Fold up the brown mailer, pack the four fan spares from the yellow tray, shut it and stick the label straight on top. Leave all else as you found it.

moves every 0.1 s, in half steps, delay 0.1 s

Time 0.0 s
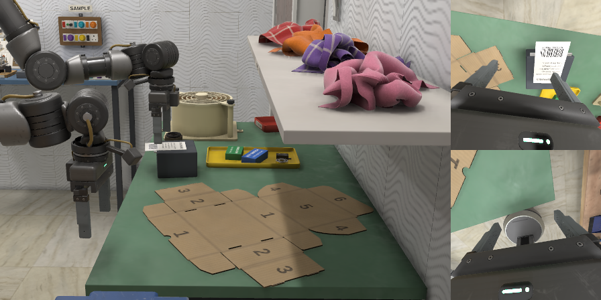C518 R439615490500600500491500400110e362566477 L459605608500600500509500600110e387560597

hold
L500498500
L506496499502500498500
L514488498505498495500
L523480497507498491500
L531472497510498489500
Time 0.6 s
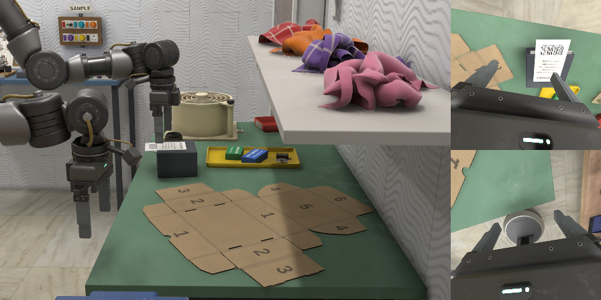C518 R439615490500600500491500400110e362566477 L461603608503600503509497600110e388560598

L539466494512496486500
L546460489515494482500e521486519
L549454483515494478500e525484520
L552450480516496476500e525484524
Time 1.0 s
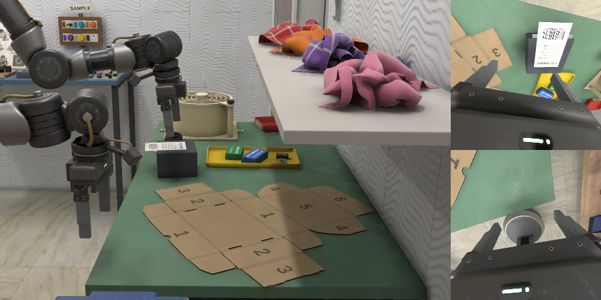C518 R439615490500600500491500400110e362566477 L469596606513598512505487599110e392557602

L551448473516496474500e524484528
L547448469516496472500e526480530
L542452464515498470500e525478532
L537456457511500469500e525476534
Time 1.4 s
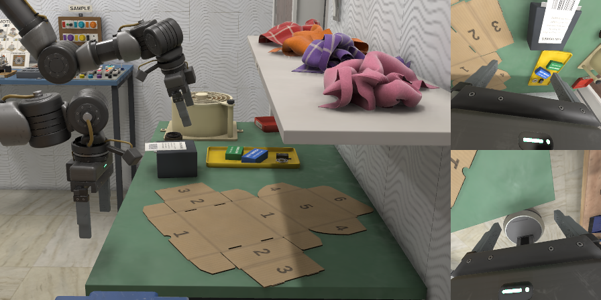C518 R439615490500600500491500400110e362566477 L479586600531592525498475597110e397553609

L534460451509504469500e527474534
L533458440507512471500e533468533
L533454430505520470500e540460532
L531446418504530472500e546450529
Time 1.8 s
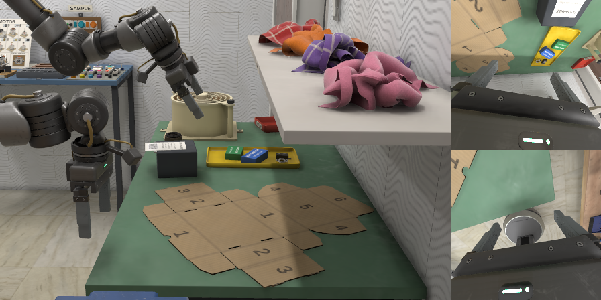C518 R439615490500600500491500400110e362566477 L486577589552581528497469595110e404546616

L528440409504540476500e551440526
L523438404505550483500e555430525
L514440407508554487500e555422523
L502450419513554492500e553420522
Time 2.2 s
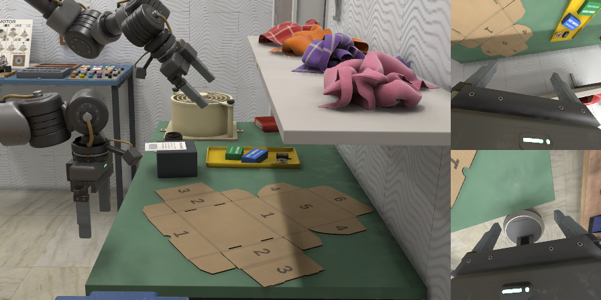C518 R439615490500600500491500400110e362566477 L491565570570570512520465591110e415533620

L492464436517552496500e549414524
L480480457520548501500e541416524
L475492478521542505500e535418526
L472504500523536510500e529422525
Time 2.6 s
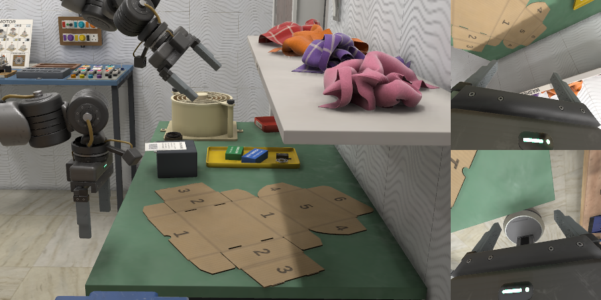C518 R439615490500600500491500400110e362566477 L489559559573568495548453574110e424515625

L471510516523530512500e523426524
L471514530522524514500e517430521
L474514540522518515500e513436518
L475514545520514515500e509444520
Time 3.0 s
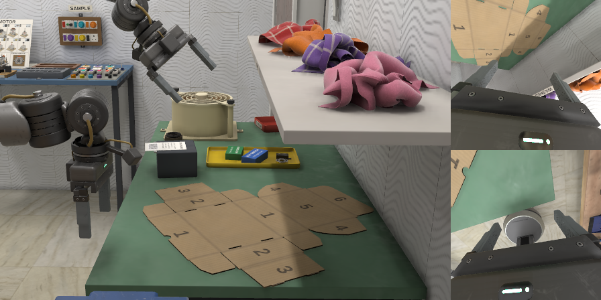C518 R439615490500600500491500400110e362566477 L483561563566575493565447554110e428501630

L479514545518510513500e506452513
L481512544515506510500e504460515
L484508538513504510500e502468510
L488504528509504507500e501474508
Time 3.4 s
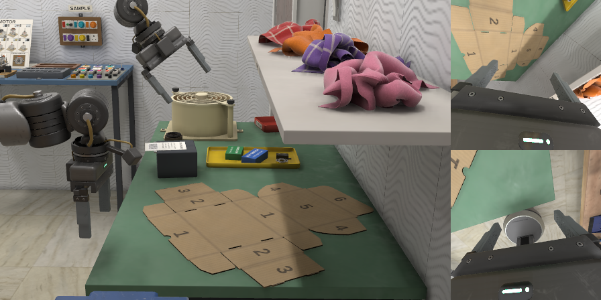C518 R439615490500600500491500400110e362566477 L479564572559580498573447543110e428493633

L491502519507502505500
L497502510
hold
L500500500
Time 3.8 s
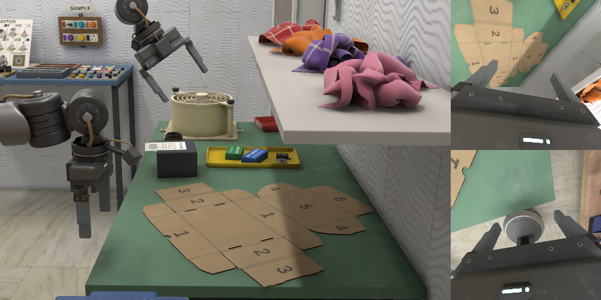C518 R439615490500600500491500400110e362566477 L477565576557582501575448540110e429491633

hold
hold
R502498500
R518488503499496494500
R543470507495488483500
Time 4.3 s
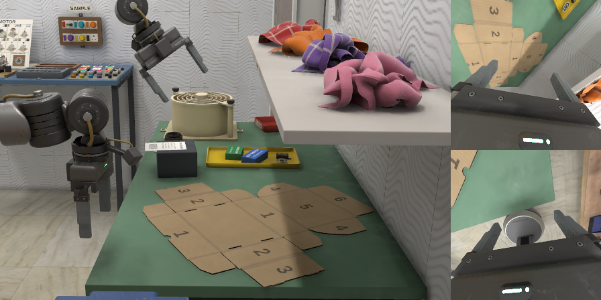C518 R440614490501600500492500400110e363566477 L477565576557582501575448540110e429491633

R575448515490480470500
R601424526488472458500
R617400542488464448500
R624374561487454439500
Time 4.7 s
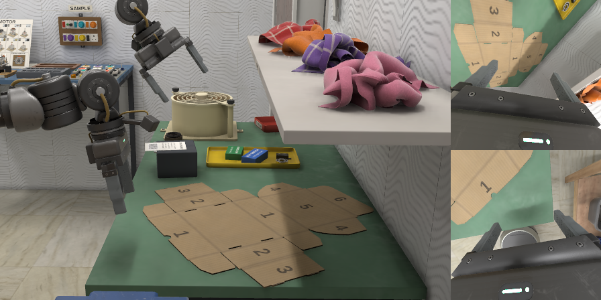C518 R460599495529595494510491401110e372562472 L477565576557582501575448540110e429491633

R617356583486444435500e571458458
R599346604484434435500e578448451
R570350624483426437500e581438448
R537368631484422443500e577428443
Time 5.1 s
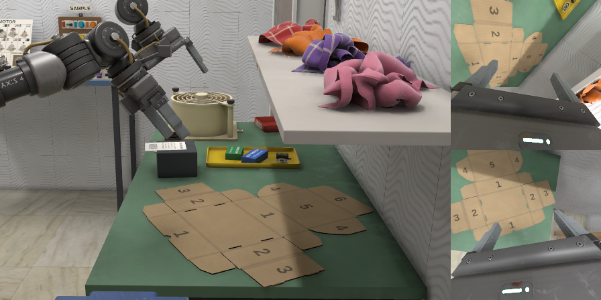C518 R480569516569572507543467416110e388551463 L477565576557582501575448540110e429491633

R508398619489424452500e575418433
R492432590499430467500e570406424
R478468551504440488500e561398418
R466498513503448507500e551394421
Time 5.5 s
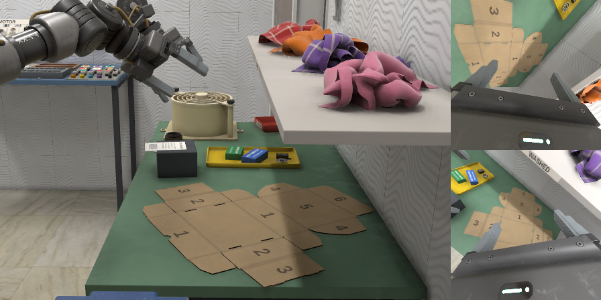C518 R480553535573555540567451444110e402533448 L477565576557582501575448540110e429491633

R457522479499456520500e540392421
R451534450493464531500e530394426
R447538425490474539500e518400434
R447536411488486541500e509408441
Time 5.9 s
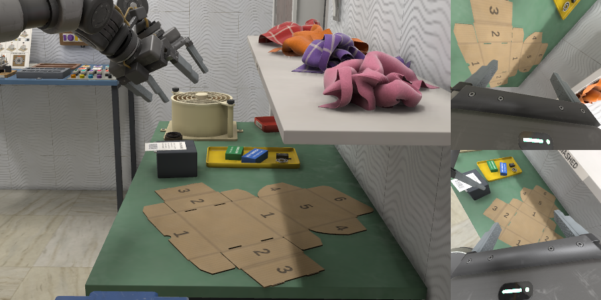C518 R470559527549568554587464466110e408512433 L477565576557582501575448540110e429491633

R452530406488494541500e504418450
R457522409488498539500e498430457
R464514420491502533500e497442467
R471510439492504525500e496458475
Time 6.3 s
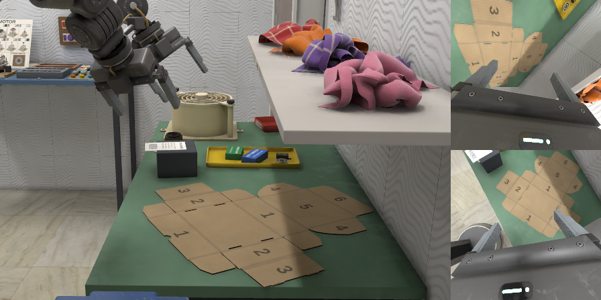C518 R461564508529582549594485469110e408497423 L477565576557582501575448540110e429491633

R482506461496502516500e498472486
R490502484497500508500e499486494
Re500496500
hold
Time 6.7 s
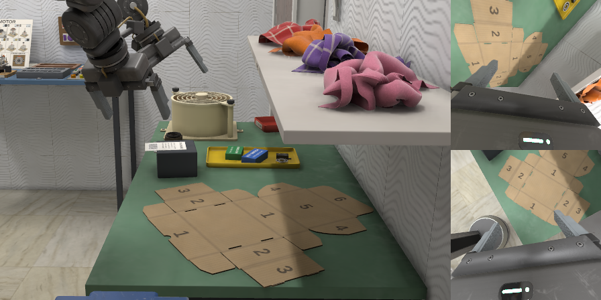C518 R459565503523585547595491469110e407493422 L477565576557582501575448540110e429491633

R500500500
hold
B506500503
R500500500 B518500508
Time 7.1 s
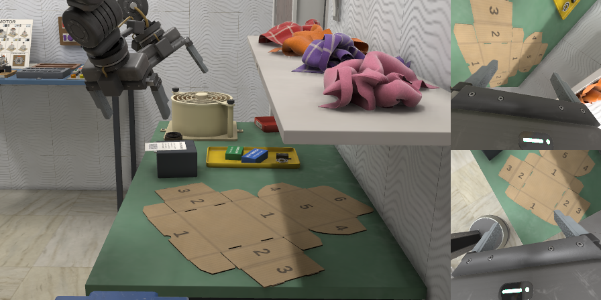C518 R460565504523585547595491469110e408494422 L478564576557582501575447540110e429491633

B533500515
B544501520
B549501523
R510506503 L510506503 B546501521
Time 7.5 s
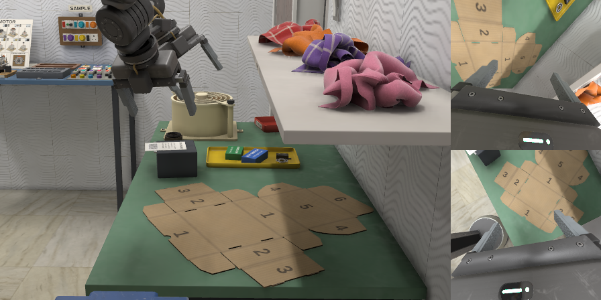C518 R478565510521585548596491474110e431494426 L492565583557582504573448544110e440491638

B538501517
L490492498 B522500511
R484492498
hold
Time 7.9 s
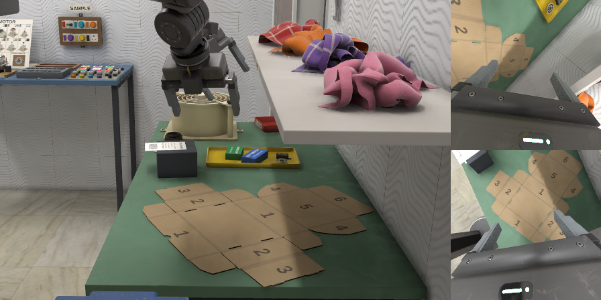C518 R491566515518586549597492478110e445493429 L504566589556583506572448547110e447490642

hold
hold
hold
hold
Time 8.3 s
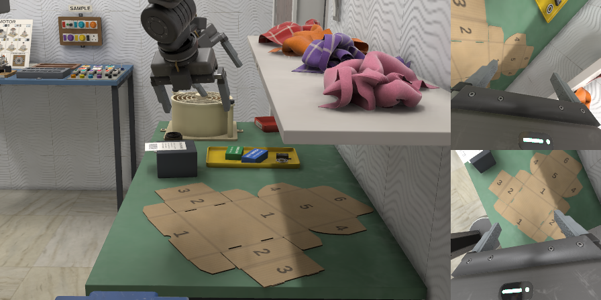C518 R487564514520585549597491477110e444494429 L499563588557582506571447546110e447491641

hold
hold
L490494498
R490492498
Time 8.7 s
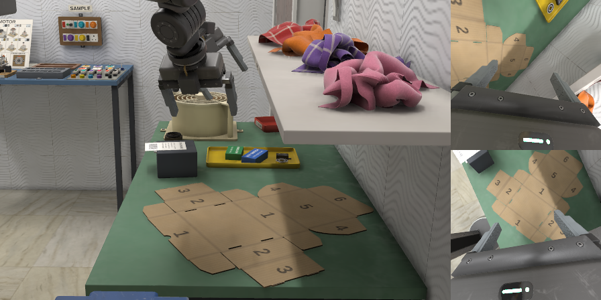C518 R489565515519585549597492477110e445494429 L501565588556582506571448547110e447491641

R496498499
R504508501 L504508501
R506520501e500516500 L506520501e500516500
R502528500e500528500 L504528501e500528500
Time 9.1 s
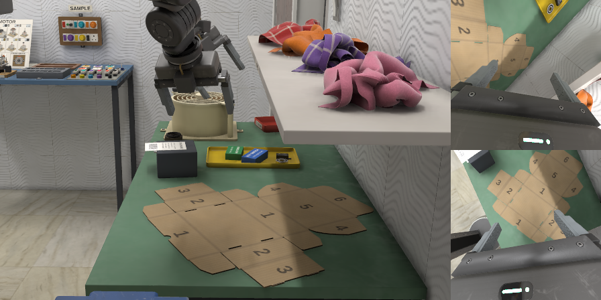C518 R489568515519585549597492477110e445495429 L501567588556582506571448547110e447492641

R498538500e500540500 L498536500e500538500
R498544500e500544502 L498542500e500544500
R498554500e500550502 L498554500e500552500
R500552500e500550500 L500554500e500550500
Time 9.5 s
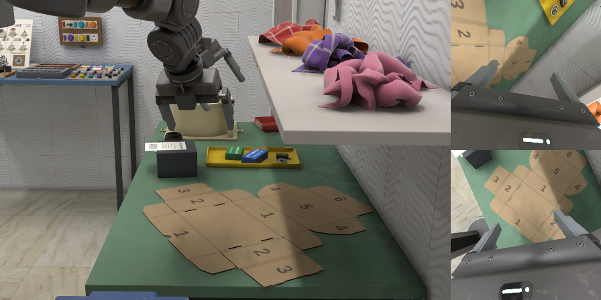C518 R488576514519585549597491477110e445504429 L501575588557582506571448546110e447501641

R502550500e500548500 L502552500e500548500
R502544500e500546500 L500544500e500546500
R500542500e500546500 L498544500e500546500
R498542502e500546500 L498542500e500546500
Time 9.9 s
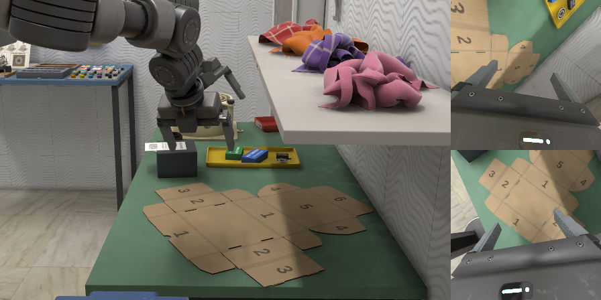C518 R489586515519585549597491477110e445514429 L501586588556582506571448546110e447511641

R498544500e500544500 L500542500e500544500
R500544500e500544500 L500544500e500544500
R500544500e500544500 L500546500e500544500
R500542500e500542500 L500544500e500544500
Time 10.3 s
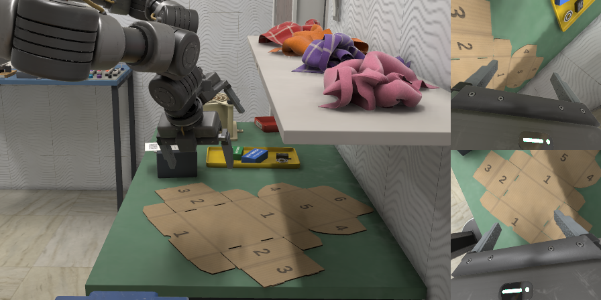C518 R489596515519585549597491477110e445523429 L501595588556582506571448547110e447520641

R500540500e500542500 L500540500e500542500
R500542500e500542500 L500540500e500542500
R500542500e500542500 L500540500e500542500
R500542500e500542500 L500542500e500542500
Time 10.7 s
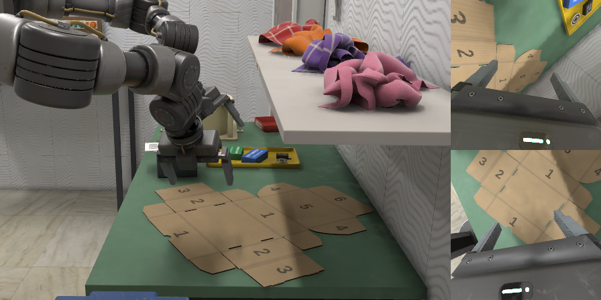C518 R489604515519585549597491477110e445532429 L501604588556582506571448547110e447529641

R500540500e500542500 L500542500e500542500
R498538500e500540500 L500538500e500538500
R500528500e500532498 L498528500e502532500
R500516500e502520498 L498514500e500520500
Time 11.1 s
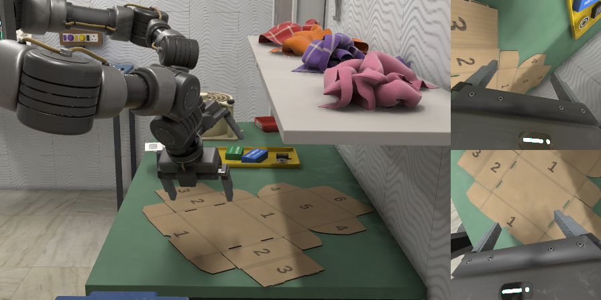C518 R489612515519585549597491477110e445540429 L501611588556582506571448547110e447537641

Le500510498
hold
hold
hold
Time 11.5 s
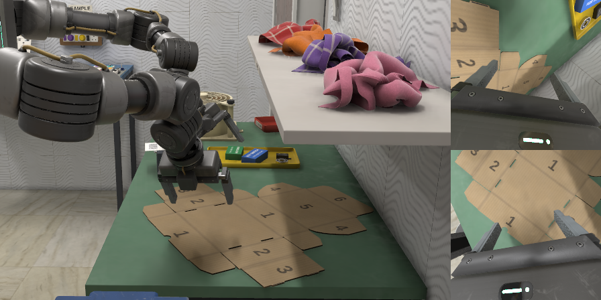C518 R489613515519585549597491477110e445541429 L501612588556582506571448547110e447538641

hold
R543494494480498511480 L469498479511498520460e529458442
R583486488464498521500e560426626 L439492460521494538460e551422392
R586478491464498521500e554422640 L445486463521492536460e542426397
R558486489474500514500 L464492482514494524500e522458435
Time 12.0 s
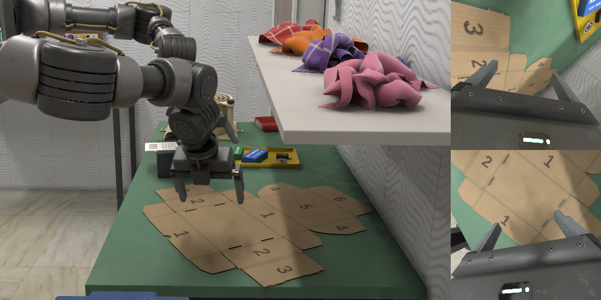C518 R501611513508594533598499480094e453531447 L492611583541590516579456544110e454528626

R529490496485500506500 L481494493e510480471
hold
L498500500500500500460
L500500498500500500460
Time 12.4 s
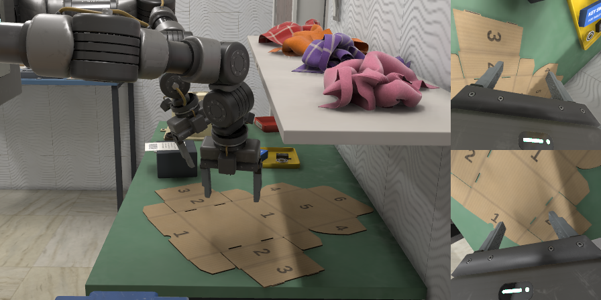C518 R504609512505596527598500480090e455528455 L490610582536591519580459543074e455525623

L500500498500500500460
L500500500500500500460
L500500500500500500462
hold
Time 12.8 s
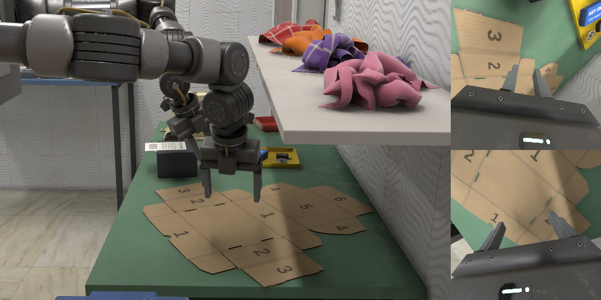C518 R504610512506596527598500480090e455528455 L490610582536591519580459543017e455525622

hold
R503540519 L518526513500494502500e503500496
R506582537 L538554528499490504500e503500490
R507606550 L549566536501488504500e502510484
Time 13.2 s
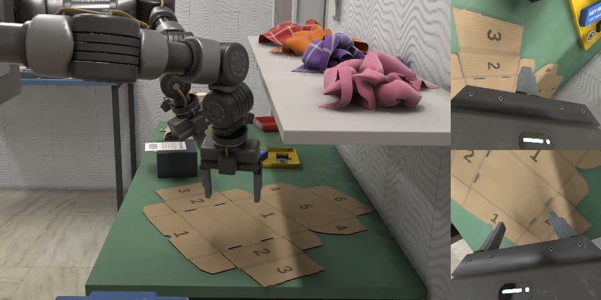C518 R505617516506596527598500480090e455533460 L493615584534592521579460546000e455525621

R509600548 L549568536499488504500
R504570529 L537570526499488504500
R498542510 L525572520500488502500
R500524500 L513558508
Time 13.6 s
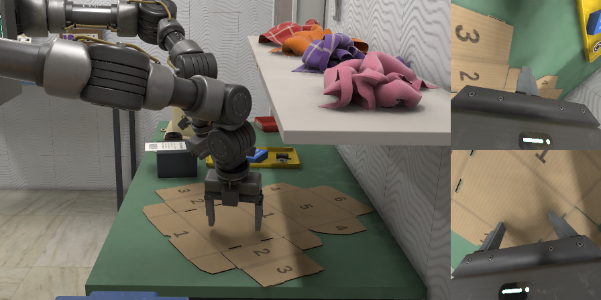C518 R506632522505596527598500480090e455543471 L502628590529593523576463553000e455534618

R500522498 L505538497500498500500
R500516498 L506518489
L511508483
L511504483
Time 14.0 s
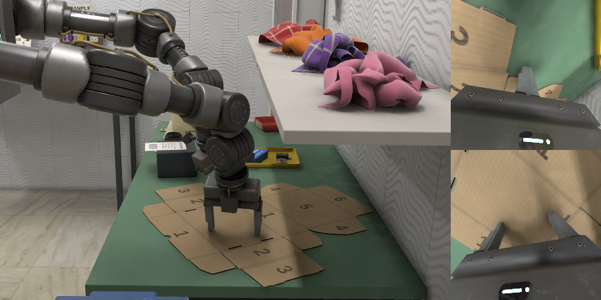C518 R506634522506596527598500480090e454544472 L503634589529593524575462554000e455538615

L508502487
hold
hold
hold
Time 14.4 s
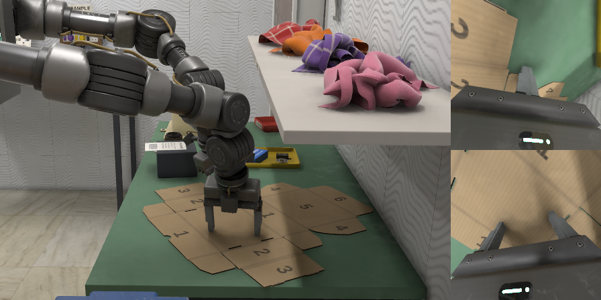C518 R506634522506596527598500480090e454544472 L503634588529593524575462554000e455538614

hold
hold
L505494495
L505486493
L505474491
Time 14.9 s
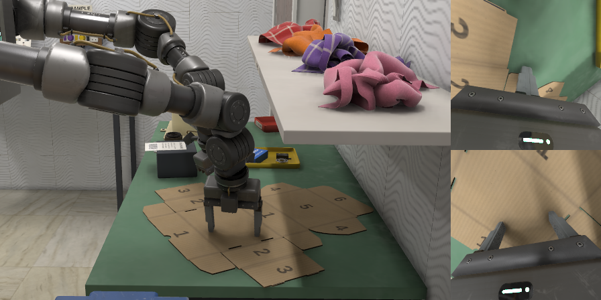C518 R506634522506596527598500480090e454544472 L503633588529593524576462554000e455537614

L508464487
L512456477
L517452468
L525454455498502500500
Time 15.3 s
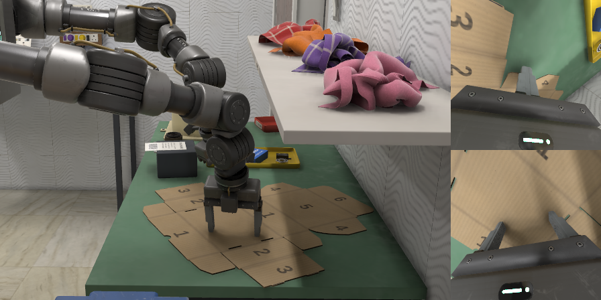C518 R506634522506596527598500480090e454544472 L505624585529593525575462554000e456532612

L533460442498504500500
L538476435500510500500
R500516498 L538488435500514500500
L538508437500516500500
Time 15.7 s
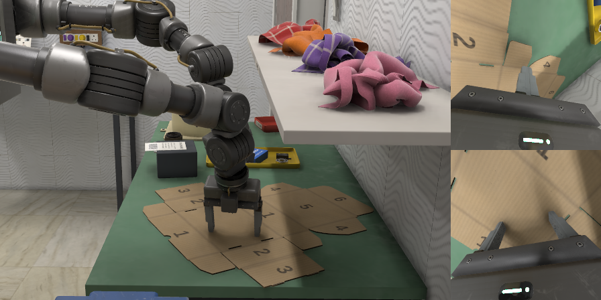C518 R506634522506596528598500480090e454544471 L512618573530593522579463549000e457529600

L535528443500514500500
L530542450500510500500
L524548459500506500500
L519552470
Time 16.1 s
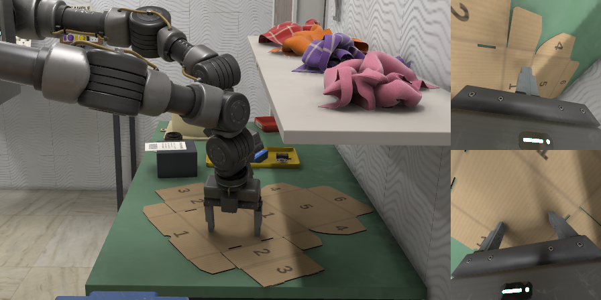C518 R506634522506596527598500480090e454544472 L518627562531593520582463543000e455537585

L513550482
L507532491
L502508502
L492466523
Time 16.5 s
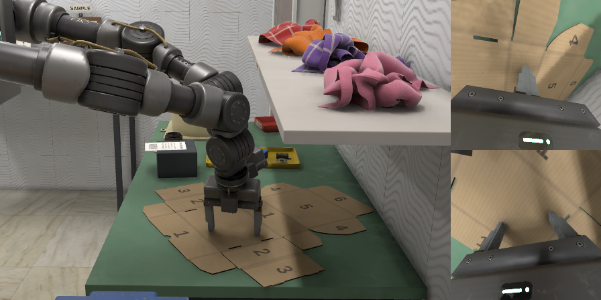C518 R506634522506596528598500480090e454544472 L518632560531593520582463543000e453542579

L478432539e524426593
L458420526500498500500
L436436498500496502500
L421468486500494502500e505454531
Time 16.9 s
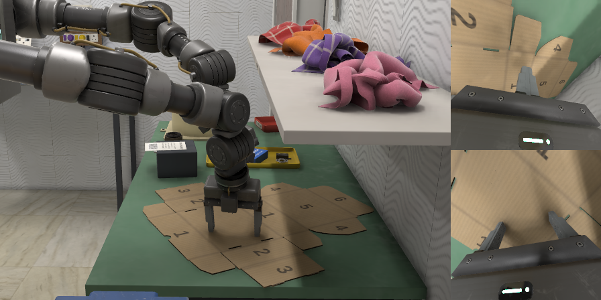C518 R506634522506596527598500480090e454544472 L510618564532593520582463544000e457529595

L412500493500490502500e503464523
Re498506502 L404522504499488504500e500476516
L404528508497488506500e499480508
L403534510499488506500e499490508
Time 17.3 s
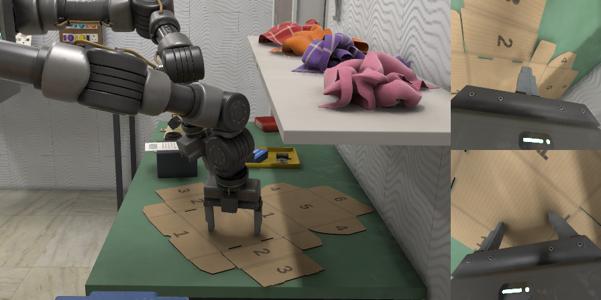C518 R506634522506596527598500480090e454544472 L490619564529593521579464550000e457523598

Re500508502 L406532508499490504500e500496498
L404532506499492504500e500498490
L404532508e500508490
L406530508e500520490
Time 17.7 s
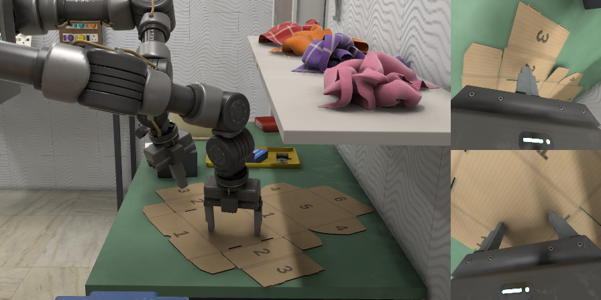C518 R506634522506596527598500480090e454544472 L470626566527594522576465555000e457523597

L412532507e500530488
L443530501e498528484
L476532498
L496530497
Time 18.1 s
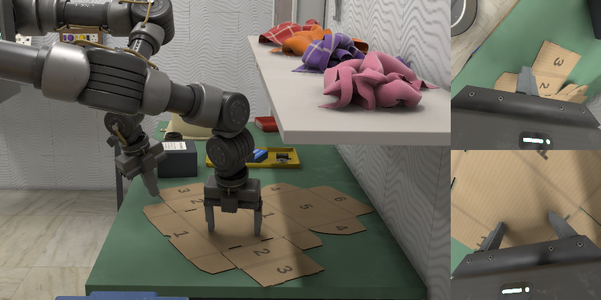C518 R506634522506596527598500480090e454544472 L457632566526594522576466555000e457529594

L503528496
L510516487
L513504482
L513504482
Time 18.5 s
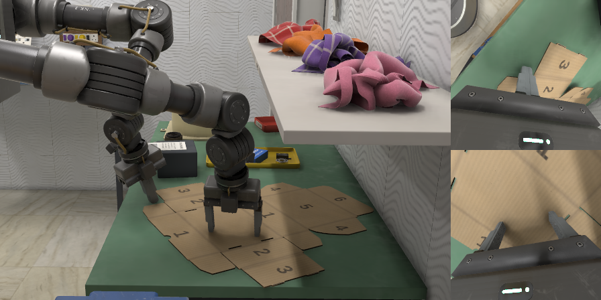C518 R506634522506596527598500480090e454544472 L458634565526594523577466555000e456531593

L509502491
L507502495
hold
hold
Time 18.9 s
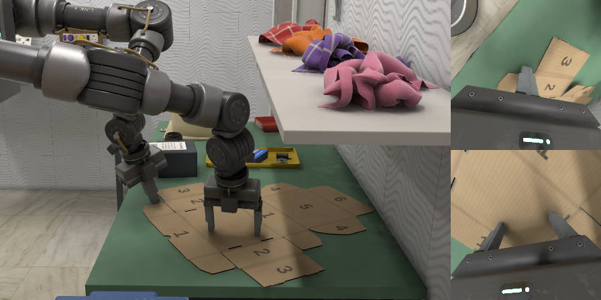C518 R506634522506596527598500480090e454544472 L458634564526594523576466555000e456531592

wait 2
L505494495
L503486492
L505474491
L508468489e502458488
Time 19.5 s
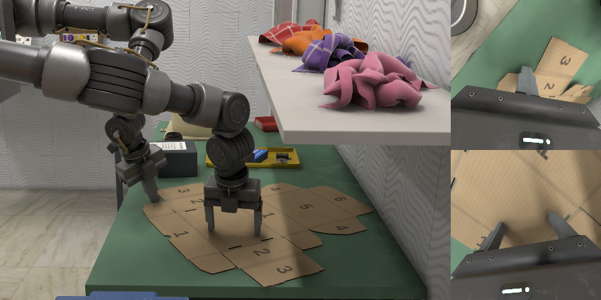C518 R506634522506596527598500480090e454543472 L458632564526594523576466555000e456529592

L508470487e499452482
L508480489e498464486
L500514502e501502496
Re496508499 L491546517e501534506
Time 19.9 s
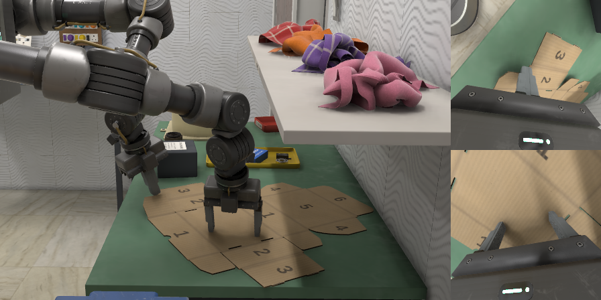C518 R506634522506596527598500480090e454544472 L459627562526594523576466555000e456523589

L494544513
L504516501
L507492491
L508480487
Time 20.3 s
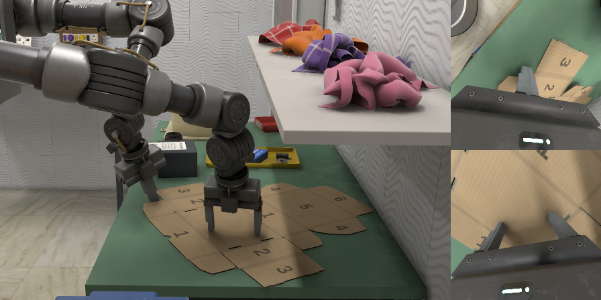C518 R506634522506596527598500480090e454544472 L458634564526594522576466555000e456527590

L513468482
L518460472
L527454458
L535460443498504498500
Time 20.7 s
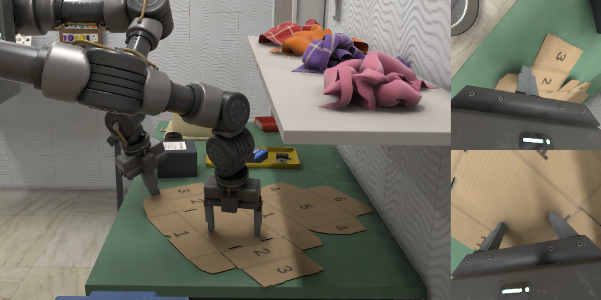C518 R506634522506596527598500480090e454544472 L459626562525594524577466555000e456521588

L546472424496510497500
L551492415496514499500e491492454
L548506426498516500500e491510454
L540516437498516500500e492522460
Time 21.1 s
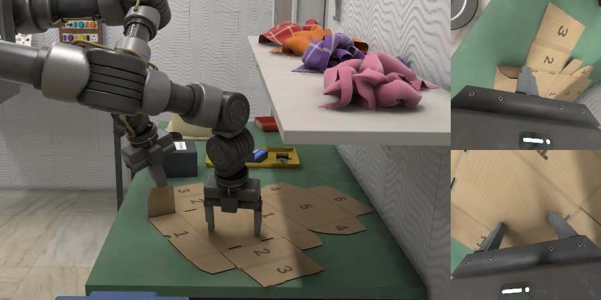C518 R506634522506596528598500480090e454544472 L467620547527594521580466549000e454519578

L530530450498512500500
L525540457
L519548470
L513550480
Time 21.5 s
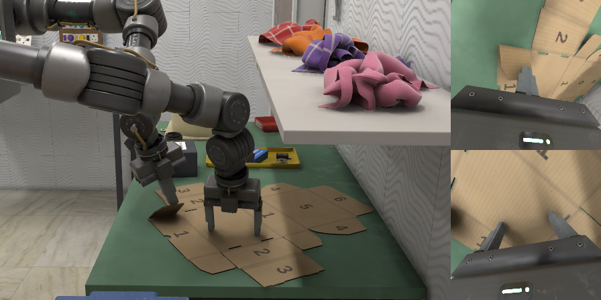C518 R506634522506596528598500480090e454544472 L473628537528594519583466544000e452526571

L507534491e497536493
L502506502
L490466523
L485432544
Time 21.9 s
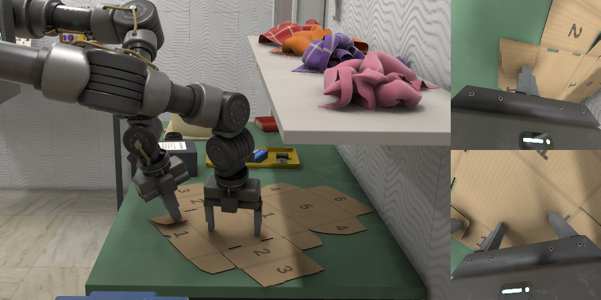C518 R506634522506596527598500480090e454544472 L473631536529594519583466544000e452528573

L508422552
L538434554500496500500
L555466563502492500500
L556498573502490498500e508488554
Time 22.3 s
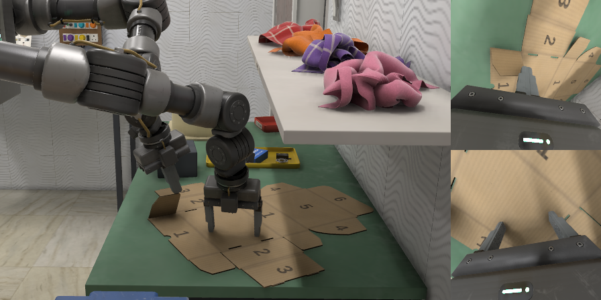C518 R506634522506596527598500480090e454544472 L476616547529594519582465545000e455518585

L554518583502490498500
L552524587500490498500
L548528586500490498500
L548530584502490498500
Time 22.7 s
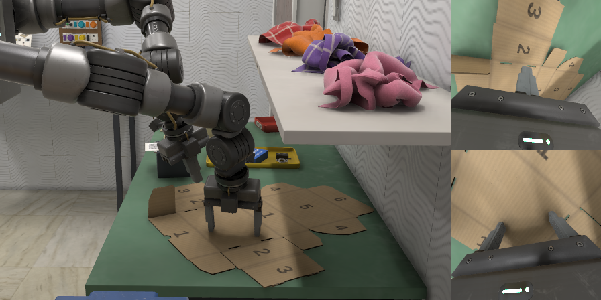C518 R506634522506596527598500480090e454544472 L487620564529593522578464551000e457520597

L548530582502492498500e500516551
L550528583e499524561
L548526582e496528566
L545532580
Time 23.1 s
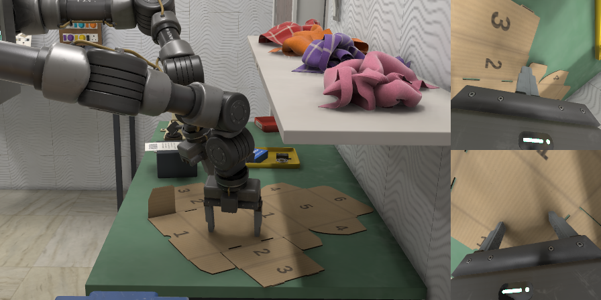C518 R506634522506596528598500480090e454544472 L497625581528593524575463554000e457525609

L532540553
L517544521
L508532501e497532504
Le497520504
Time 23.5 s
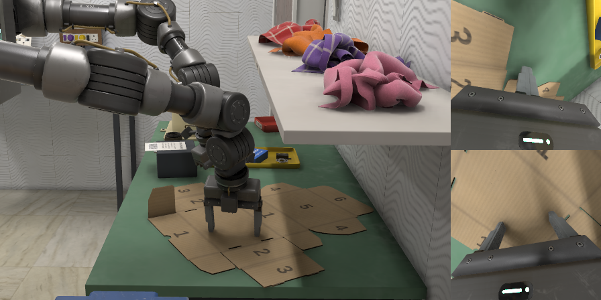C518 R506634522506596527598500480090e454544472 L502633590528593524576463554000e456532613

hold
hold
hold
hold
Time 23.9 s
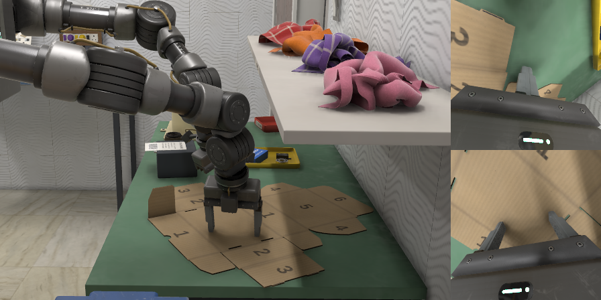C518 R506634522506596527598500480090e454543472 L502634590529593524575463554000e456532613

hold
hold
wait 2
L506504499
hold
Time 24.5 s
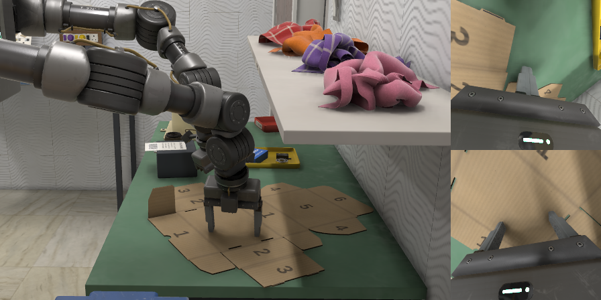C518 R506634522506596527598500480090e454543472 L502634590529593524575463554000e456532613

hold
hold
L507504493
L510502485
L511494483
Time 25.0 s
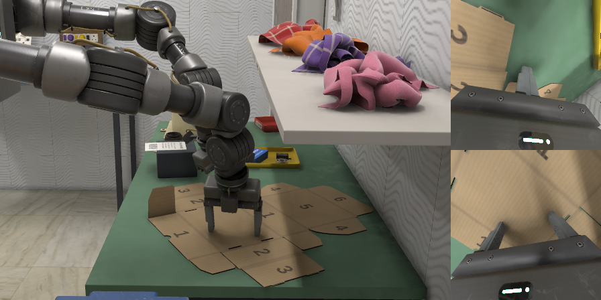C518 R506634522506596527598500480090e454543472 L504634589529593524575463554000e456533612

L510484485
L513470482
L518460474
L524456461
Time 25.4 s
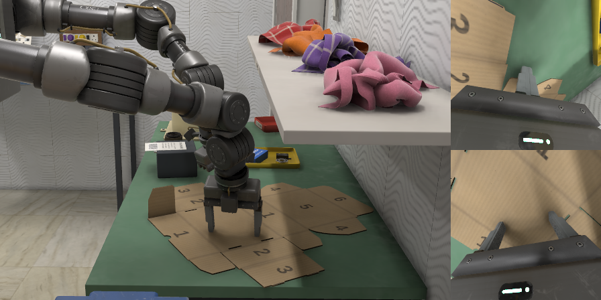C518 R506634522506596527598500480090e454543472 L505629587528593524575463554000e456529609

L532462448500504500500e503476452
L541472433498510500500e504482436
L544486426500514500500
L543498430500516500500
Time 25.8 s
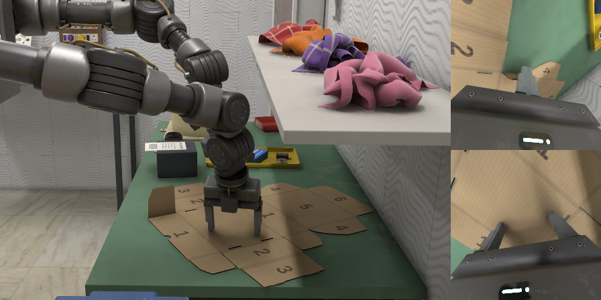C518 R506634522506596527598500480090e454544472 L511621576529593523578463551000e457526597

L540514437500516500500
L534530449e489546438
L527542458500506498500e487556439
L519550470e483560451
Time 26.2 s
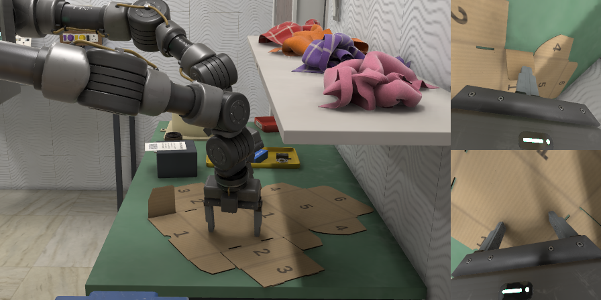C518 R506634522506596527598500480090e455544471 L518626562531593520582463543000e455535583

L513548482
L505536491
L502508500
L493472521
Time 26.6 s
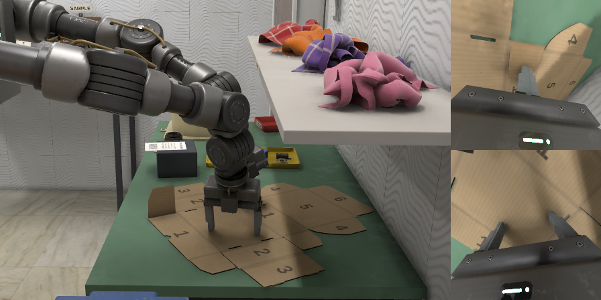C518 R506634522506596527598500480090e454544472 L519632560532592520582462543000e453541578

R500514498 L482438538
R500490498 L478420523
R502464498498500500460 L475430490498500502540
R526460488496492485460 L460462455488500510540
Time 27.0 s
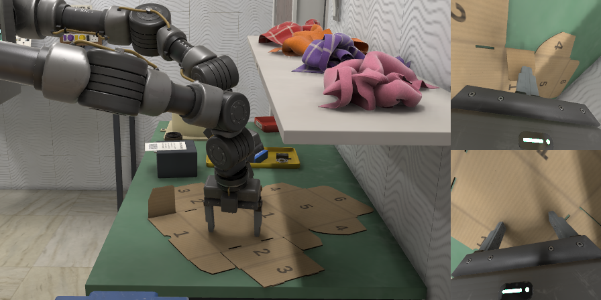C518 R506632522505596527598500480090e455542470 L516620564532593520582462543000e456529591

R549476473491484468460 L441498438475502518540
R561492469488478458460 L431526433468502521540
R567494472489476456460 L434540439466502523540e501524531
R567496470488476458460 L445558449466502523540e500544528
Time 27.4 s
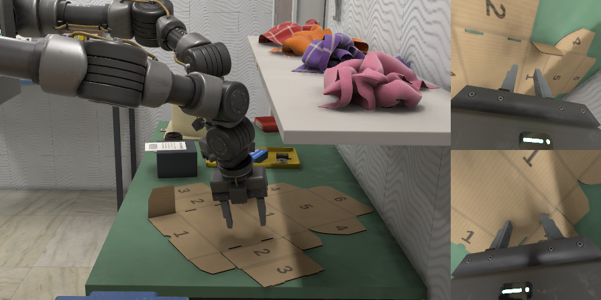C518 R516628517524594523597477492046e455539465 L504620552521598503586480547048e457530596

R566496468486476457462 L458574459468504523535e494560525
R566496468487478455500 L475564476478502515500
R565496470489478456500 L493540493
R566496468489478456500 L498526500
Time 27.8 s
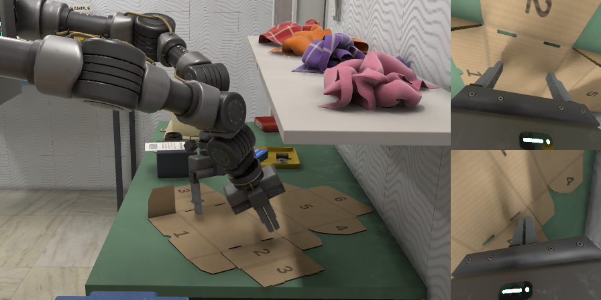C518 R530627511548585520585449512000e454540459 L497633545508599485588500547090e456540599

R565498470490478460500e496514487 L498522500
R573508473492484471500 L498520500
R580520480496492483500
R556530488
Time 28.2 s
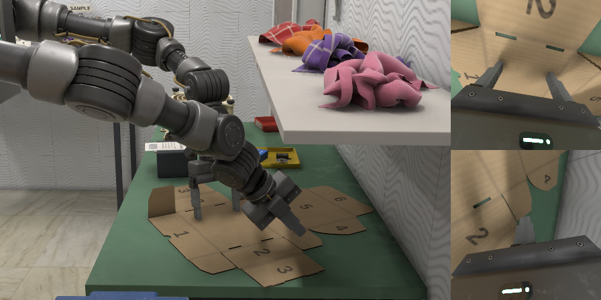C518 R544627505565573522568431526000e454546462 L497634545508598485588500548090e456541599

R523532495
R504532499500500500500
R500528502
R498518512
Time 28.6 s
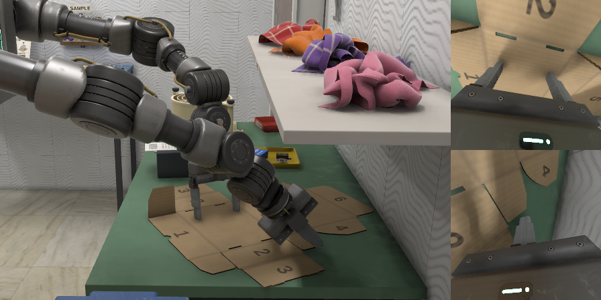C518 R549633504566572522567430527000e452552468 L497634545508598485588500548090e456541599

R493508519
R493504517
hold
R496502512
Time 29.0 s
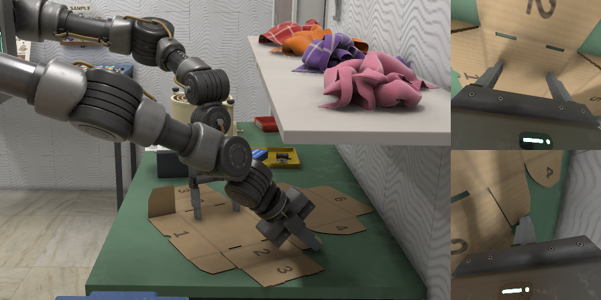C518 R548633505567571521566430527000e452552468 L497634545508599485588500548090e456541599

hold
hold
hold
hold
R497496508
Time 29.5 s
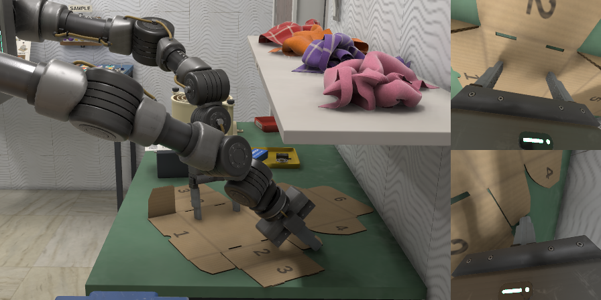C518 R548633505567571521566430527000e452552468 L497634545508599485588500548090e456541599

R495488507
R495478509
R492472513
R492472515
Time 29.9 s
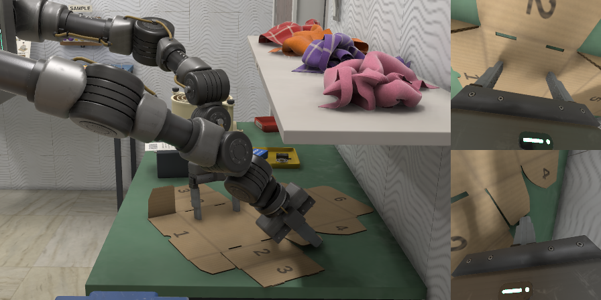C518 R548629505567571521566430527000e453548465 L497634545508599485588500548090e456541599

R492484513
R500518498
R508550485
R505546491
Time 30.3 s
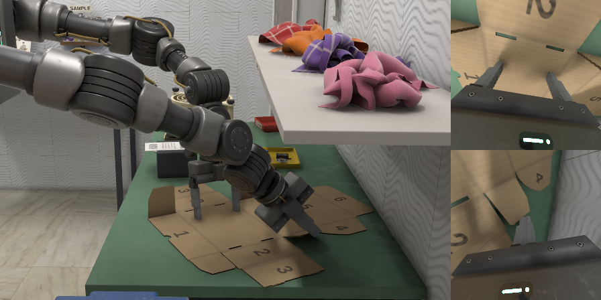C518 R548629505567571522566430527000e453550466 L497634545508598485588500548090e456541599

R500518502
R497492510
R494482515
R488472523
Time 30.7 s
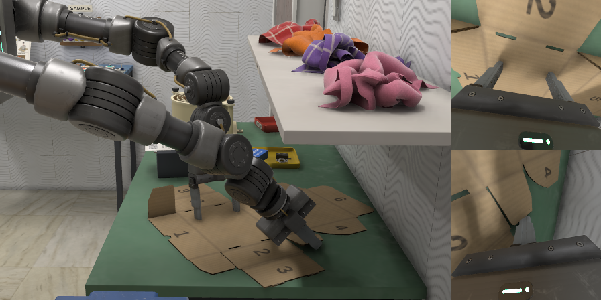C518 R548631505567571522566430527000e453550465 L497634545508599485588500548090e456541599

R485464532
R477462545502496502500e509454493
R469464558502494502500e509458497
R462476575501488504500e505470507
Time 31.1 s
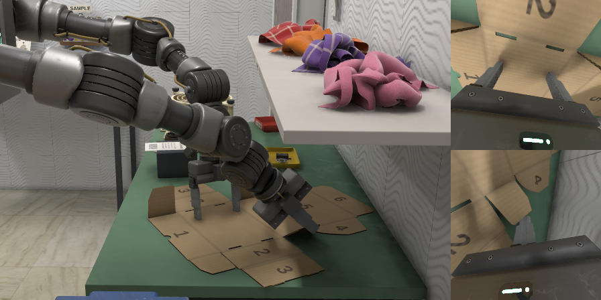C518 R545622509567571521566429527000e455541463 L497634545508599485588500548090e456541599

R457494582501484504500e504486515
R464510577501482504500e502496525
R470518564500484502500
R476530553500488500500
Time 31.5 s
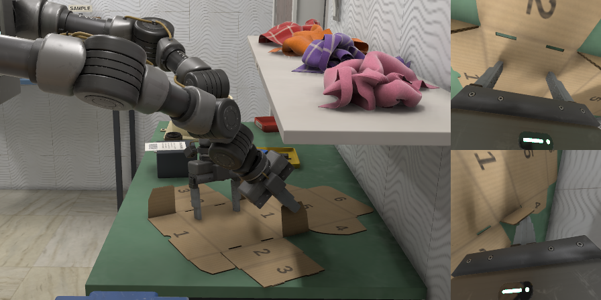C518 R537620525563572529564431533000e455539467 L497634545508598485588500548090e456541599

R477542543
R486550528
R491550519
R497534508
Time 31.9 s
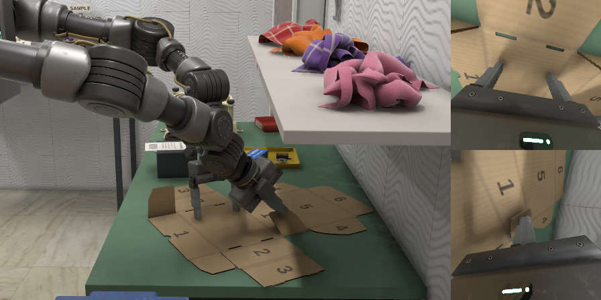C518 R533628533562572531562430536000e454546472 L497634545508598485588500548090e456541599

R502508498
R513470480
R518438460500500502500
R498426449499500504500e511428439
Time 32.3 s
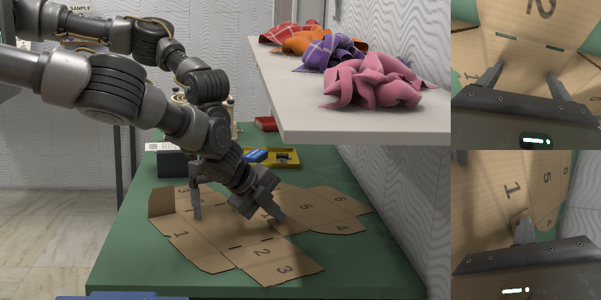C518 R534626531563572531562430535000e455542468 L497634545508598485588500548090e456541599

R466438446497502510500
R451472438494506515500
R451500426491510521500
R454522418488512524500
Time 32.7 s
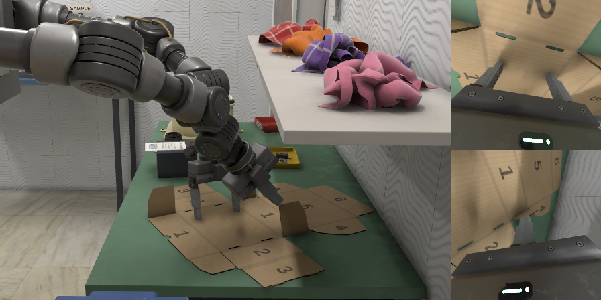C518 R527616519558577527568436536000e455531455 L497634545508598485588500548090e456541599

R456530414488512524500
R456534414488512524500e493488467
R456532414490512525500
R456532414493508517500
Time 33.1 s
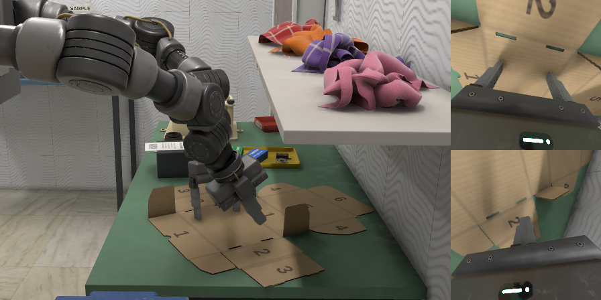C518 R517621502546587516581451534000e453528447 L497634545508598485588500548090e455541598

R456534414497504510500
R457534412
R460532419e472508431
R472532447500500502500
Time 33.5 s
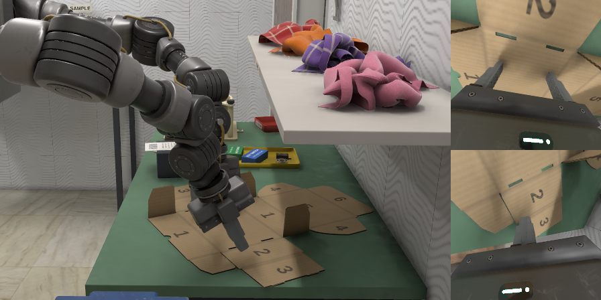C518 R507628484541590513584457532000e447530432 L497634545508598485588500548090e456541599

R487530480
R498528498
R500528502
R497518510
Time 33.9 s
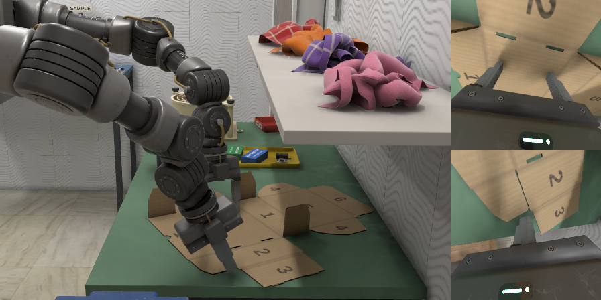C518 R504634479540591513585458532000e447534430 L497634545508598485588500548090e456541599

R493506517
hold
R498502512
hold
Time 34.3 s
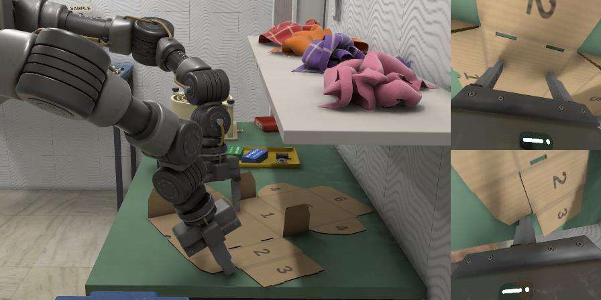C518 R503634480541590512585457532000e447534431 L497634545508599485588500548090e456541599

hold
hold
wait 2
R497494510
R495486507
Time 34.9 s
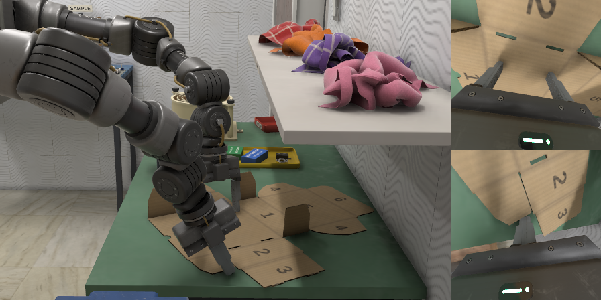C518 R503634480541590511585457532000e447533431 L497634545508599485588500548090e456541599

R495476509
R494470513
R495470517
R496482514
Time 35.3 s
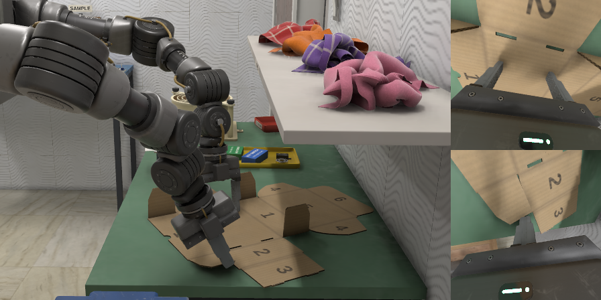C518 R502629481541590512585457532000e447530430 L497634545508599485588500547090e456541599

R504516499
R512548486e501526506
R510544489e501524506
R502516502500500500500
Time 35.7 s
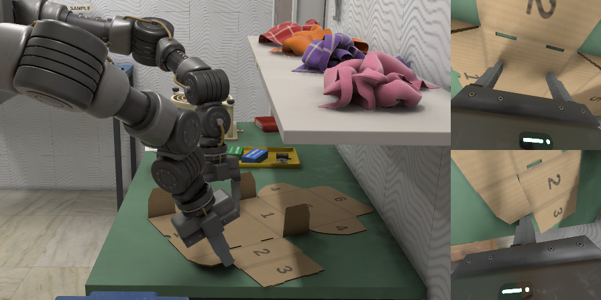C518 R503633480540591512585458532000e447533430 L497634545508598485588500547090e456541599

R497492510
R496480514
R491470521
R485462530
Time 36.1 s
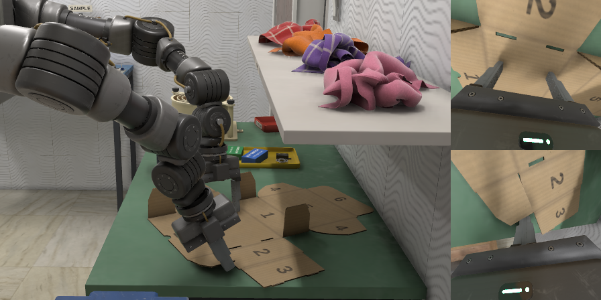C518 R503630480541590511585457532000e447530430 L497634545508599485588500547090e456541599

R479458545
R471462558502494502500
R462474575504488503500
R459492583503484505500e518488539
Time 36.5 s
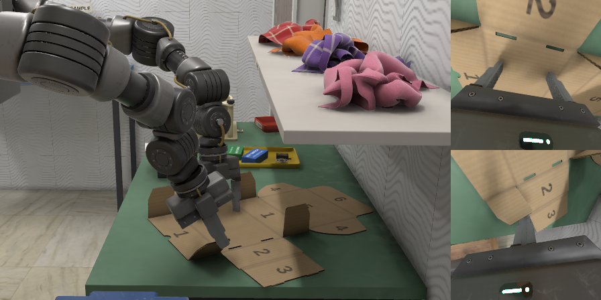C518 R498620488541590512584457534000e448525433 L497634545508599485588500547090e456541598

R466506574502484502500
R470516564500484500500
R474530553500488500500
R479540543
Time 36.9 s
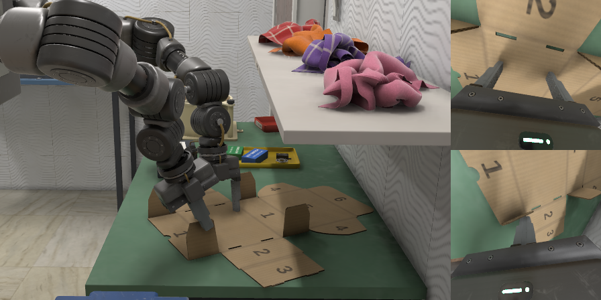C518 R491622503539590517580457543000e452526441 L497634545508598485588500547090e456541599

R485548530
R491548519
R497532508
R502508498
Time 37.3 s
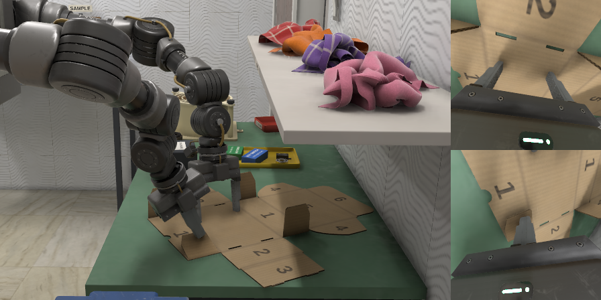C518 R488631509539590517579458544000e452533445 L497634545508598485588500547090e456541599

R513468482
R521438467e495446467
R518448472e496452475
hold
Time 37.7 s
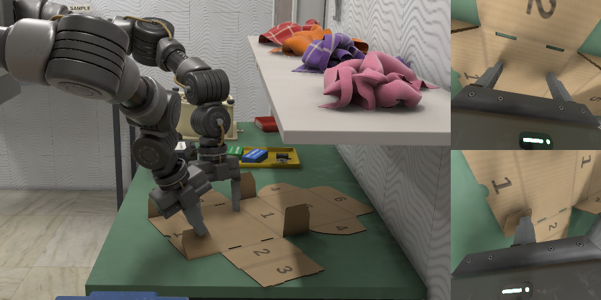C518 R490623505539590518579457543000e451526441 L497634545508598485588500547090e456541599

R504500499500498502500
hold
hold
hold
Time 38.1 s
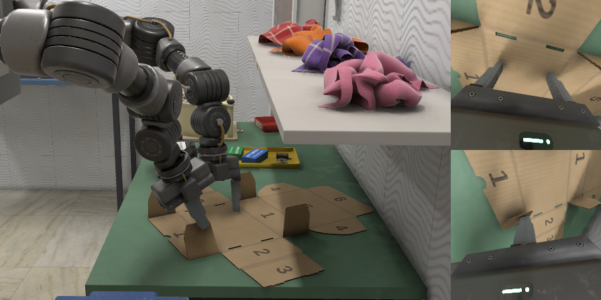C518 R490622504538591518579458544000e451525441 L497634545508598485588500547090e456541599

hold
hold
R504504499
R506506499
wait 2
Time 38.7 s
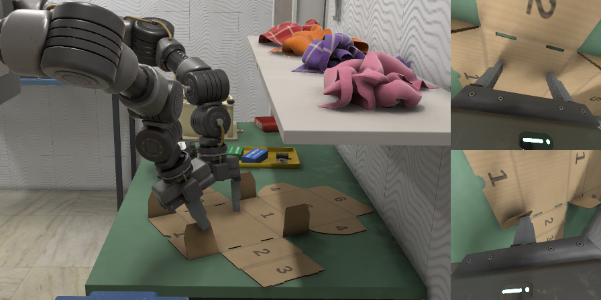C518 R491622504538591518579458544000e451526441 L497634545508598485588500547090e456541599

R502502500
R500498500
R487478494 L498526498
R470456485 L498532498
R458460471497502510500
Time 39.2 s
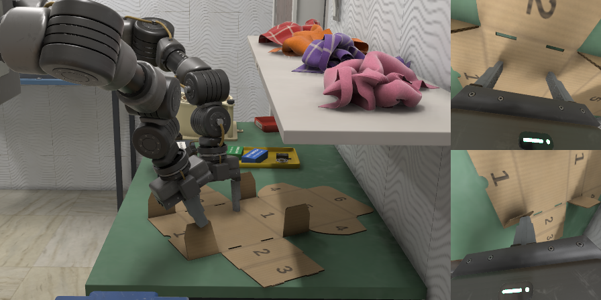C518 R486616502538591518579458544000e450522438 L497634545508598485588500547090e456541598

R458488459493502519500 L498534500
R467512452490500525500
R475526450490500525500
R492538458488500524500
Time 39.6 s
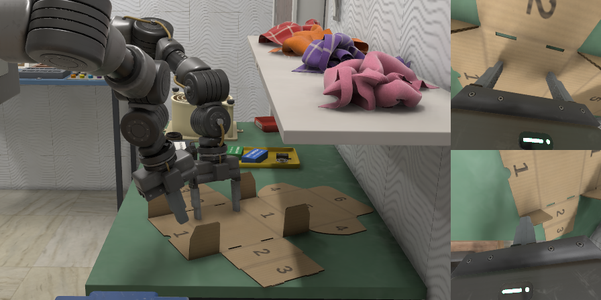C518 R479617494525596512584472546000e448519434 L497634545508598485588500547090e456541598

R508548475490500525500e512514528
R523530495493500517500
R533502511
R538478518
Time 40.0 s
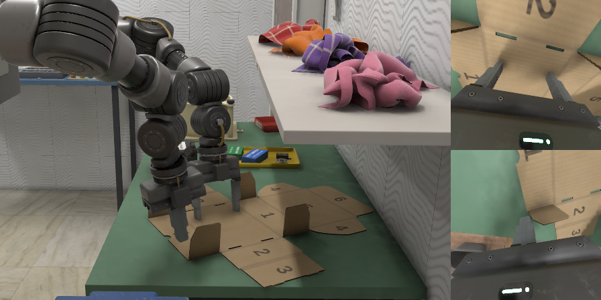C518 R482622491514599508587484547000e451520440 L497634545508598485588500547090e456541598

R541470520
R547470525
R554476530
R560484533
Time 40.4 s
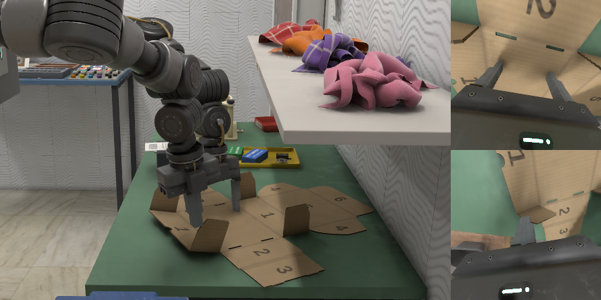C518 R490616496513599507587485547000e452517446 L497634545508598485588500547090e456541598

R562494534 L498534498
R560504533
R558512531
R551520526
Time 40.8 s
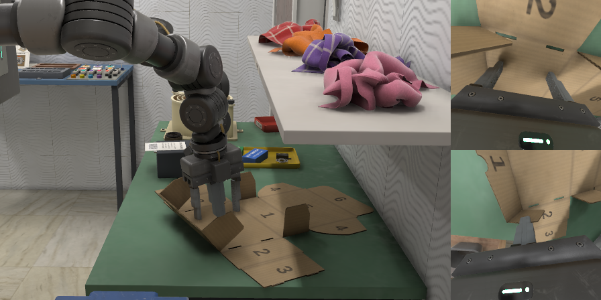C518 R500614503514599508587484547000e455518457 L497634545508598485588500547090e456541598

R543526521
R532528515
R524528512 L498530498
R513524506 L498498498
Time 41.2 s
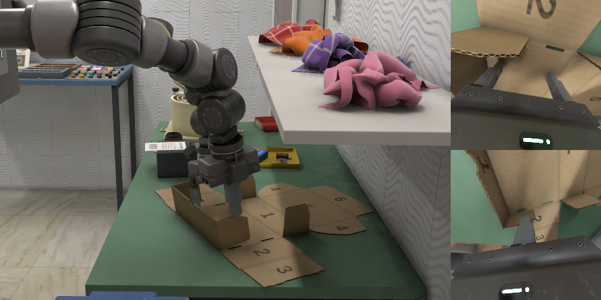C518 R507617506514599508587484547000e456522464 L497634545508598485588500547090e456541598

R506520501 L498458498500500500460
L502420498500500500460
L500400498500500500460e505432517
L487412480500500500460e504442503
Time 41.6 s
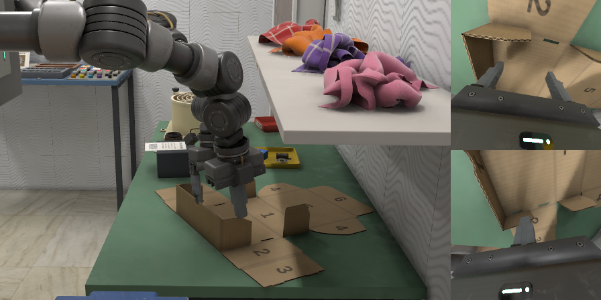C518 R509617507514599508587484547000e456522465 L496621545508599485588500547073e457533602

L478430456500500500460e505454481
L470456435500500500471e502472462
L465480424
L464514428
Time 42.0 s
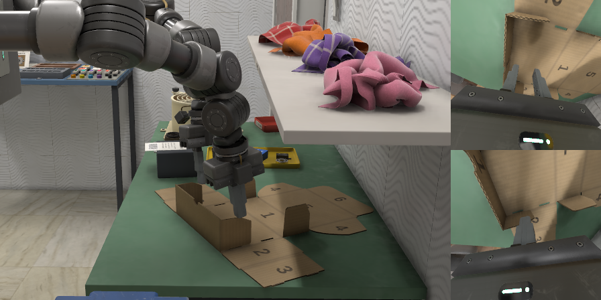C518 R509617507515599508587483547000e456522465 L490610533508598484588500548030e457526595

L472544443
L485574467
L496586487500500500470
L500564500
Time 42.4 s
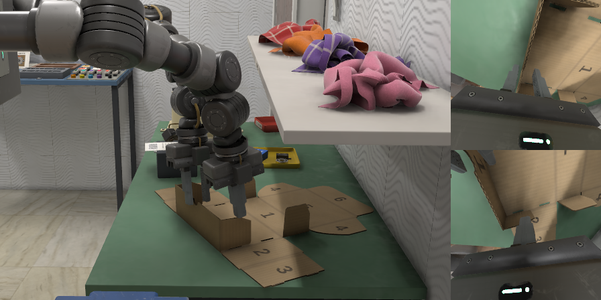C518 R509617507515599508587483547000e456522465 L486625525508599485588500548009e455535587

L500528500
hold
L504506503500500500500
hold
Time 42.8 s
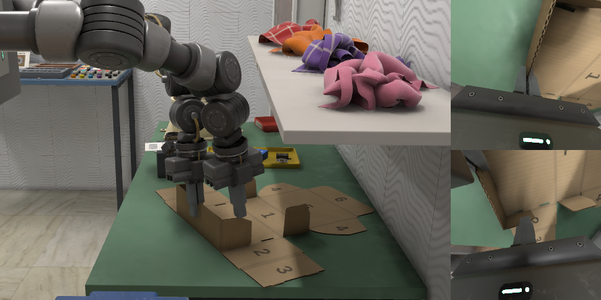C518 R509618507515599508587483547000e456523465 L486626525508598485588500547003e455537587

hold
R498484498
R500460498498500502540e498462502 L502506500
R503460492500504500540e497462491 L483508491500502500500
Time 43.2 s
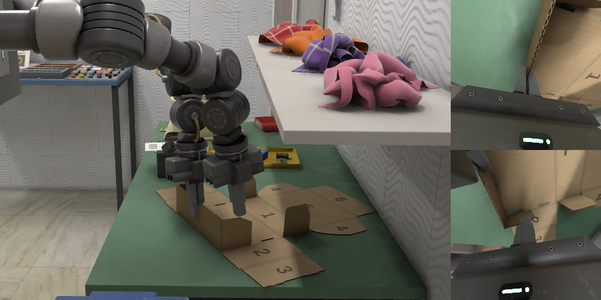C518 R508614507514599508587484547000e456519465 L486626525508598485588500547003e455537587

R498478484500506500540e498484486 L463508478500504500500
R495492477500508500540e498494475 L444508467500508502500
R493496477500508500540 L437510462497508506500
R493494477502508498540 L441510465499508506500
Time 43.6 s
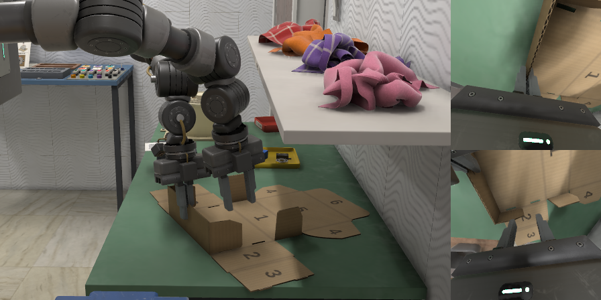C518 R508610503515599507589484542055e455516461 L478626520510598485589497545003e455537585

R495494479502508498531 L439510464497508506500
R500498488 L437512464497508506500e495508479
R503502496 L442512467497508506500
L457512475
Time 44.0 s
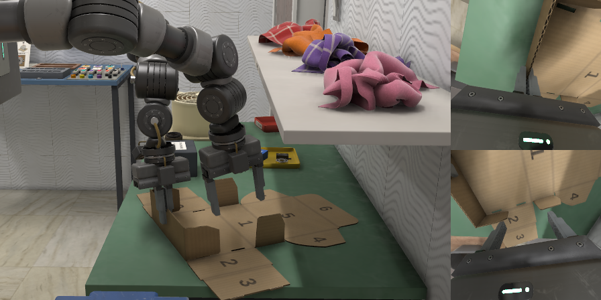C518 R507610501516598507590482539086e455516457 L467626514510598485592497540003e454537581

hold
hold
hold
hold
hold
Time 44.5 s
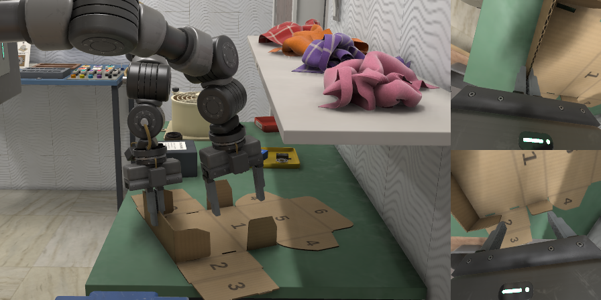C518 R507610501516598507590482539086e455516458 L466626513510598485592497540003e454538580

hold
R500500498
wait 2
R500500498
hold
R504502501500500498500 L492512497
R531512511510498489500 L500516500
R558526519521498481500 L508518503
R565542522523498479500 L510518503
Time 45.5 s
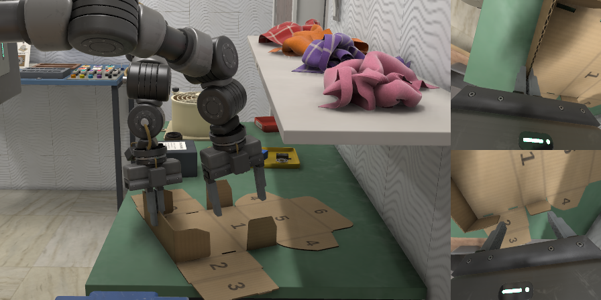C518 R511611502521597511589476539086e455520456 L466626513509598484592498540003e454538581

R559556521519498481500 L508518503
R538576514512498488500
R514586504
R491560495
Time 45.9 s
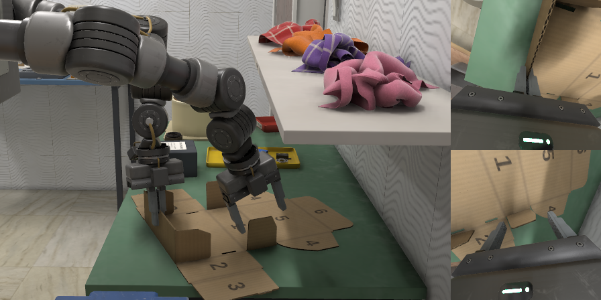C518 R520623505531592522585463537086e455533457 L466626513507598484592500539003e454538581

R479522489500500502500
R476488486497500504500
R474474488497500508500e499464482
R466470485497500510500
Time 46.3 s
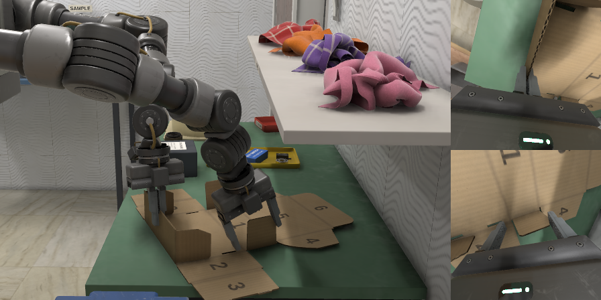C518 R516626504530593522586464537087e454531453 L466626513507598484592500539003e454538581

R459470480496500512500
R451472476493500517500
R447480474488500524500
R443494473485498532500
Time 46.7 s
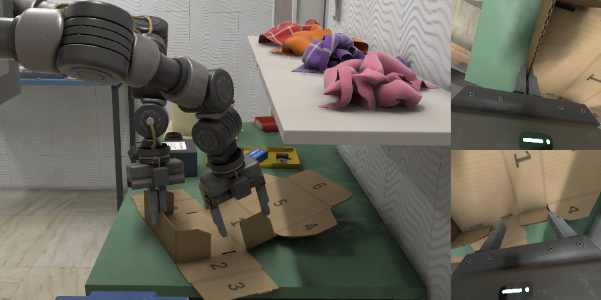C518 R508618501523595519588471538087e454523449 L466626513507598484592500539003e454538581

R443500475484498536500
R445508475486500536500
R453516479487500532500
R463522480488500528500
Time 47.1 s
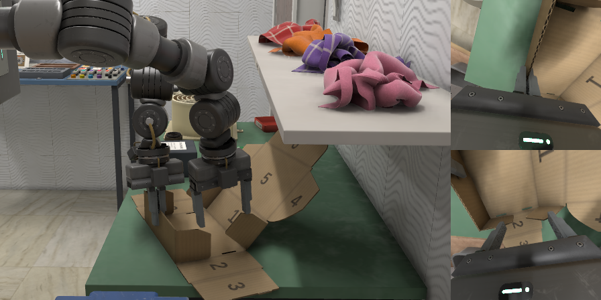C518 R498615497504599511592492539086e454519452 L466626513507598484592500539003e454538581

R470526485490500523468
R479530491
R487534494
R494536497
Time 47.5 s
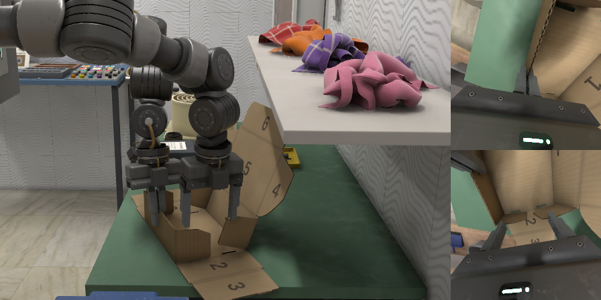C518 R492616494496600507592501539076e454520453 L466626513508598484592499539003e454538581

R500530500
hold
R504520501
hold
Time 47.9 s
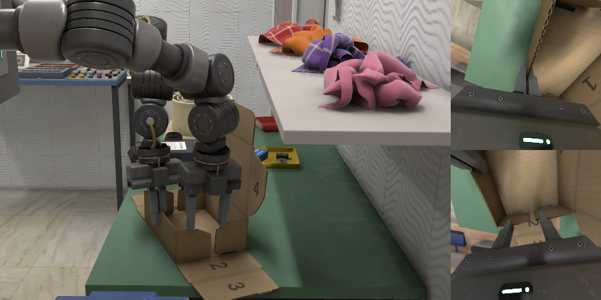C518 R491618494493600506592504539054e455521454 L466626513507598484592500539003e454538581

hold
L506512503502500500523
L506506503
L504500501
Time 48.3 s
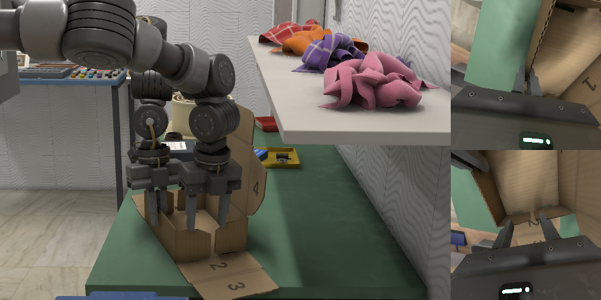C518 R491618494493600506592504540053e455521454 L466627514507599484592500539021e454539581

L504482499
L504452501
L505426505500502500500
L504424527501512492500
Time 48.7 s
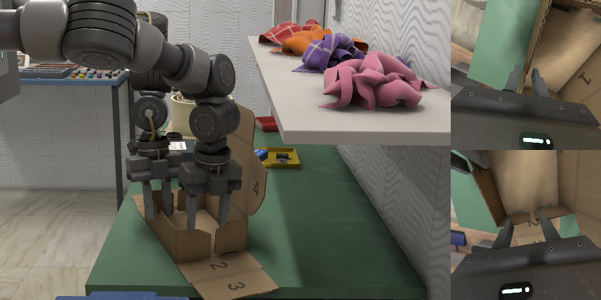C518 R491618494493600506592504540054e455521454 L466617514507598484592499539026e455533583

L504438555500524484474e513444563
L501468585502536474500
L498490603503546468500
L495504611503550466500
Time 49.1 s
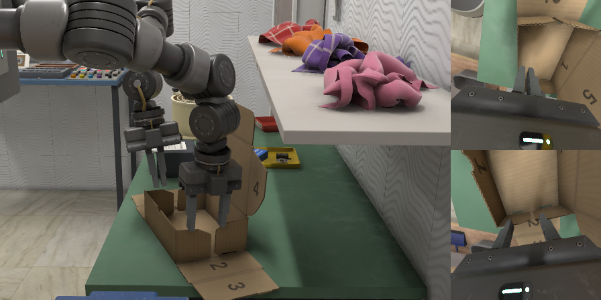C518 R491618494493600506592504540054e455521454 L466609530521596482597482516000e457525600

L495504611503548464500
L489506610503548464500e485504627
L485508609505550464500
L480514606505550464500
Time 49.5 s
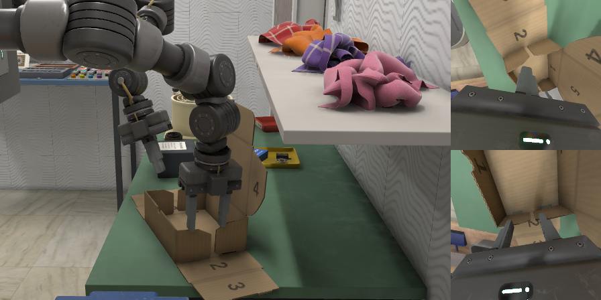C518 R491618494493600506592504540054e455521454 L463609552538589474588457481000e454526626

L472520601503548466500
R507520497 L470524591503544470500
R507520493 L472522581502540472500
R508522489 L475522571502538472500
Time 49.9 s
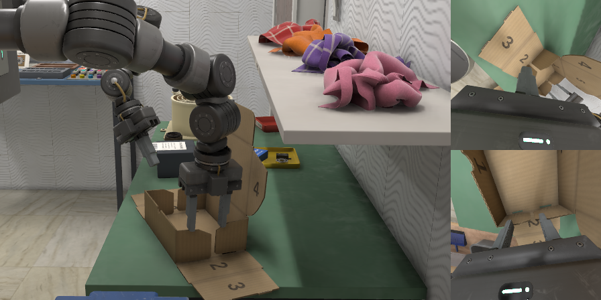C518 R492618493493600506592504540053e455521454 L456613574547579460563438453000e435541660

R510522487 L478530567502538472500
R508522489 L482538562502536474500
R507522493 L489556549502534474500e383540563
L496584528502534474500
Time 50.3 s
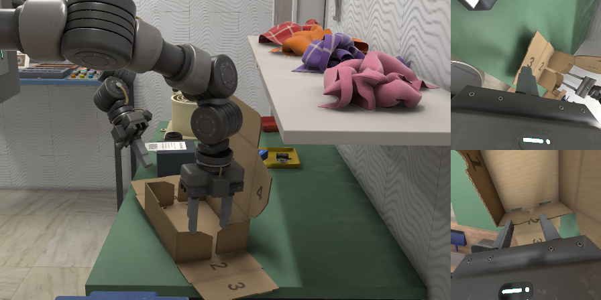C518 R492618492493600506592504539054e455521453 L452620585550572451541431441000e407552681

R505522497 L510584489501526480500
L528552448
R504522503 L533508432504504501500
R501522506 L521476453513502506500
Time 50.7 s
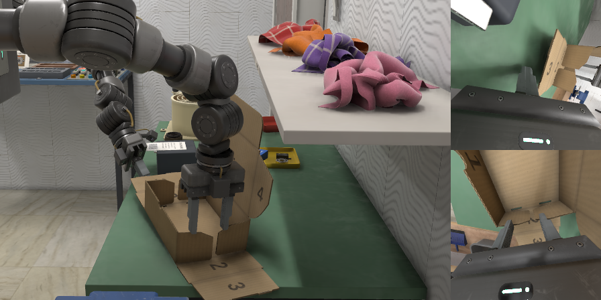C518 R492618492492600506592505539054e455521454 L455631578549568446528429436000e408562676

R498522514 L512454472521502511500
R495524519 L514442472526500514500
R497524518 L522438463530500515500e649398399
L531438458534500515500e656376366
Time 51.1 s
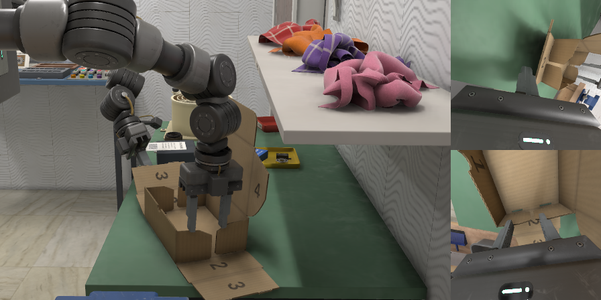C518 R491618494493600505592505539054e455521455 L457619571543580458532443425000e430549663

L539442453534500515500e634368351
R504526503 L544450450534498515500e603380344
L542458450536498516540e576402344
L538468451534498515540e553420350
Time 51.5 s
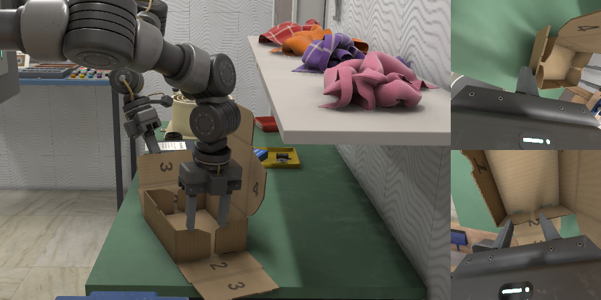C518 R491618494492600506592505539053e455521455 L464608561535591478537465414000e451526634

L534478449534500515540e534418356
L530490450532500515540e518418355
L530500450532500513540e507438359
L527506456528498512540e499468372
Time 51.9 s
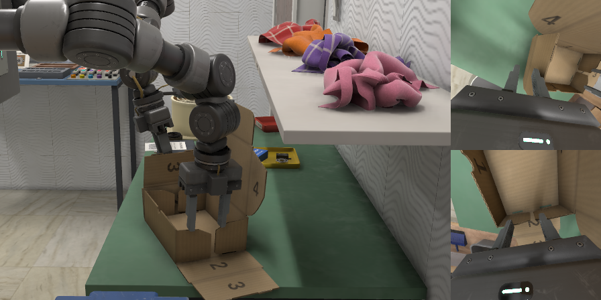C518 R491618494493600506592504539053e455521455 L469605551526597500539489408041e456511604

L524520465523498506540e494484392
L522536473516500490530e493502414
L525548482511500479500e494522430
L529552484510500475500
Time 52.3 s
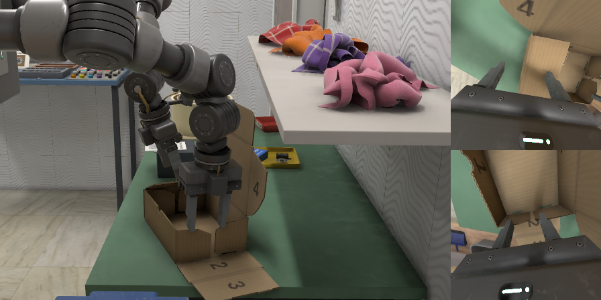C518 R491618494493600506592504540053e455521455 L473611545530594513539500408085e454511585

L533554493512500476460
L532556503512500477460
L530558513507500483500
L528562516503500490500
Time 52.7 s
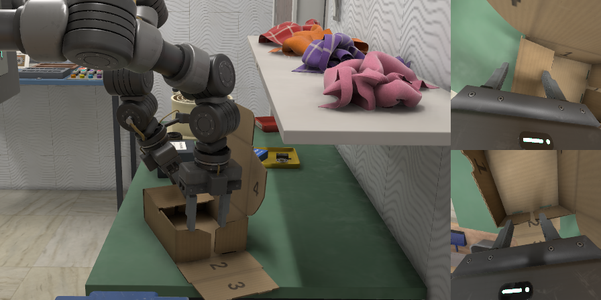C518 R491618494493600506592504540053e455521455 L478621544545588519539500408055e453520576

L524556518
L513538510
L505520507500500500463
L502510502e499514506
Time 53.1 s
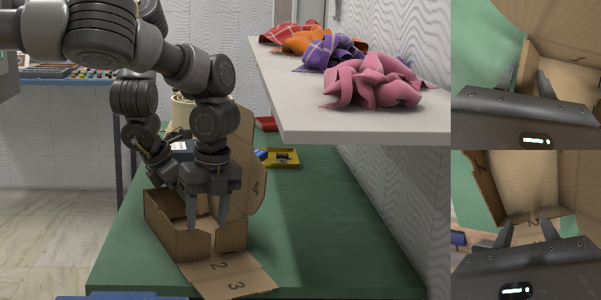C518 R491618494493600506592504540053e455521455 L481629547546586519539499408031e454527576

hold
hold
L504504499
L502504500
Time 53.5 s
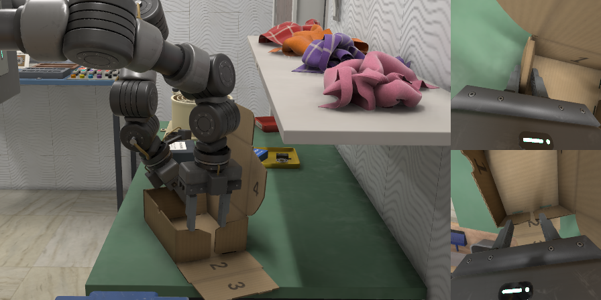C518 R491618494493600506592504540053e455521455 L480629547547586518539498408021e454527578

L502502502
L502502502
L501502504
L501504506
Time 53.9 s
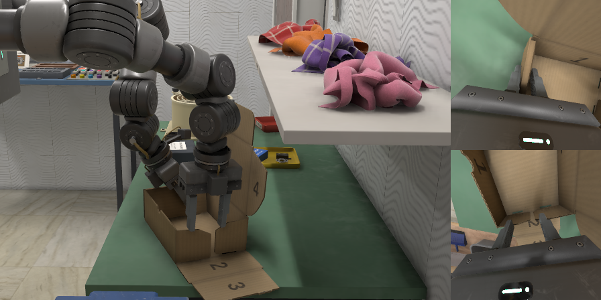C518 R491618494493600506592504540053e455521455 L480628547547586518539497408020e454527578

L501504506
L501504506505500505500
hold
hold
L501502506
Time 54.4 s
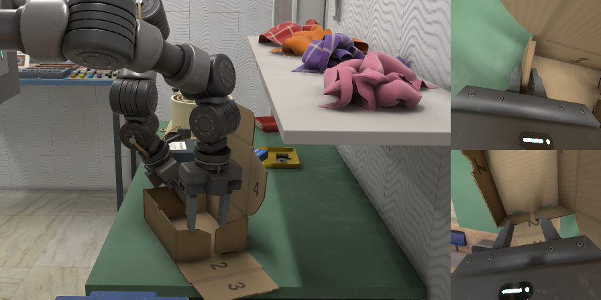C518 R491618494493600506592504540053e455521455 L480628548547586518539497408018e454527579

L501500506
L501500506
hold
hold
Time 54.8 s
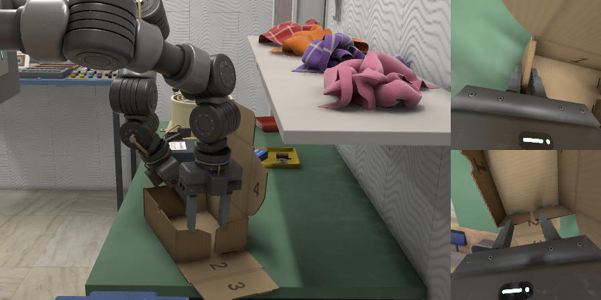C518 R492618494493600506592504539053e455521455 L480628548547586518539498408017e454526579

hold
L504504501500500500500
hold
hold
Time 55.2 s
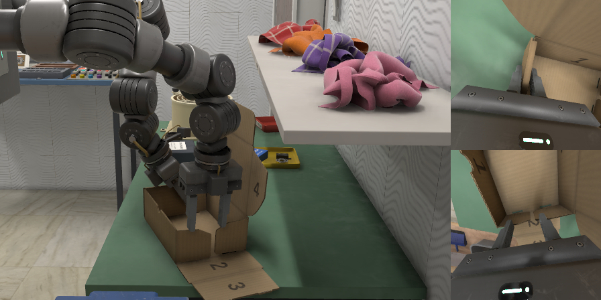C518 R492618494493600506592504539053e455521455 L480628548548586517539496408017e454527580

hold
hold
L504502501502500502528
hold
hold
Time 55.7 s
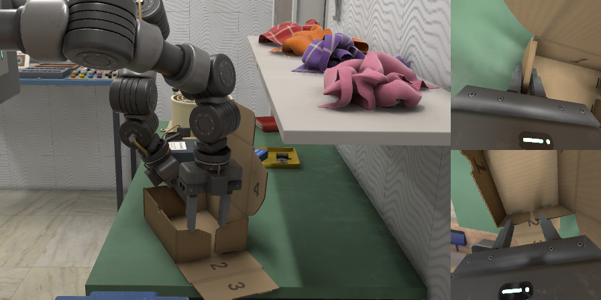C518 R492618494493600506592504539053e455521455 L480628548548586517540496408018e454526580

hold
hold
hold
L507504497502500500500
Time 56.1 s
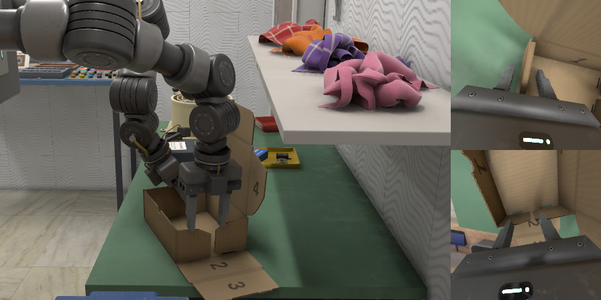C518 R491618494493600506592504540053e455521455 L480628548547586517540497408044e454526579

L507504493504500503500
L507506491505500505500
L507510495
L504512499
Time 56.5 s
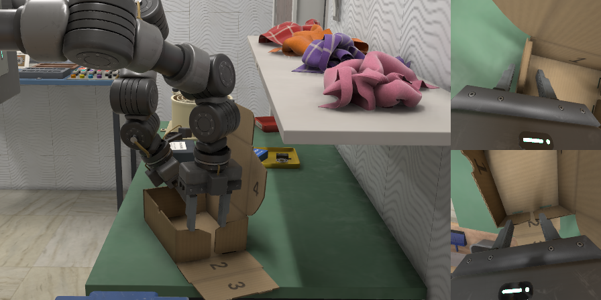C518 R491618494493600506592504540053e455521455 L480628547546587520539500408044e454527577

L504510501
hold
hold
L506502501500500500464
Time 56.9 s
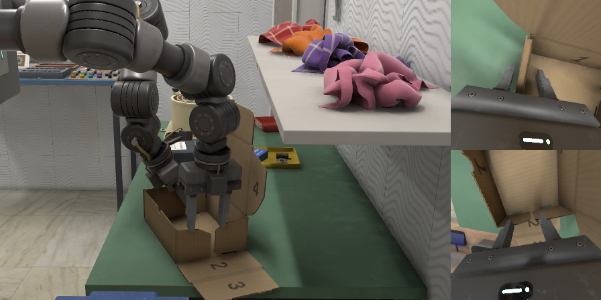C518 R491618494493600506592504540053e455521455 L480629547546587520540500408044e454528577

hold
L504504501
hold
hold
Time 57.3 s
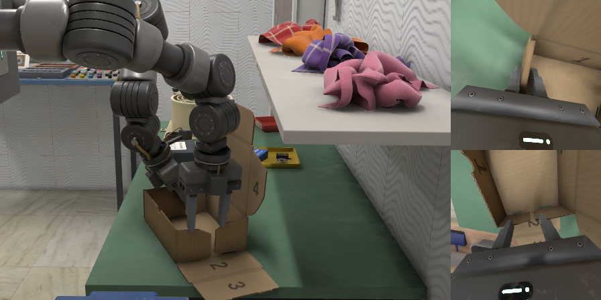C518 R491618494493600506592504540053e455521455 L480629548546587520540500408015e454528578

hold
L507504493
hold
L505502495
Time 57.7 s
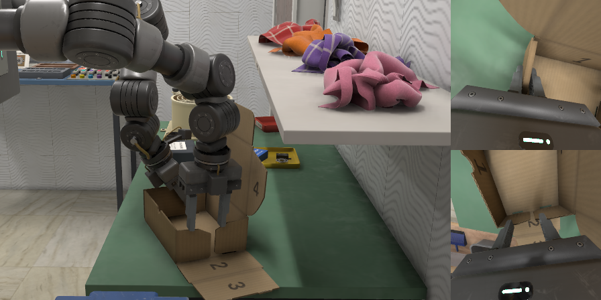C518 R491618494493600506592504540053e455521455 L480629548546587520540500408014e454528578

L505502497
L504502499
L502504500
hold
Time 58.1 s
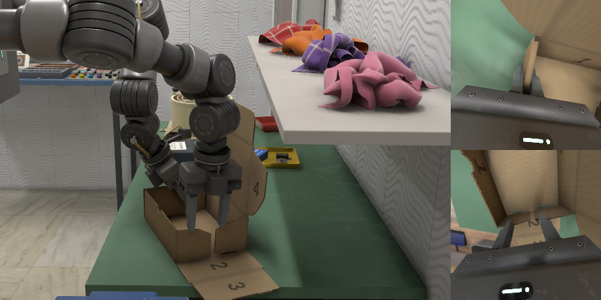C518 R491618494493600506592504539053e455521455 L480628549546587520540500408011e454527578

hold
L502518498
L502530498
L502540498
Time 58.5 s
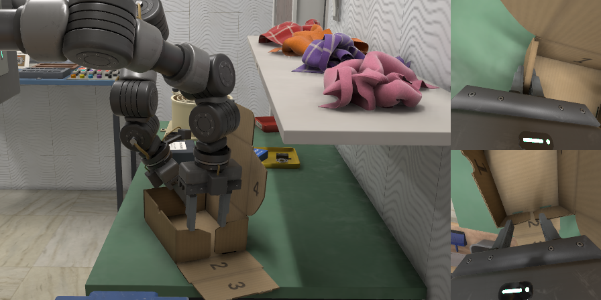C518 R491618494493600506592504540053e455521455 L480629549547586520540499408011e454528578

L502552498
L502552498e498542502
L502550500499500504508
hold
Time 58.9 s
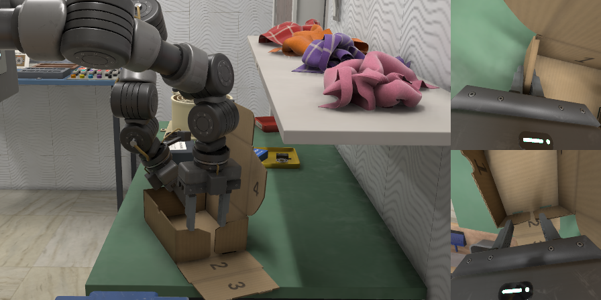C518 R491618494493600506592504540054e455521455 L480630549546587519539499408011e454530580

L504546501
L508540501505500497508
hold
hold
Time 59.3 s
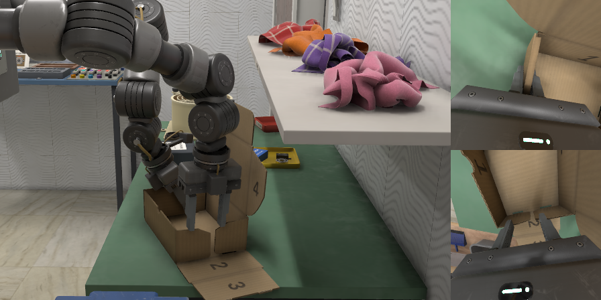C518 R491618494493600506592504540053e455521455 L479631548543589517539499408012e455530581

L510542502
L510546502
hold
hold
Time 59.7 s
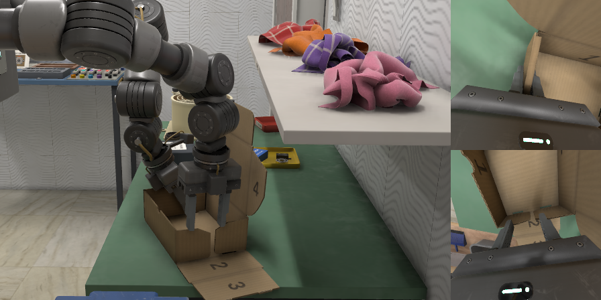C518 R491618494493600506592504540054e455521455 L479632548541589517539499408012e455530582

hold
L512546504
L512548504
hold
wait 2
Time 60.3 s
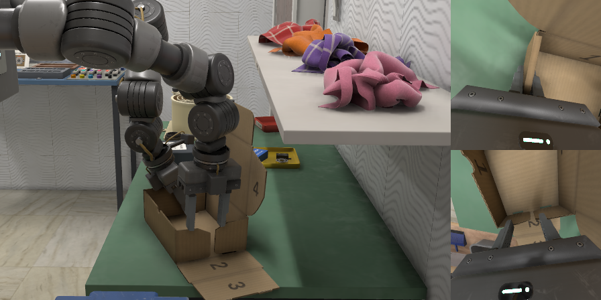C518 R491618494493600506592504540054e455521455 L479632548541590516539499408012e455531582

L511518508508498487504
L509496509
L509492509
L509492509508500487500
hold
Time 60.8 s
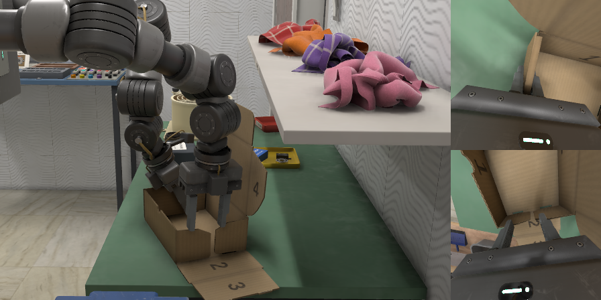C518 R491618494492600506592505540053e455521455 L479631548540590518540500408011e455529582

L511500508506502487504
L511502510
hold
L509502509506502487508
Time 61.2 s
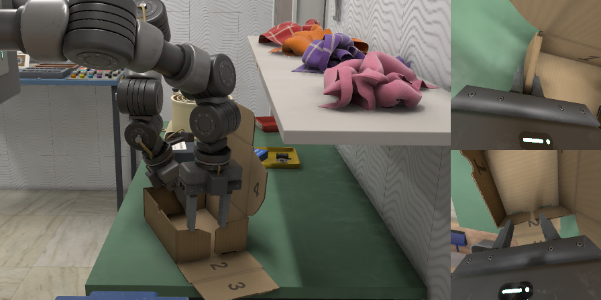C518 R491618494492600506592505539053e455521455 L479631548540590518540500408010e455529582

L509510509
L508520511
L508530511506500489508
L508538511
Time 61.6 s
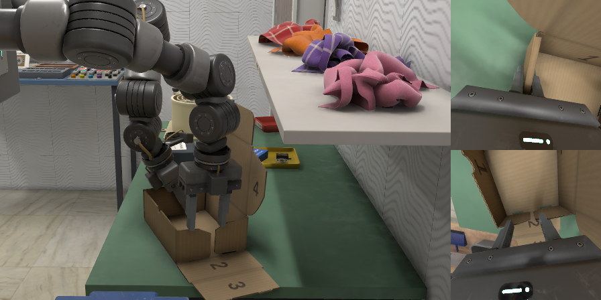C518 R491618495493600506592504540053e455521455 L479631548542589517540499408011e455530582

L508542511
L506540511507500491500
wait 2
L506544513
L506546513
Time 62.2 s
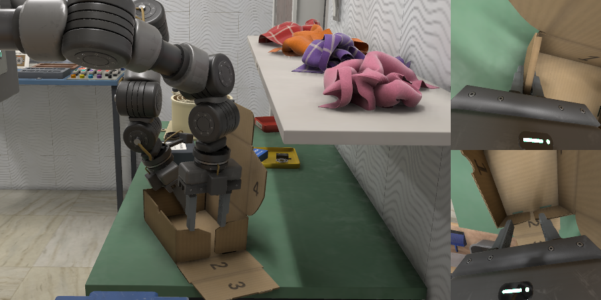C518 R491618495493600506592504540053e455521455 L479632548542589517540499408011e455531583

L506548513
hold
hold
R504526499513500508500 L508542513508500489490
R504526499524500514500 L508538513
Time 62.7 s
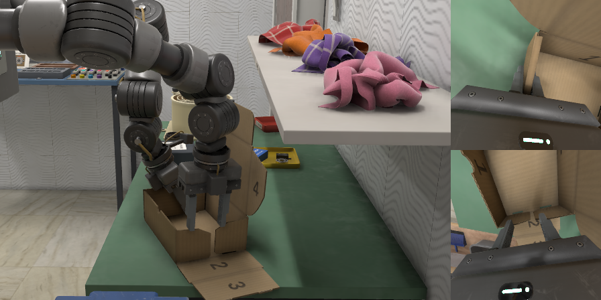C518 R491618495493600507592504540053e455522454 L479632548541590516540498408011e455531583

R506526499519500511500
R504526499507500505500
hold
hold
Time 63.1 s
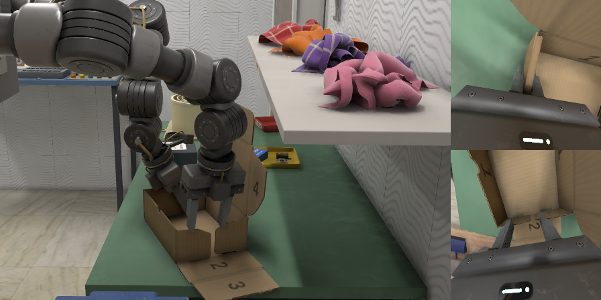C518 R491618494488598518592504540054e454523451 L479632548541590516540498408011e455531583

hold
hold
hold
L508516513510502489510
L508498511510502489507
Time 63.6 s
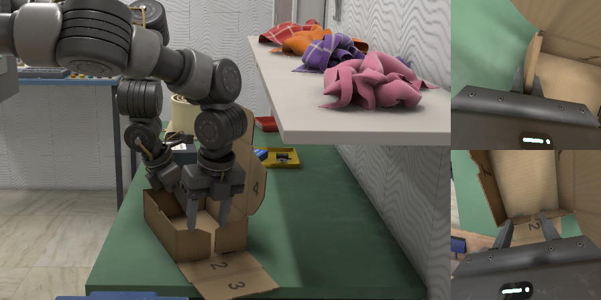C518 R491618494487598518591504540054e454523451 L479632548541590517540499408011e455531583

L508490511
L507496505
L498504498500500502500
L487512494496500516500e502496510
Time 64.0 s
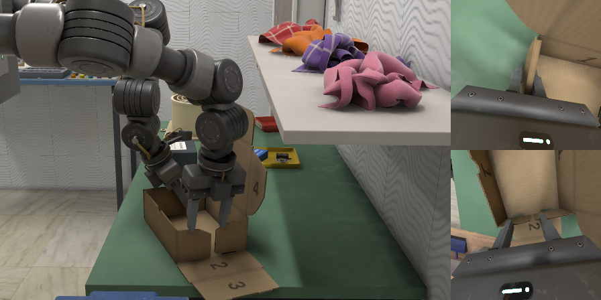C518 R491618494487598518591505540054e454523451 L479630549543588519540500408017e455530582

L479518491492500523500
L479520491494500523483
L487514494497500518500
L490512497502502512500
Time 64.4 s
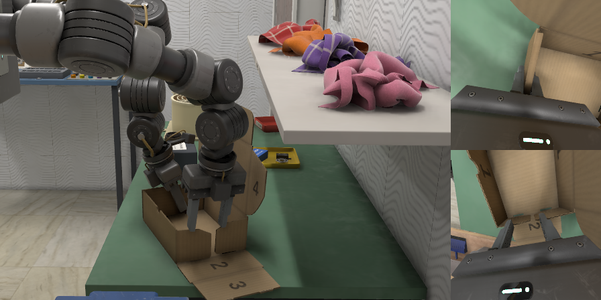C518 R492618494487598518591505540054e454523451 L476631548532593515540501409009e455529584

hold
hold
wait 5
L505512505510502489508
L517512509514502472500
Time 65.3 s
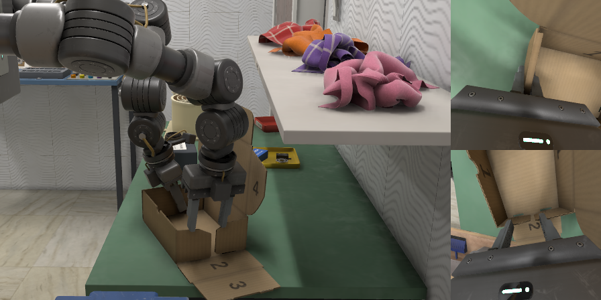C518 R492618494487598518591505540054e454523451 L476631548532593516540501408009e455529584

L519520509515502470500
L515528508511504481508
L511536506
L509542505
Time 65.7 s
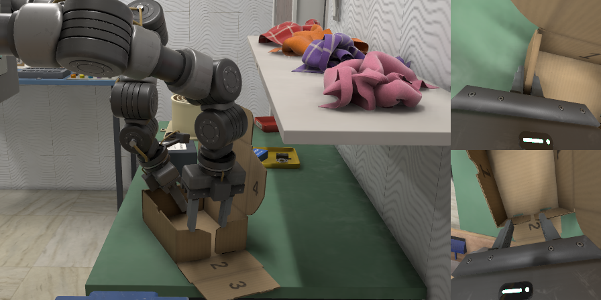C518 R492618494488598518592504540053e454523451 L477631548542589520541501409010e454531580

L509542505
hold
hold
hold
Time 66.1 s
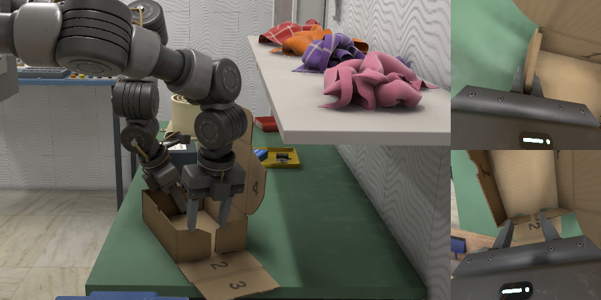C518 R492618494488598518592504540053e454524451 L477632548540589519541501409010e454531580

R504498501 L517516507506502489510
R500470498502498500500 L521496507504502486503
R483454489505490491500 L523492508
R459454476511482481460 L515498508504500488480
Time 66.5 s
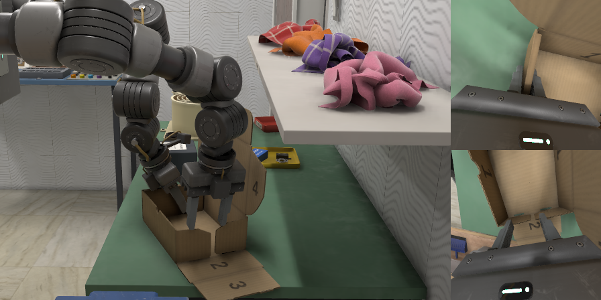C518 R491614494488598518591504541054e453519446 L479631549542589519540500409020e455530581

R452468458516474476460
R459486447519470470460 L502502502503504494500
R471504439517468468500 L507504509503516496500
R479512438517466468461 L511504520500530498500
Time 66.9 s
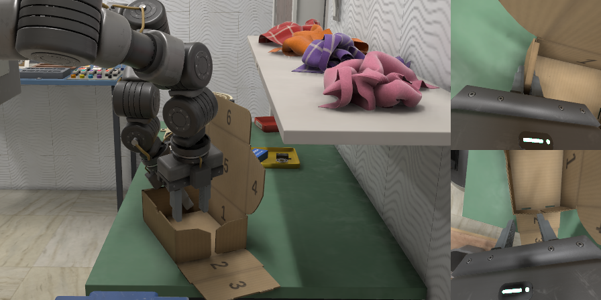C518 R482609485502596528580482557032e442517421 L480630549545587519539500408009e455529581

R481516436517466470500e432518405 L512504530500538498500
R483516439519466470500e427522410 L511504532500540498500e509502576
R484516435519466468500e420528415 L514502530501540496500e508504582
R484518435519466468500e419532423 L514502526499538496500e503506585
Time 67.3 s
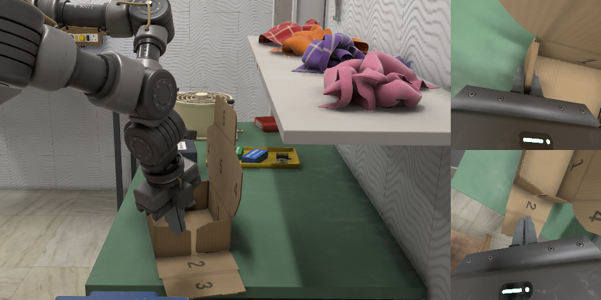C518 R479612472515590541557458570000e426522402 L482630554548588507515500401009e457528596

R484522435519466468500e423532436 L509502518492526497500e498512581
R485532441519466468500 L504504511486510496500e497522572
R491542456519468468500 L503504507483502495500
R491556468517468468500 L501504506482500497500
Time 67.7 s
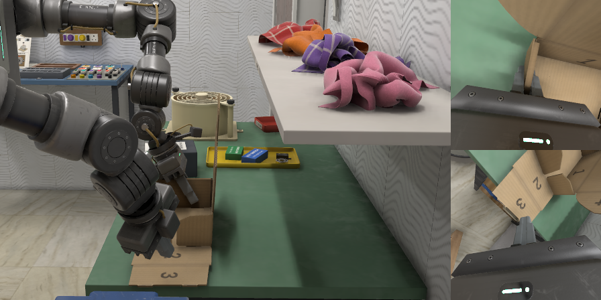C518 R475616459522579557528439574000e413529391 L483630557549587495501494400009e456530610

R495568483515470470500
R500568502512476476500 L502504502497502495500
R500550540508486487500
R499520571 L502504500501502496500
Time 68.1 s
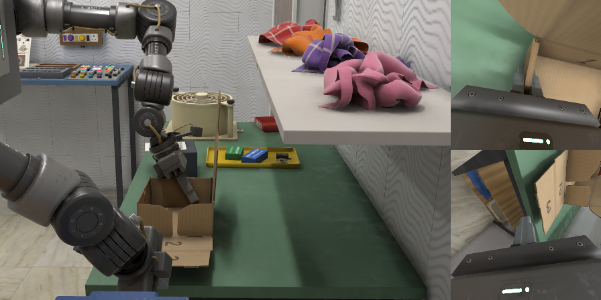C518 R474631459524568570500428570000e413539393 L483630557548587489501487401009e456531615

R499486561490500498500 L502506500507502497500
R501460533480502499500 L502506500513502496500
R502442525472500500500e521440507 L502508498517502495500
R499436536467500501500e535432520 L502508498519502495500
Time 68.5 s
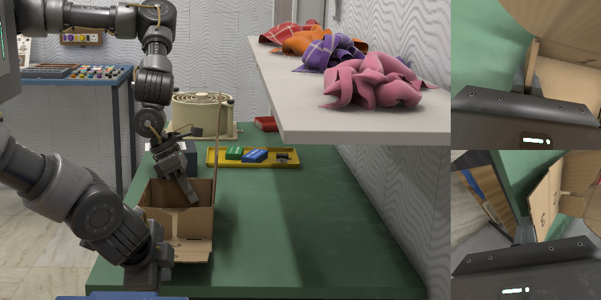C518 R474626467524573563500435576000e417534395 L483630557548588494501493400009e457530609

R501436549465500501500 L502508498
R502438555465500501500 L502508500505500495500
R501444561465500501500
R500450565465500501540
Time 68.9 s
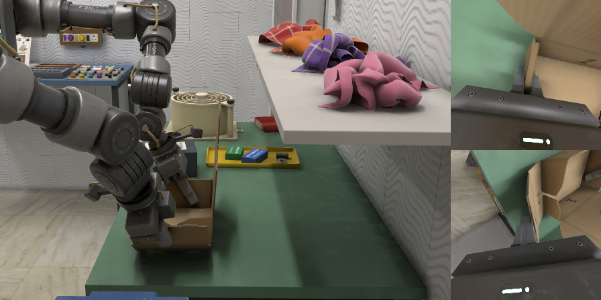C518 R474613477524586544500454589000e428521404 L483630556548588500501500400009e457530604

R501462563466500499540
R501472559466500499540e575434619
R501482559465500501540e571442632
R501490557464500501540
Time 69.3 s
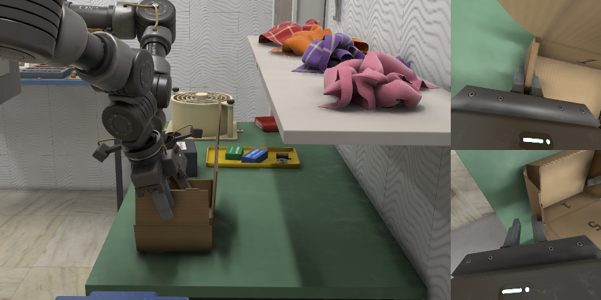C518 R474605491525595520500480598045e443508426 L483630556548588500501500400009e457530604

R502500555465500501540
R501510549472500500500
R504526539483502491500
R508542528495500481500
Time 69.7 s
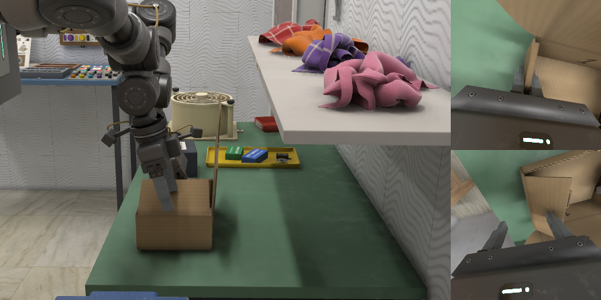C518 R474607500527596500500500600085e452505450 L483630557548588500501499400009e457530605

R514552524500500474500
R519552523500500472460
R524552516500500474460
R526554504501500480460
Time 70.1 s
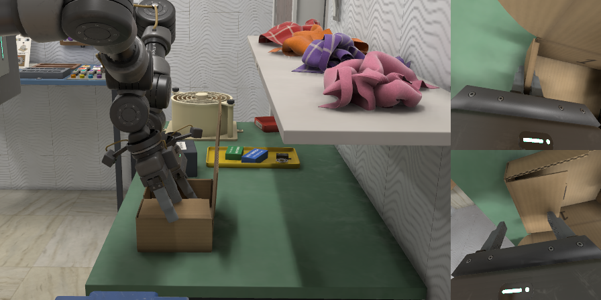C518 R477616504542591500500500600084e455515457 L483630557548588501501500400009e457530604

R517560496500500498466e504568486
R503564490500502516500
R491558493498502524500
R484546498498500524483
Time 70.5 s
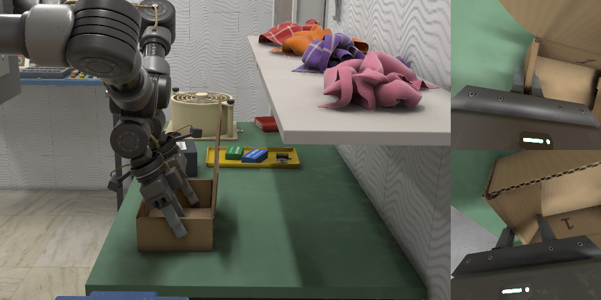C518 R479628504541591500500500600044e455527455 L483630557548587501501500400009e457530604

R486526498500500514500
R494514499501500506500
R495512495497500504500
R495510491495500503500
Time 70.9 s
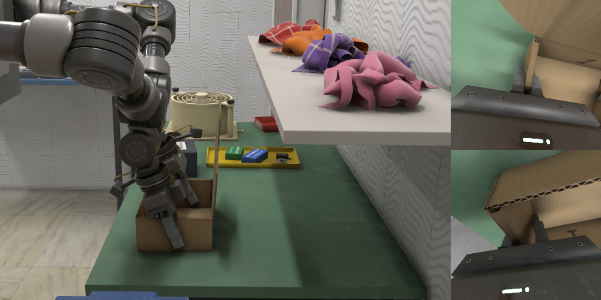C518 R478631504534594500500500600029e455528455 L483630557548587500501500400009e457530604

R496506489493500503500
R496504485491500503490
R496502483491500503490
R498502484491500503490
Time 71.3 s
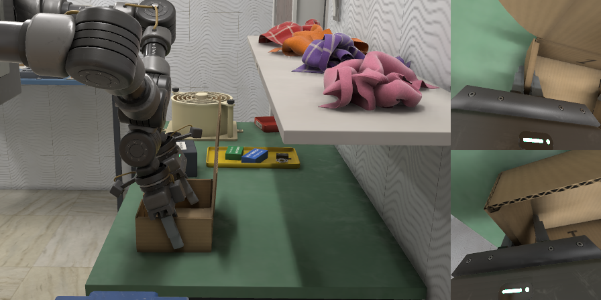C518 R478631504533594499500501600028e455528455 L483630556548587500500500400009e457530604

R498502484491500503490
R500502486491498503490
R500502486490498500490
R500504488490500500490
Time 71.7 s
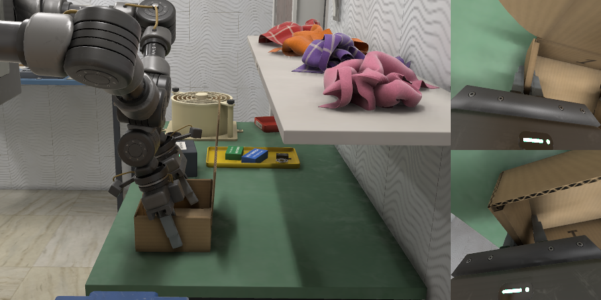C518 R477631503533594500500500600023e455528454 L483630556549587499500499400009e457530604

R502504488490500502490
R502504490490500502490
hold
hold
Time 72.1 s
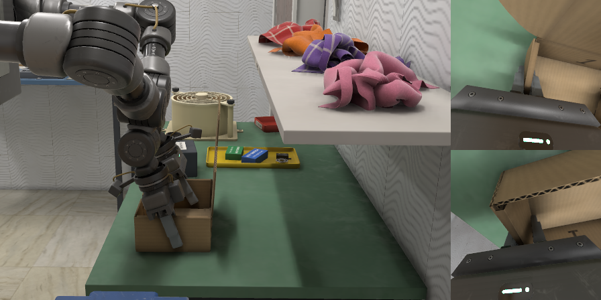C518 R477631502533594500500500600021e455528454 L483630556549587500500499400009e457530604

hold
hold
R501502492504498501500
R501500494514498500500
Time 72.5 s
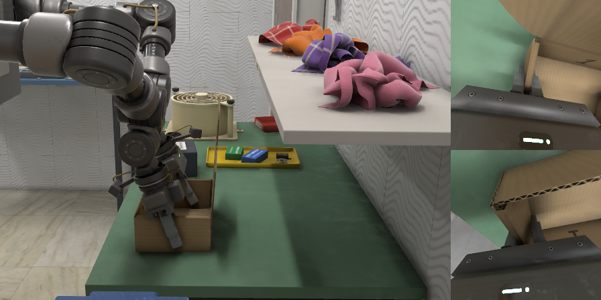C518 R477631502533595500500500600020e454528452 L483630556549587499500499400009e457531604

R501500496512500500491
R500498498502500500492
R502498500498500500493
R502498500498500502493
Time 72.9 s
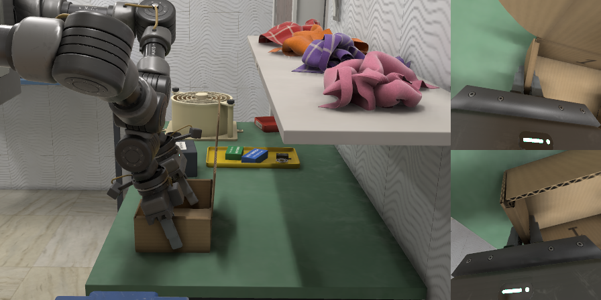C518 R477631502533594507500493600014e453529447 L483630556549587500500500400009e457530604

R500500500500500500493
hold
hold
hold
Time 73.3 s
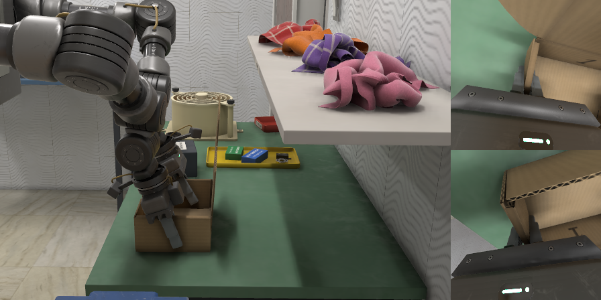C518 R477631502533594507500493600014e453529447 L483630556549587500500500400009e457530604

R500504498490500500510
R500508498480500501509
R502510498476500500500
R502506500480500499500
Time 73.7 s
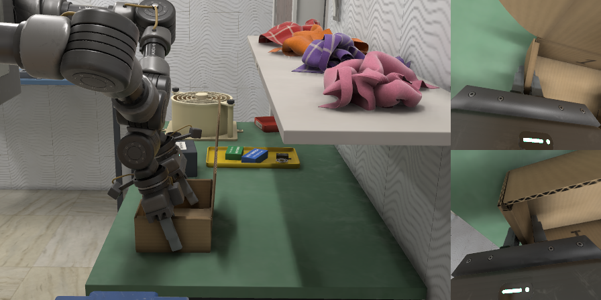C518 R477632501533594495500506600023e455528455 L483630556549587500500500400009e457531604

R500504500488500500500
R500502498496500499478
R503498496502500500500
R503498496508500501500
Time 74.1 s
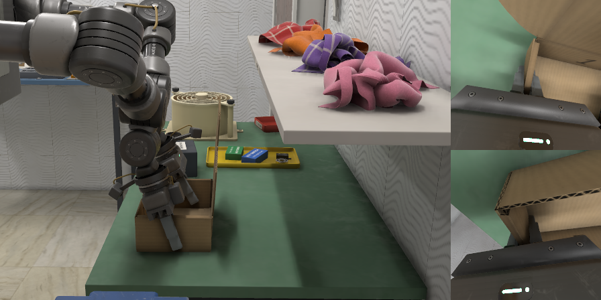C518 R477631501533594495499505600010e455528456 L483630557549587500500499400009e457531605

R501500492506502501500
R502496488508502501500
R502494488506502501500
R501492492506502501500
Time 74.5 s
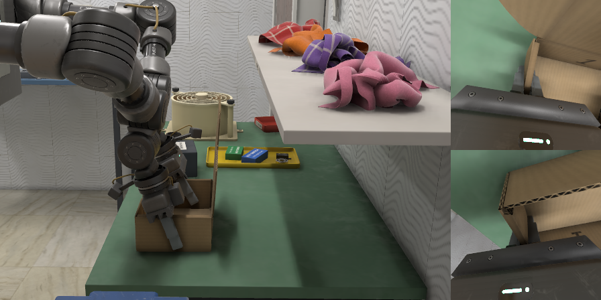C518 R477631500533595499500501600009e454528452 L483630556549587499501499400009e457531604

hold
hold
hold
R515502496503500478508e498504498
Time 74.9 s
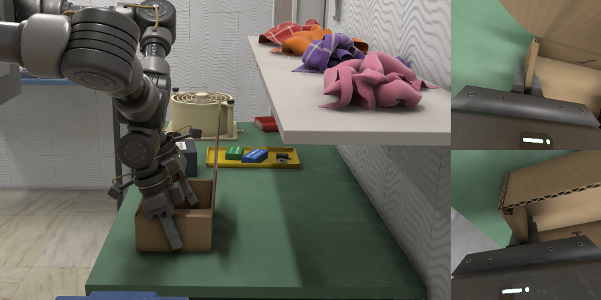C518 R477631500533595499500501600009e454528452 L483630555549587499501498400009e457531604

R527508498500500462500e500520512
R527516498499500464500e499534506
R519522497497502477508e500538502
R515532496496504485500e498546502
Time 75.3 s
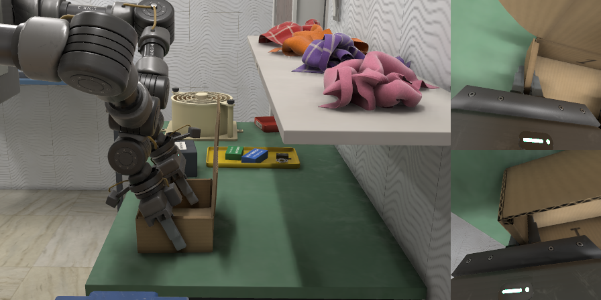C518 R480632500545589500498501600010e454531452 L483630556549587501502500400009e457531603

R511536496e496550497
R511538496e497544504
hold
hold
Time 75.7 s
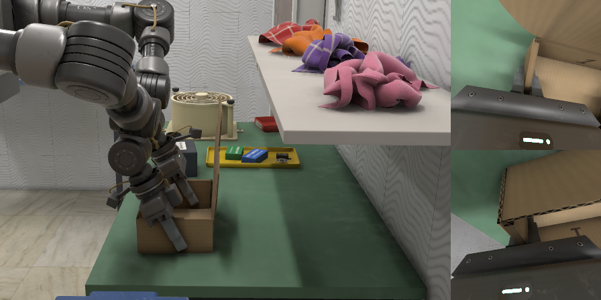C518 R480632500544590500498501600010e454533450 L483630556549587501502500400009e457531603

hold
R513536496
hold
hold
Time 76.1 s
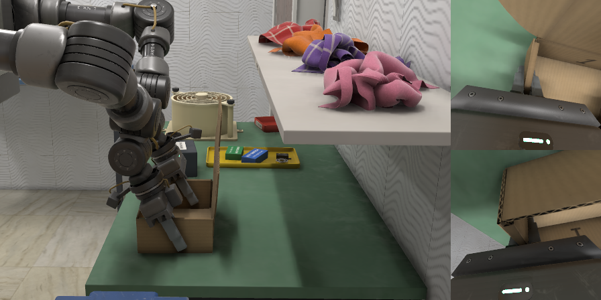C518 R479632500544590500498501600010e454533450 L483630556549587501502500400009e457531603

R507516497498504486521 L504504503501504496521
R502500498 L504500501
R502494500 L504498501
R502492502 L504492501
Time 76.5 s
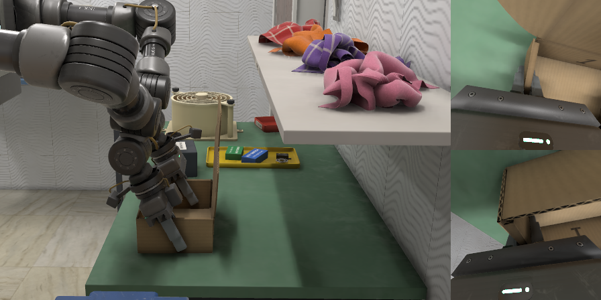C518 R480631500546589499499501600030e454532451 L483630556549587501501500400009e457531603

R496476501 L498472500
R490454498 L492450499
R486436498 L486438498
R484432500 L482436499
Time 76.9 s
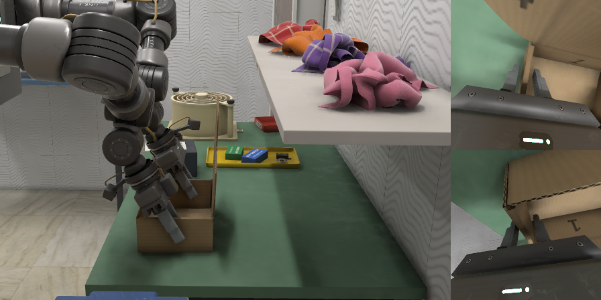C518 R478623500549587499500502600031e454527451 L482622556550587500500500400030e457524604

R482432501e500440510 L480438499
R484436500502504500500e499440508 L487444508500496500500
R489456490513524508500 L507472546503482496500
R493476479524544518500 L529498587505466493500e498494524
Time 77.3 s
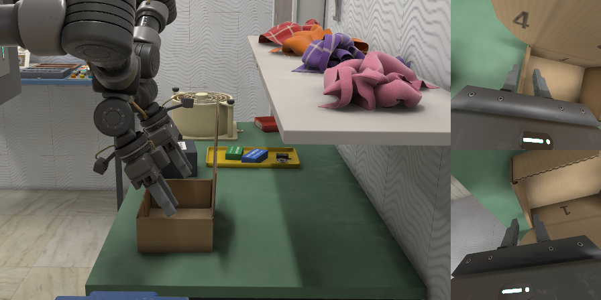C518 R474610500548588499506498600031e454516451 L480611559551586503505500400030e456516605

R496490473531556523500 L541516614505456491500e499508530
R498492473533558523529 L543514616505452491530e497506534
R496490473533558523500 L541512617505452491500
R494490473531558523500 L537508615505454493500
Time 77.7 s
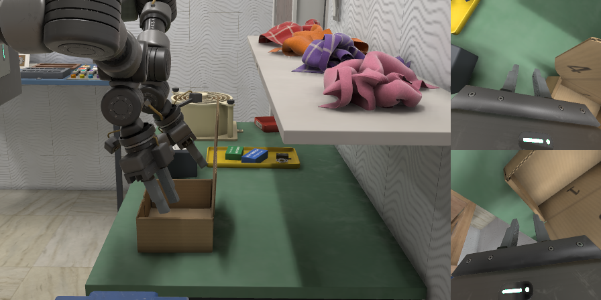C518 R474608494533594503547481586036e450515438 L489614583552582523537503407034e456517612

R494488473531558523500 L537508615505454493500
R494490475531558521500 L535510615507454495500
R496490473533558521500e466506432 L535512615507452495500
R496490471533558523500 L533512614507452495500
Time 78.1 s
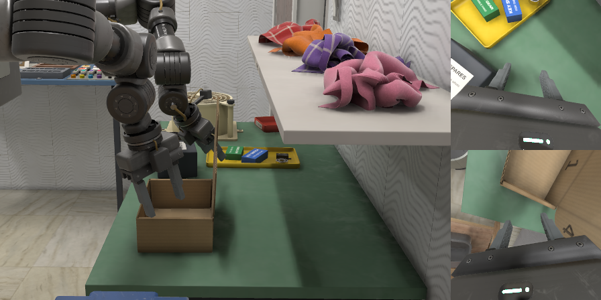C518 R472605489522597514581474553060e443517424 L497616607544579543566504425060e455521620

R496488473533556523500 L531514612507454495500
R494490475531556523500 L531518614507452495500
R496488475531556521500 L529520612507452493500e500534500
R496490473531558521500 L529522612507452493500
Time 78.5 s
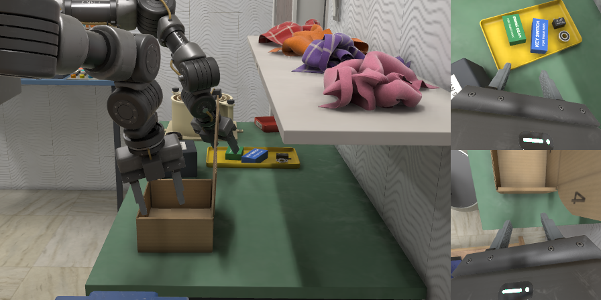C518 R472603483515595528598481510060e434520411 L503619630529575560588504452060e455527623

R494490473533558521500 L528526607509452493500
R494490473531554521500 L525528601509452491500
R495492479524540516500 L519524574507464493500
R500494490515524510500 L511516544505480495500
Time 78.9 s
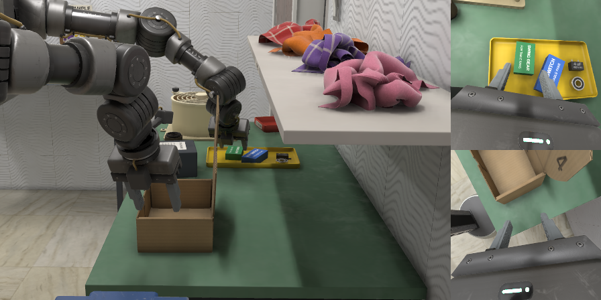C518 R471601478516589542596497471060e424525400 L508625651511570570599501483060e455541616

R498498498505512505500 L505508519503492496500
L501504506
hold
hold
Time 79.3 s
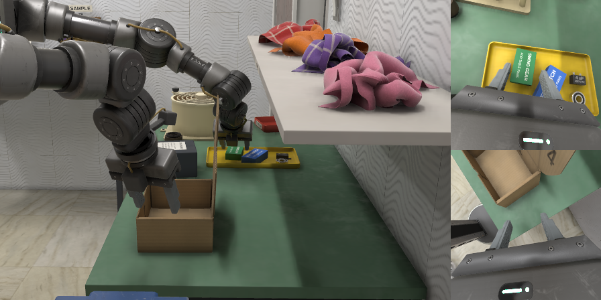C518 R470600477516588544594500465060e423525399 L509626653509569571599500487060e454544614

hold
hold
hold
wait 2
R498500500 L498500500
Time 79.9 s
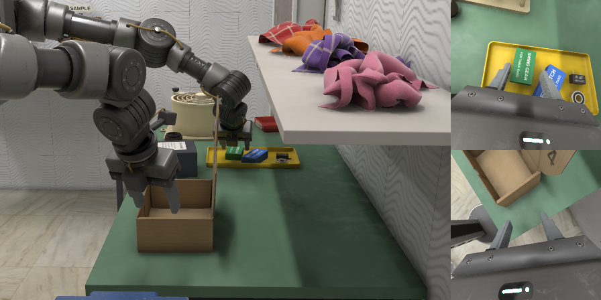C518 R470600477516589544594500466060e423525399 L509626653510569571599500487060e454544614

L498498502
L498498502
hold
hold
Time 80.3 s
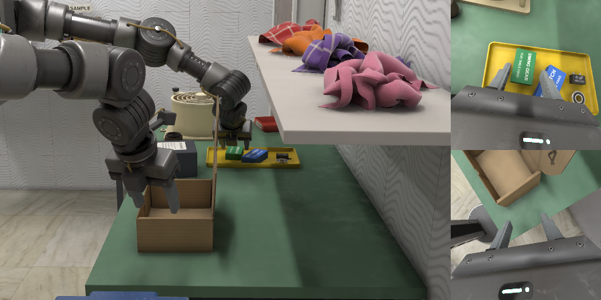C518 R470600477516589544594500466060e423525399 L509625653510569571599500487060e454543615

hold
L495504503
L493510509
L495520521
L500526528
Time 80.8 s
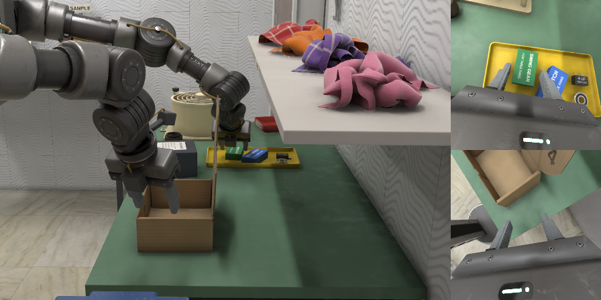C518 R470600477516588544594500466060e423525399 L508628656509569571599500487060e454544616

L501522522
L502512510e496520501
Le498512502
hold
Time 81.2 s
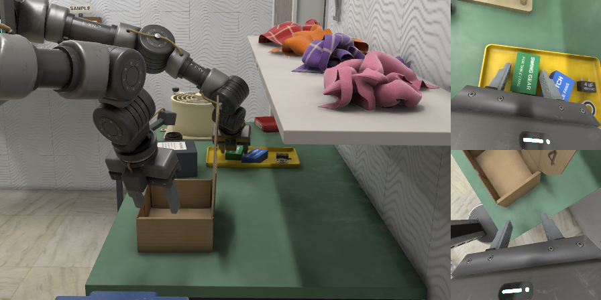C518 R470600477516589544594500466060e423525399 L508631658509569571599500487060e453548617

L500500500500500500500
L500500500500500500497
L500500500
hold
L500500500500500500497
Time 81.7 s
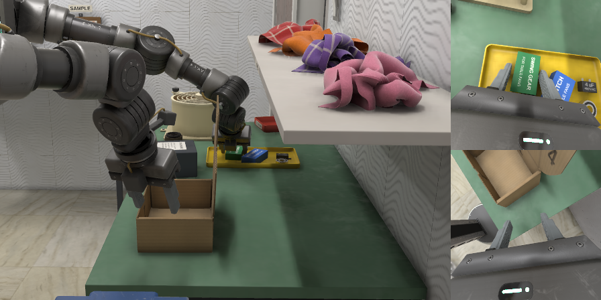C518 R470600477516589544594500466060e423525399 L508631658509569571599500487057e453548616

hold
L500500500500500500497
hold
L500500500500500500497
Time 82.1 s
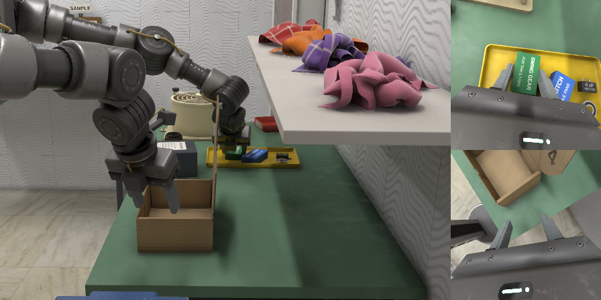C518 R470600477516589544594500466060e423525399 L508631658509569571599500487051e453549616

hold
L500500500500500500497
hold
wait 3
L499490494
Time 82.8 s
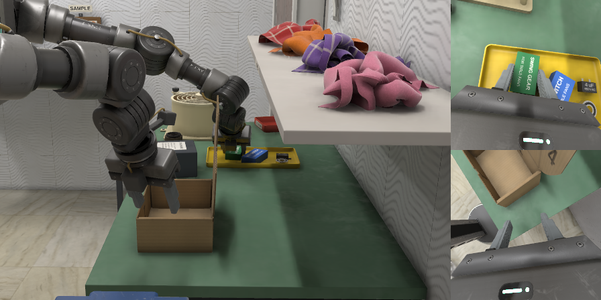C518 R470600477516589544594500466060e423525399 L508631658509569571599500487047e453549616

L498478488
L497464477
L493456465500502500500
L487454441500514500500
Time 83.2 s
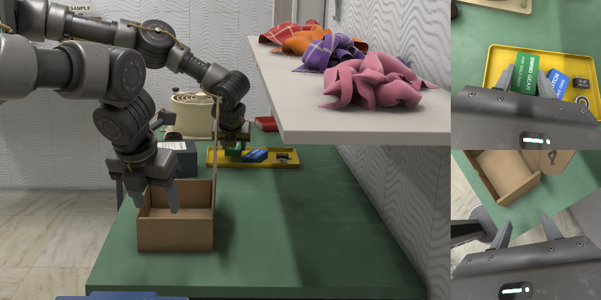C518 R470600477516589544594500466060e423525399 L508624654510569571599500486047e454542618

L480456418500530498500
L474460403500538498500e503430519
Re500494500 L469462400500540498500e508422489
L464466402500538502500e510422463
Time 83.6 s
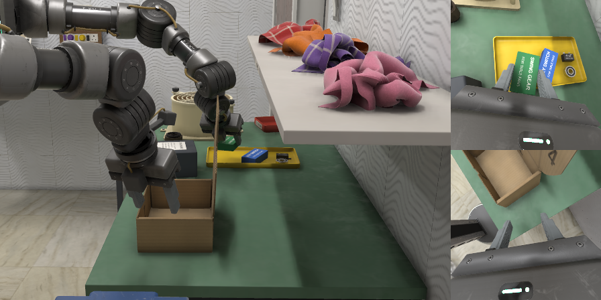C518 R470600477516589544594500466060e423525399 L503616635528569567593498463047e455528622

L463466397500536502500e508426449
R498502500 L461474399499534504500e505438442
L459476397499534504500e504446434
L459478397499534506500e501450427
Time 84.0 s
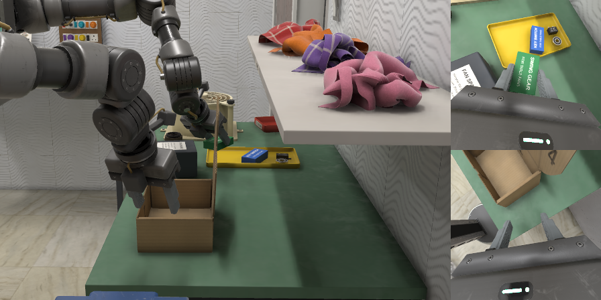C518 R470600477516588544594500466060e423524399 L495610614543570557580500440047e456514610

L459480395499532506500e498456423
L459484395499532506500e493458416
L459486395499532506500e490464418
L462490393497530508500e489476427
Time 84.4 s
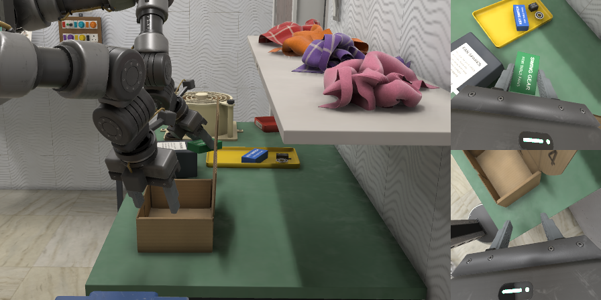C518 R470600477516588544594500466060e423524399 L486606592553572545564502423047e455506593

L464494391497530508500e490486436
L468498390497530508500e488492435
L471502388497530510500
L475508387497530510500
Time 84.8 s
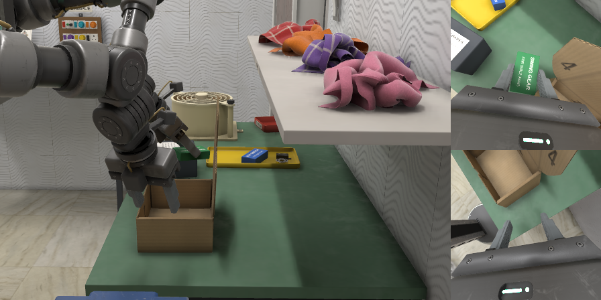C518 R470600477516589544594500466060e423524399 L479605570557576532545503411047e452504580

L481512386497530510500
L487518385495530509500
L495520390495528509500
L503524389495528507500
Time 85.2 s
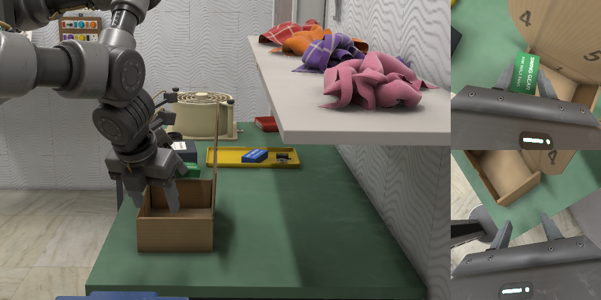C518 R470600477516589544594500466060e423524399 L476609543556581516523503403047e450507570

L509530390495528507500e502550484
L519534392495528507500e507566495
L528536399495526507500e505570493
L526528425495520505500e503554494
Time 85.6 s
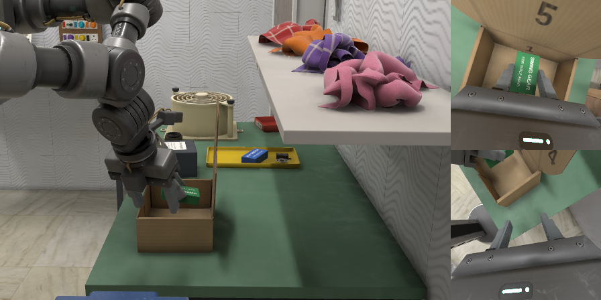C518 R470600477516588544594500466060e423524399 L479615523554584505506501400047e450519566

L515522454495514503500
Re502500500 L507528481e503542507
L503542494e502560510
L502552500e502566512
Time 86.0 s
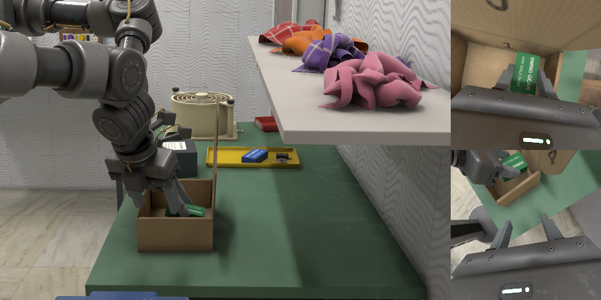C518 R470600477516589544594500466060e423524399 L481622517552585500500500400047e450529567

L502550502e498560510
L500540502e497550508
L498526502e497534506
L500514502e499520506
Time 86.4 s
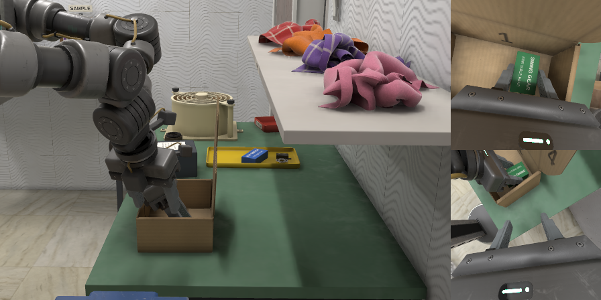C518 R470600477516588544594500466060e423524399 L481630517553585500500500400048e450538568

L502508502500500500500
hold
hold
L502500500500500500500
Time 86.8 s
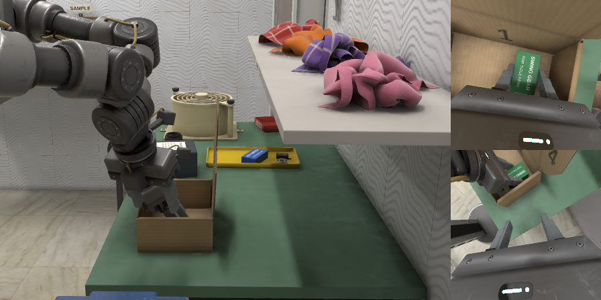C518 R470600477516588544594500466060e423524399 L481631517553585500500500400047e450540569

L500500500
hold
hold
L500500500500500500510
hold
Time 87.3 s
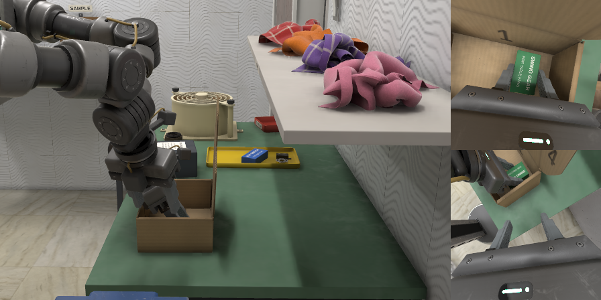C518 R470600477516588544594500466060e423524399 L481631517553584500500500400051e450540569

L502502502500500502500
hold
hold
hold
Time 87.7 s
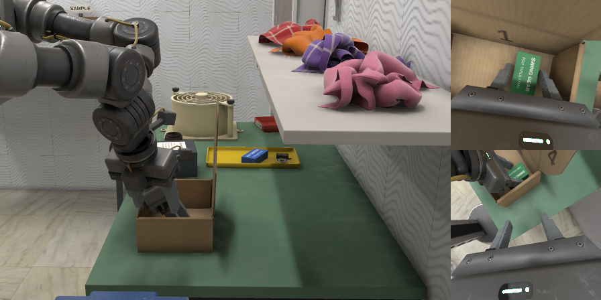C518 R470600477516588544594500466060e423524399 L481631517553585500500500400057e450540569

hold
L500482500
L500458500
L496432501
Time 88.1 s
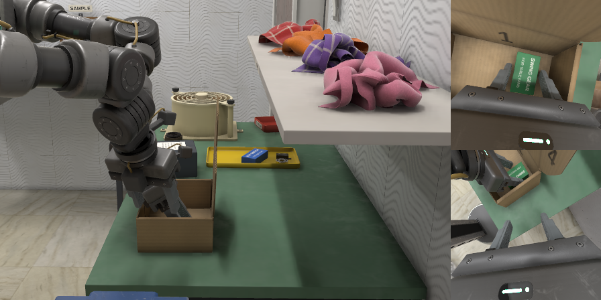C518 R470600477516588544594500466060e423524399 L481627517553585500500500400057e451537569

L490416502e508434503
L485432534504492499500e504424499
L482460578507480497500e502422502
L483480613509470495500e501432508
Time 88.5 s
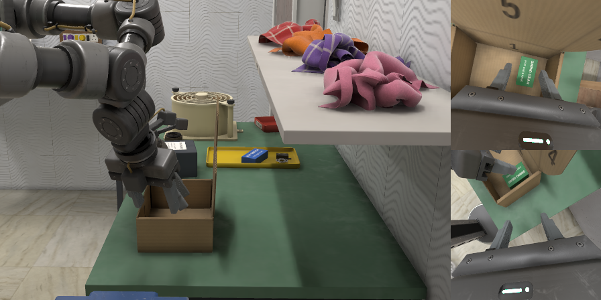C518 R470600477516588544594500466060e423524399 L479614524554584504506501400057e452522570

L485486623509468493500e498436510
L491486624509468493500e498454510
L495486623509466491500e497460508
L504486622510466489500e500470514
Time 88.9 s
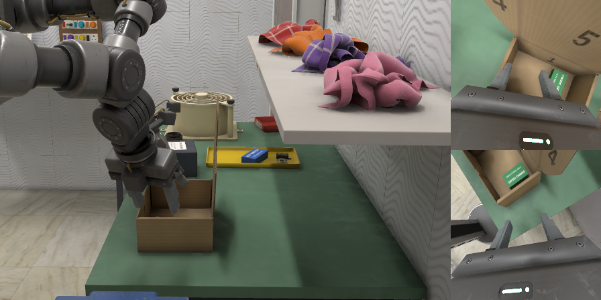C518 R470600477516589544594500466060e423524399 L477611549555580522529506404057e452511573

L510486623510466487500e501476518
L518488622508468487500e506488529
L524492621506468485500e509498536
L533496618504468484500e513504550
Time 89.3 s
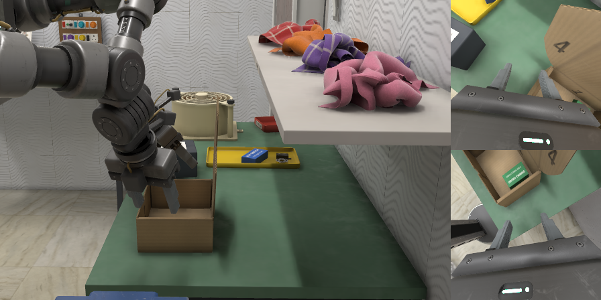C518 R470600477516588544594500466060e423524399 L480608574556573539551507414057e453508579

L537500613504470486500e512508554
L546504610502472488500
L551510605502472488500
L553516601500474490500
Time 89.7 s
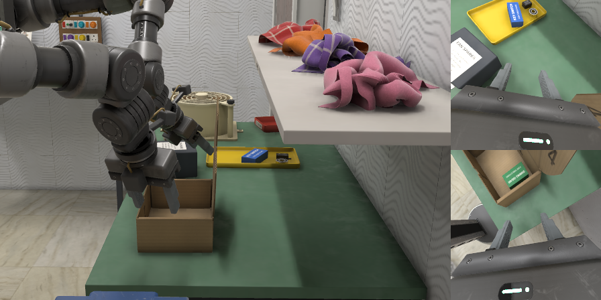C518 R470600477516588544594500466060e423524399 L490609597553567552568502427057e455511592

L558520598499476494500
L560524594497478495500
L561528590496480497500e503544571
L563530589496482497500e500560581
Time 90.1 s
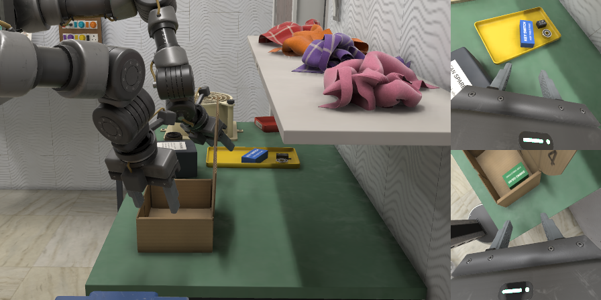C518 R470600477516588544594500466060e423524399 L502614617546567559579499439057e457517606

L565534589498482500500e494574578
L564538587497482504500e491578559
L564538585497482506500e488580539
L551534566497488504500e492570515
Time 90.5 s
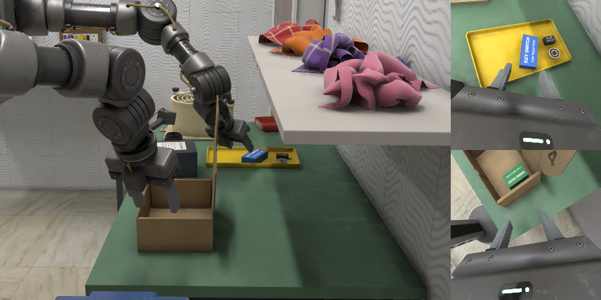C518 R470600478516589544594500466060e423524399 L516622635536569563587500451057e455533618

L534522546498492502500e493542503
L518512517e499522496
hold
L501500496
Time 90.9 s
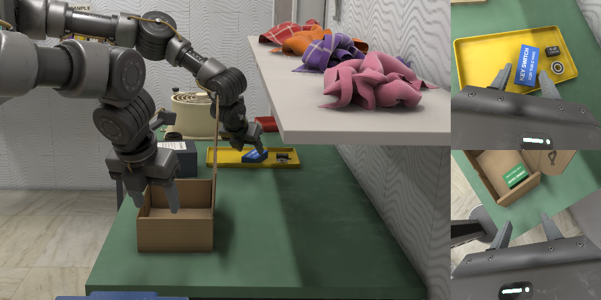C518 R470600477516589544594500466060e423524399 L520625642533570564589500454057e454540618

L500498498500500500500
hold
hold
hold
L506512511
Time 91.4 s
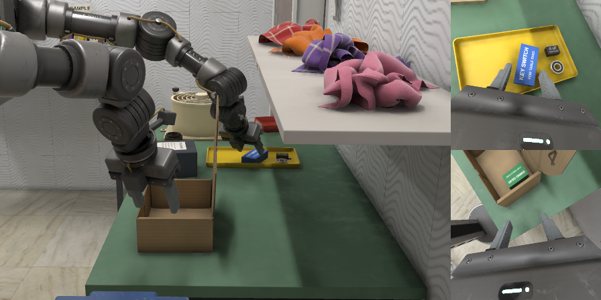C518 R470600477516589544594500466060e423524399 L520625641533570564589500454057e454539618

L512524524e493534503
L516532531
L516530529
L511522518
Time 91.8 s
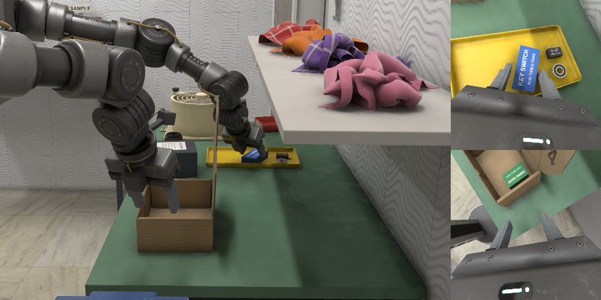C518 R470600478516589544594500466060e423524399 L523630646532570564589500454057e453547617

L505510509e496520499
hold
hold
hold
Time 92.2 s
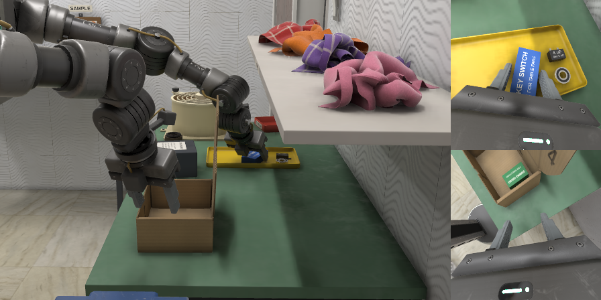C518 R470600477516588544594500466060e423524399 L524632648533570564589500454057e453549617

L500500500500498500497
hold
L498500500500500500500
hold
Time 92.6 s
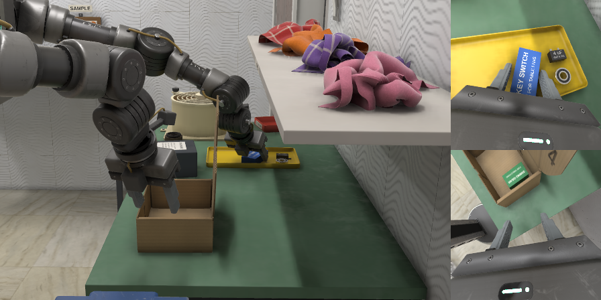C518 R470600477516588544594500466060e423524399 L524632648532570564589500455057e453549616

hold
L500500500500500500497
hold
L500500498500500500497
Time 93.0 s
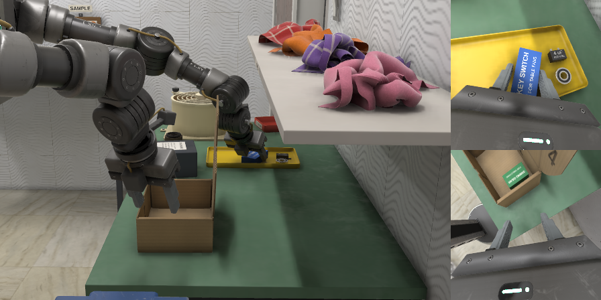C518 R470600477516589544594500466060e423524399 L524632648532570564589500455052e453549617

hold
L500500500500500500497
hold
L500500500500500500497
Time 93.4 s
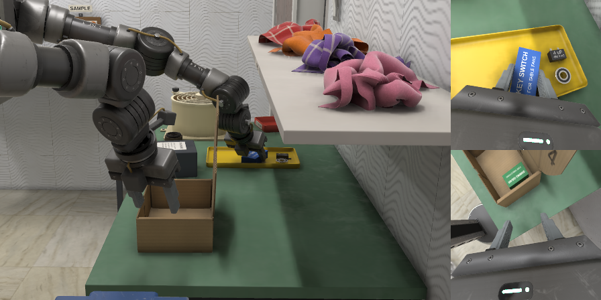C518 R470600477516589544594500466060e423524399 L524632648532570564589500455045e453549616

hold
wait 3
L497490495
L494478489
L489464480
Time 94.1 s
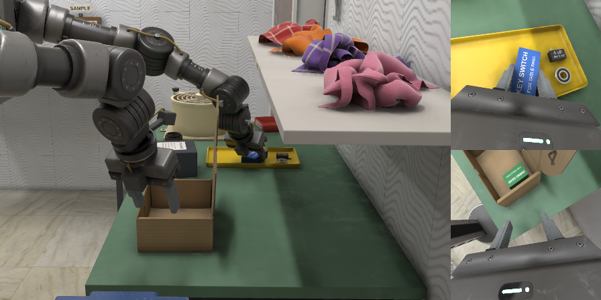C518 R470600477516589544594500466060e423524399 L524631647532569564589500455045e453547618

L480456469500502500500
L463456454498510500500
L444460441498520498500
L434464431498526498500
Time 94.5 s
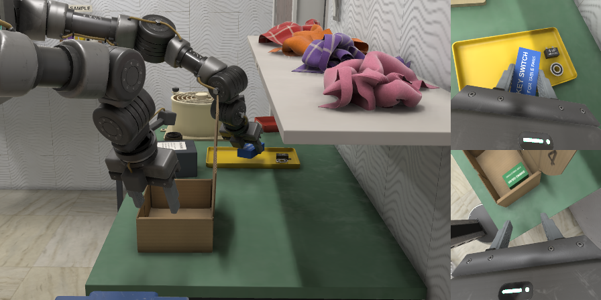C518 R470600477516588544594500466060e423524399 L518622639536570562587500450045e453537627

L429464422498528500500e498448526
L428464416500528502500e508436489
L426466412500528502500e514428464
L429470408499528504500e518426436
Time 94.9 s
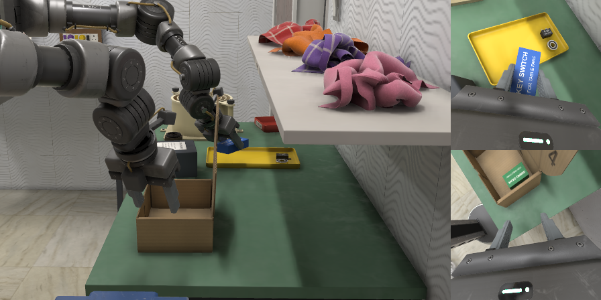C518 R470600478516589544594500466060e423524399 L504615623548570553575498434045e453525627

L429474408501526506500e515422415
L436474405501526506500e512426393
L436478401501526506500e506436384
L443480396501526508500e499448387
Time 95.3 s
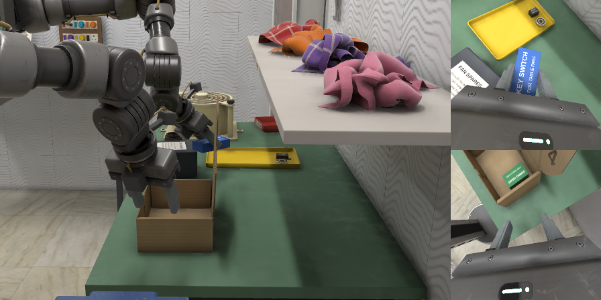C518 R470600478516589544594500466060e423524399 L490609604556571542560500420045e456510607

L448486393502526510500e494464396
L456490388500526512500
L463498387500528512500
L473504383498528512500
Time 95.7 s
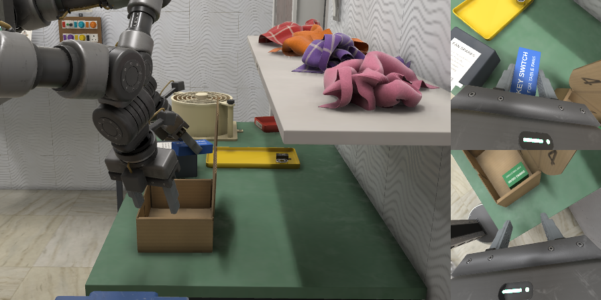C518 R470600477516588544594500466060e423524399 L479606581558575532544504410045e454505589

L482512382496528512500
L494518380496530514500e493510454
L504526381494530513500e499528469
L520536384492532511500
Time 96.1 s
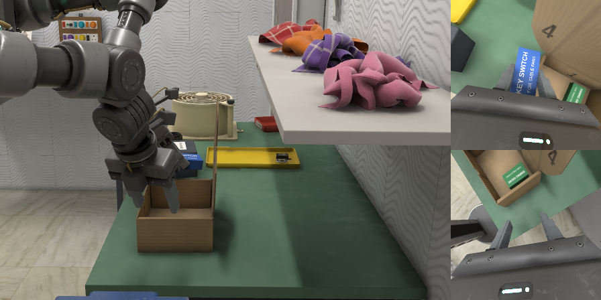C518 R470600477516588544594500466060e423524399 L476610553556581517521506402045e453508579

L530542393491532509500e509558505
L531536418491526507500e510558514
L524528451493516505500e506538511
L514530478496508501500e504538511
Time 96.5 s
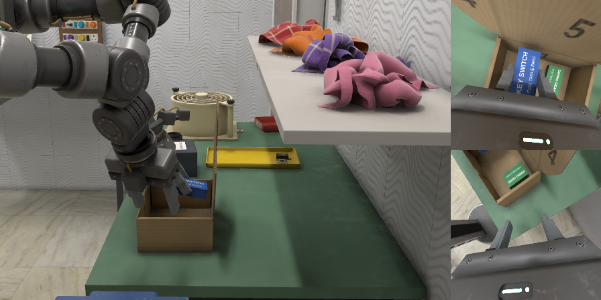C518 R470600477516589544594500466060e423524399 L481617536553585503504502400045e454518579

L505544493
L500556500e504562511
L502560502
L500550502
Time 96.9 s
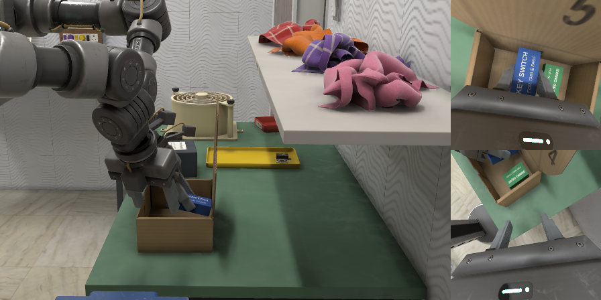C518 R470600477516588544594500466060e423524399 L482626535553585501502500400045e455530581

L500532502e501532508
L498516500e500524510
hold
hold
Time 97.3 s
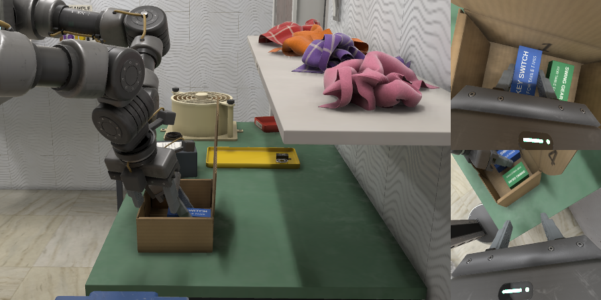C518 R470600477516588544594500466060e423524399 L482632535553585501502500400045e454535581

hold
L500500500500500500500
hold
hold
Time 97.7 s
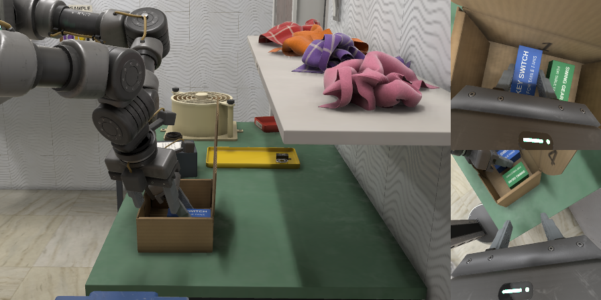C518 R470600477516589544594500466060e423524399 L482632535553585501502500400045e454535581

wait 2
L502500500500500500510
hold
L502500502
L500500502500500502500
hold
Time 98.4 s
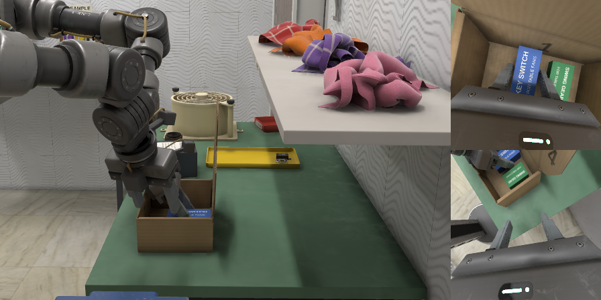C518 R470600477516588544594500466060e423524399 L482632535553585501502500400055e454535581

L500500500
hold
hold
L500486500
L500464500
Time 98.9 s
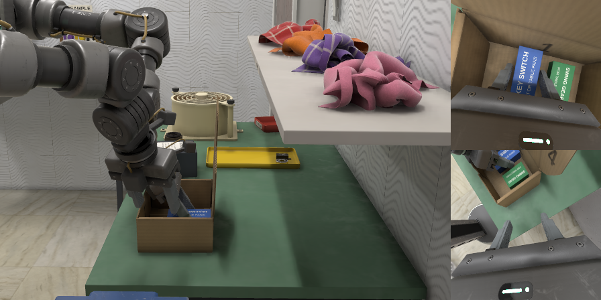C518 R470600477516588544594500466060e423524399 L482632535553585501502500400055e454534582

L496434501
L490410500
L486410524508508499500
L486432565523522497500e502424529
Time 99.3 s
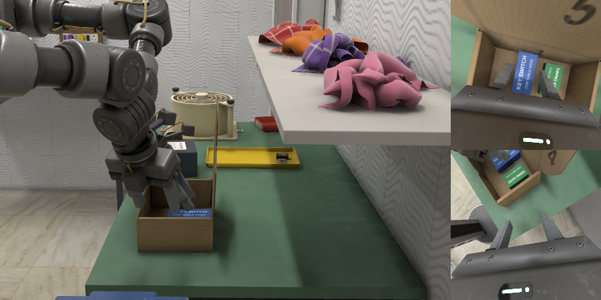C518 R470600477516588544594500466060e423524399 L481618535553585501501500400055e455522584

L493456602527526496500e502432551
L501474615519520495500e503450575
L510484619509512495500
L519492616503506494500
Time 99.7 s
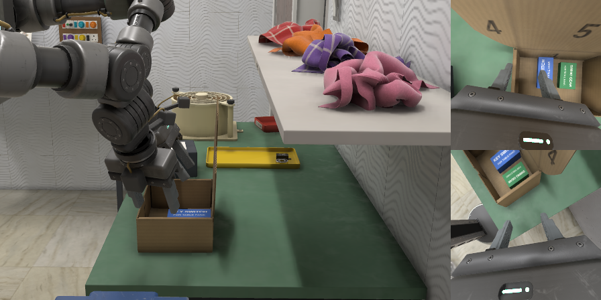C518 R470600477516588544594500466060e423524399 L480609555556583505486515402055e456512599

L527498613497502493500
L531504614493498493500
L535506613491498495477
L542508610491496495500e449540662
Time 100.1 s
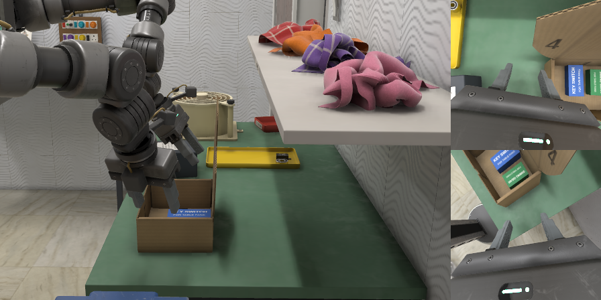C518 R470600477516588544594500466060e423524399 L487609581560580501486512402055e452514629

L546512608491496495500e439540648
L548516607490496497500
L553516603490496497500
L558516598490496497500
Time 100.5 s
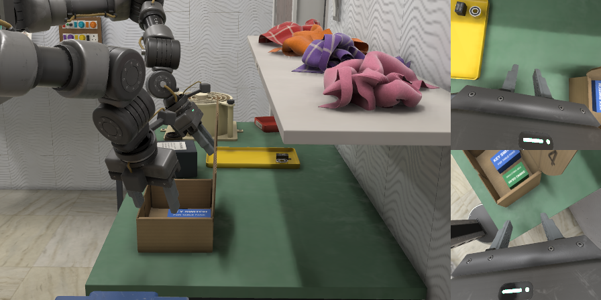C518 R470600478516589544594500466060e423524399 L496612601562579499489507401032e440521656

L562520596490496498500
L565522593492498501500
L567522591494498501500e475530529
L569524589496500501500
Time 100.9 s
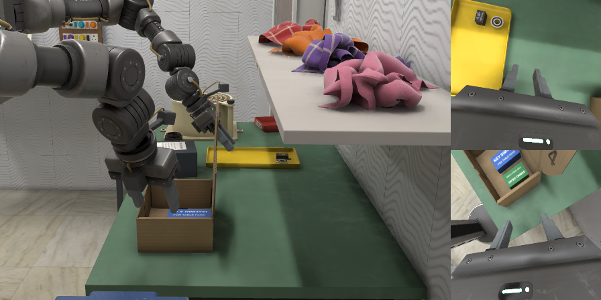C518 R470600478516589544594500466060e423524399 L511616623562578495492500400032e432526665

L572524588497500504500
L574524584499500506500
L575526580499500506500
L579528579501502506500
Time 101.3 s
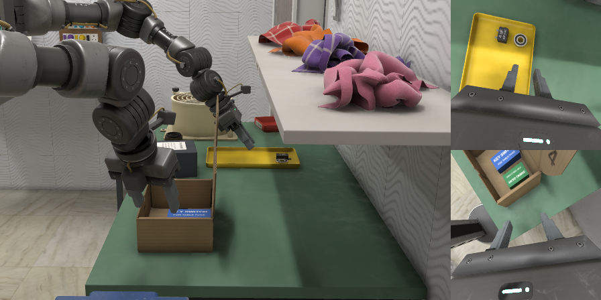C518 R470600478516589544594500466060e423524399 L524621640560580494492499400032e435532662

L571524567503502507500
L555520549503502507500
L534512527
L515504510
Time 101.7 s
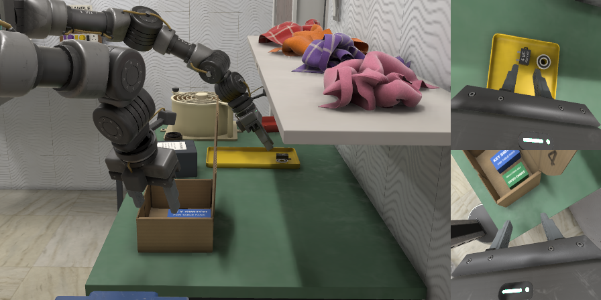C518 R470600478516589544594500466060e423524399 L538626653556583494490499400032e443540649

hold
hold
L500500498
hold
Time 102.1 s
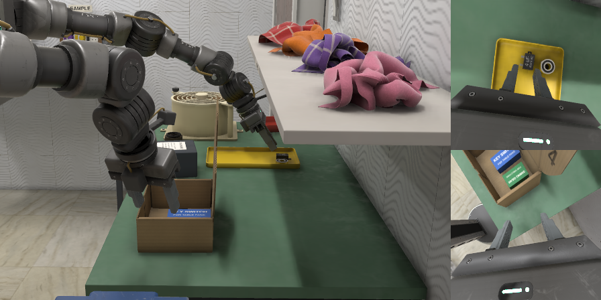C518 R470600478516589544594500466060e423524399 L539626653556583494490500400032e443541648

hold
hold
hold
L521504493500496502500
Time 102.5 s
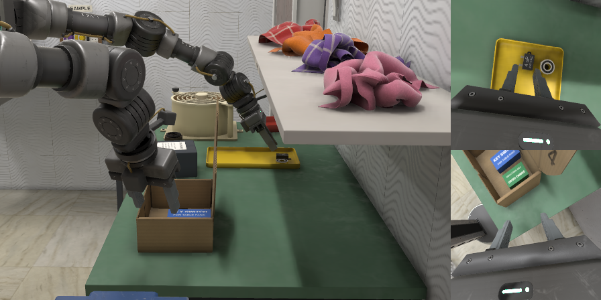C518 R470600477516589544594500466060e423524399 L539626653556583494490500400032e443541648

L540510488500494502500
L537520485500494500500
L521526495e508572418
L510522500e495560453
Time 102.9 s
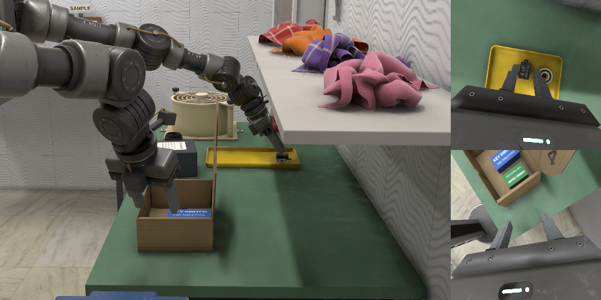C518 R471601477516588544594500466060e423524399 L545630652555583497494500400032e448552631

L505512495e494532485
L498508498500502500500e495508503
Le497500504
hold
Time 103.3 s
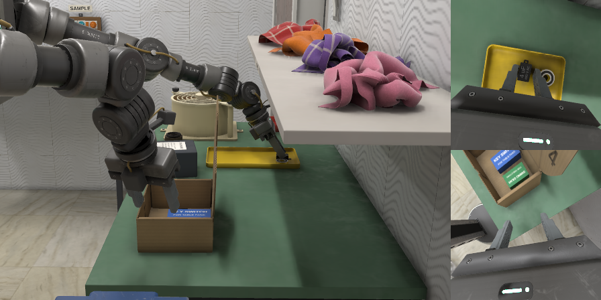C518 R470600478516589544594500466060e423524399 L545631651555583496493500400032e447556629

L500500500500500500488
hold
hold
hold
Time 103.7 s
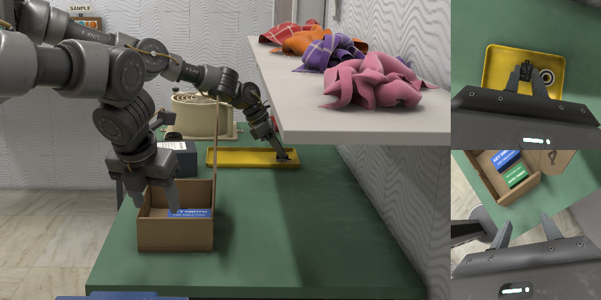C518 R470600477516589544594500466060e423524399 L546631651555583496493500400023e447557629

Le499508494
L502500500500500500495
hold
L500500500
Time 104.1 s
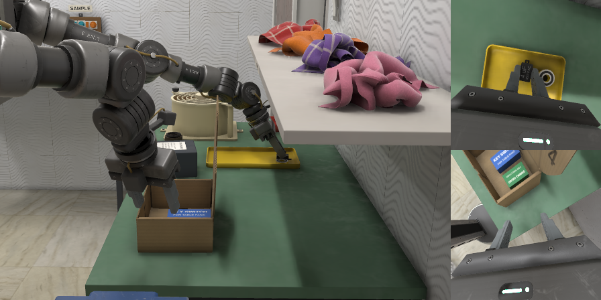C518 R470600477516588544594500466060e423524399 L546631651555583496493500400023e447558629

hold
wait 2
L502488510501496496500e506482501
L495482507500498498500e511460510
L484472500500500502500
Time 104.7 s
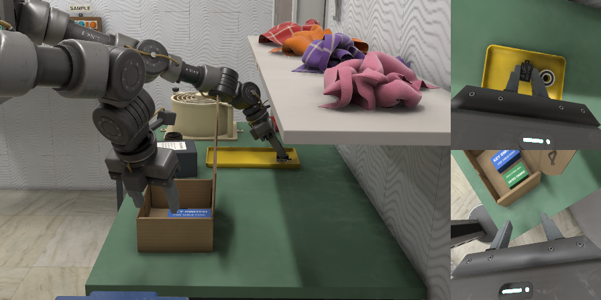C518 R470600477516589544594500466060e423524399 L546630652557582497495500400023e448554630

L477464492
L475454492500502502500
L461464476e462454587
L450470458500500500500e454466586
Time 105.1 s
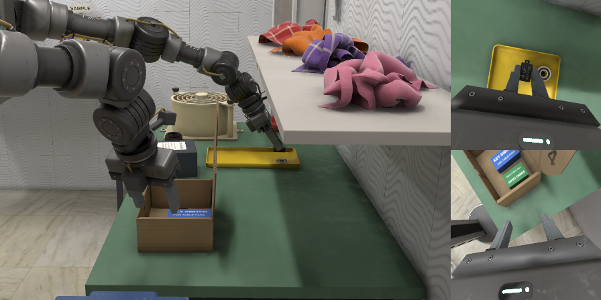C518 R470600478516589544594500466060e423524399 L541623651556583497494500400023e443541648

L442468443502500498500
L434468431502500498500
L429470424502500498500
L427472420
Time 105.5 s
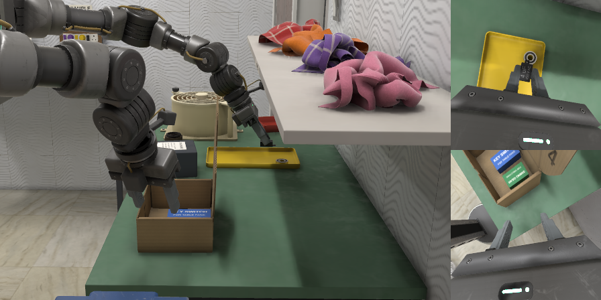C518 R470600477516588544594500466060e423524399 L527616637557582499495503400023e435535662

L428474418502500500500
L430476416500498500500
L432480415500498500500
L435480411500498500500
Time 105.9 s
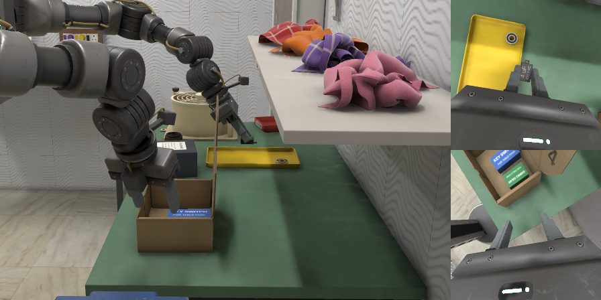C518 R470600477516589544594500466060e423524399 L514610623558581500495504400023e433532664

L435482407500498500500
L440484406500498500500e537484455
L442488404500498500500
L444492400498496500500e554480425
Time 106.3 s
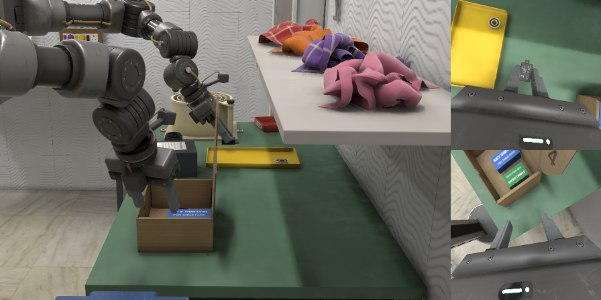C518 R470600478516589544594500466060e423524399 L499606602559580501496504400023e439529657

L447496399e556480409
L451498399e559470394
L455502398500496502500e556456371
L457504394e551440352
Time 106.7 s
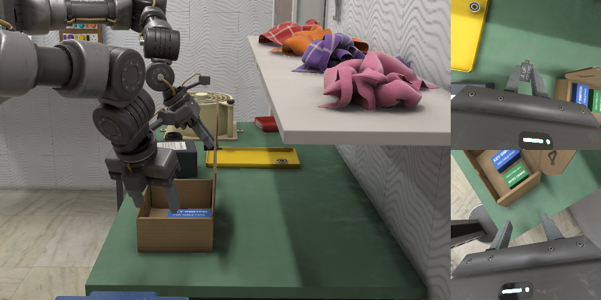C518 R470600478516589544594500466060e423524399 L490605584560580501498503400023e451523635

L464508393497496504500e540442344
L470514394e524464358
L478522395497498504500e514490369
L485528397497498506500e505500373
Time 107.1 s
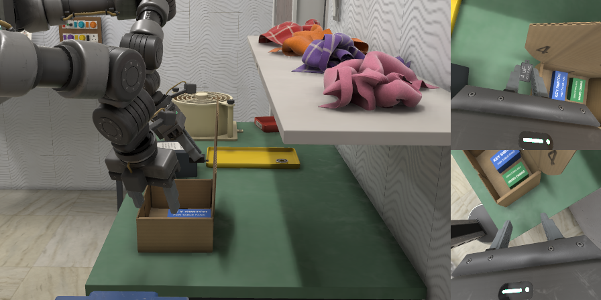C518 R470601477516588544594500466060e423524399 L483607562558581502500502400023e456515605

L493536398497498506500e498514391
L499544399497498508500
L505540414497498508500
L507532442
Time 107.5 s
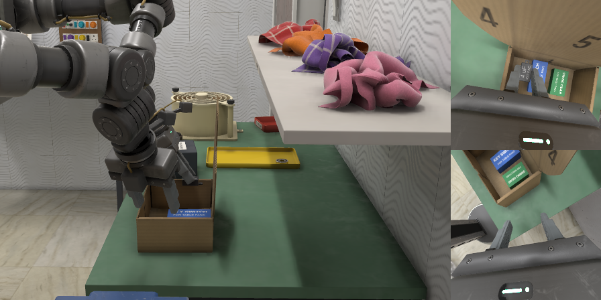C518 R470600477516588544594500466060e423524399 L482615541554584502502501400023e455521585

L505528470e499538482
L502540490
L500544498
L500534500500502502500
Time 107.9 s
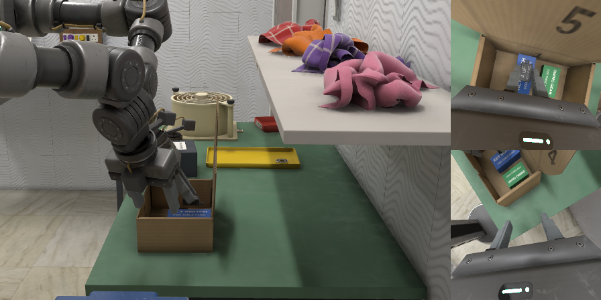C518 R470600478516589544594500466060e423524399 L483624535553584501502500400023e455529582

L500520500
L500508502500500500500
hold
hold
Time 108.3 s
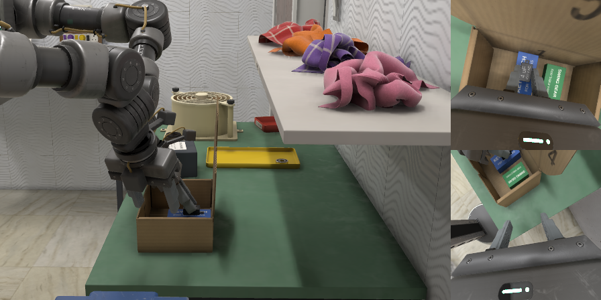C518 R470600477516588544594500466060e423524399 L483626535554584501502500400023e455530582

L502500500500500500500
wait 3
L500500502500500500510
L500502502
L498504502500500502500
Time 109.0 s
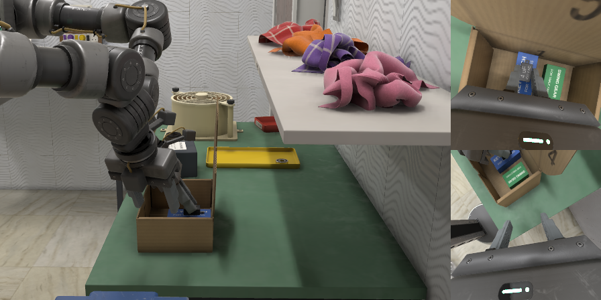C518 R470600477516588544594500466060e423524399 L483626535554584501502500400023e455530582

hold
hold
hold
hold
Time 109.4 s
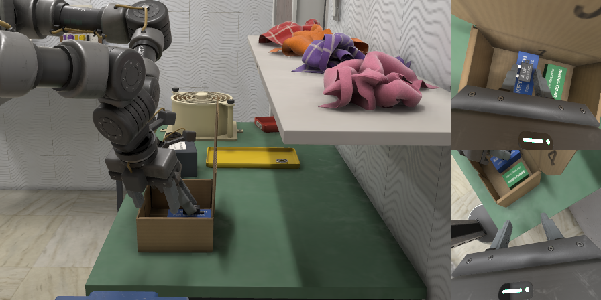C518 R470600477516589544594500466060e423524399 L483626535553585501502500400033e455531583

L500482500
L500458500
L496446501
L490450502
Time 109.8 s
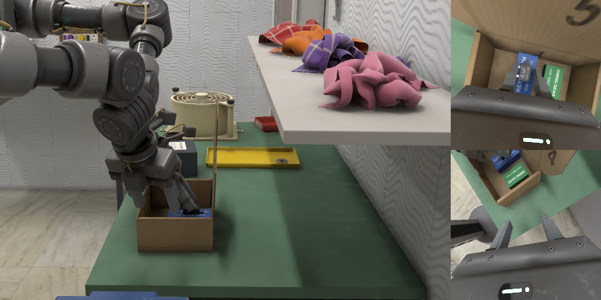C518 R470600477516588544594500466060e423524399 L483621535553585501502500400033e455526583

L488452528499508494500
L488452567499522482500
L489452599497530477500
L494454608497530479500e499466637
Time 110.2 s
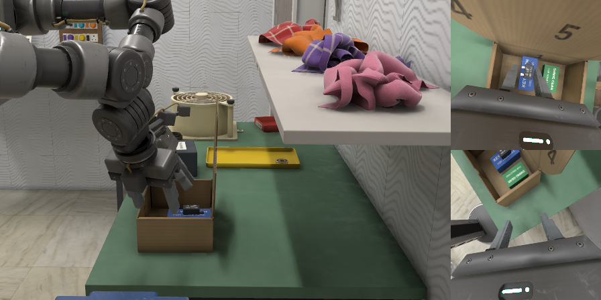C518 R470600477516588544594500466060e423524399 L480609546561579492489499401033e457518597

L503458610497526481500e485476664
L512464607498524486500e465494691
L522472607500522490500e440514709
L532478608499520492516
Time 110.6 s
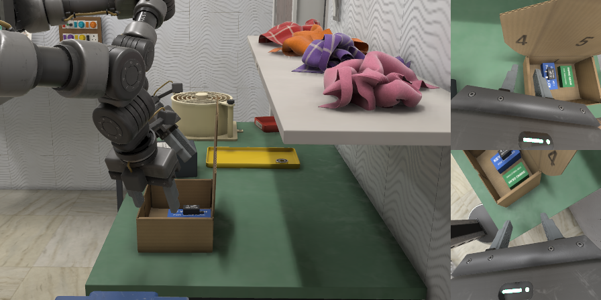C518 R470600477516588544594500466060e423524399 L482602569567572480471500404033e450516635

L540482607499516494500
L548490607499514496500
L554498599500512500500e418520601
L560506598500510500500e437510571
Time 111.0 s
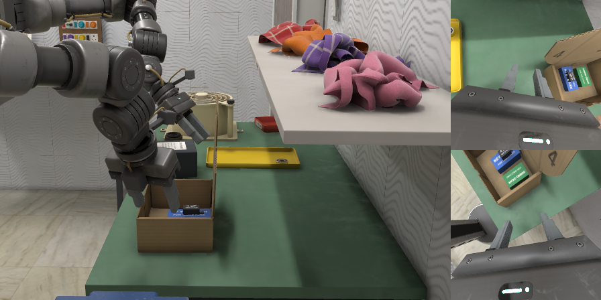C518 R470600478516589544594500466060e423524399 L492600591566570473462500407043e432522665

L565516593500508502500
L569524593500506502500
L570528587500506502500
L572534586500504502500
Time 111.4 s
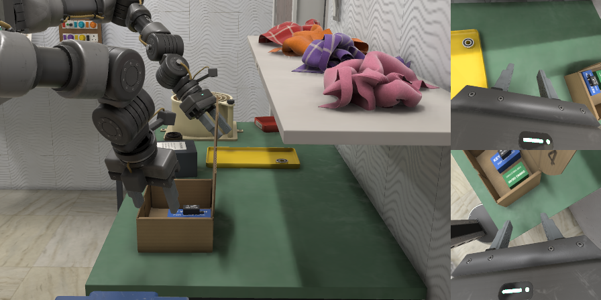C518 R470600477516588544594500466060e423524399 L504603607564571470458500409049e425524672

L573538580500504502500
L575544576500504500500
L576548574
L574552572500502498500
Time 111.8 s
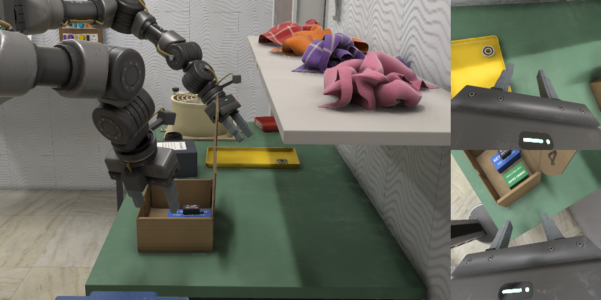C518 R470600477516588544594500466060e423524399 L520612624562571468455499411049e428531669

L575556568500504498500
L575558566499504496500
L563550554499504496500
L543536537
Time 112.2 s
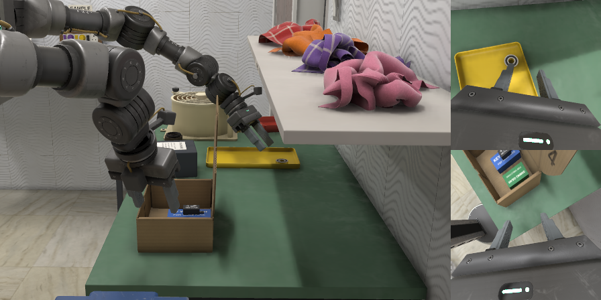C518 R470600477516589544594500466060e423524399 L535623639562570465452499412049e437544657

L524520518500500498500
hold
hold
hold
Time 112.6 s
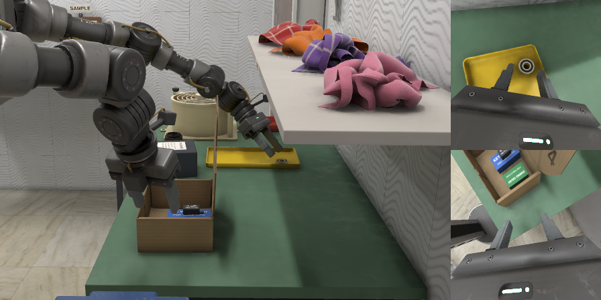C518 R470600477516589544594500466060e423524399 L540627642563570465451499413049e439549652

hold
L509506495502496500500
L517512493502492500500
L520520489
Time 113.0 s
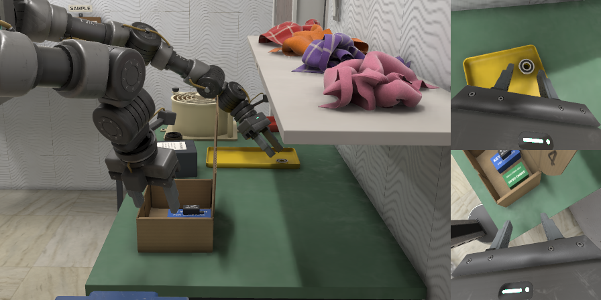C518 R470600478516589544594500466060e423524399 L541628641563570466453500412049e440550649

L518524491
L513520494
L509510497
hold
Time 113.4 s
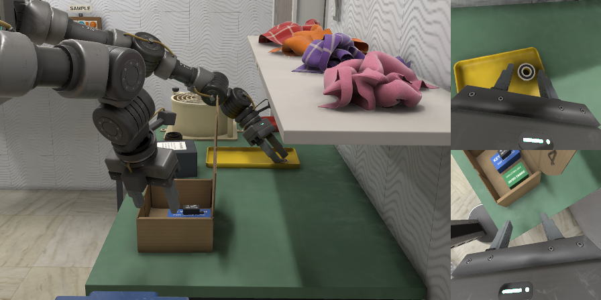C518 R470600477516589544594500466060e423524399 L544632640564570467454500411049e443557640

hold
hold
L500500500500500498483
L500500500
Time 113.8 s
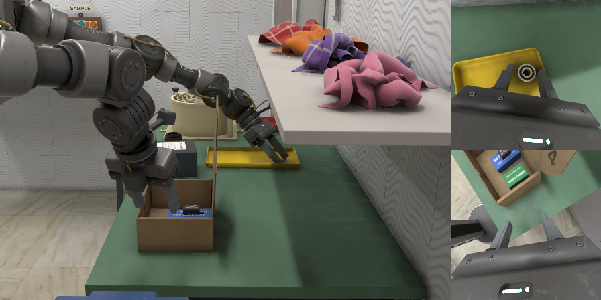C518 R470600477516589544594500466060e423524399 L544632640564570468455500411049e443557640

hold
hold
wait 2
L500500500500500500494
hold
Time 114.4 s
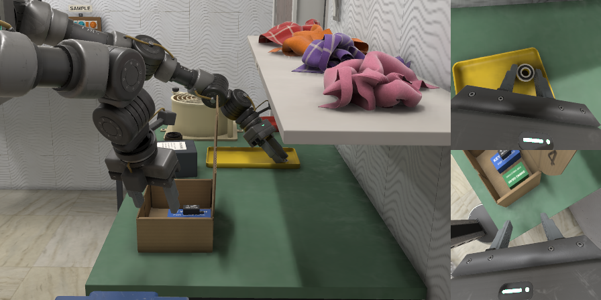C518 R470600477516589544594500466060e423524399 L544632640564569468455501411036e442557641

hold
L496490501
L489480504
L478462513
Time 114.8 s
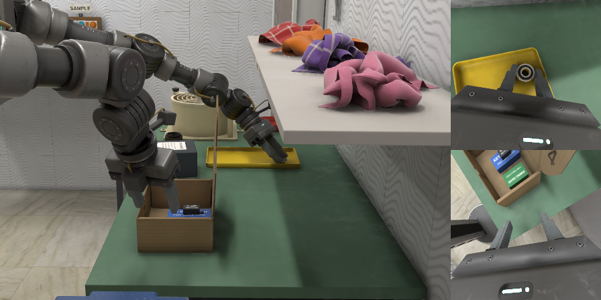C518 R470600477516588544594500466060e423524399 L544630640564569468455501411036e442554645

L464454511498500502500
L442456483495500505500
L421468447494498511500e458428575
L414472426494498511500
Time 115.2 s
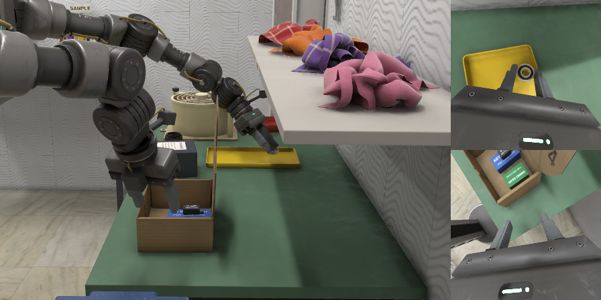C518 R470600478516589544594500466060e423524399 L532622637562571467456497410036e434540662

L415472418494498511500
L418476417495498509500
L420476415495496505500
L426478414495494503500
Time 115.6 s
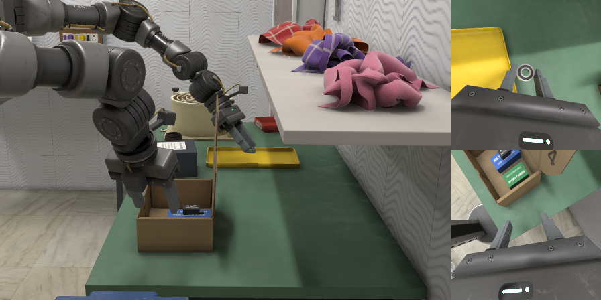C518 R470600477516588544594500466060e423524399 L515617621559573467459492409036e427532670

L429478408498494502500e497484504
L434480405498494500500e507488495
L436482403498492498500e516494486
L440486402498490498500e528500474
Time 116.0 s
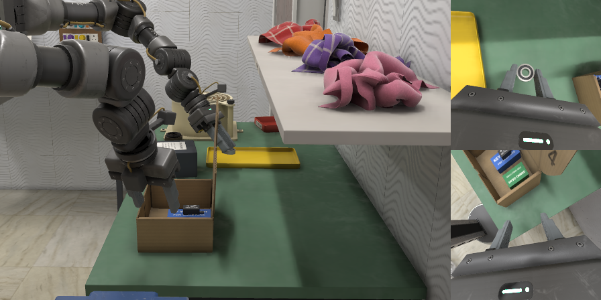C518 R470600477516588544594500466060e423524399 L501612602561573469464491407036e428530670

L444488400501490496500e543502458
L451488397501490496500e556500438
L455492396503488496500
L462494393503488496500
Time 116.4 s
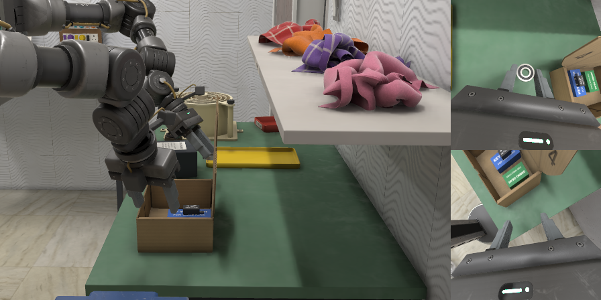C518 R470600478516589544594500466060e423524399 L490610581566571474471492405036e439530657

L466498392503486496500
L470504390502486498500
L476506389504484501500e569494302
L483508388504484503500e548488291
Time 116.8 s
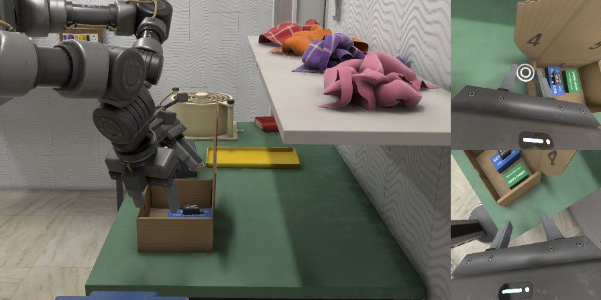C518 R470600478516589544594500466060e423524399 L483611558569570481480494402036e454530624

L488510391506482503500e526476290
L492518392507482505500e503468296
L498520391507482509500e488480328
L502526393504482513500
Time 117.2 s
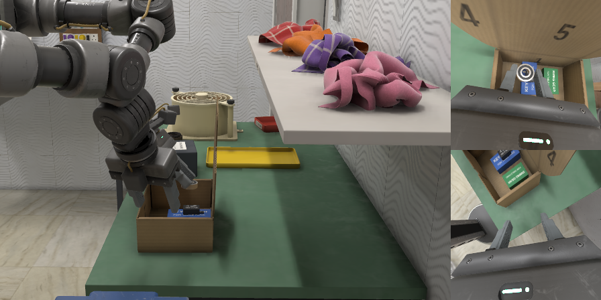C518 R470600477516588544594500466060e423524399 L481614535568573493491498400036e455525584

L504526397504482513500
L505522426504488511500
L503518454501492508500
L503532482
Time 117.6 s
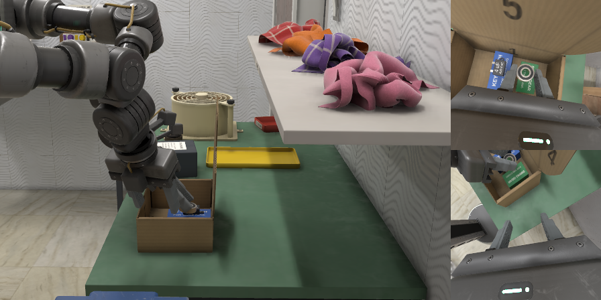C518 R470600477516588544594500466060e423524399 L482618518562578501501500400036e450530567

L501548496e494544497
L502544502
L502528502
L500512500
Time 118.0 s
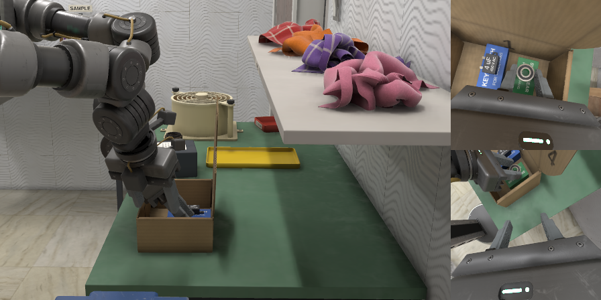C518 R470600477516589544594500466060e423524399 L483627518562579501502500400036e449537566

hold
hold
hold
R529486508521488497481 L500502502502500500510
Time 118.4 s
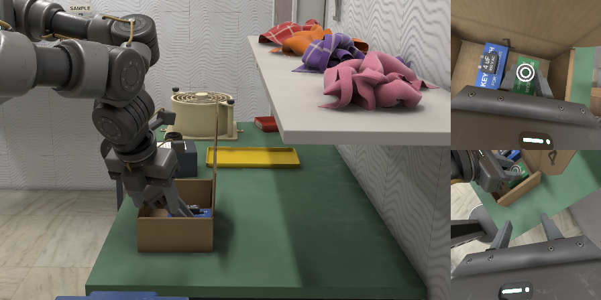C518 R470600477516588544594500466060e423524399 L482627518562579501502500400036e449538566

R558472515541476494500
R573466515550470491500 L500500500
R575464515550470491500 L500494498
R574464519550472491500 L500474500
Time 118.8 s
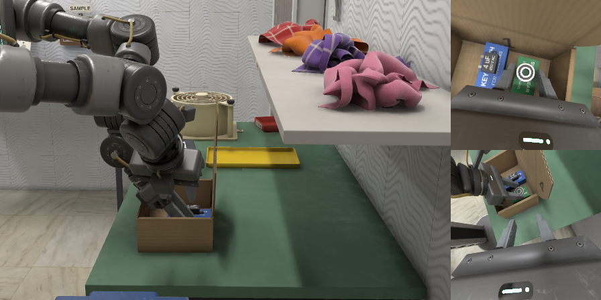C518 R483594480509570571599503485041e424529400 L482627517562579502502501400046e449537566

R570466521548472491500 L500454502
R551476514535480493500 L494446501
R531484509523488497500 L489448506495498503500
R512492504510494498500 L481462533481488517500e522448558
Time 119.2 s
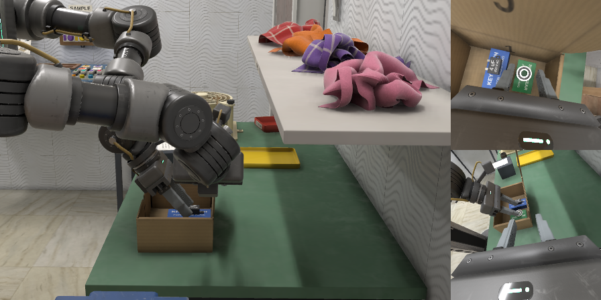C518 R495589483499548587600501501041e431534408 L481617518561579501502499400046e451531568

R502496502504498499500 L476474565467478533500e536454619
L475476587457470542500e535472665
Re498498498 L474474593455468544500e520492687
L475470597455466542500e503500693
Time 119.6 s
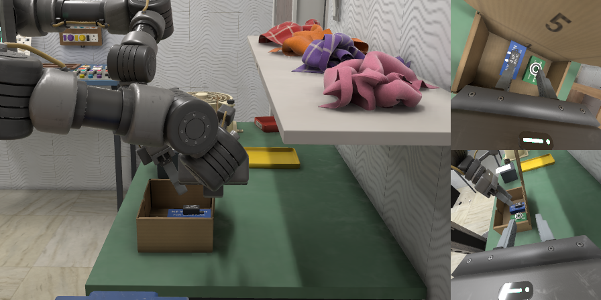C518 R495588483498547588600500502041e432534408 L476611534540591487524476406046e457524597

Re500496498 L477466598456464538514e481506693
L481462598456462536500e465512691
L487460599456462536500e446512684
L497456601454462534500
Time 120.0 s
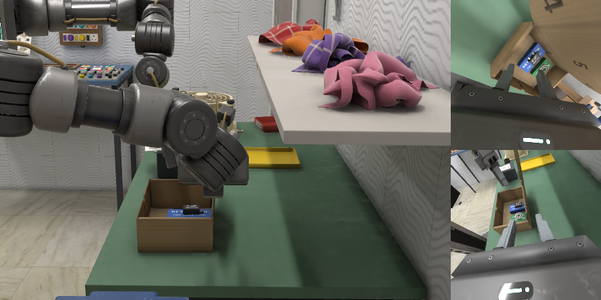C518 R495588483499547588600500502041e432534408 L473603553522592467555460426060e451525636

L505456598455460532500
L515460589452458533500
L529462577452458533500
L545470562452460533500
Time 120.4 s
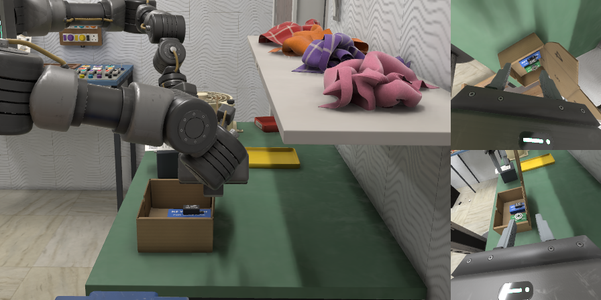C518 R495588484499547588600500502041e432534408 L476595572515581443582457461060e433530664

L560478548454462534500
L572488531454464535500
L582496519454464537500
L593506502455464540500
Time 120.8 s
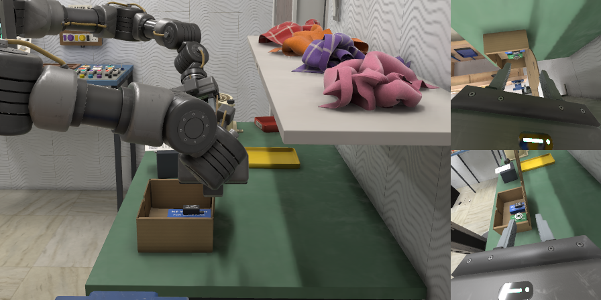C518 R495588483499547588600500502041e432534408 L490592579514562423597474497060e428538668

L597512490459466540500
L575512485471476530500
L547508487483486518500
L519502493493494509500
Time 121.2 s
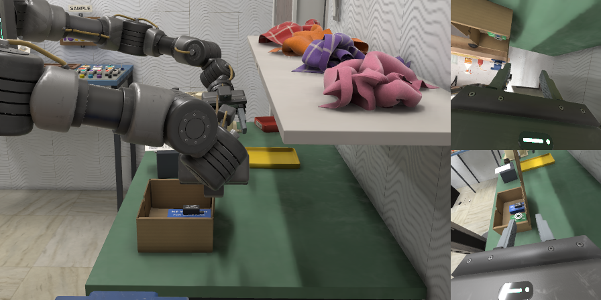C518 R495589483499547588600500502041e432534408 L506594578516548414598499518060e434546660

hold
hold
hold
hold
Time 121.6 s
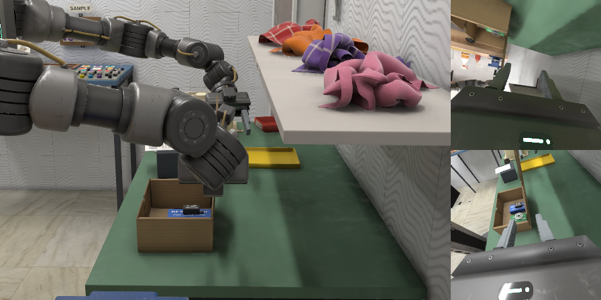C518 R495588483499547588600500502041e432534408 L506594577516547413598500519060e435546659

R500500542 L500502488
R497500585 L499500478
R495500611 L500500474e507498491
R498500605500500500460 L500500476
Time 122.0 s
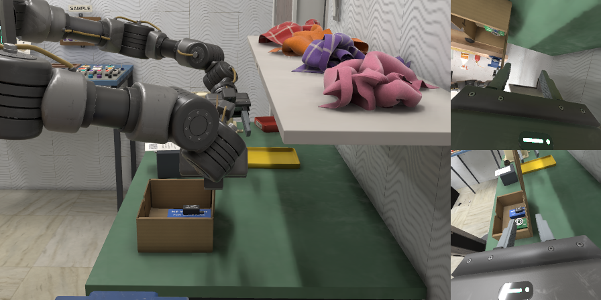C518 R495589498498547588600500502041e435536412 L506594574516547413598500519060e436546658

R498498579 L500500474
R499498546 L496498471
R499500518 L478498474500510500500
L457498475500520500500
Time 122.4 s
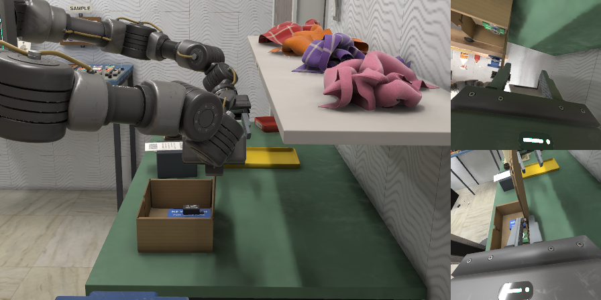C518 R495588509498547588600500502003e439538417 L505594568514547413599500516060e437547656

L449500466500524500500
L450502454500522500500
L462500442500514500500
L475500438500506500460
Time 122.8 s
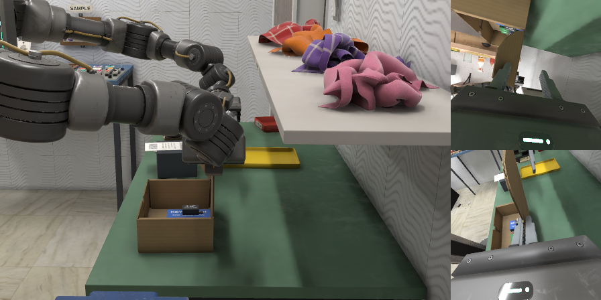C518 R495588509498547588600500502003e439538417 L495594560502547412600500502060e439547653

L491500438500500500460
L503498444500500500460
L504492450498498500460
R498500502500500500540 L500486458498498500466
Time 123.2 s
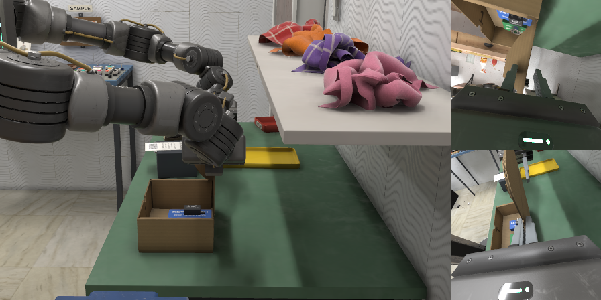C518 R495588509499547588600500501002e438538417 L494593549501547412600500501020e442548648

R497500504500498500540 L498488473
R498500502500498500540 L500494490
R500500500500500500538
hold
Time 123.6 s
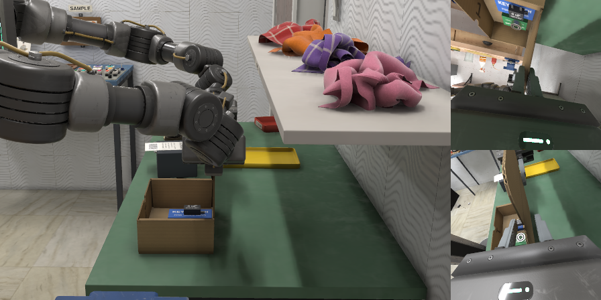C518 R495588509498547588600500502045e438538417 L494592546501547412600500501006e442549646

hold
hold
hold
R499500494
R501500466
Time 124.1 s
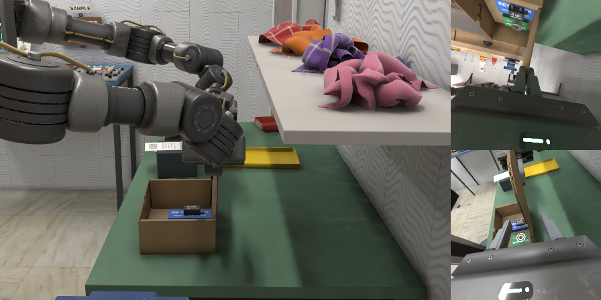C518 R495588509499547588600500501060e438538417 L494592546501547412600500501005e442549646

R500502435
R489516415
R472530417
R449524450
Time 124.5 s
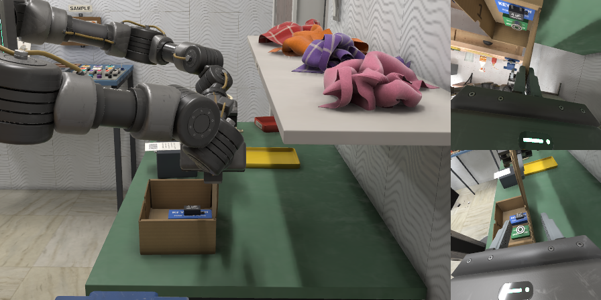C518 R492592494499547588600500501060e432538410 L494592546501547412600500501005e442549646

R433510490 L498500500501500496500
R422506520497500495500e460502459 L488500500500500486500
R419512538491500493500 L478502501500498474500e479504533
R427518552489500490500 L472504500501496466500e472514538
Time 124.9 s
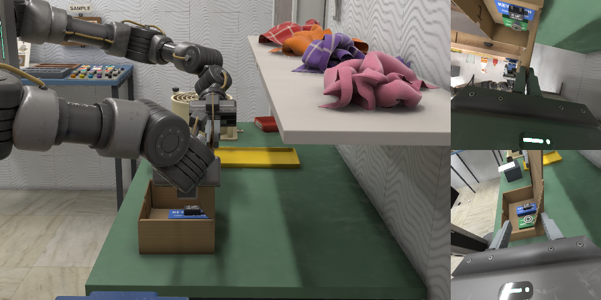C518 R478594495501549587600497500061e424539401 L491592546504547412600490500005e441549649

R441522558489500490500 L470506499501496464500e468520538
R460524553490498488500 L470508497500498462500e469520534
R473524542490498488500 L468512497500498460500
R478526525490500488500 L470512497500498460500
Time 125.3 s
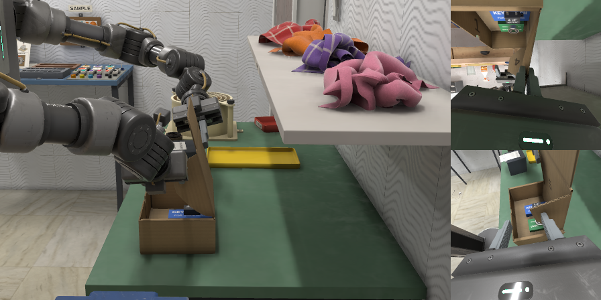C518 R469598504505555584599490501061e424541402 L486594546516544412595468501005e434553657

R476528511492500489500 L470514495502498462500
R478530501490500488500 L470516495502500462500
R481532493489500490500 L472520496500500460500
R487530468489502490500 L476522496500500462500
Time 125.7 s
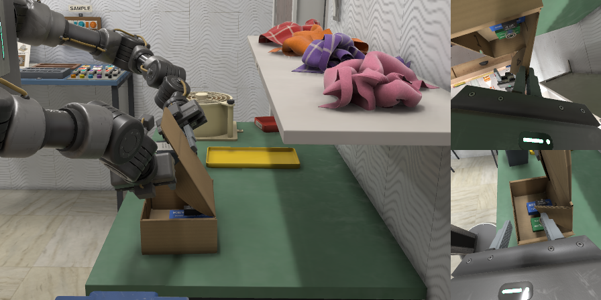C518 R464605506511561579598481501060e423543401 L479597546530538413580440501005e428559661

R493522440491502491460 L476520496501500466500
R507480438495500491460 L482514497499502478500
R522434459497500495460 L488510496498502488500
R526404486497500495460 L492508499499502492500
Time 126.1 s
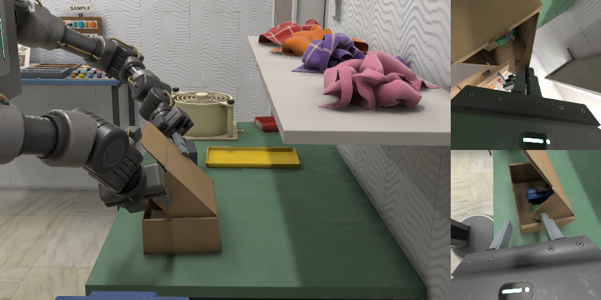C518 R464604496515563576597476501051e417539396 L476600546536533413568427501005e424564662

R517402509496500497460e510442500 L494508501499500492500
R504416537496500497471 L496506501499500494500
R492438564496500497500 L494506501499500494500
R483470584496500497500 L494506501499500492500
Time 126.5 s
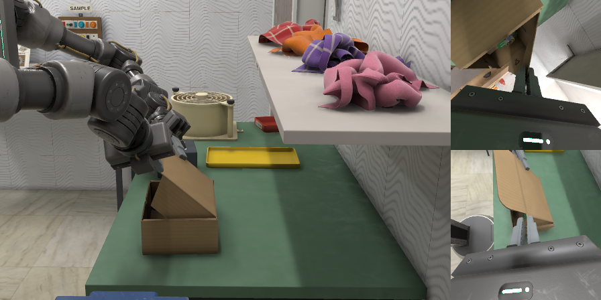C518 R467586499516565574597474501000e422530398 L475601546538531413564423500005e423566662

R479492596497500495500 L494506501499500492500
R476502604 L494506501499500494500
R474502603498500498500e567504579 L494506501499500494500
R474502601496500497500e566500583
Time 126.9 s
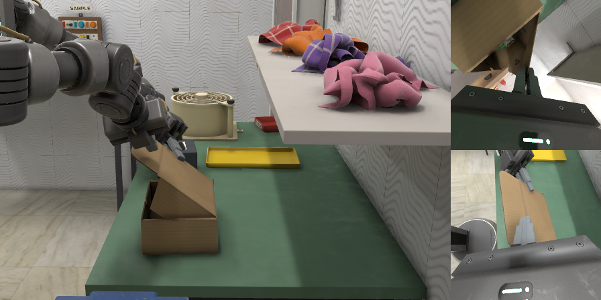C518 R463584519518566573596472502000e435531412 L474602546540529413560420501005e421568662

R473506597498504498500e559502588
R465518582501520504500e549516578
R458532560506536511500e536532568
R463548533510546514500e521552550
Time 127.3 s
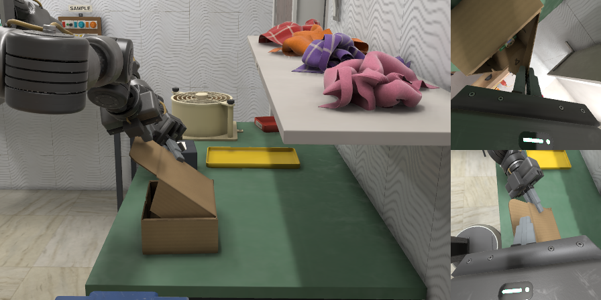C518 R456587539526566570596474489000e446534428 L474603546539528413559419500005e421568662

R473560516514548516500e504570537
R490566511513548518500e500578528
R505564509513548518500e493580531
R523558508514548516500e490574525 L504494499496498501500
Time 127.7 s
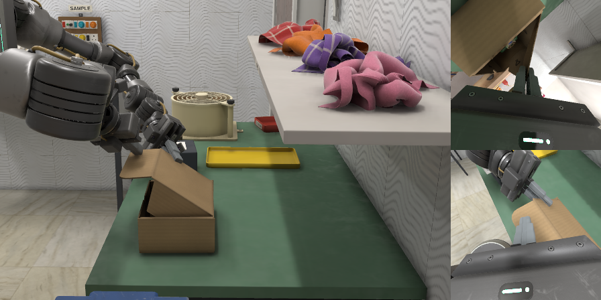C518 R453597542540564566590486459000e446548435 L474603546539529413558419499005e421568662

R533552509514546514500e489566521
R535542507512538512500e489550517
R532528503509528507500e492534511
R522516499
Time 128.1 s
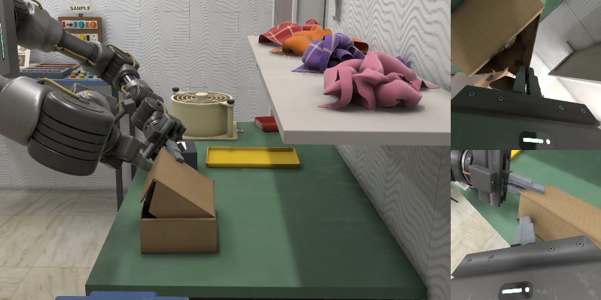C518 R459606544553562558575499433000e444558439 L474603546540529413559419500005e421568662

R512510498502506502500
R507506497500502502500
L496496497
hold
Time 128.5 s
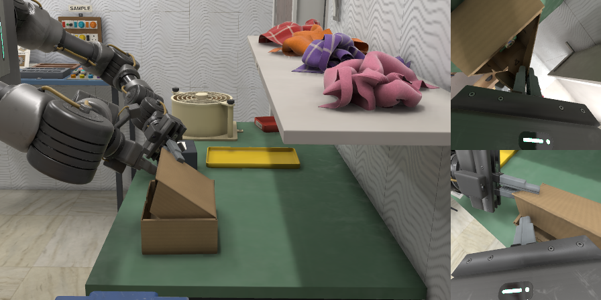C518 R461607544555561557572500430000e444559439 L474603546540529413559419500005e421568662

hold
R507516497498498500500 L492506497498502490500
R509528495498494500500 L486514498497502477500
R503534494 L482522497498502471500
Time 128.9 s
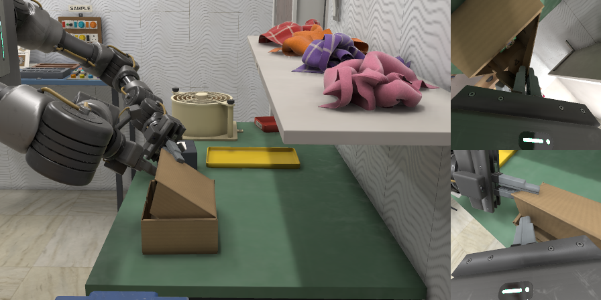C518 R461610544553561558574500432000e443561438 L473605546543525413550413500005e419571662

R493528493 L482522497498502471500
R479516491498498500500 L484524498498502471500e481530493
R472496488498494500500 L486526500500500474500
R471462475493486503500e528428492 L490522500501500482500
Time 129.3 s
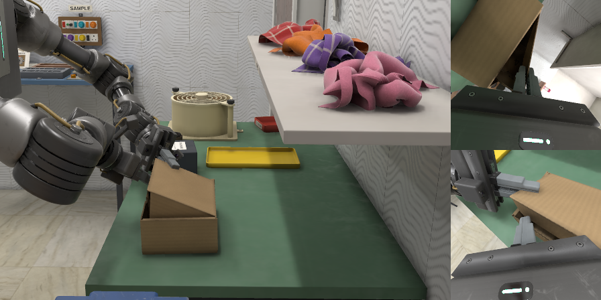C518 R456611542551563559576500435000e440565436 L471609545547516413532405500005e415577661

R482438461484478510500
R511434443476468514500
R543442432473466518500
R576470437481478515500
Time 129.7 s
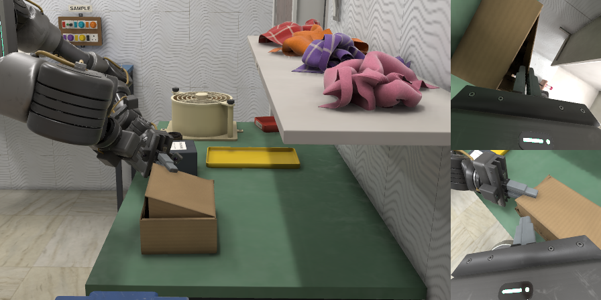C518 R458600533534574558587499450000e446537431 L471609545547515413531405500005e415578660

R596504452e485474463
R604536467
R601550475
R571554487
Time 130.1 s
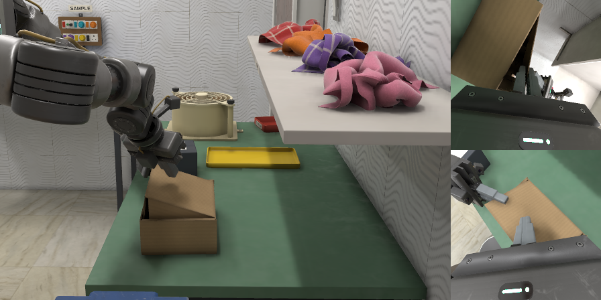C518 R478605525529577557589501454000e444537426 L471609545547516413531405499005e415577661

R539546496 L496506501498500500521
R516528500
L494506501
L495508507
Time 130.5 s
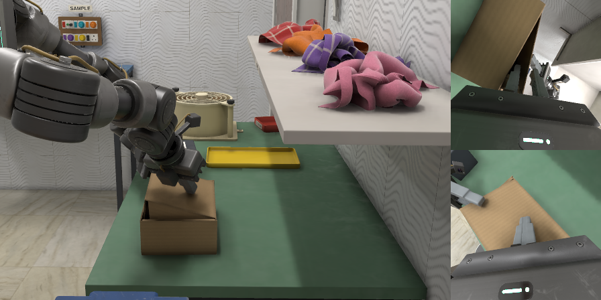C518 R483610524529577557589501454000e444541427 L470610545547515413531405500026e414578660

L491510517
L478506539
L467504560502500502500
L468494564
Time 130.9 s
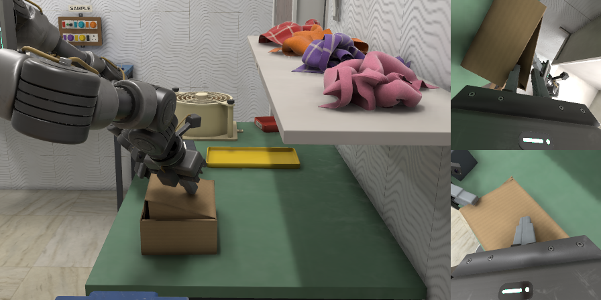C518 R483611524529576558589501454000e444541427 L466610552547515413530405500026e409576666

R500508498 L471494556
R498518500 L480480541
R496532499 L484468528
R492540497 L486462522
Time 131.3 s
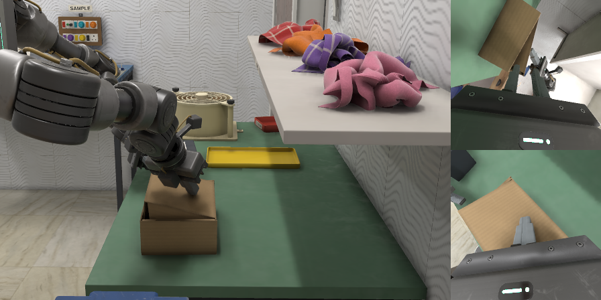C518 R484613525530576557588500453000e444543428 L461606561547515413531405500026e403571674

R496532497 L489464521
R496520497 L494476513
L499492506
hold
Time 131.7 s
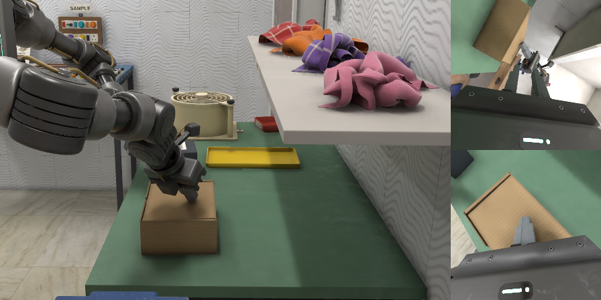C518 R484615525531576558588500453000e443545427 L459601564547515413531405500026e401567677

hold
hold
hold
L504502499
hold
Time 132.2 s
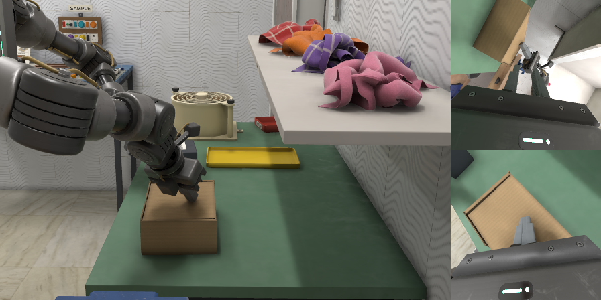C518 R484615525531575558588500453000e443545427 L459601564547515413531405500026e401567677

hold
hold
R496496497e506484503 L488504541508490501519
R499474494e506468499 L472506581514478502500
R503462478498496502500 L458510601514472502500
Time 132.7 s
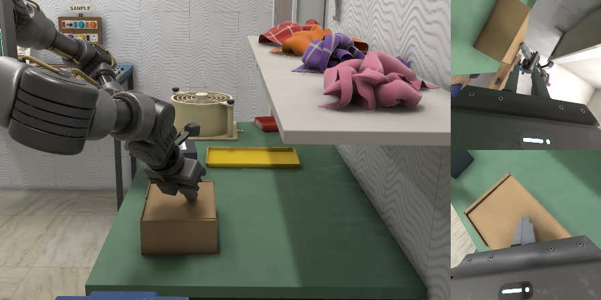C518 R484614524530576557588500453000e444543427 L458602569551519416531405498026e395563682

R506464462498492500500 L453512598510472502500
R510474449500492500500 L453518596508472501500
R514478446500492500500 L458520593506474499500
R514480448500492500500 L461524595502474498500
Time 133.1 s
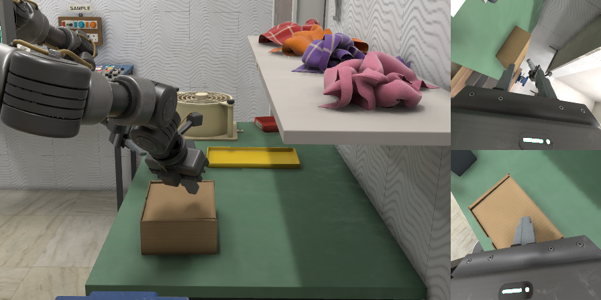C518 R485607516527577558590500457000e440537420 L449605590566525429533406497045e379555690

R513478453500492500500 L465524598500474500500
R508486471 L469524600500476500500
L474524603502476500500
L486524605504478503500
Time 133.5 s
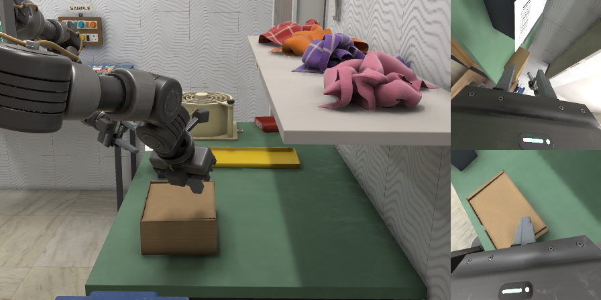C518 R487604508525577559592500461000e438535416 L442610611577526442533406502045e370548693

L496522603503480505500
L501514575503486505500
L503508547504492503500
L503502521
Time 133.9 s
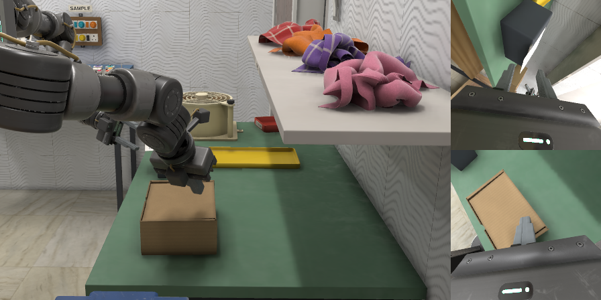C518 R487604508525577559592500461000e438535416 L441613629583529452535406504045e367542695

hold
hold
hold
hold
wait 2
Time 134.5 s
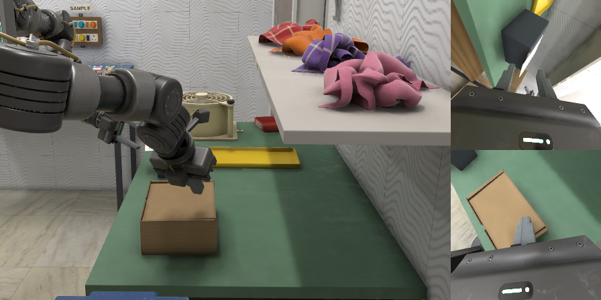C518 R487604508525577559592500461000e438535416 L441613631583530453535406504045e367542695

L498500500
L496500499
hold
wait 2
L505500497
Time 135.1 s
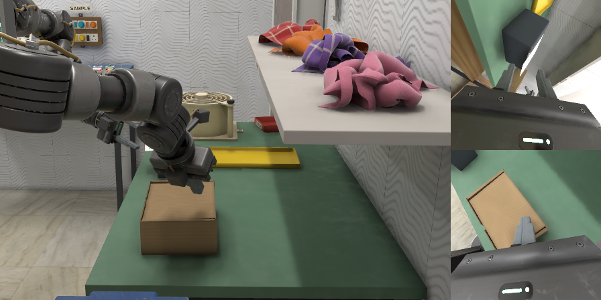C518 R487604508525577559592500461000e438535416 L441613631583530453535406504045e367542695

L511500494
L520500491
L526500488
L529500484
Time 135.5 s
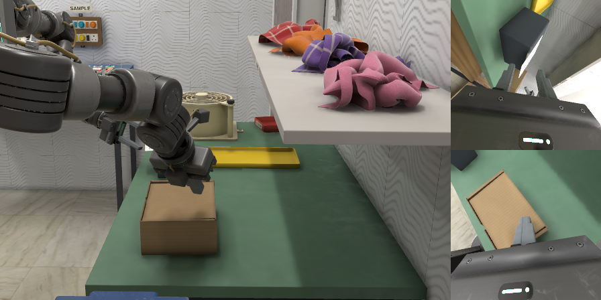C518 R487604508525577559592500461000e438535416 L444614629583529453535406504045e368544694

L527500482e519512497
L518498491
L507498497
hold
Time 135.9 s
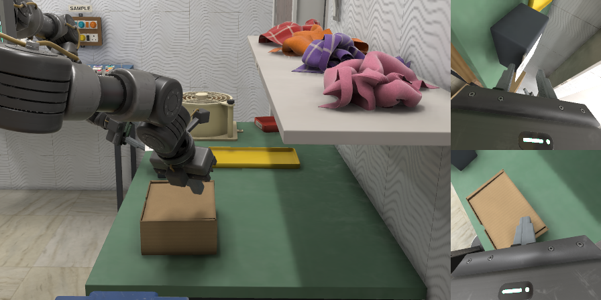C518 R487604508525577559592500461000e438535416 L448613627583529453535406504045e371545694

L498500500500498500460
L500500500500498500460
L500500498500500500460
L500500500500500500463
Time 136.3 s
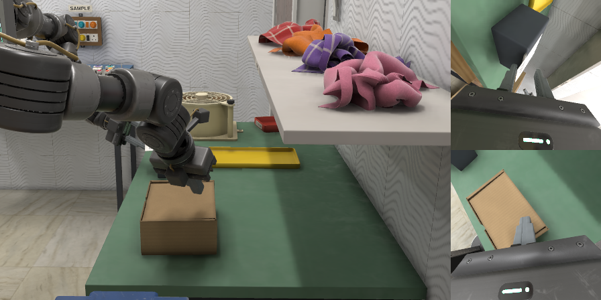C518 R487604508525577559592500461000e438535416 L448613627584530454535406504015e371546694

L500500500
hold
L500496500
L500486500
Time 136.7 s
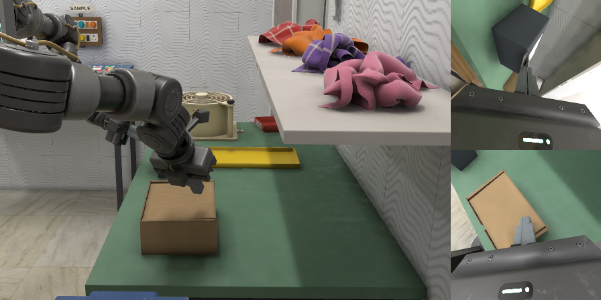C518 R487604508525577559592500461000e438535416 L448613627584530454535406504000e371545694

L500470500
L493444503
L488426498
L500448460503504494500
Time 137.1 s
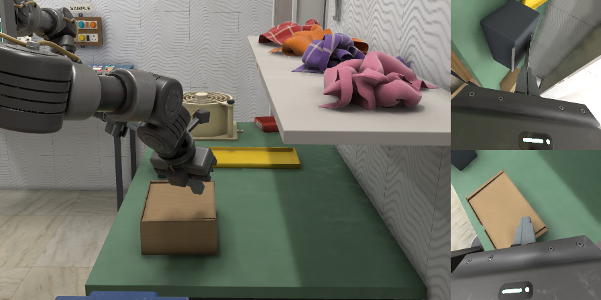C518 R487604508525577559592500461000e438535416 L447603627584530454535407504000e367537695

L517482416505506491500
L526502393504506488500
L527502387502504488500
L521500386502504488500
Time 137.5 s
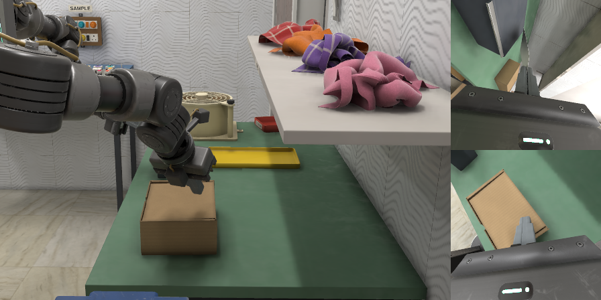C518 R488604508525577559592500461000e438535416 L451601607584525451528404500000e375553691

L517498387502504488500e555608448
L516496385500504488500
L519498388500504490500
R500500500 L519500388498502490500
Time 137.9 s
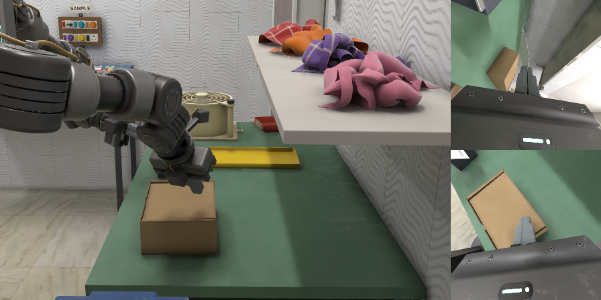C518 R487604508525577559592500461000e438535416 L455601583584518449520402499000e385576678

L519500388498502488500e543600405
L517502387498502488500
L519504388500502490500
L523508388500502490500
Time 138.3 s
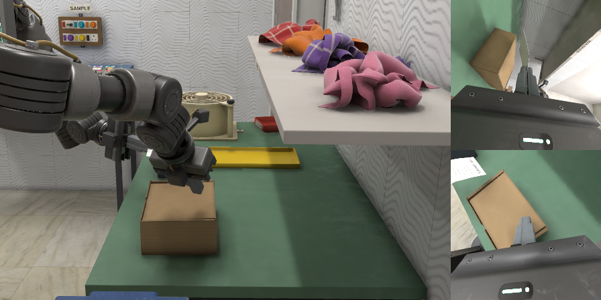C518 R487604508525577559592500461000e438535416 L459601560585510448512401500000e393595658

L525510390500502490500e534556394
L526514393500502488500e536544398
L526516397502504488500
L520514422
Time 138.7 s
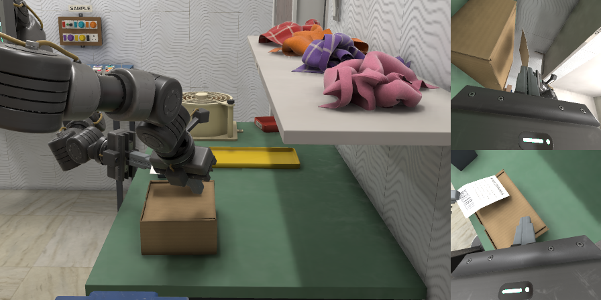C518 R487604508525577559592500461000e438535416 L465604535584502446503400499000e400605636

L513508455503502496500
L505504483
hold
hold
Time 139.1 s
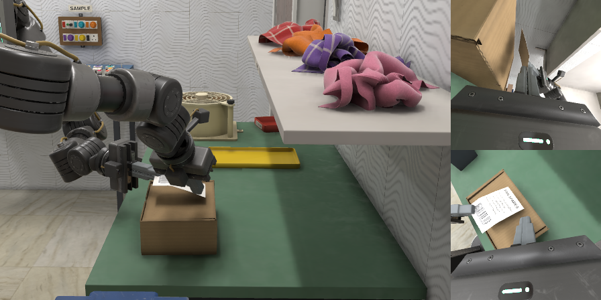C518 R487604508525577559592500461000e438535416 L466605531584502446501400499000e401607630

hold
L500500500
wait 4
L500500502
hold
hold
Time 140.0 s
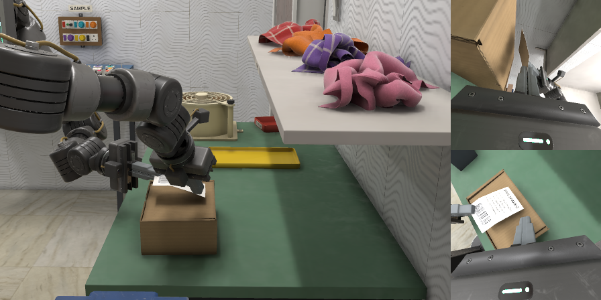C518 R487604508525577559592500461000e438535416 L466605531584502446502400499000e401607630

hold
R498512524 L498518498500498500500
R499524548e523510536 L499534496500496500500
R497530562e527518547 L498538498499496508500
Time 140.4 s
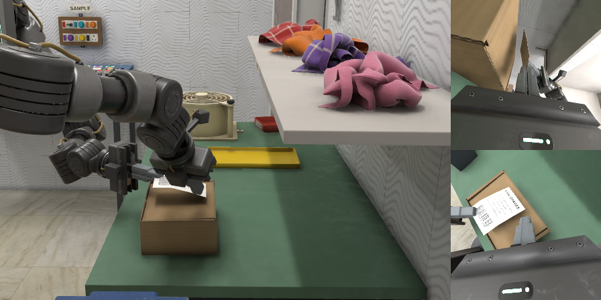C518 R487607514525577559592500462000e440537420 L466610530585502447502400499000e400608629

R499528562e525522548 L500530500498498514500
R497530560e523528550 L498518500
R496530554e519524545 L498508500499500504500
R497532534
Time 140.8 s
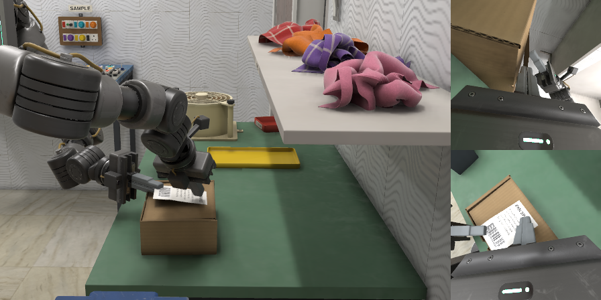C518 R487613525524577559592500462000e445541430 L465613531585507447508400500000e399609629

R500530514 L500498500500500500510
R500520500 L500494500500500500509
R498520500 L500494500
L500498502
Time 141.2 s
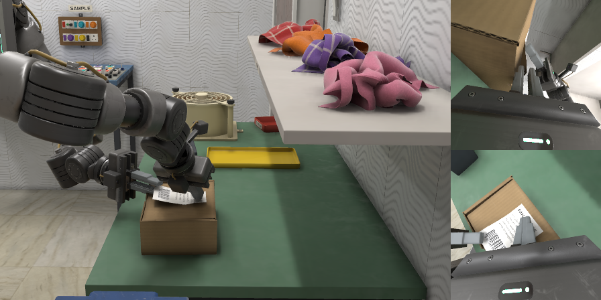C518 R487615527526576560592499461000e445543431 L465612530585507447508400500008e399608629

L495500505
L477500517
R498518500 L464498527
R496506499 L478490539
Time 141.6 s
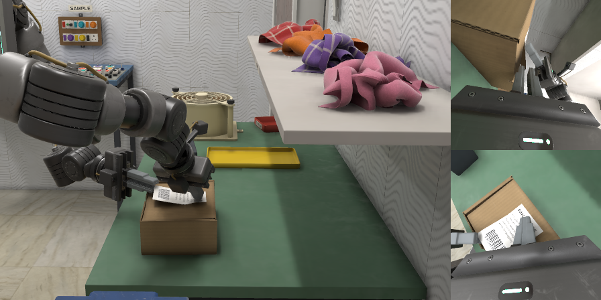C518 R487615527526576560592499461000e445544431 L460612534585507447508400499008e395609632

R486496500 L501482547e505478547
R460494498 L517474549
R440498495 L515474549500500500540
R450512496 L513474550500500500540
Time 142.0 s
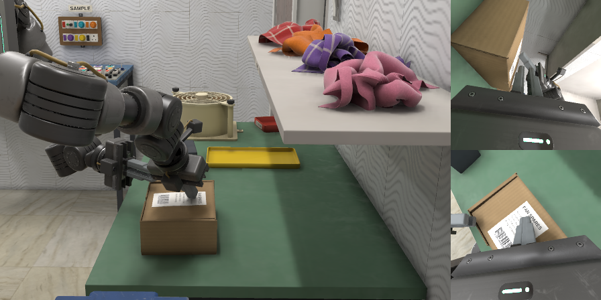C518 R480614527525577559592500461000e444544428 L462607544585508448509400500008e397604642

R478520499 L513474550500500500540
R496520499 L515476551500500500535
R498518500 L515480547
R494506499 L512488530
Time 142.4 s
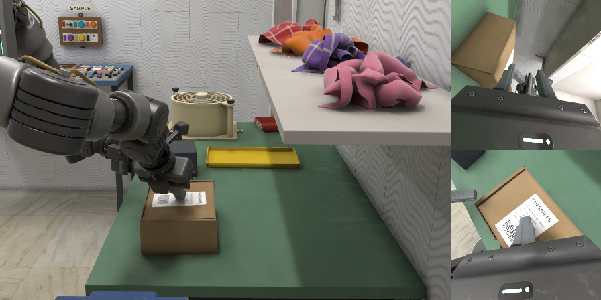C518 R477615527526576560592499461000e443545427 L465602554585507447508400499050e398597652

R486494500
R458492498e499488494
R440496497 L498498498
R452512497
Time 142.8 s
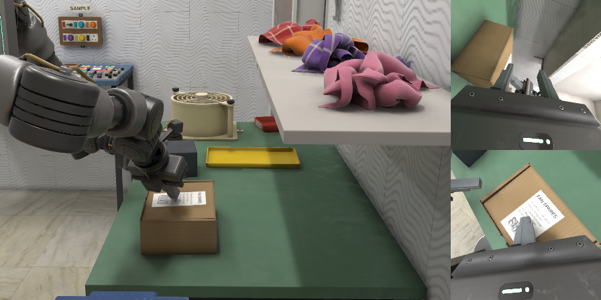C518 R468614526525577559592500461000e442544426 L465601555585507447508400499050e398596653

R480522499
R500518500
R500516500
hold
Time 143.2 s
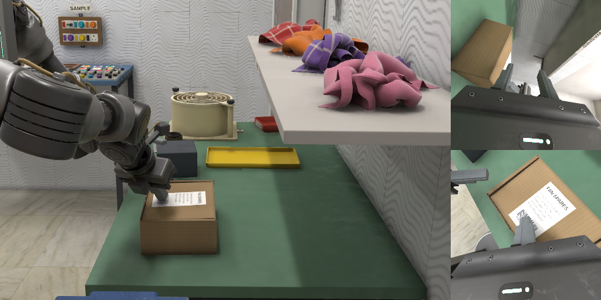C518 R467615526525576560592500461000e441546425 L465601555585507447508400499050e398596653

hold
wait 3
L504502501
hold
hold
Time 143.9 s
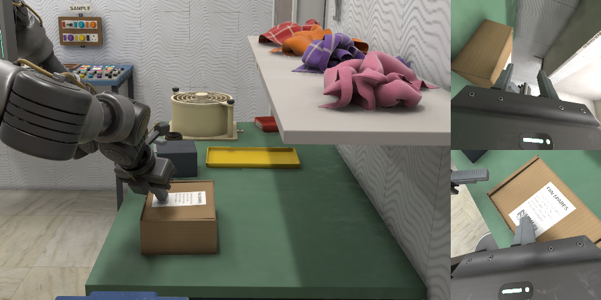C518 R467615526526576560592500461000e441546424 L465602555585507447508400499050e398596653

hold
R500496500
R501476494498500502540
R498460459500500500540
R492458420500500500540e461462427
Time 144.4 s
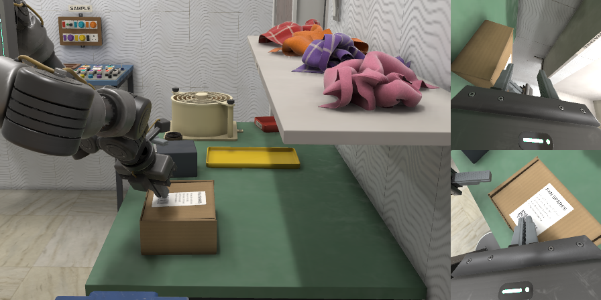C518 R467611523525577559592500461018e441543422 L466602556585508448509400500050e398596653

R488464395500500500532e443462410 L498498498
R486466393e435462411
R488468395
R489466399
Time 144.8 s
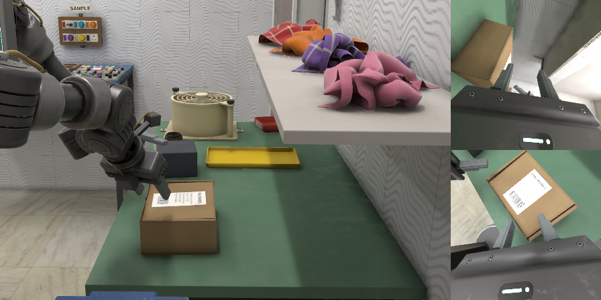C518 R464604501525576559592500461050e427535403 L466602555585508447509400499050e398596653

R489466399
R487466397
R487468397
R488470403
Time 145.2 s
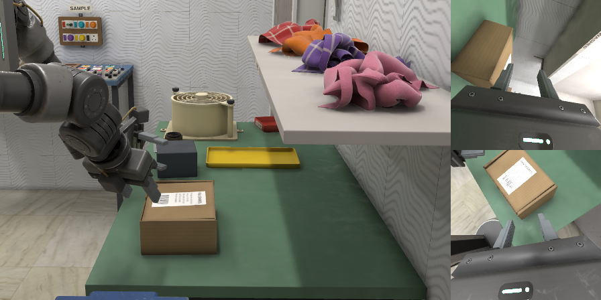C518 R462597480525576559592500461050e409530389 L466602555585507447508400499050e398596653

R493480440
R497494479
hold
hold
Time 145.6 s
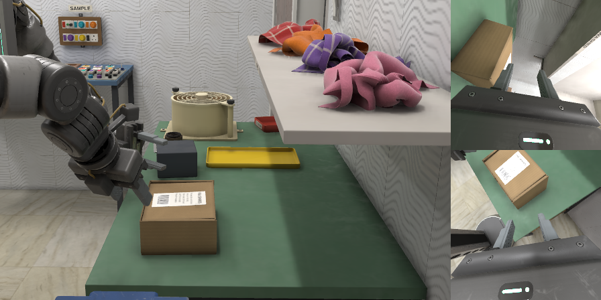C518 R461594472525576559592500461050e402528386 L466602555585508447508400499050e398596653

hold
hold
hold
hold
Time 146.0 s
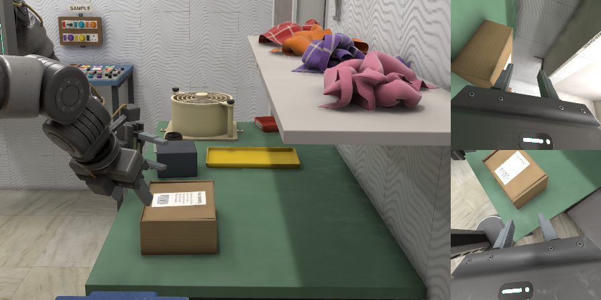C518 R461594472525576559592500461050e402528386 L466602555585508447508400499050e398596653

hold
hold
hold
hold
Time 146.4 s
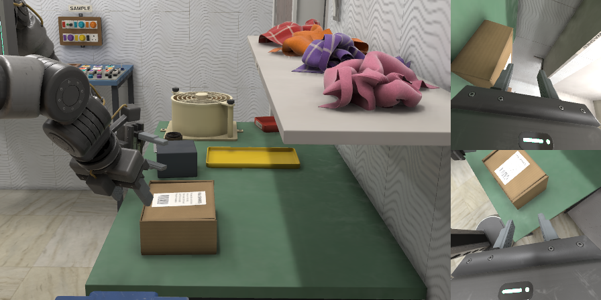C518 R461594472525577559592500461050e402528386 L466602555585508447509400499050e398596653

hold
hold
hold
hold
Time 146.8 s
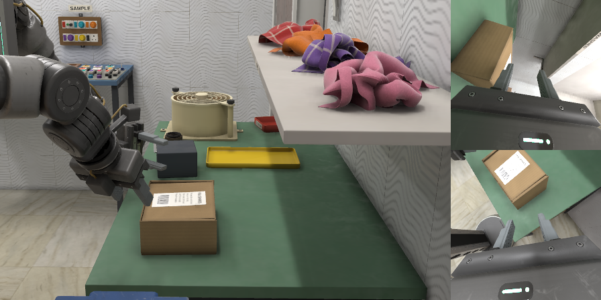C518 R461594472525577559592500461050e402528386 L466602555585508447509400499050e398596653

done
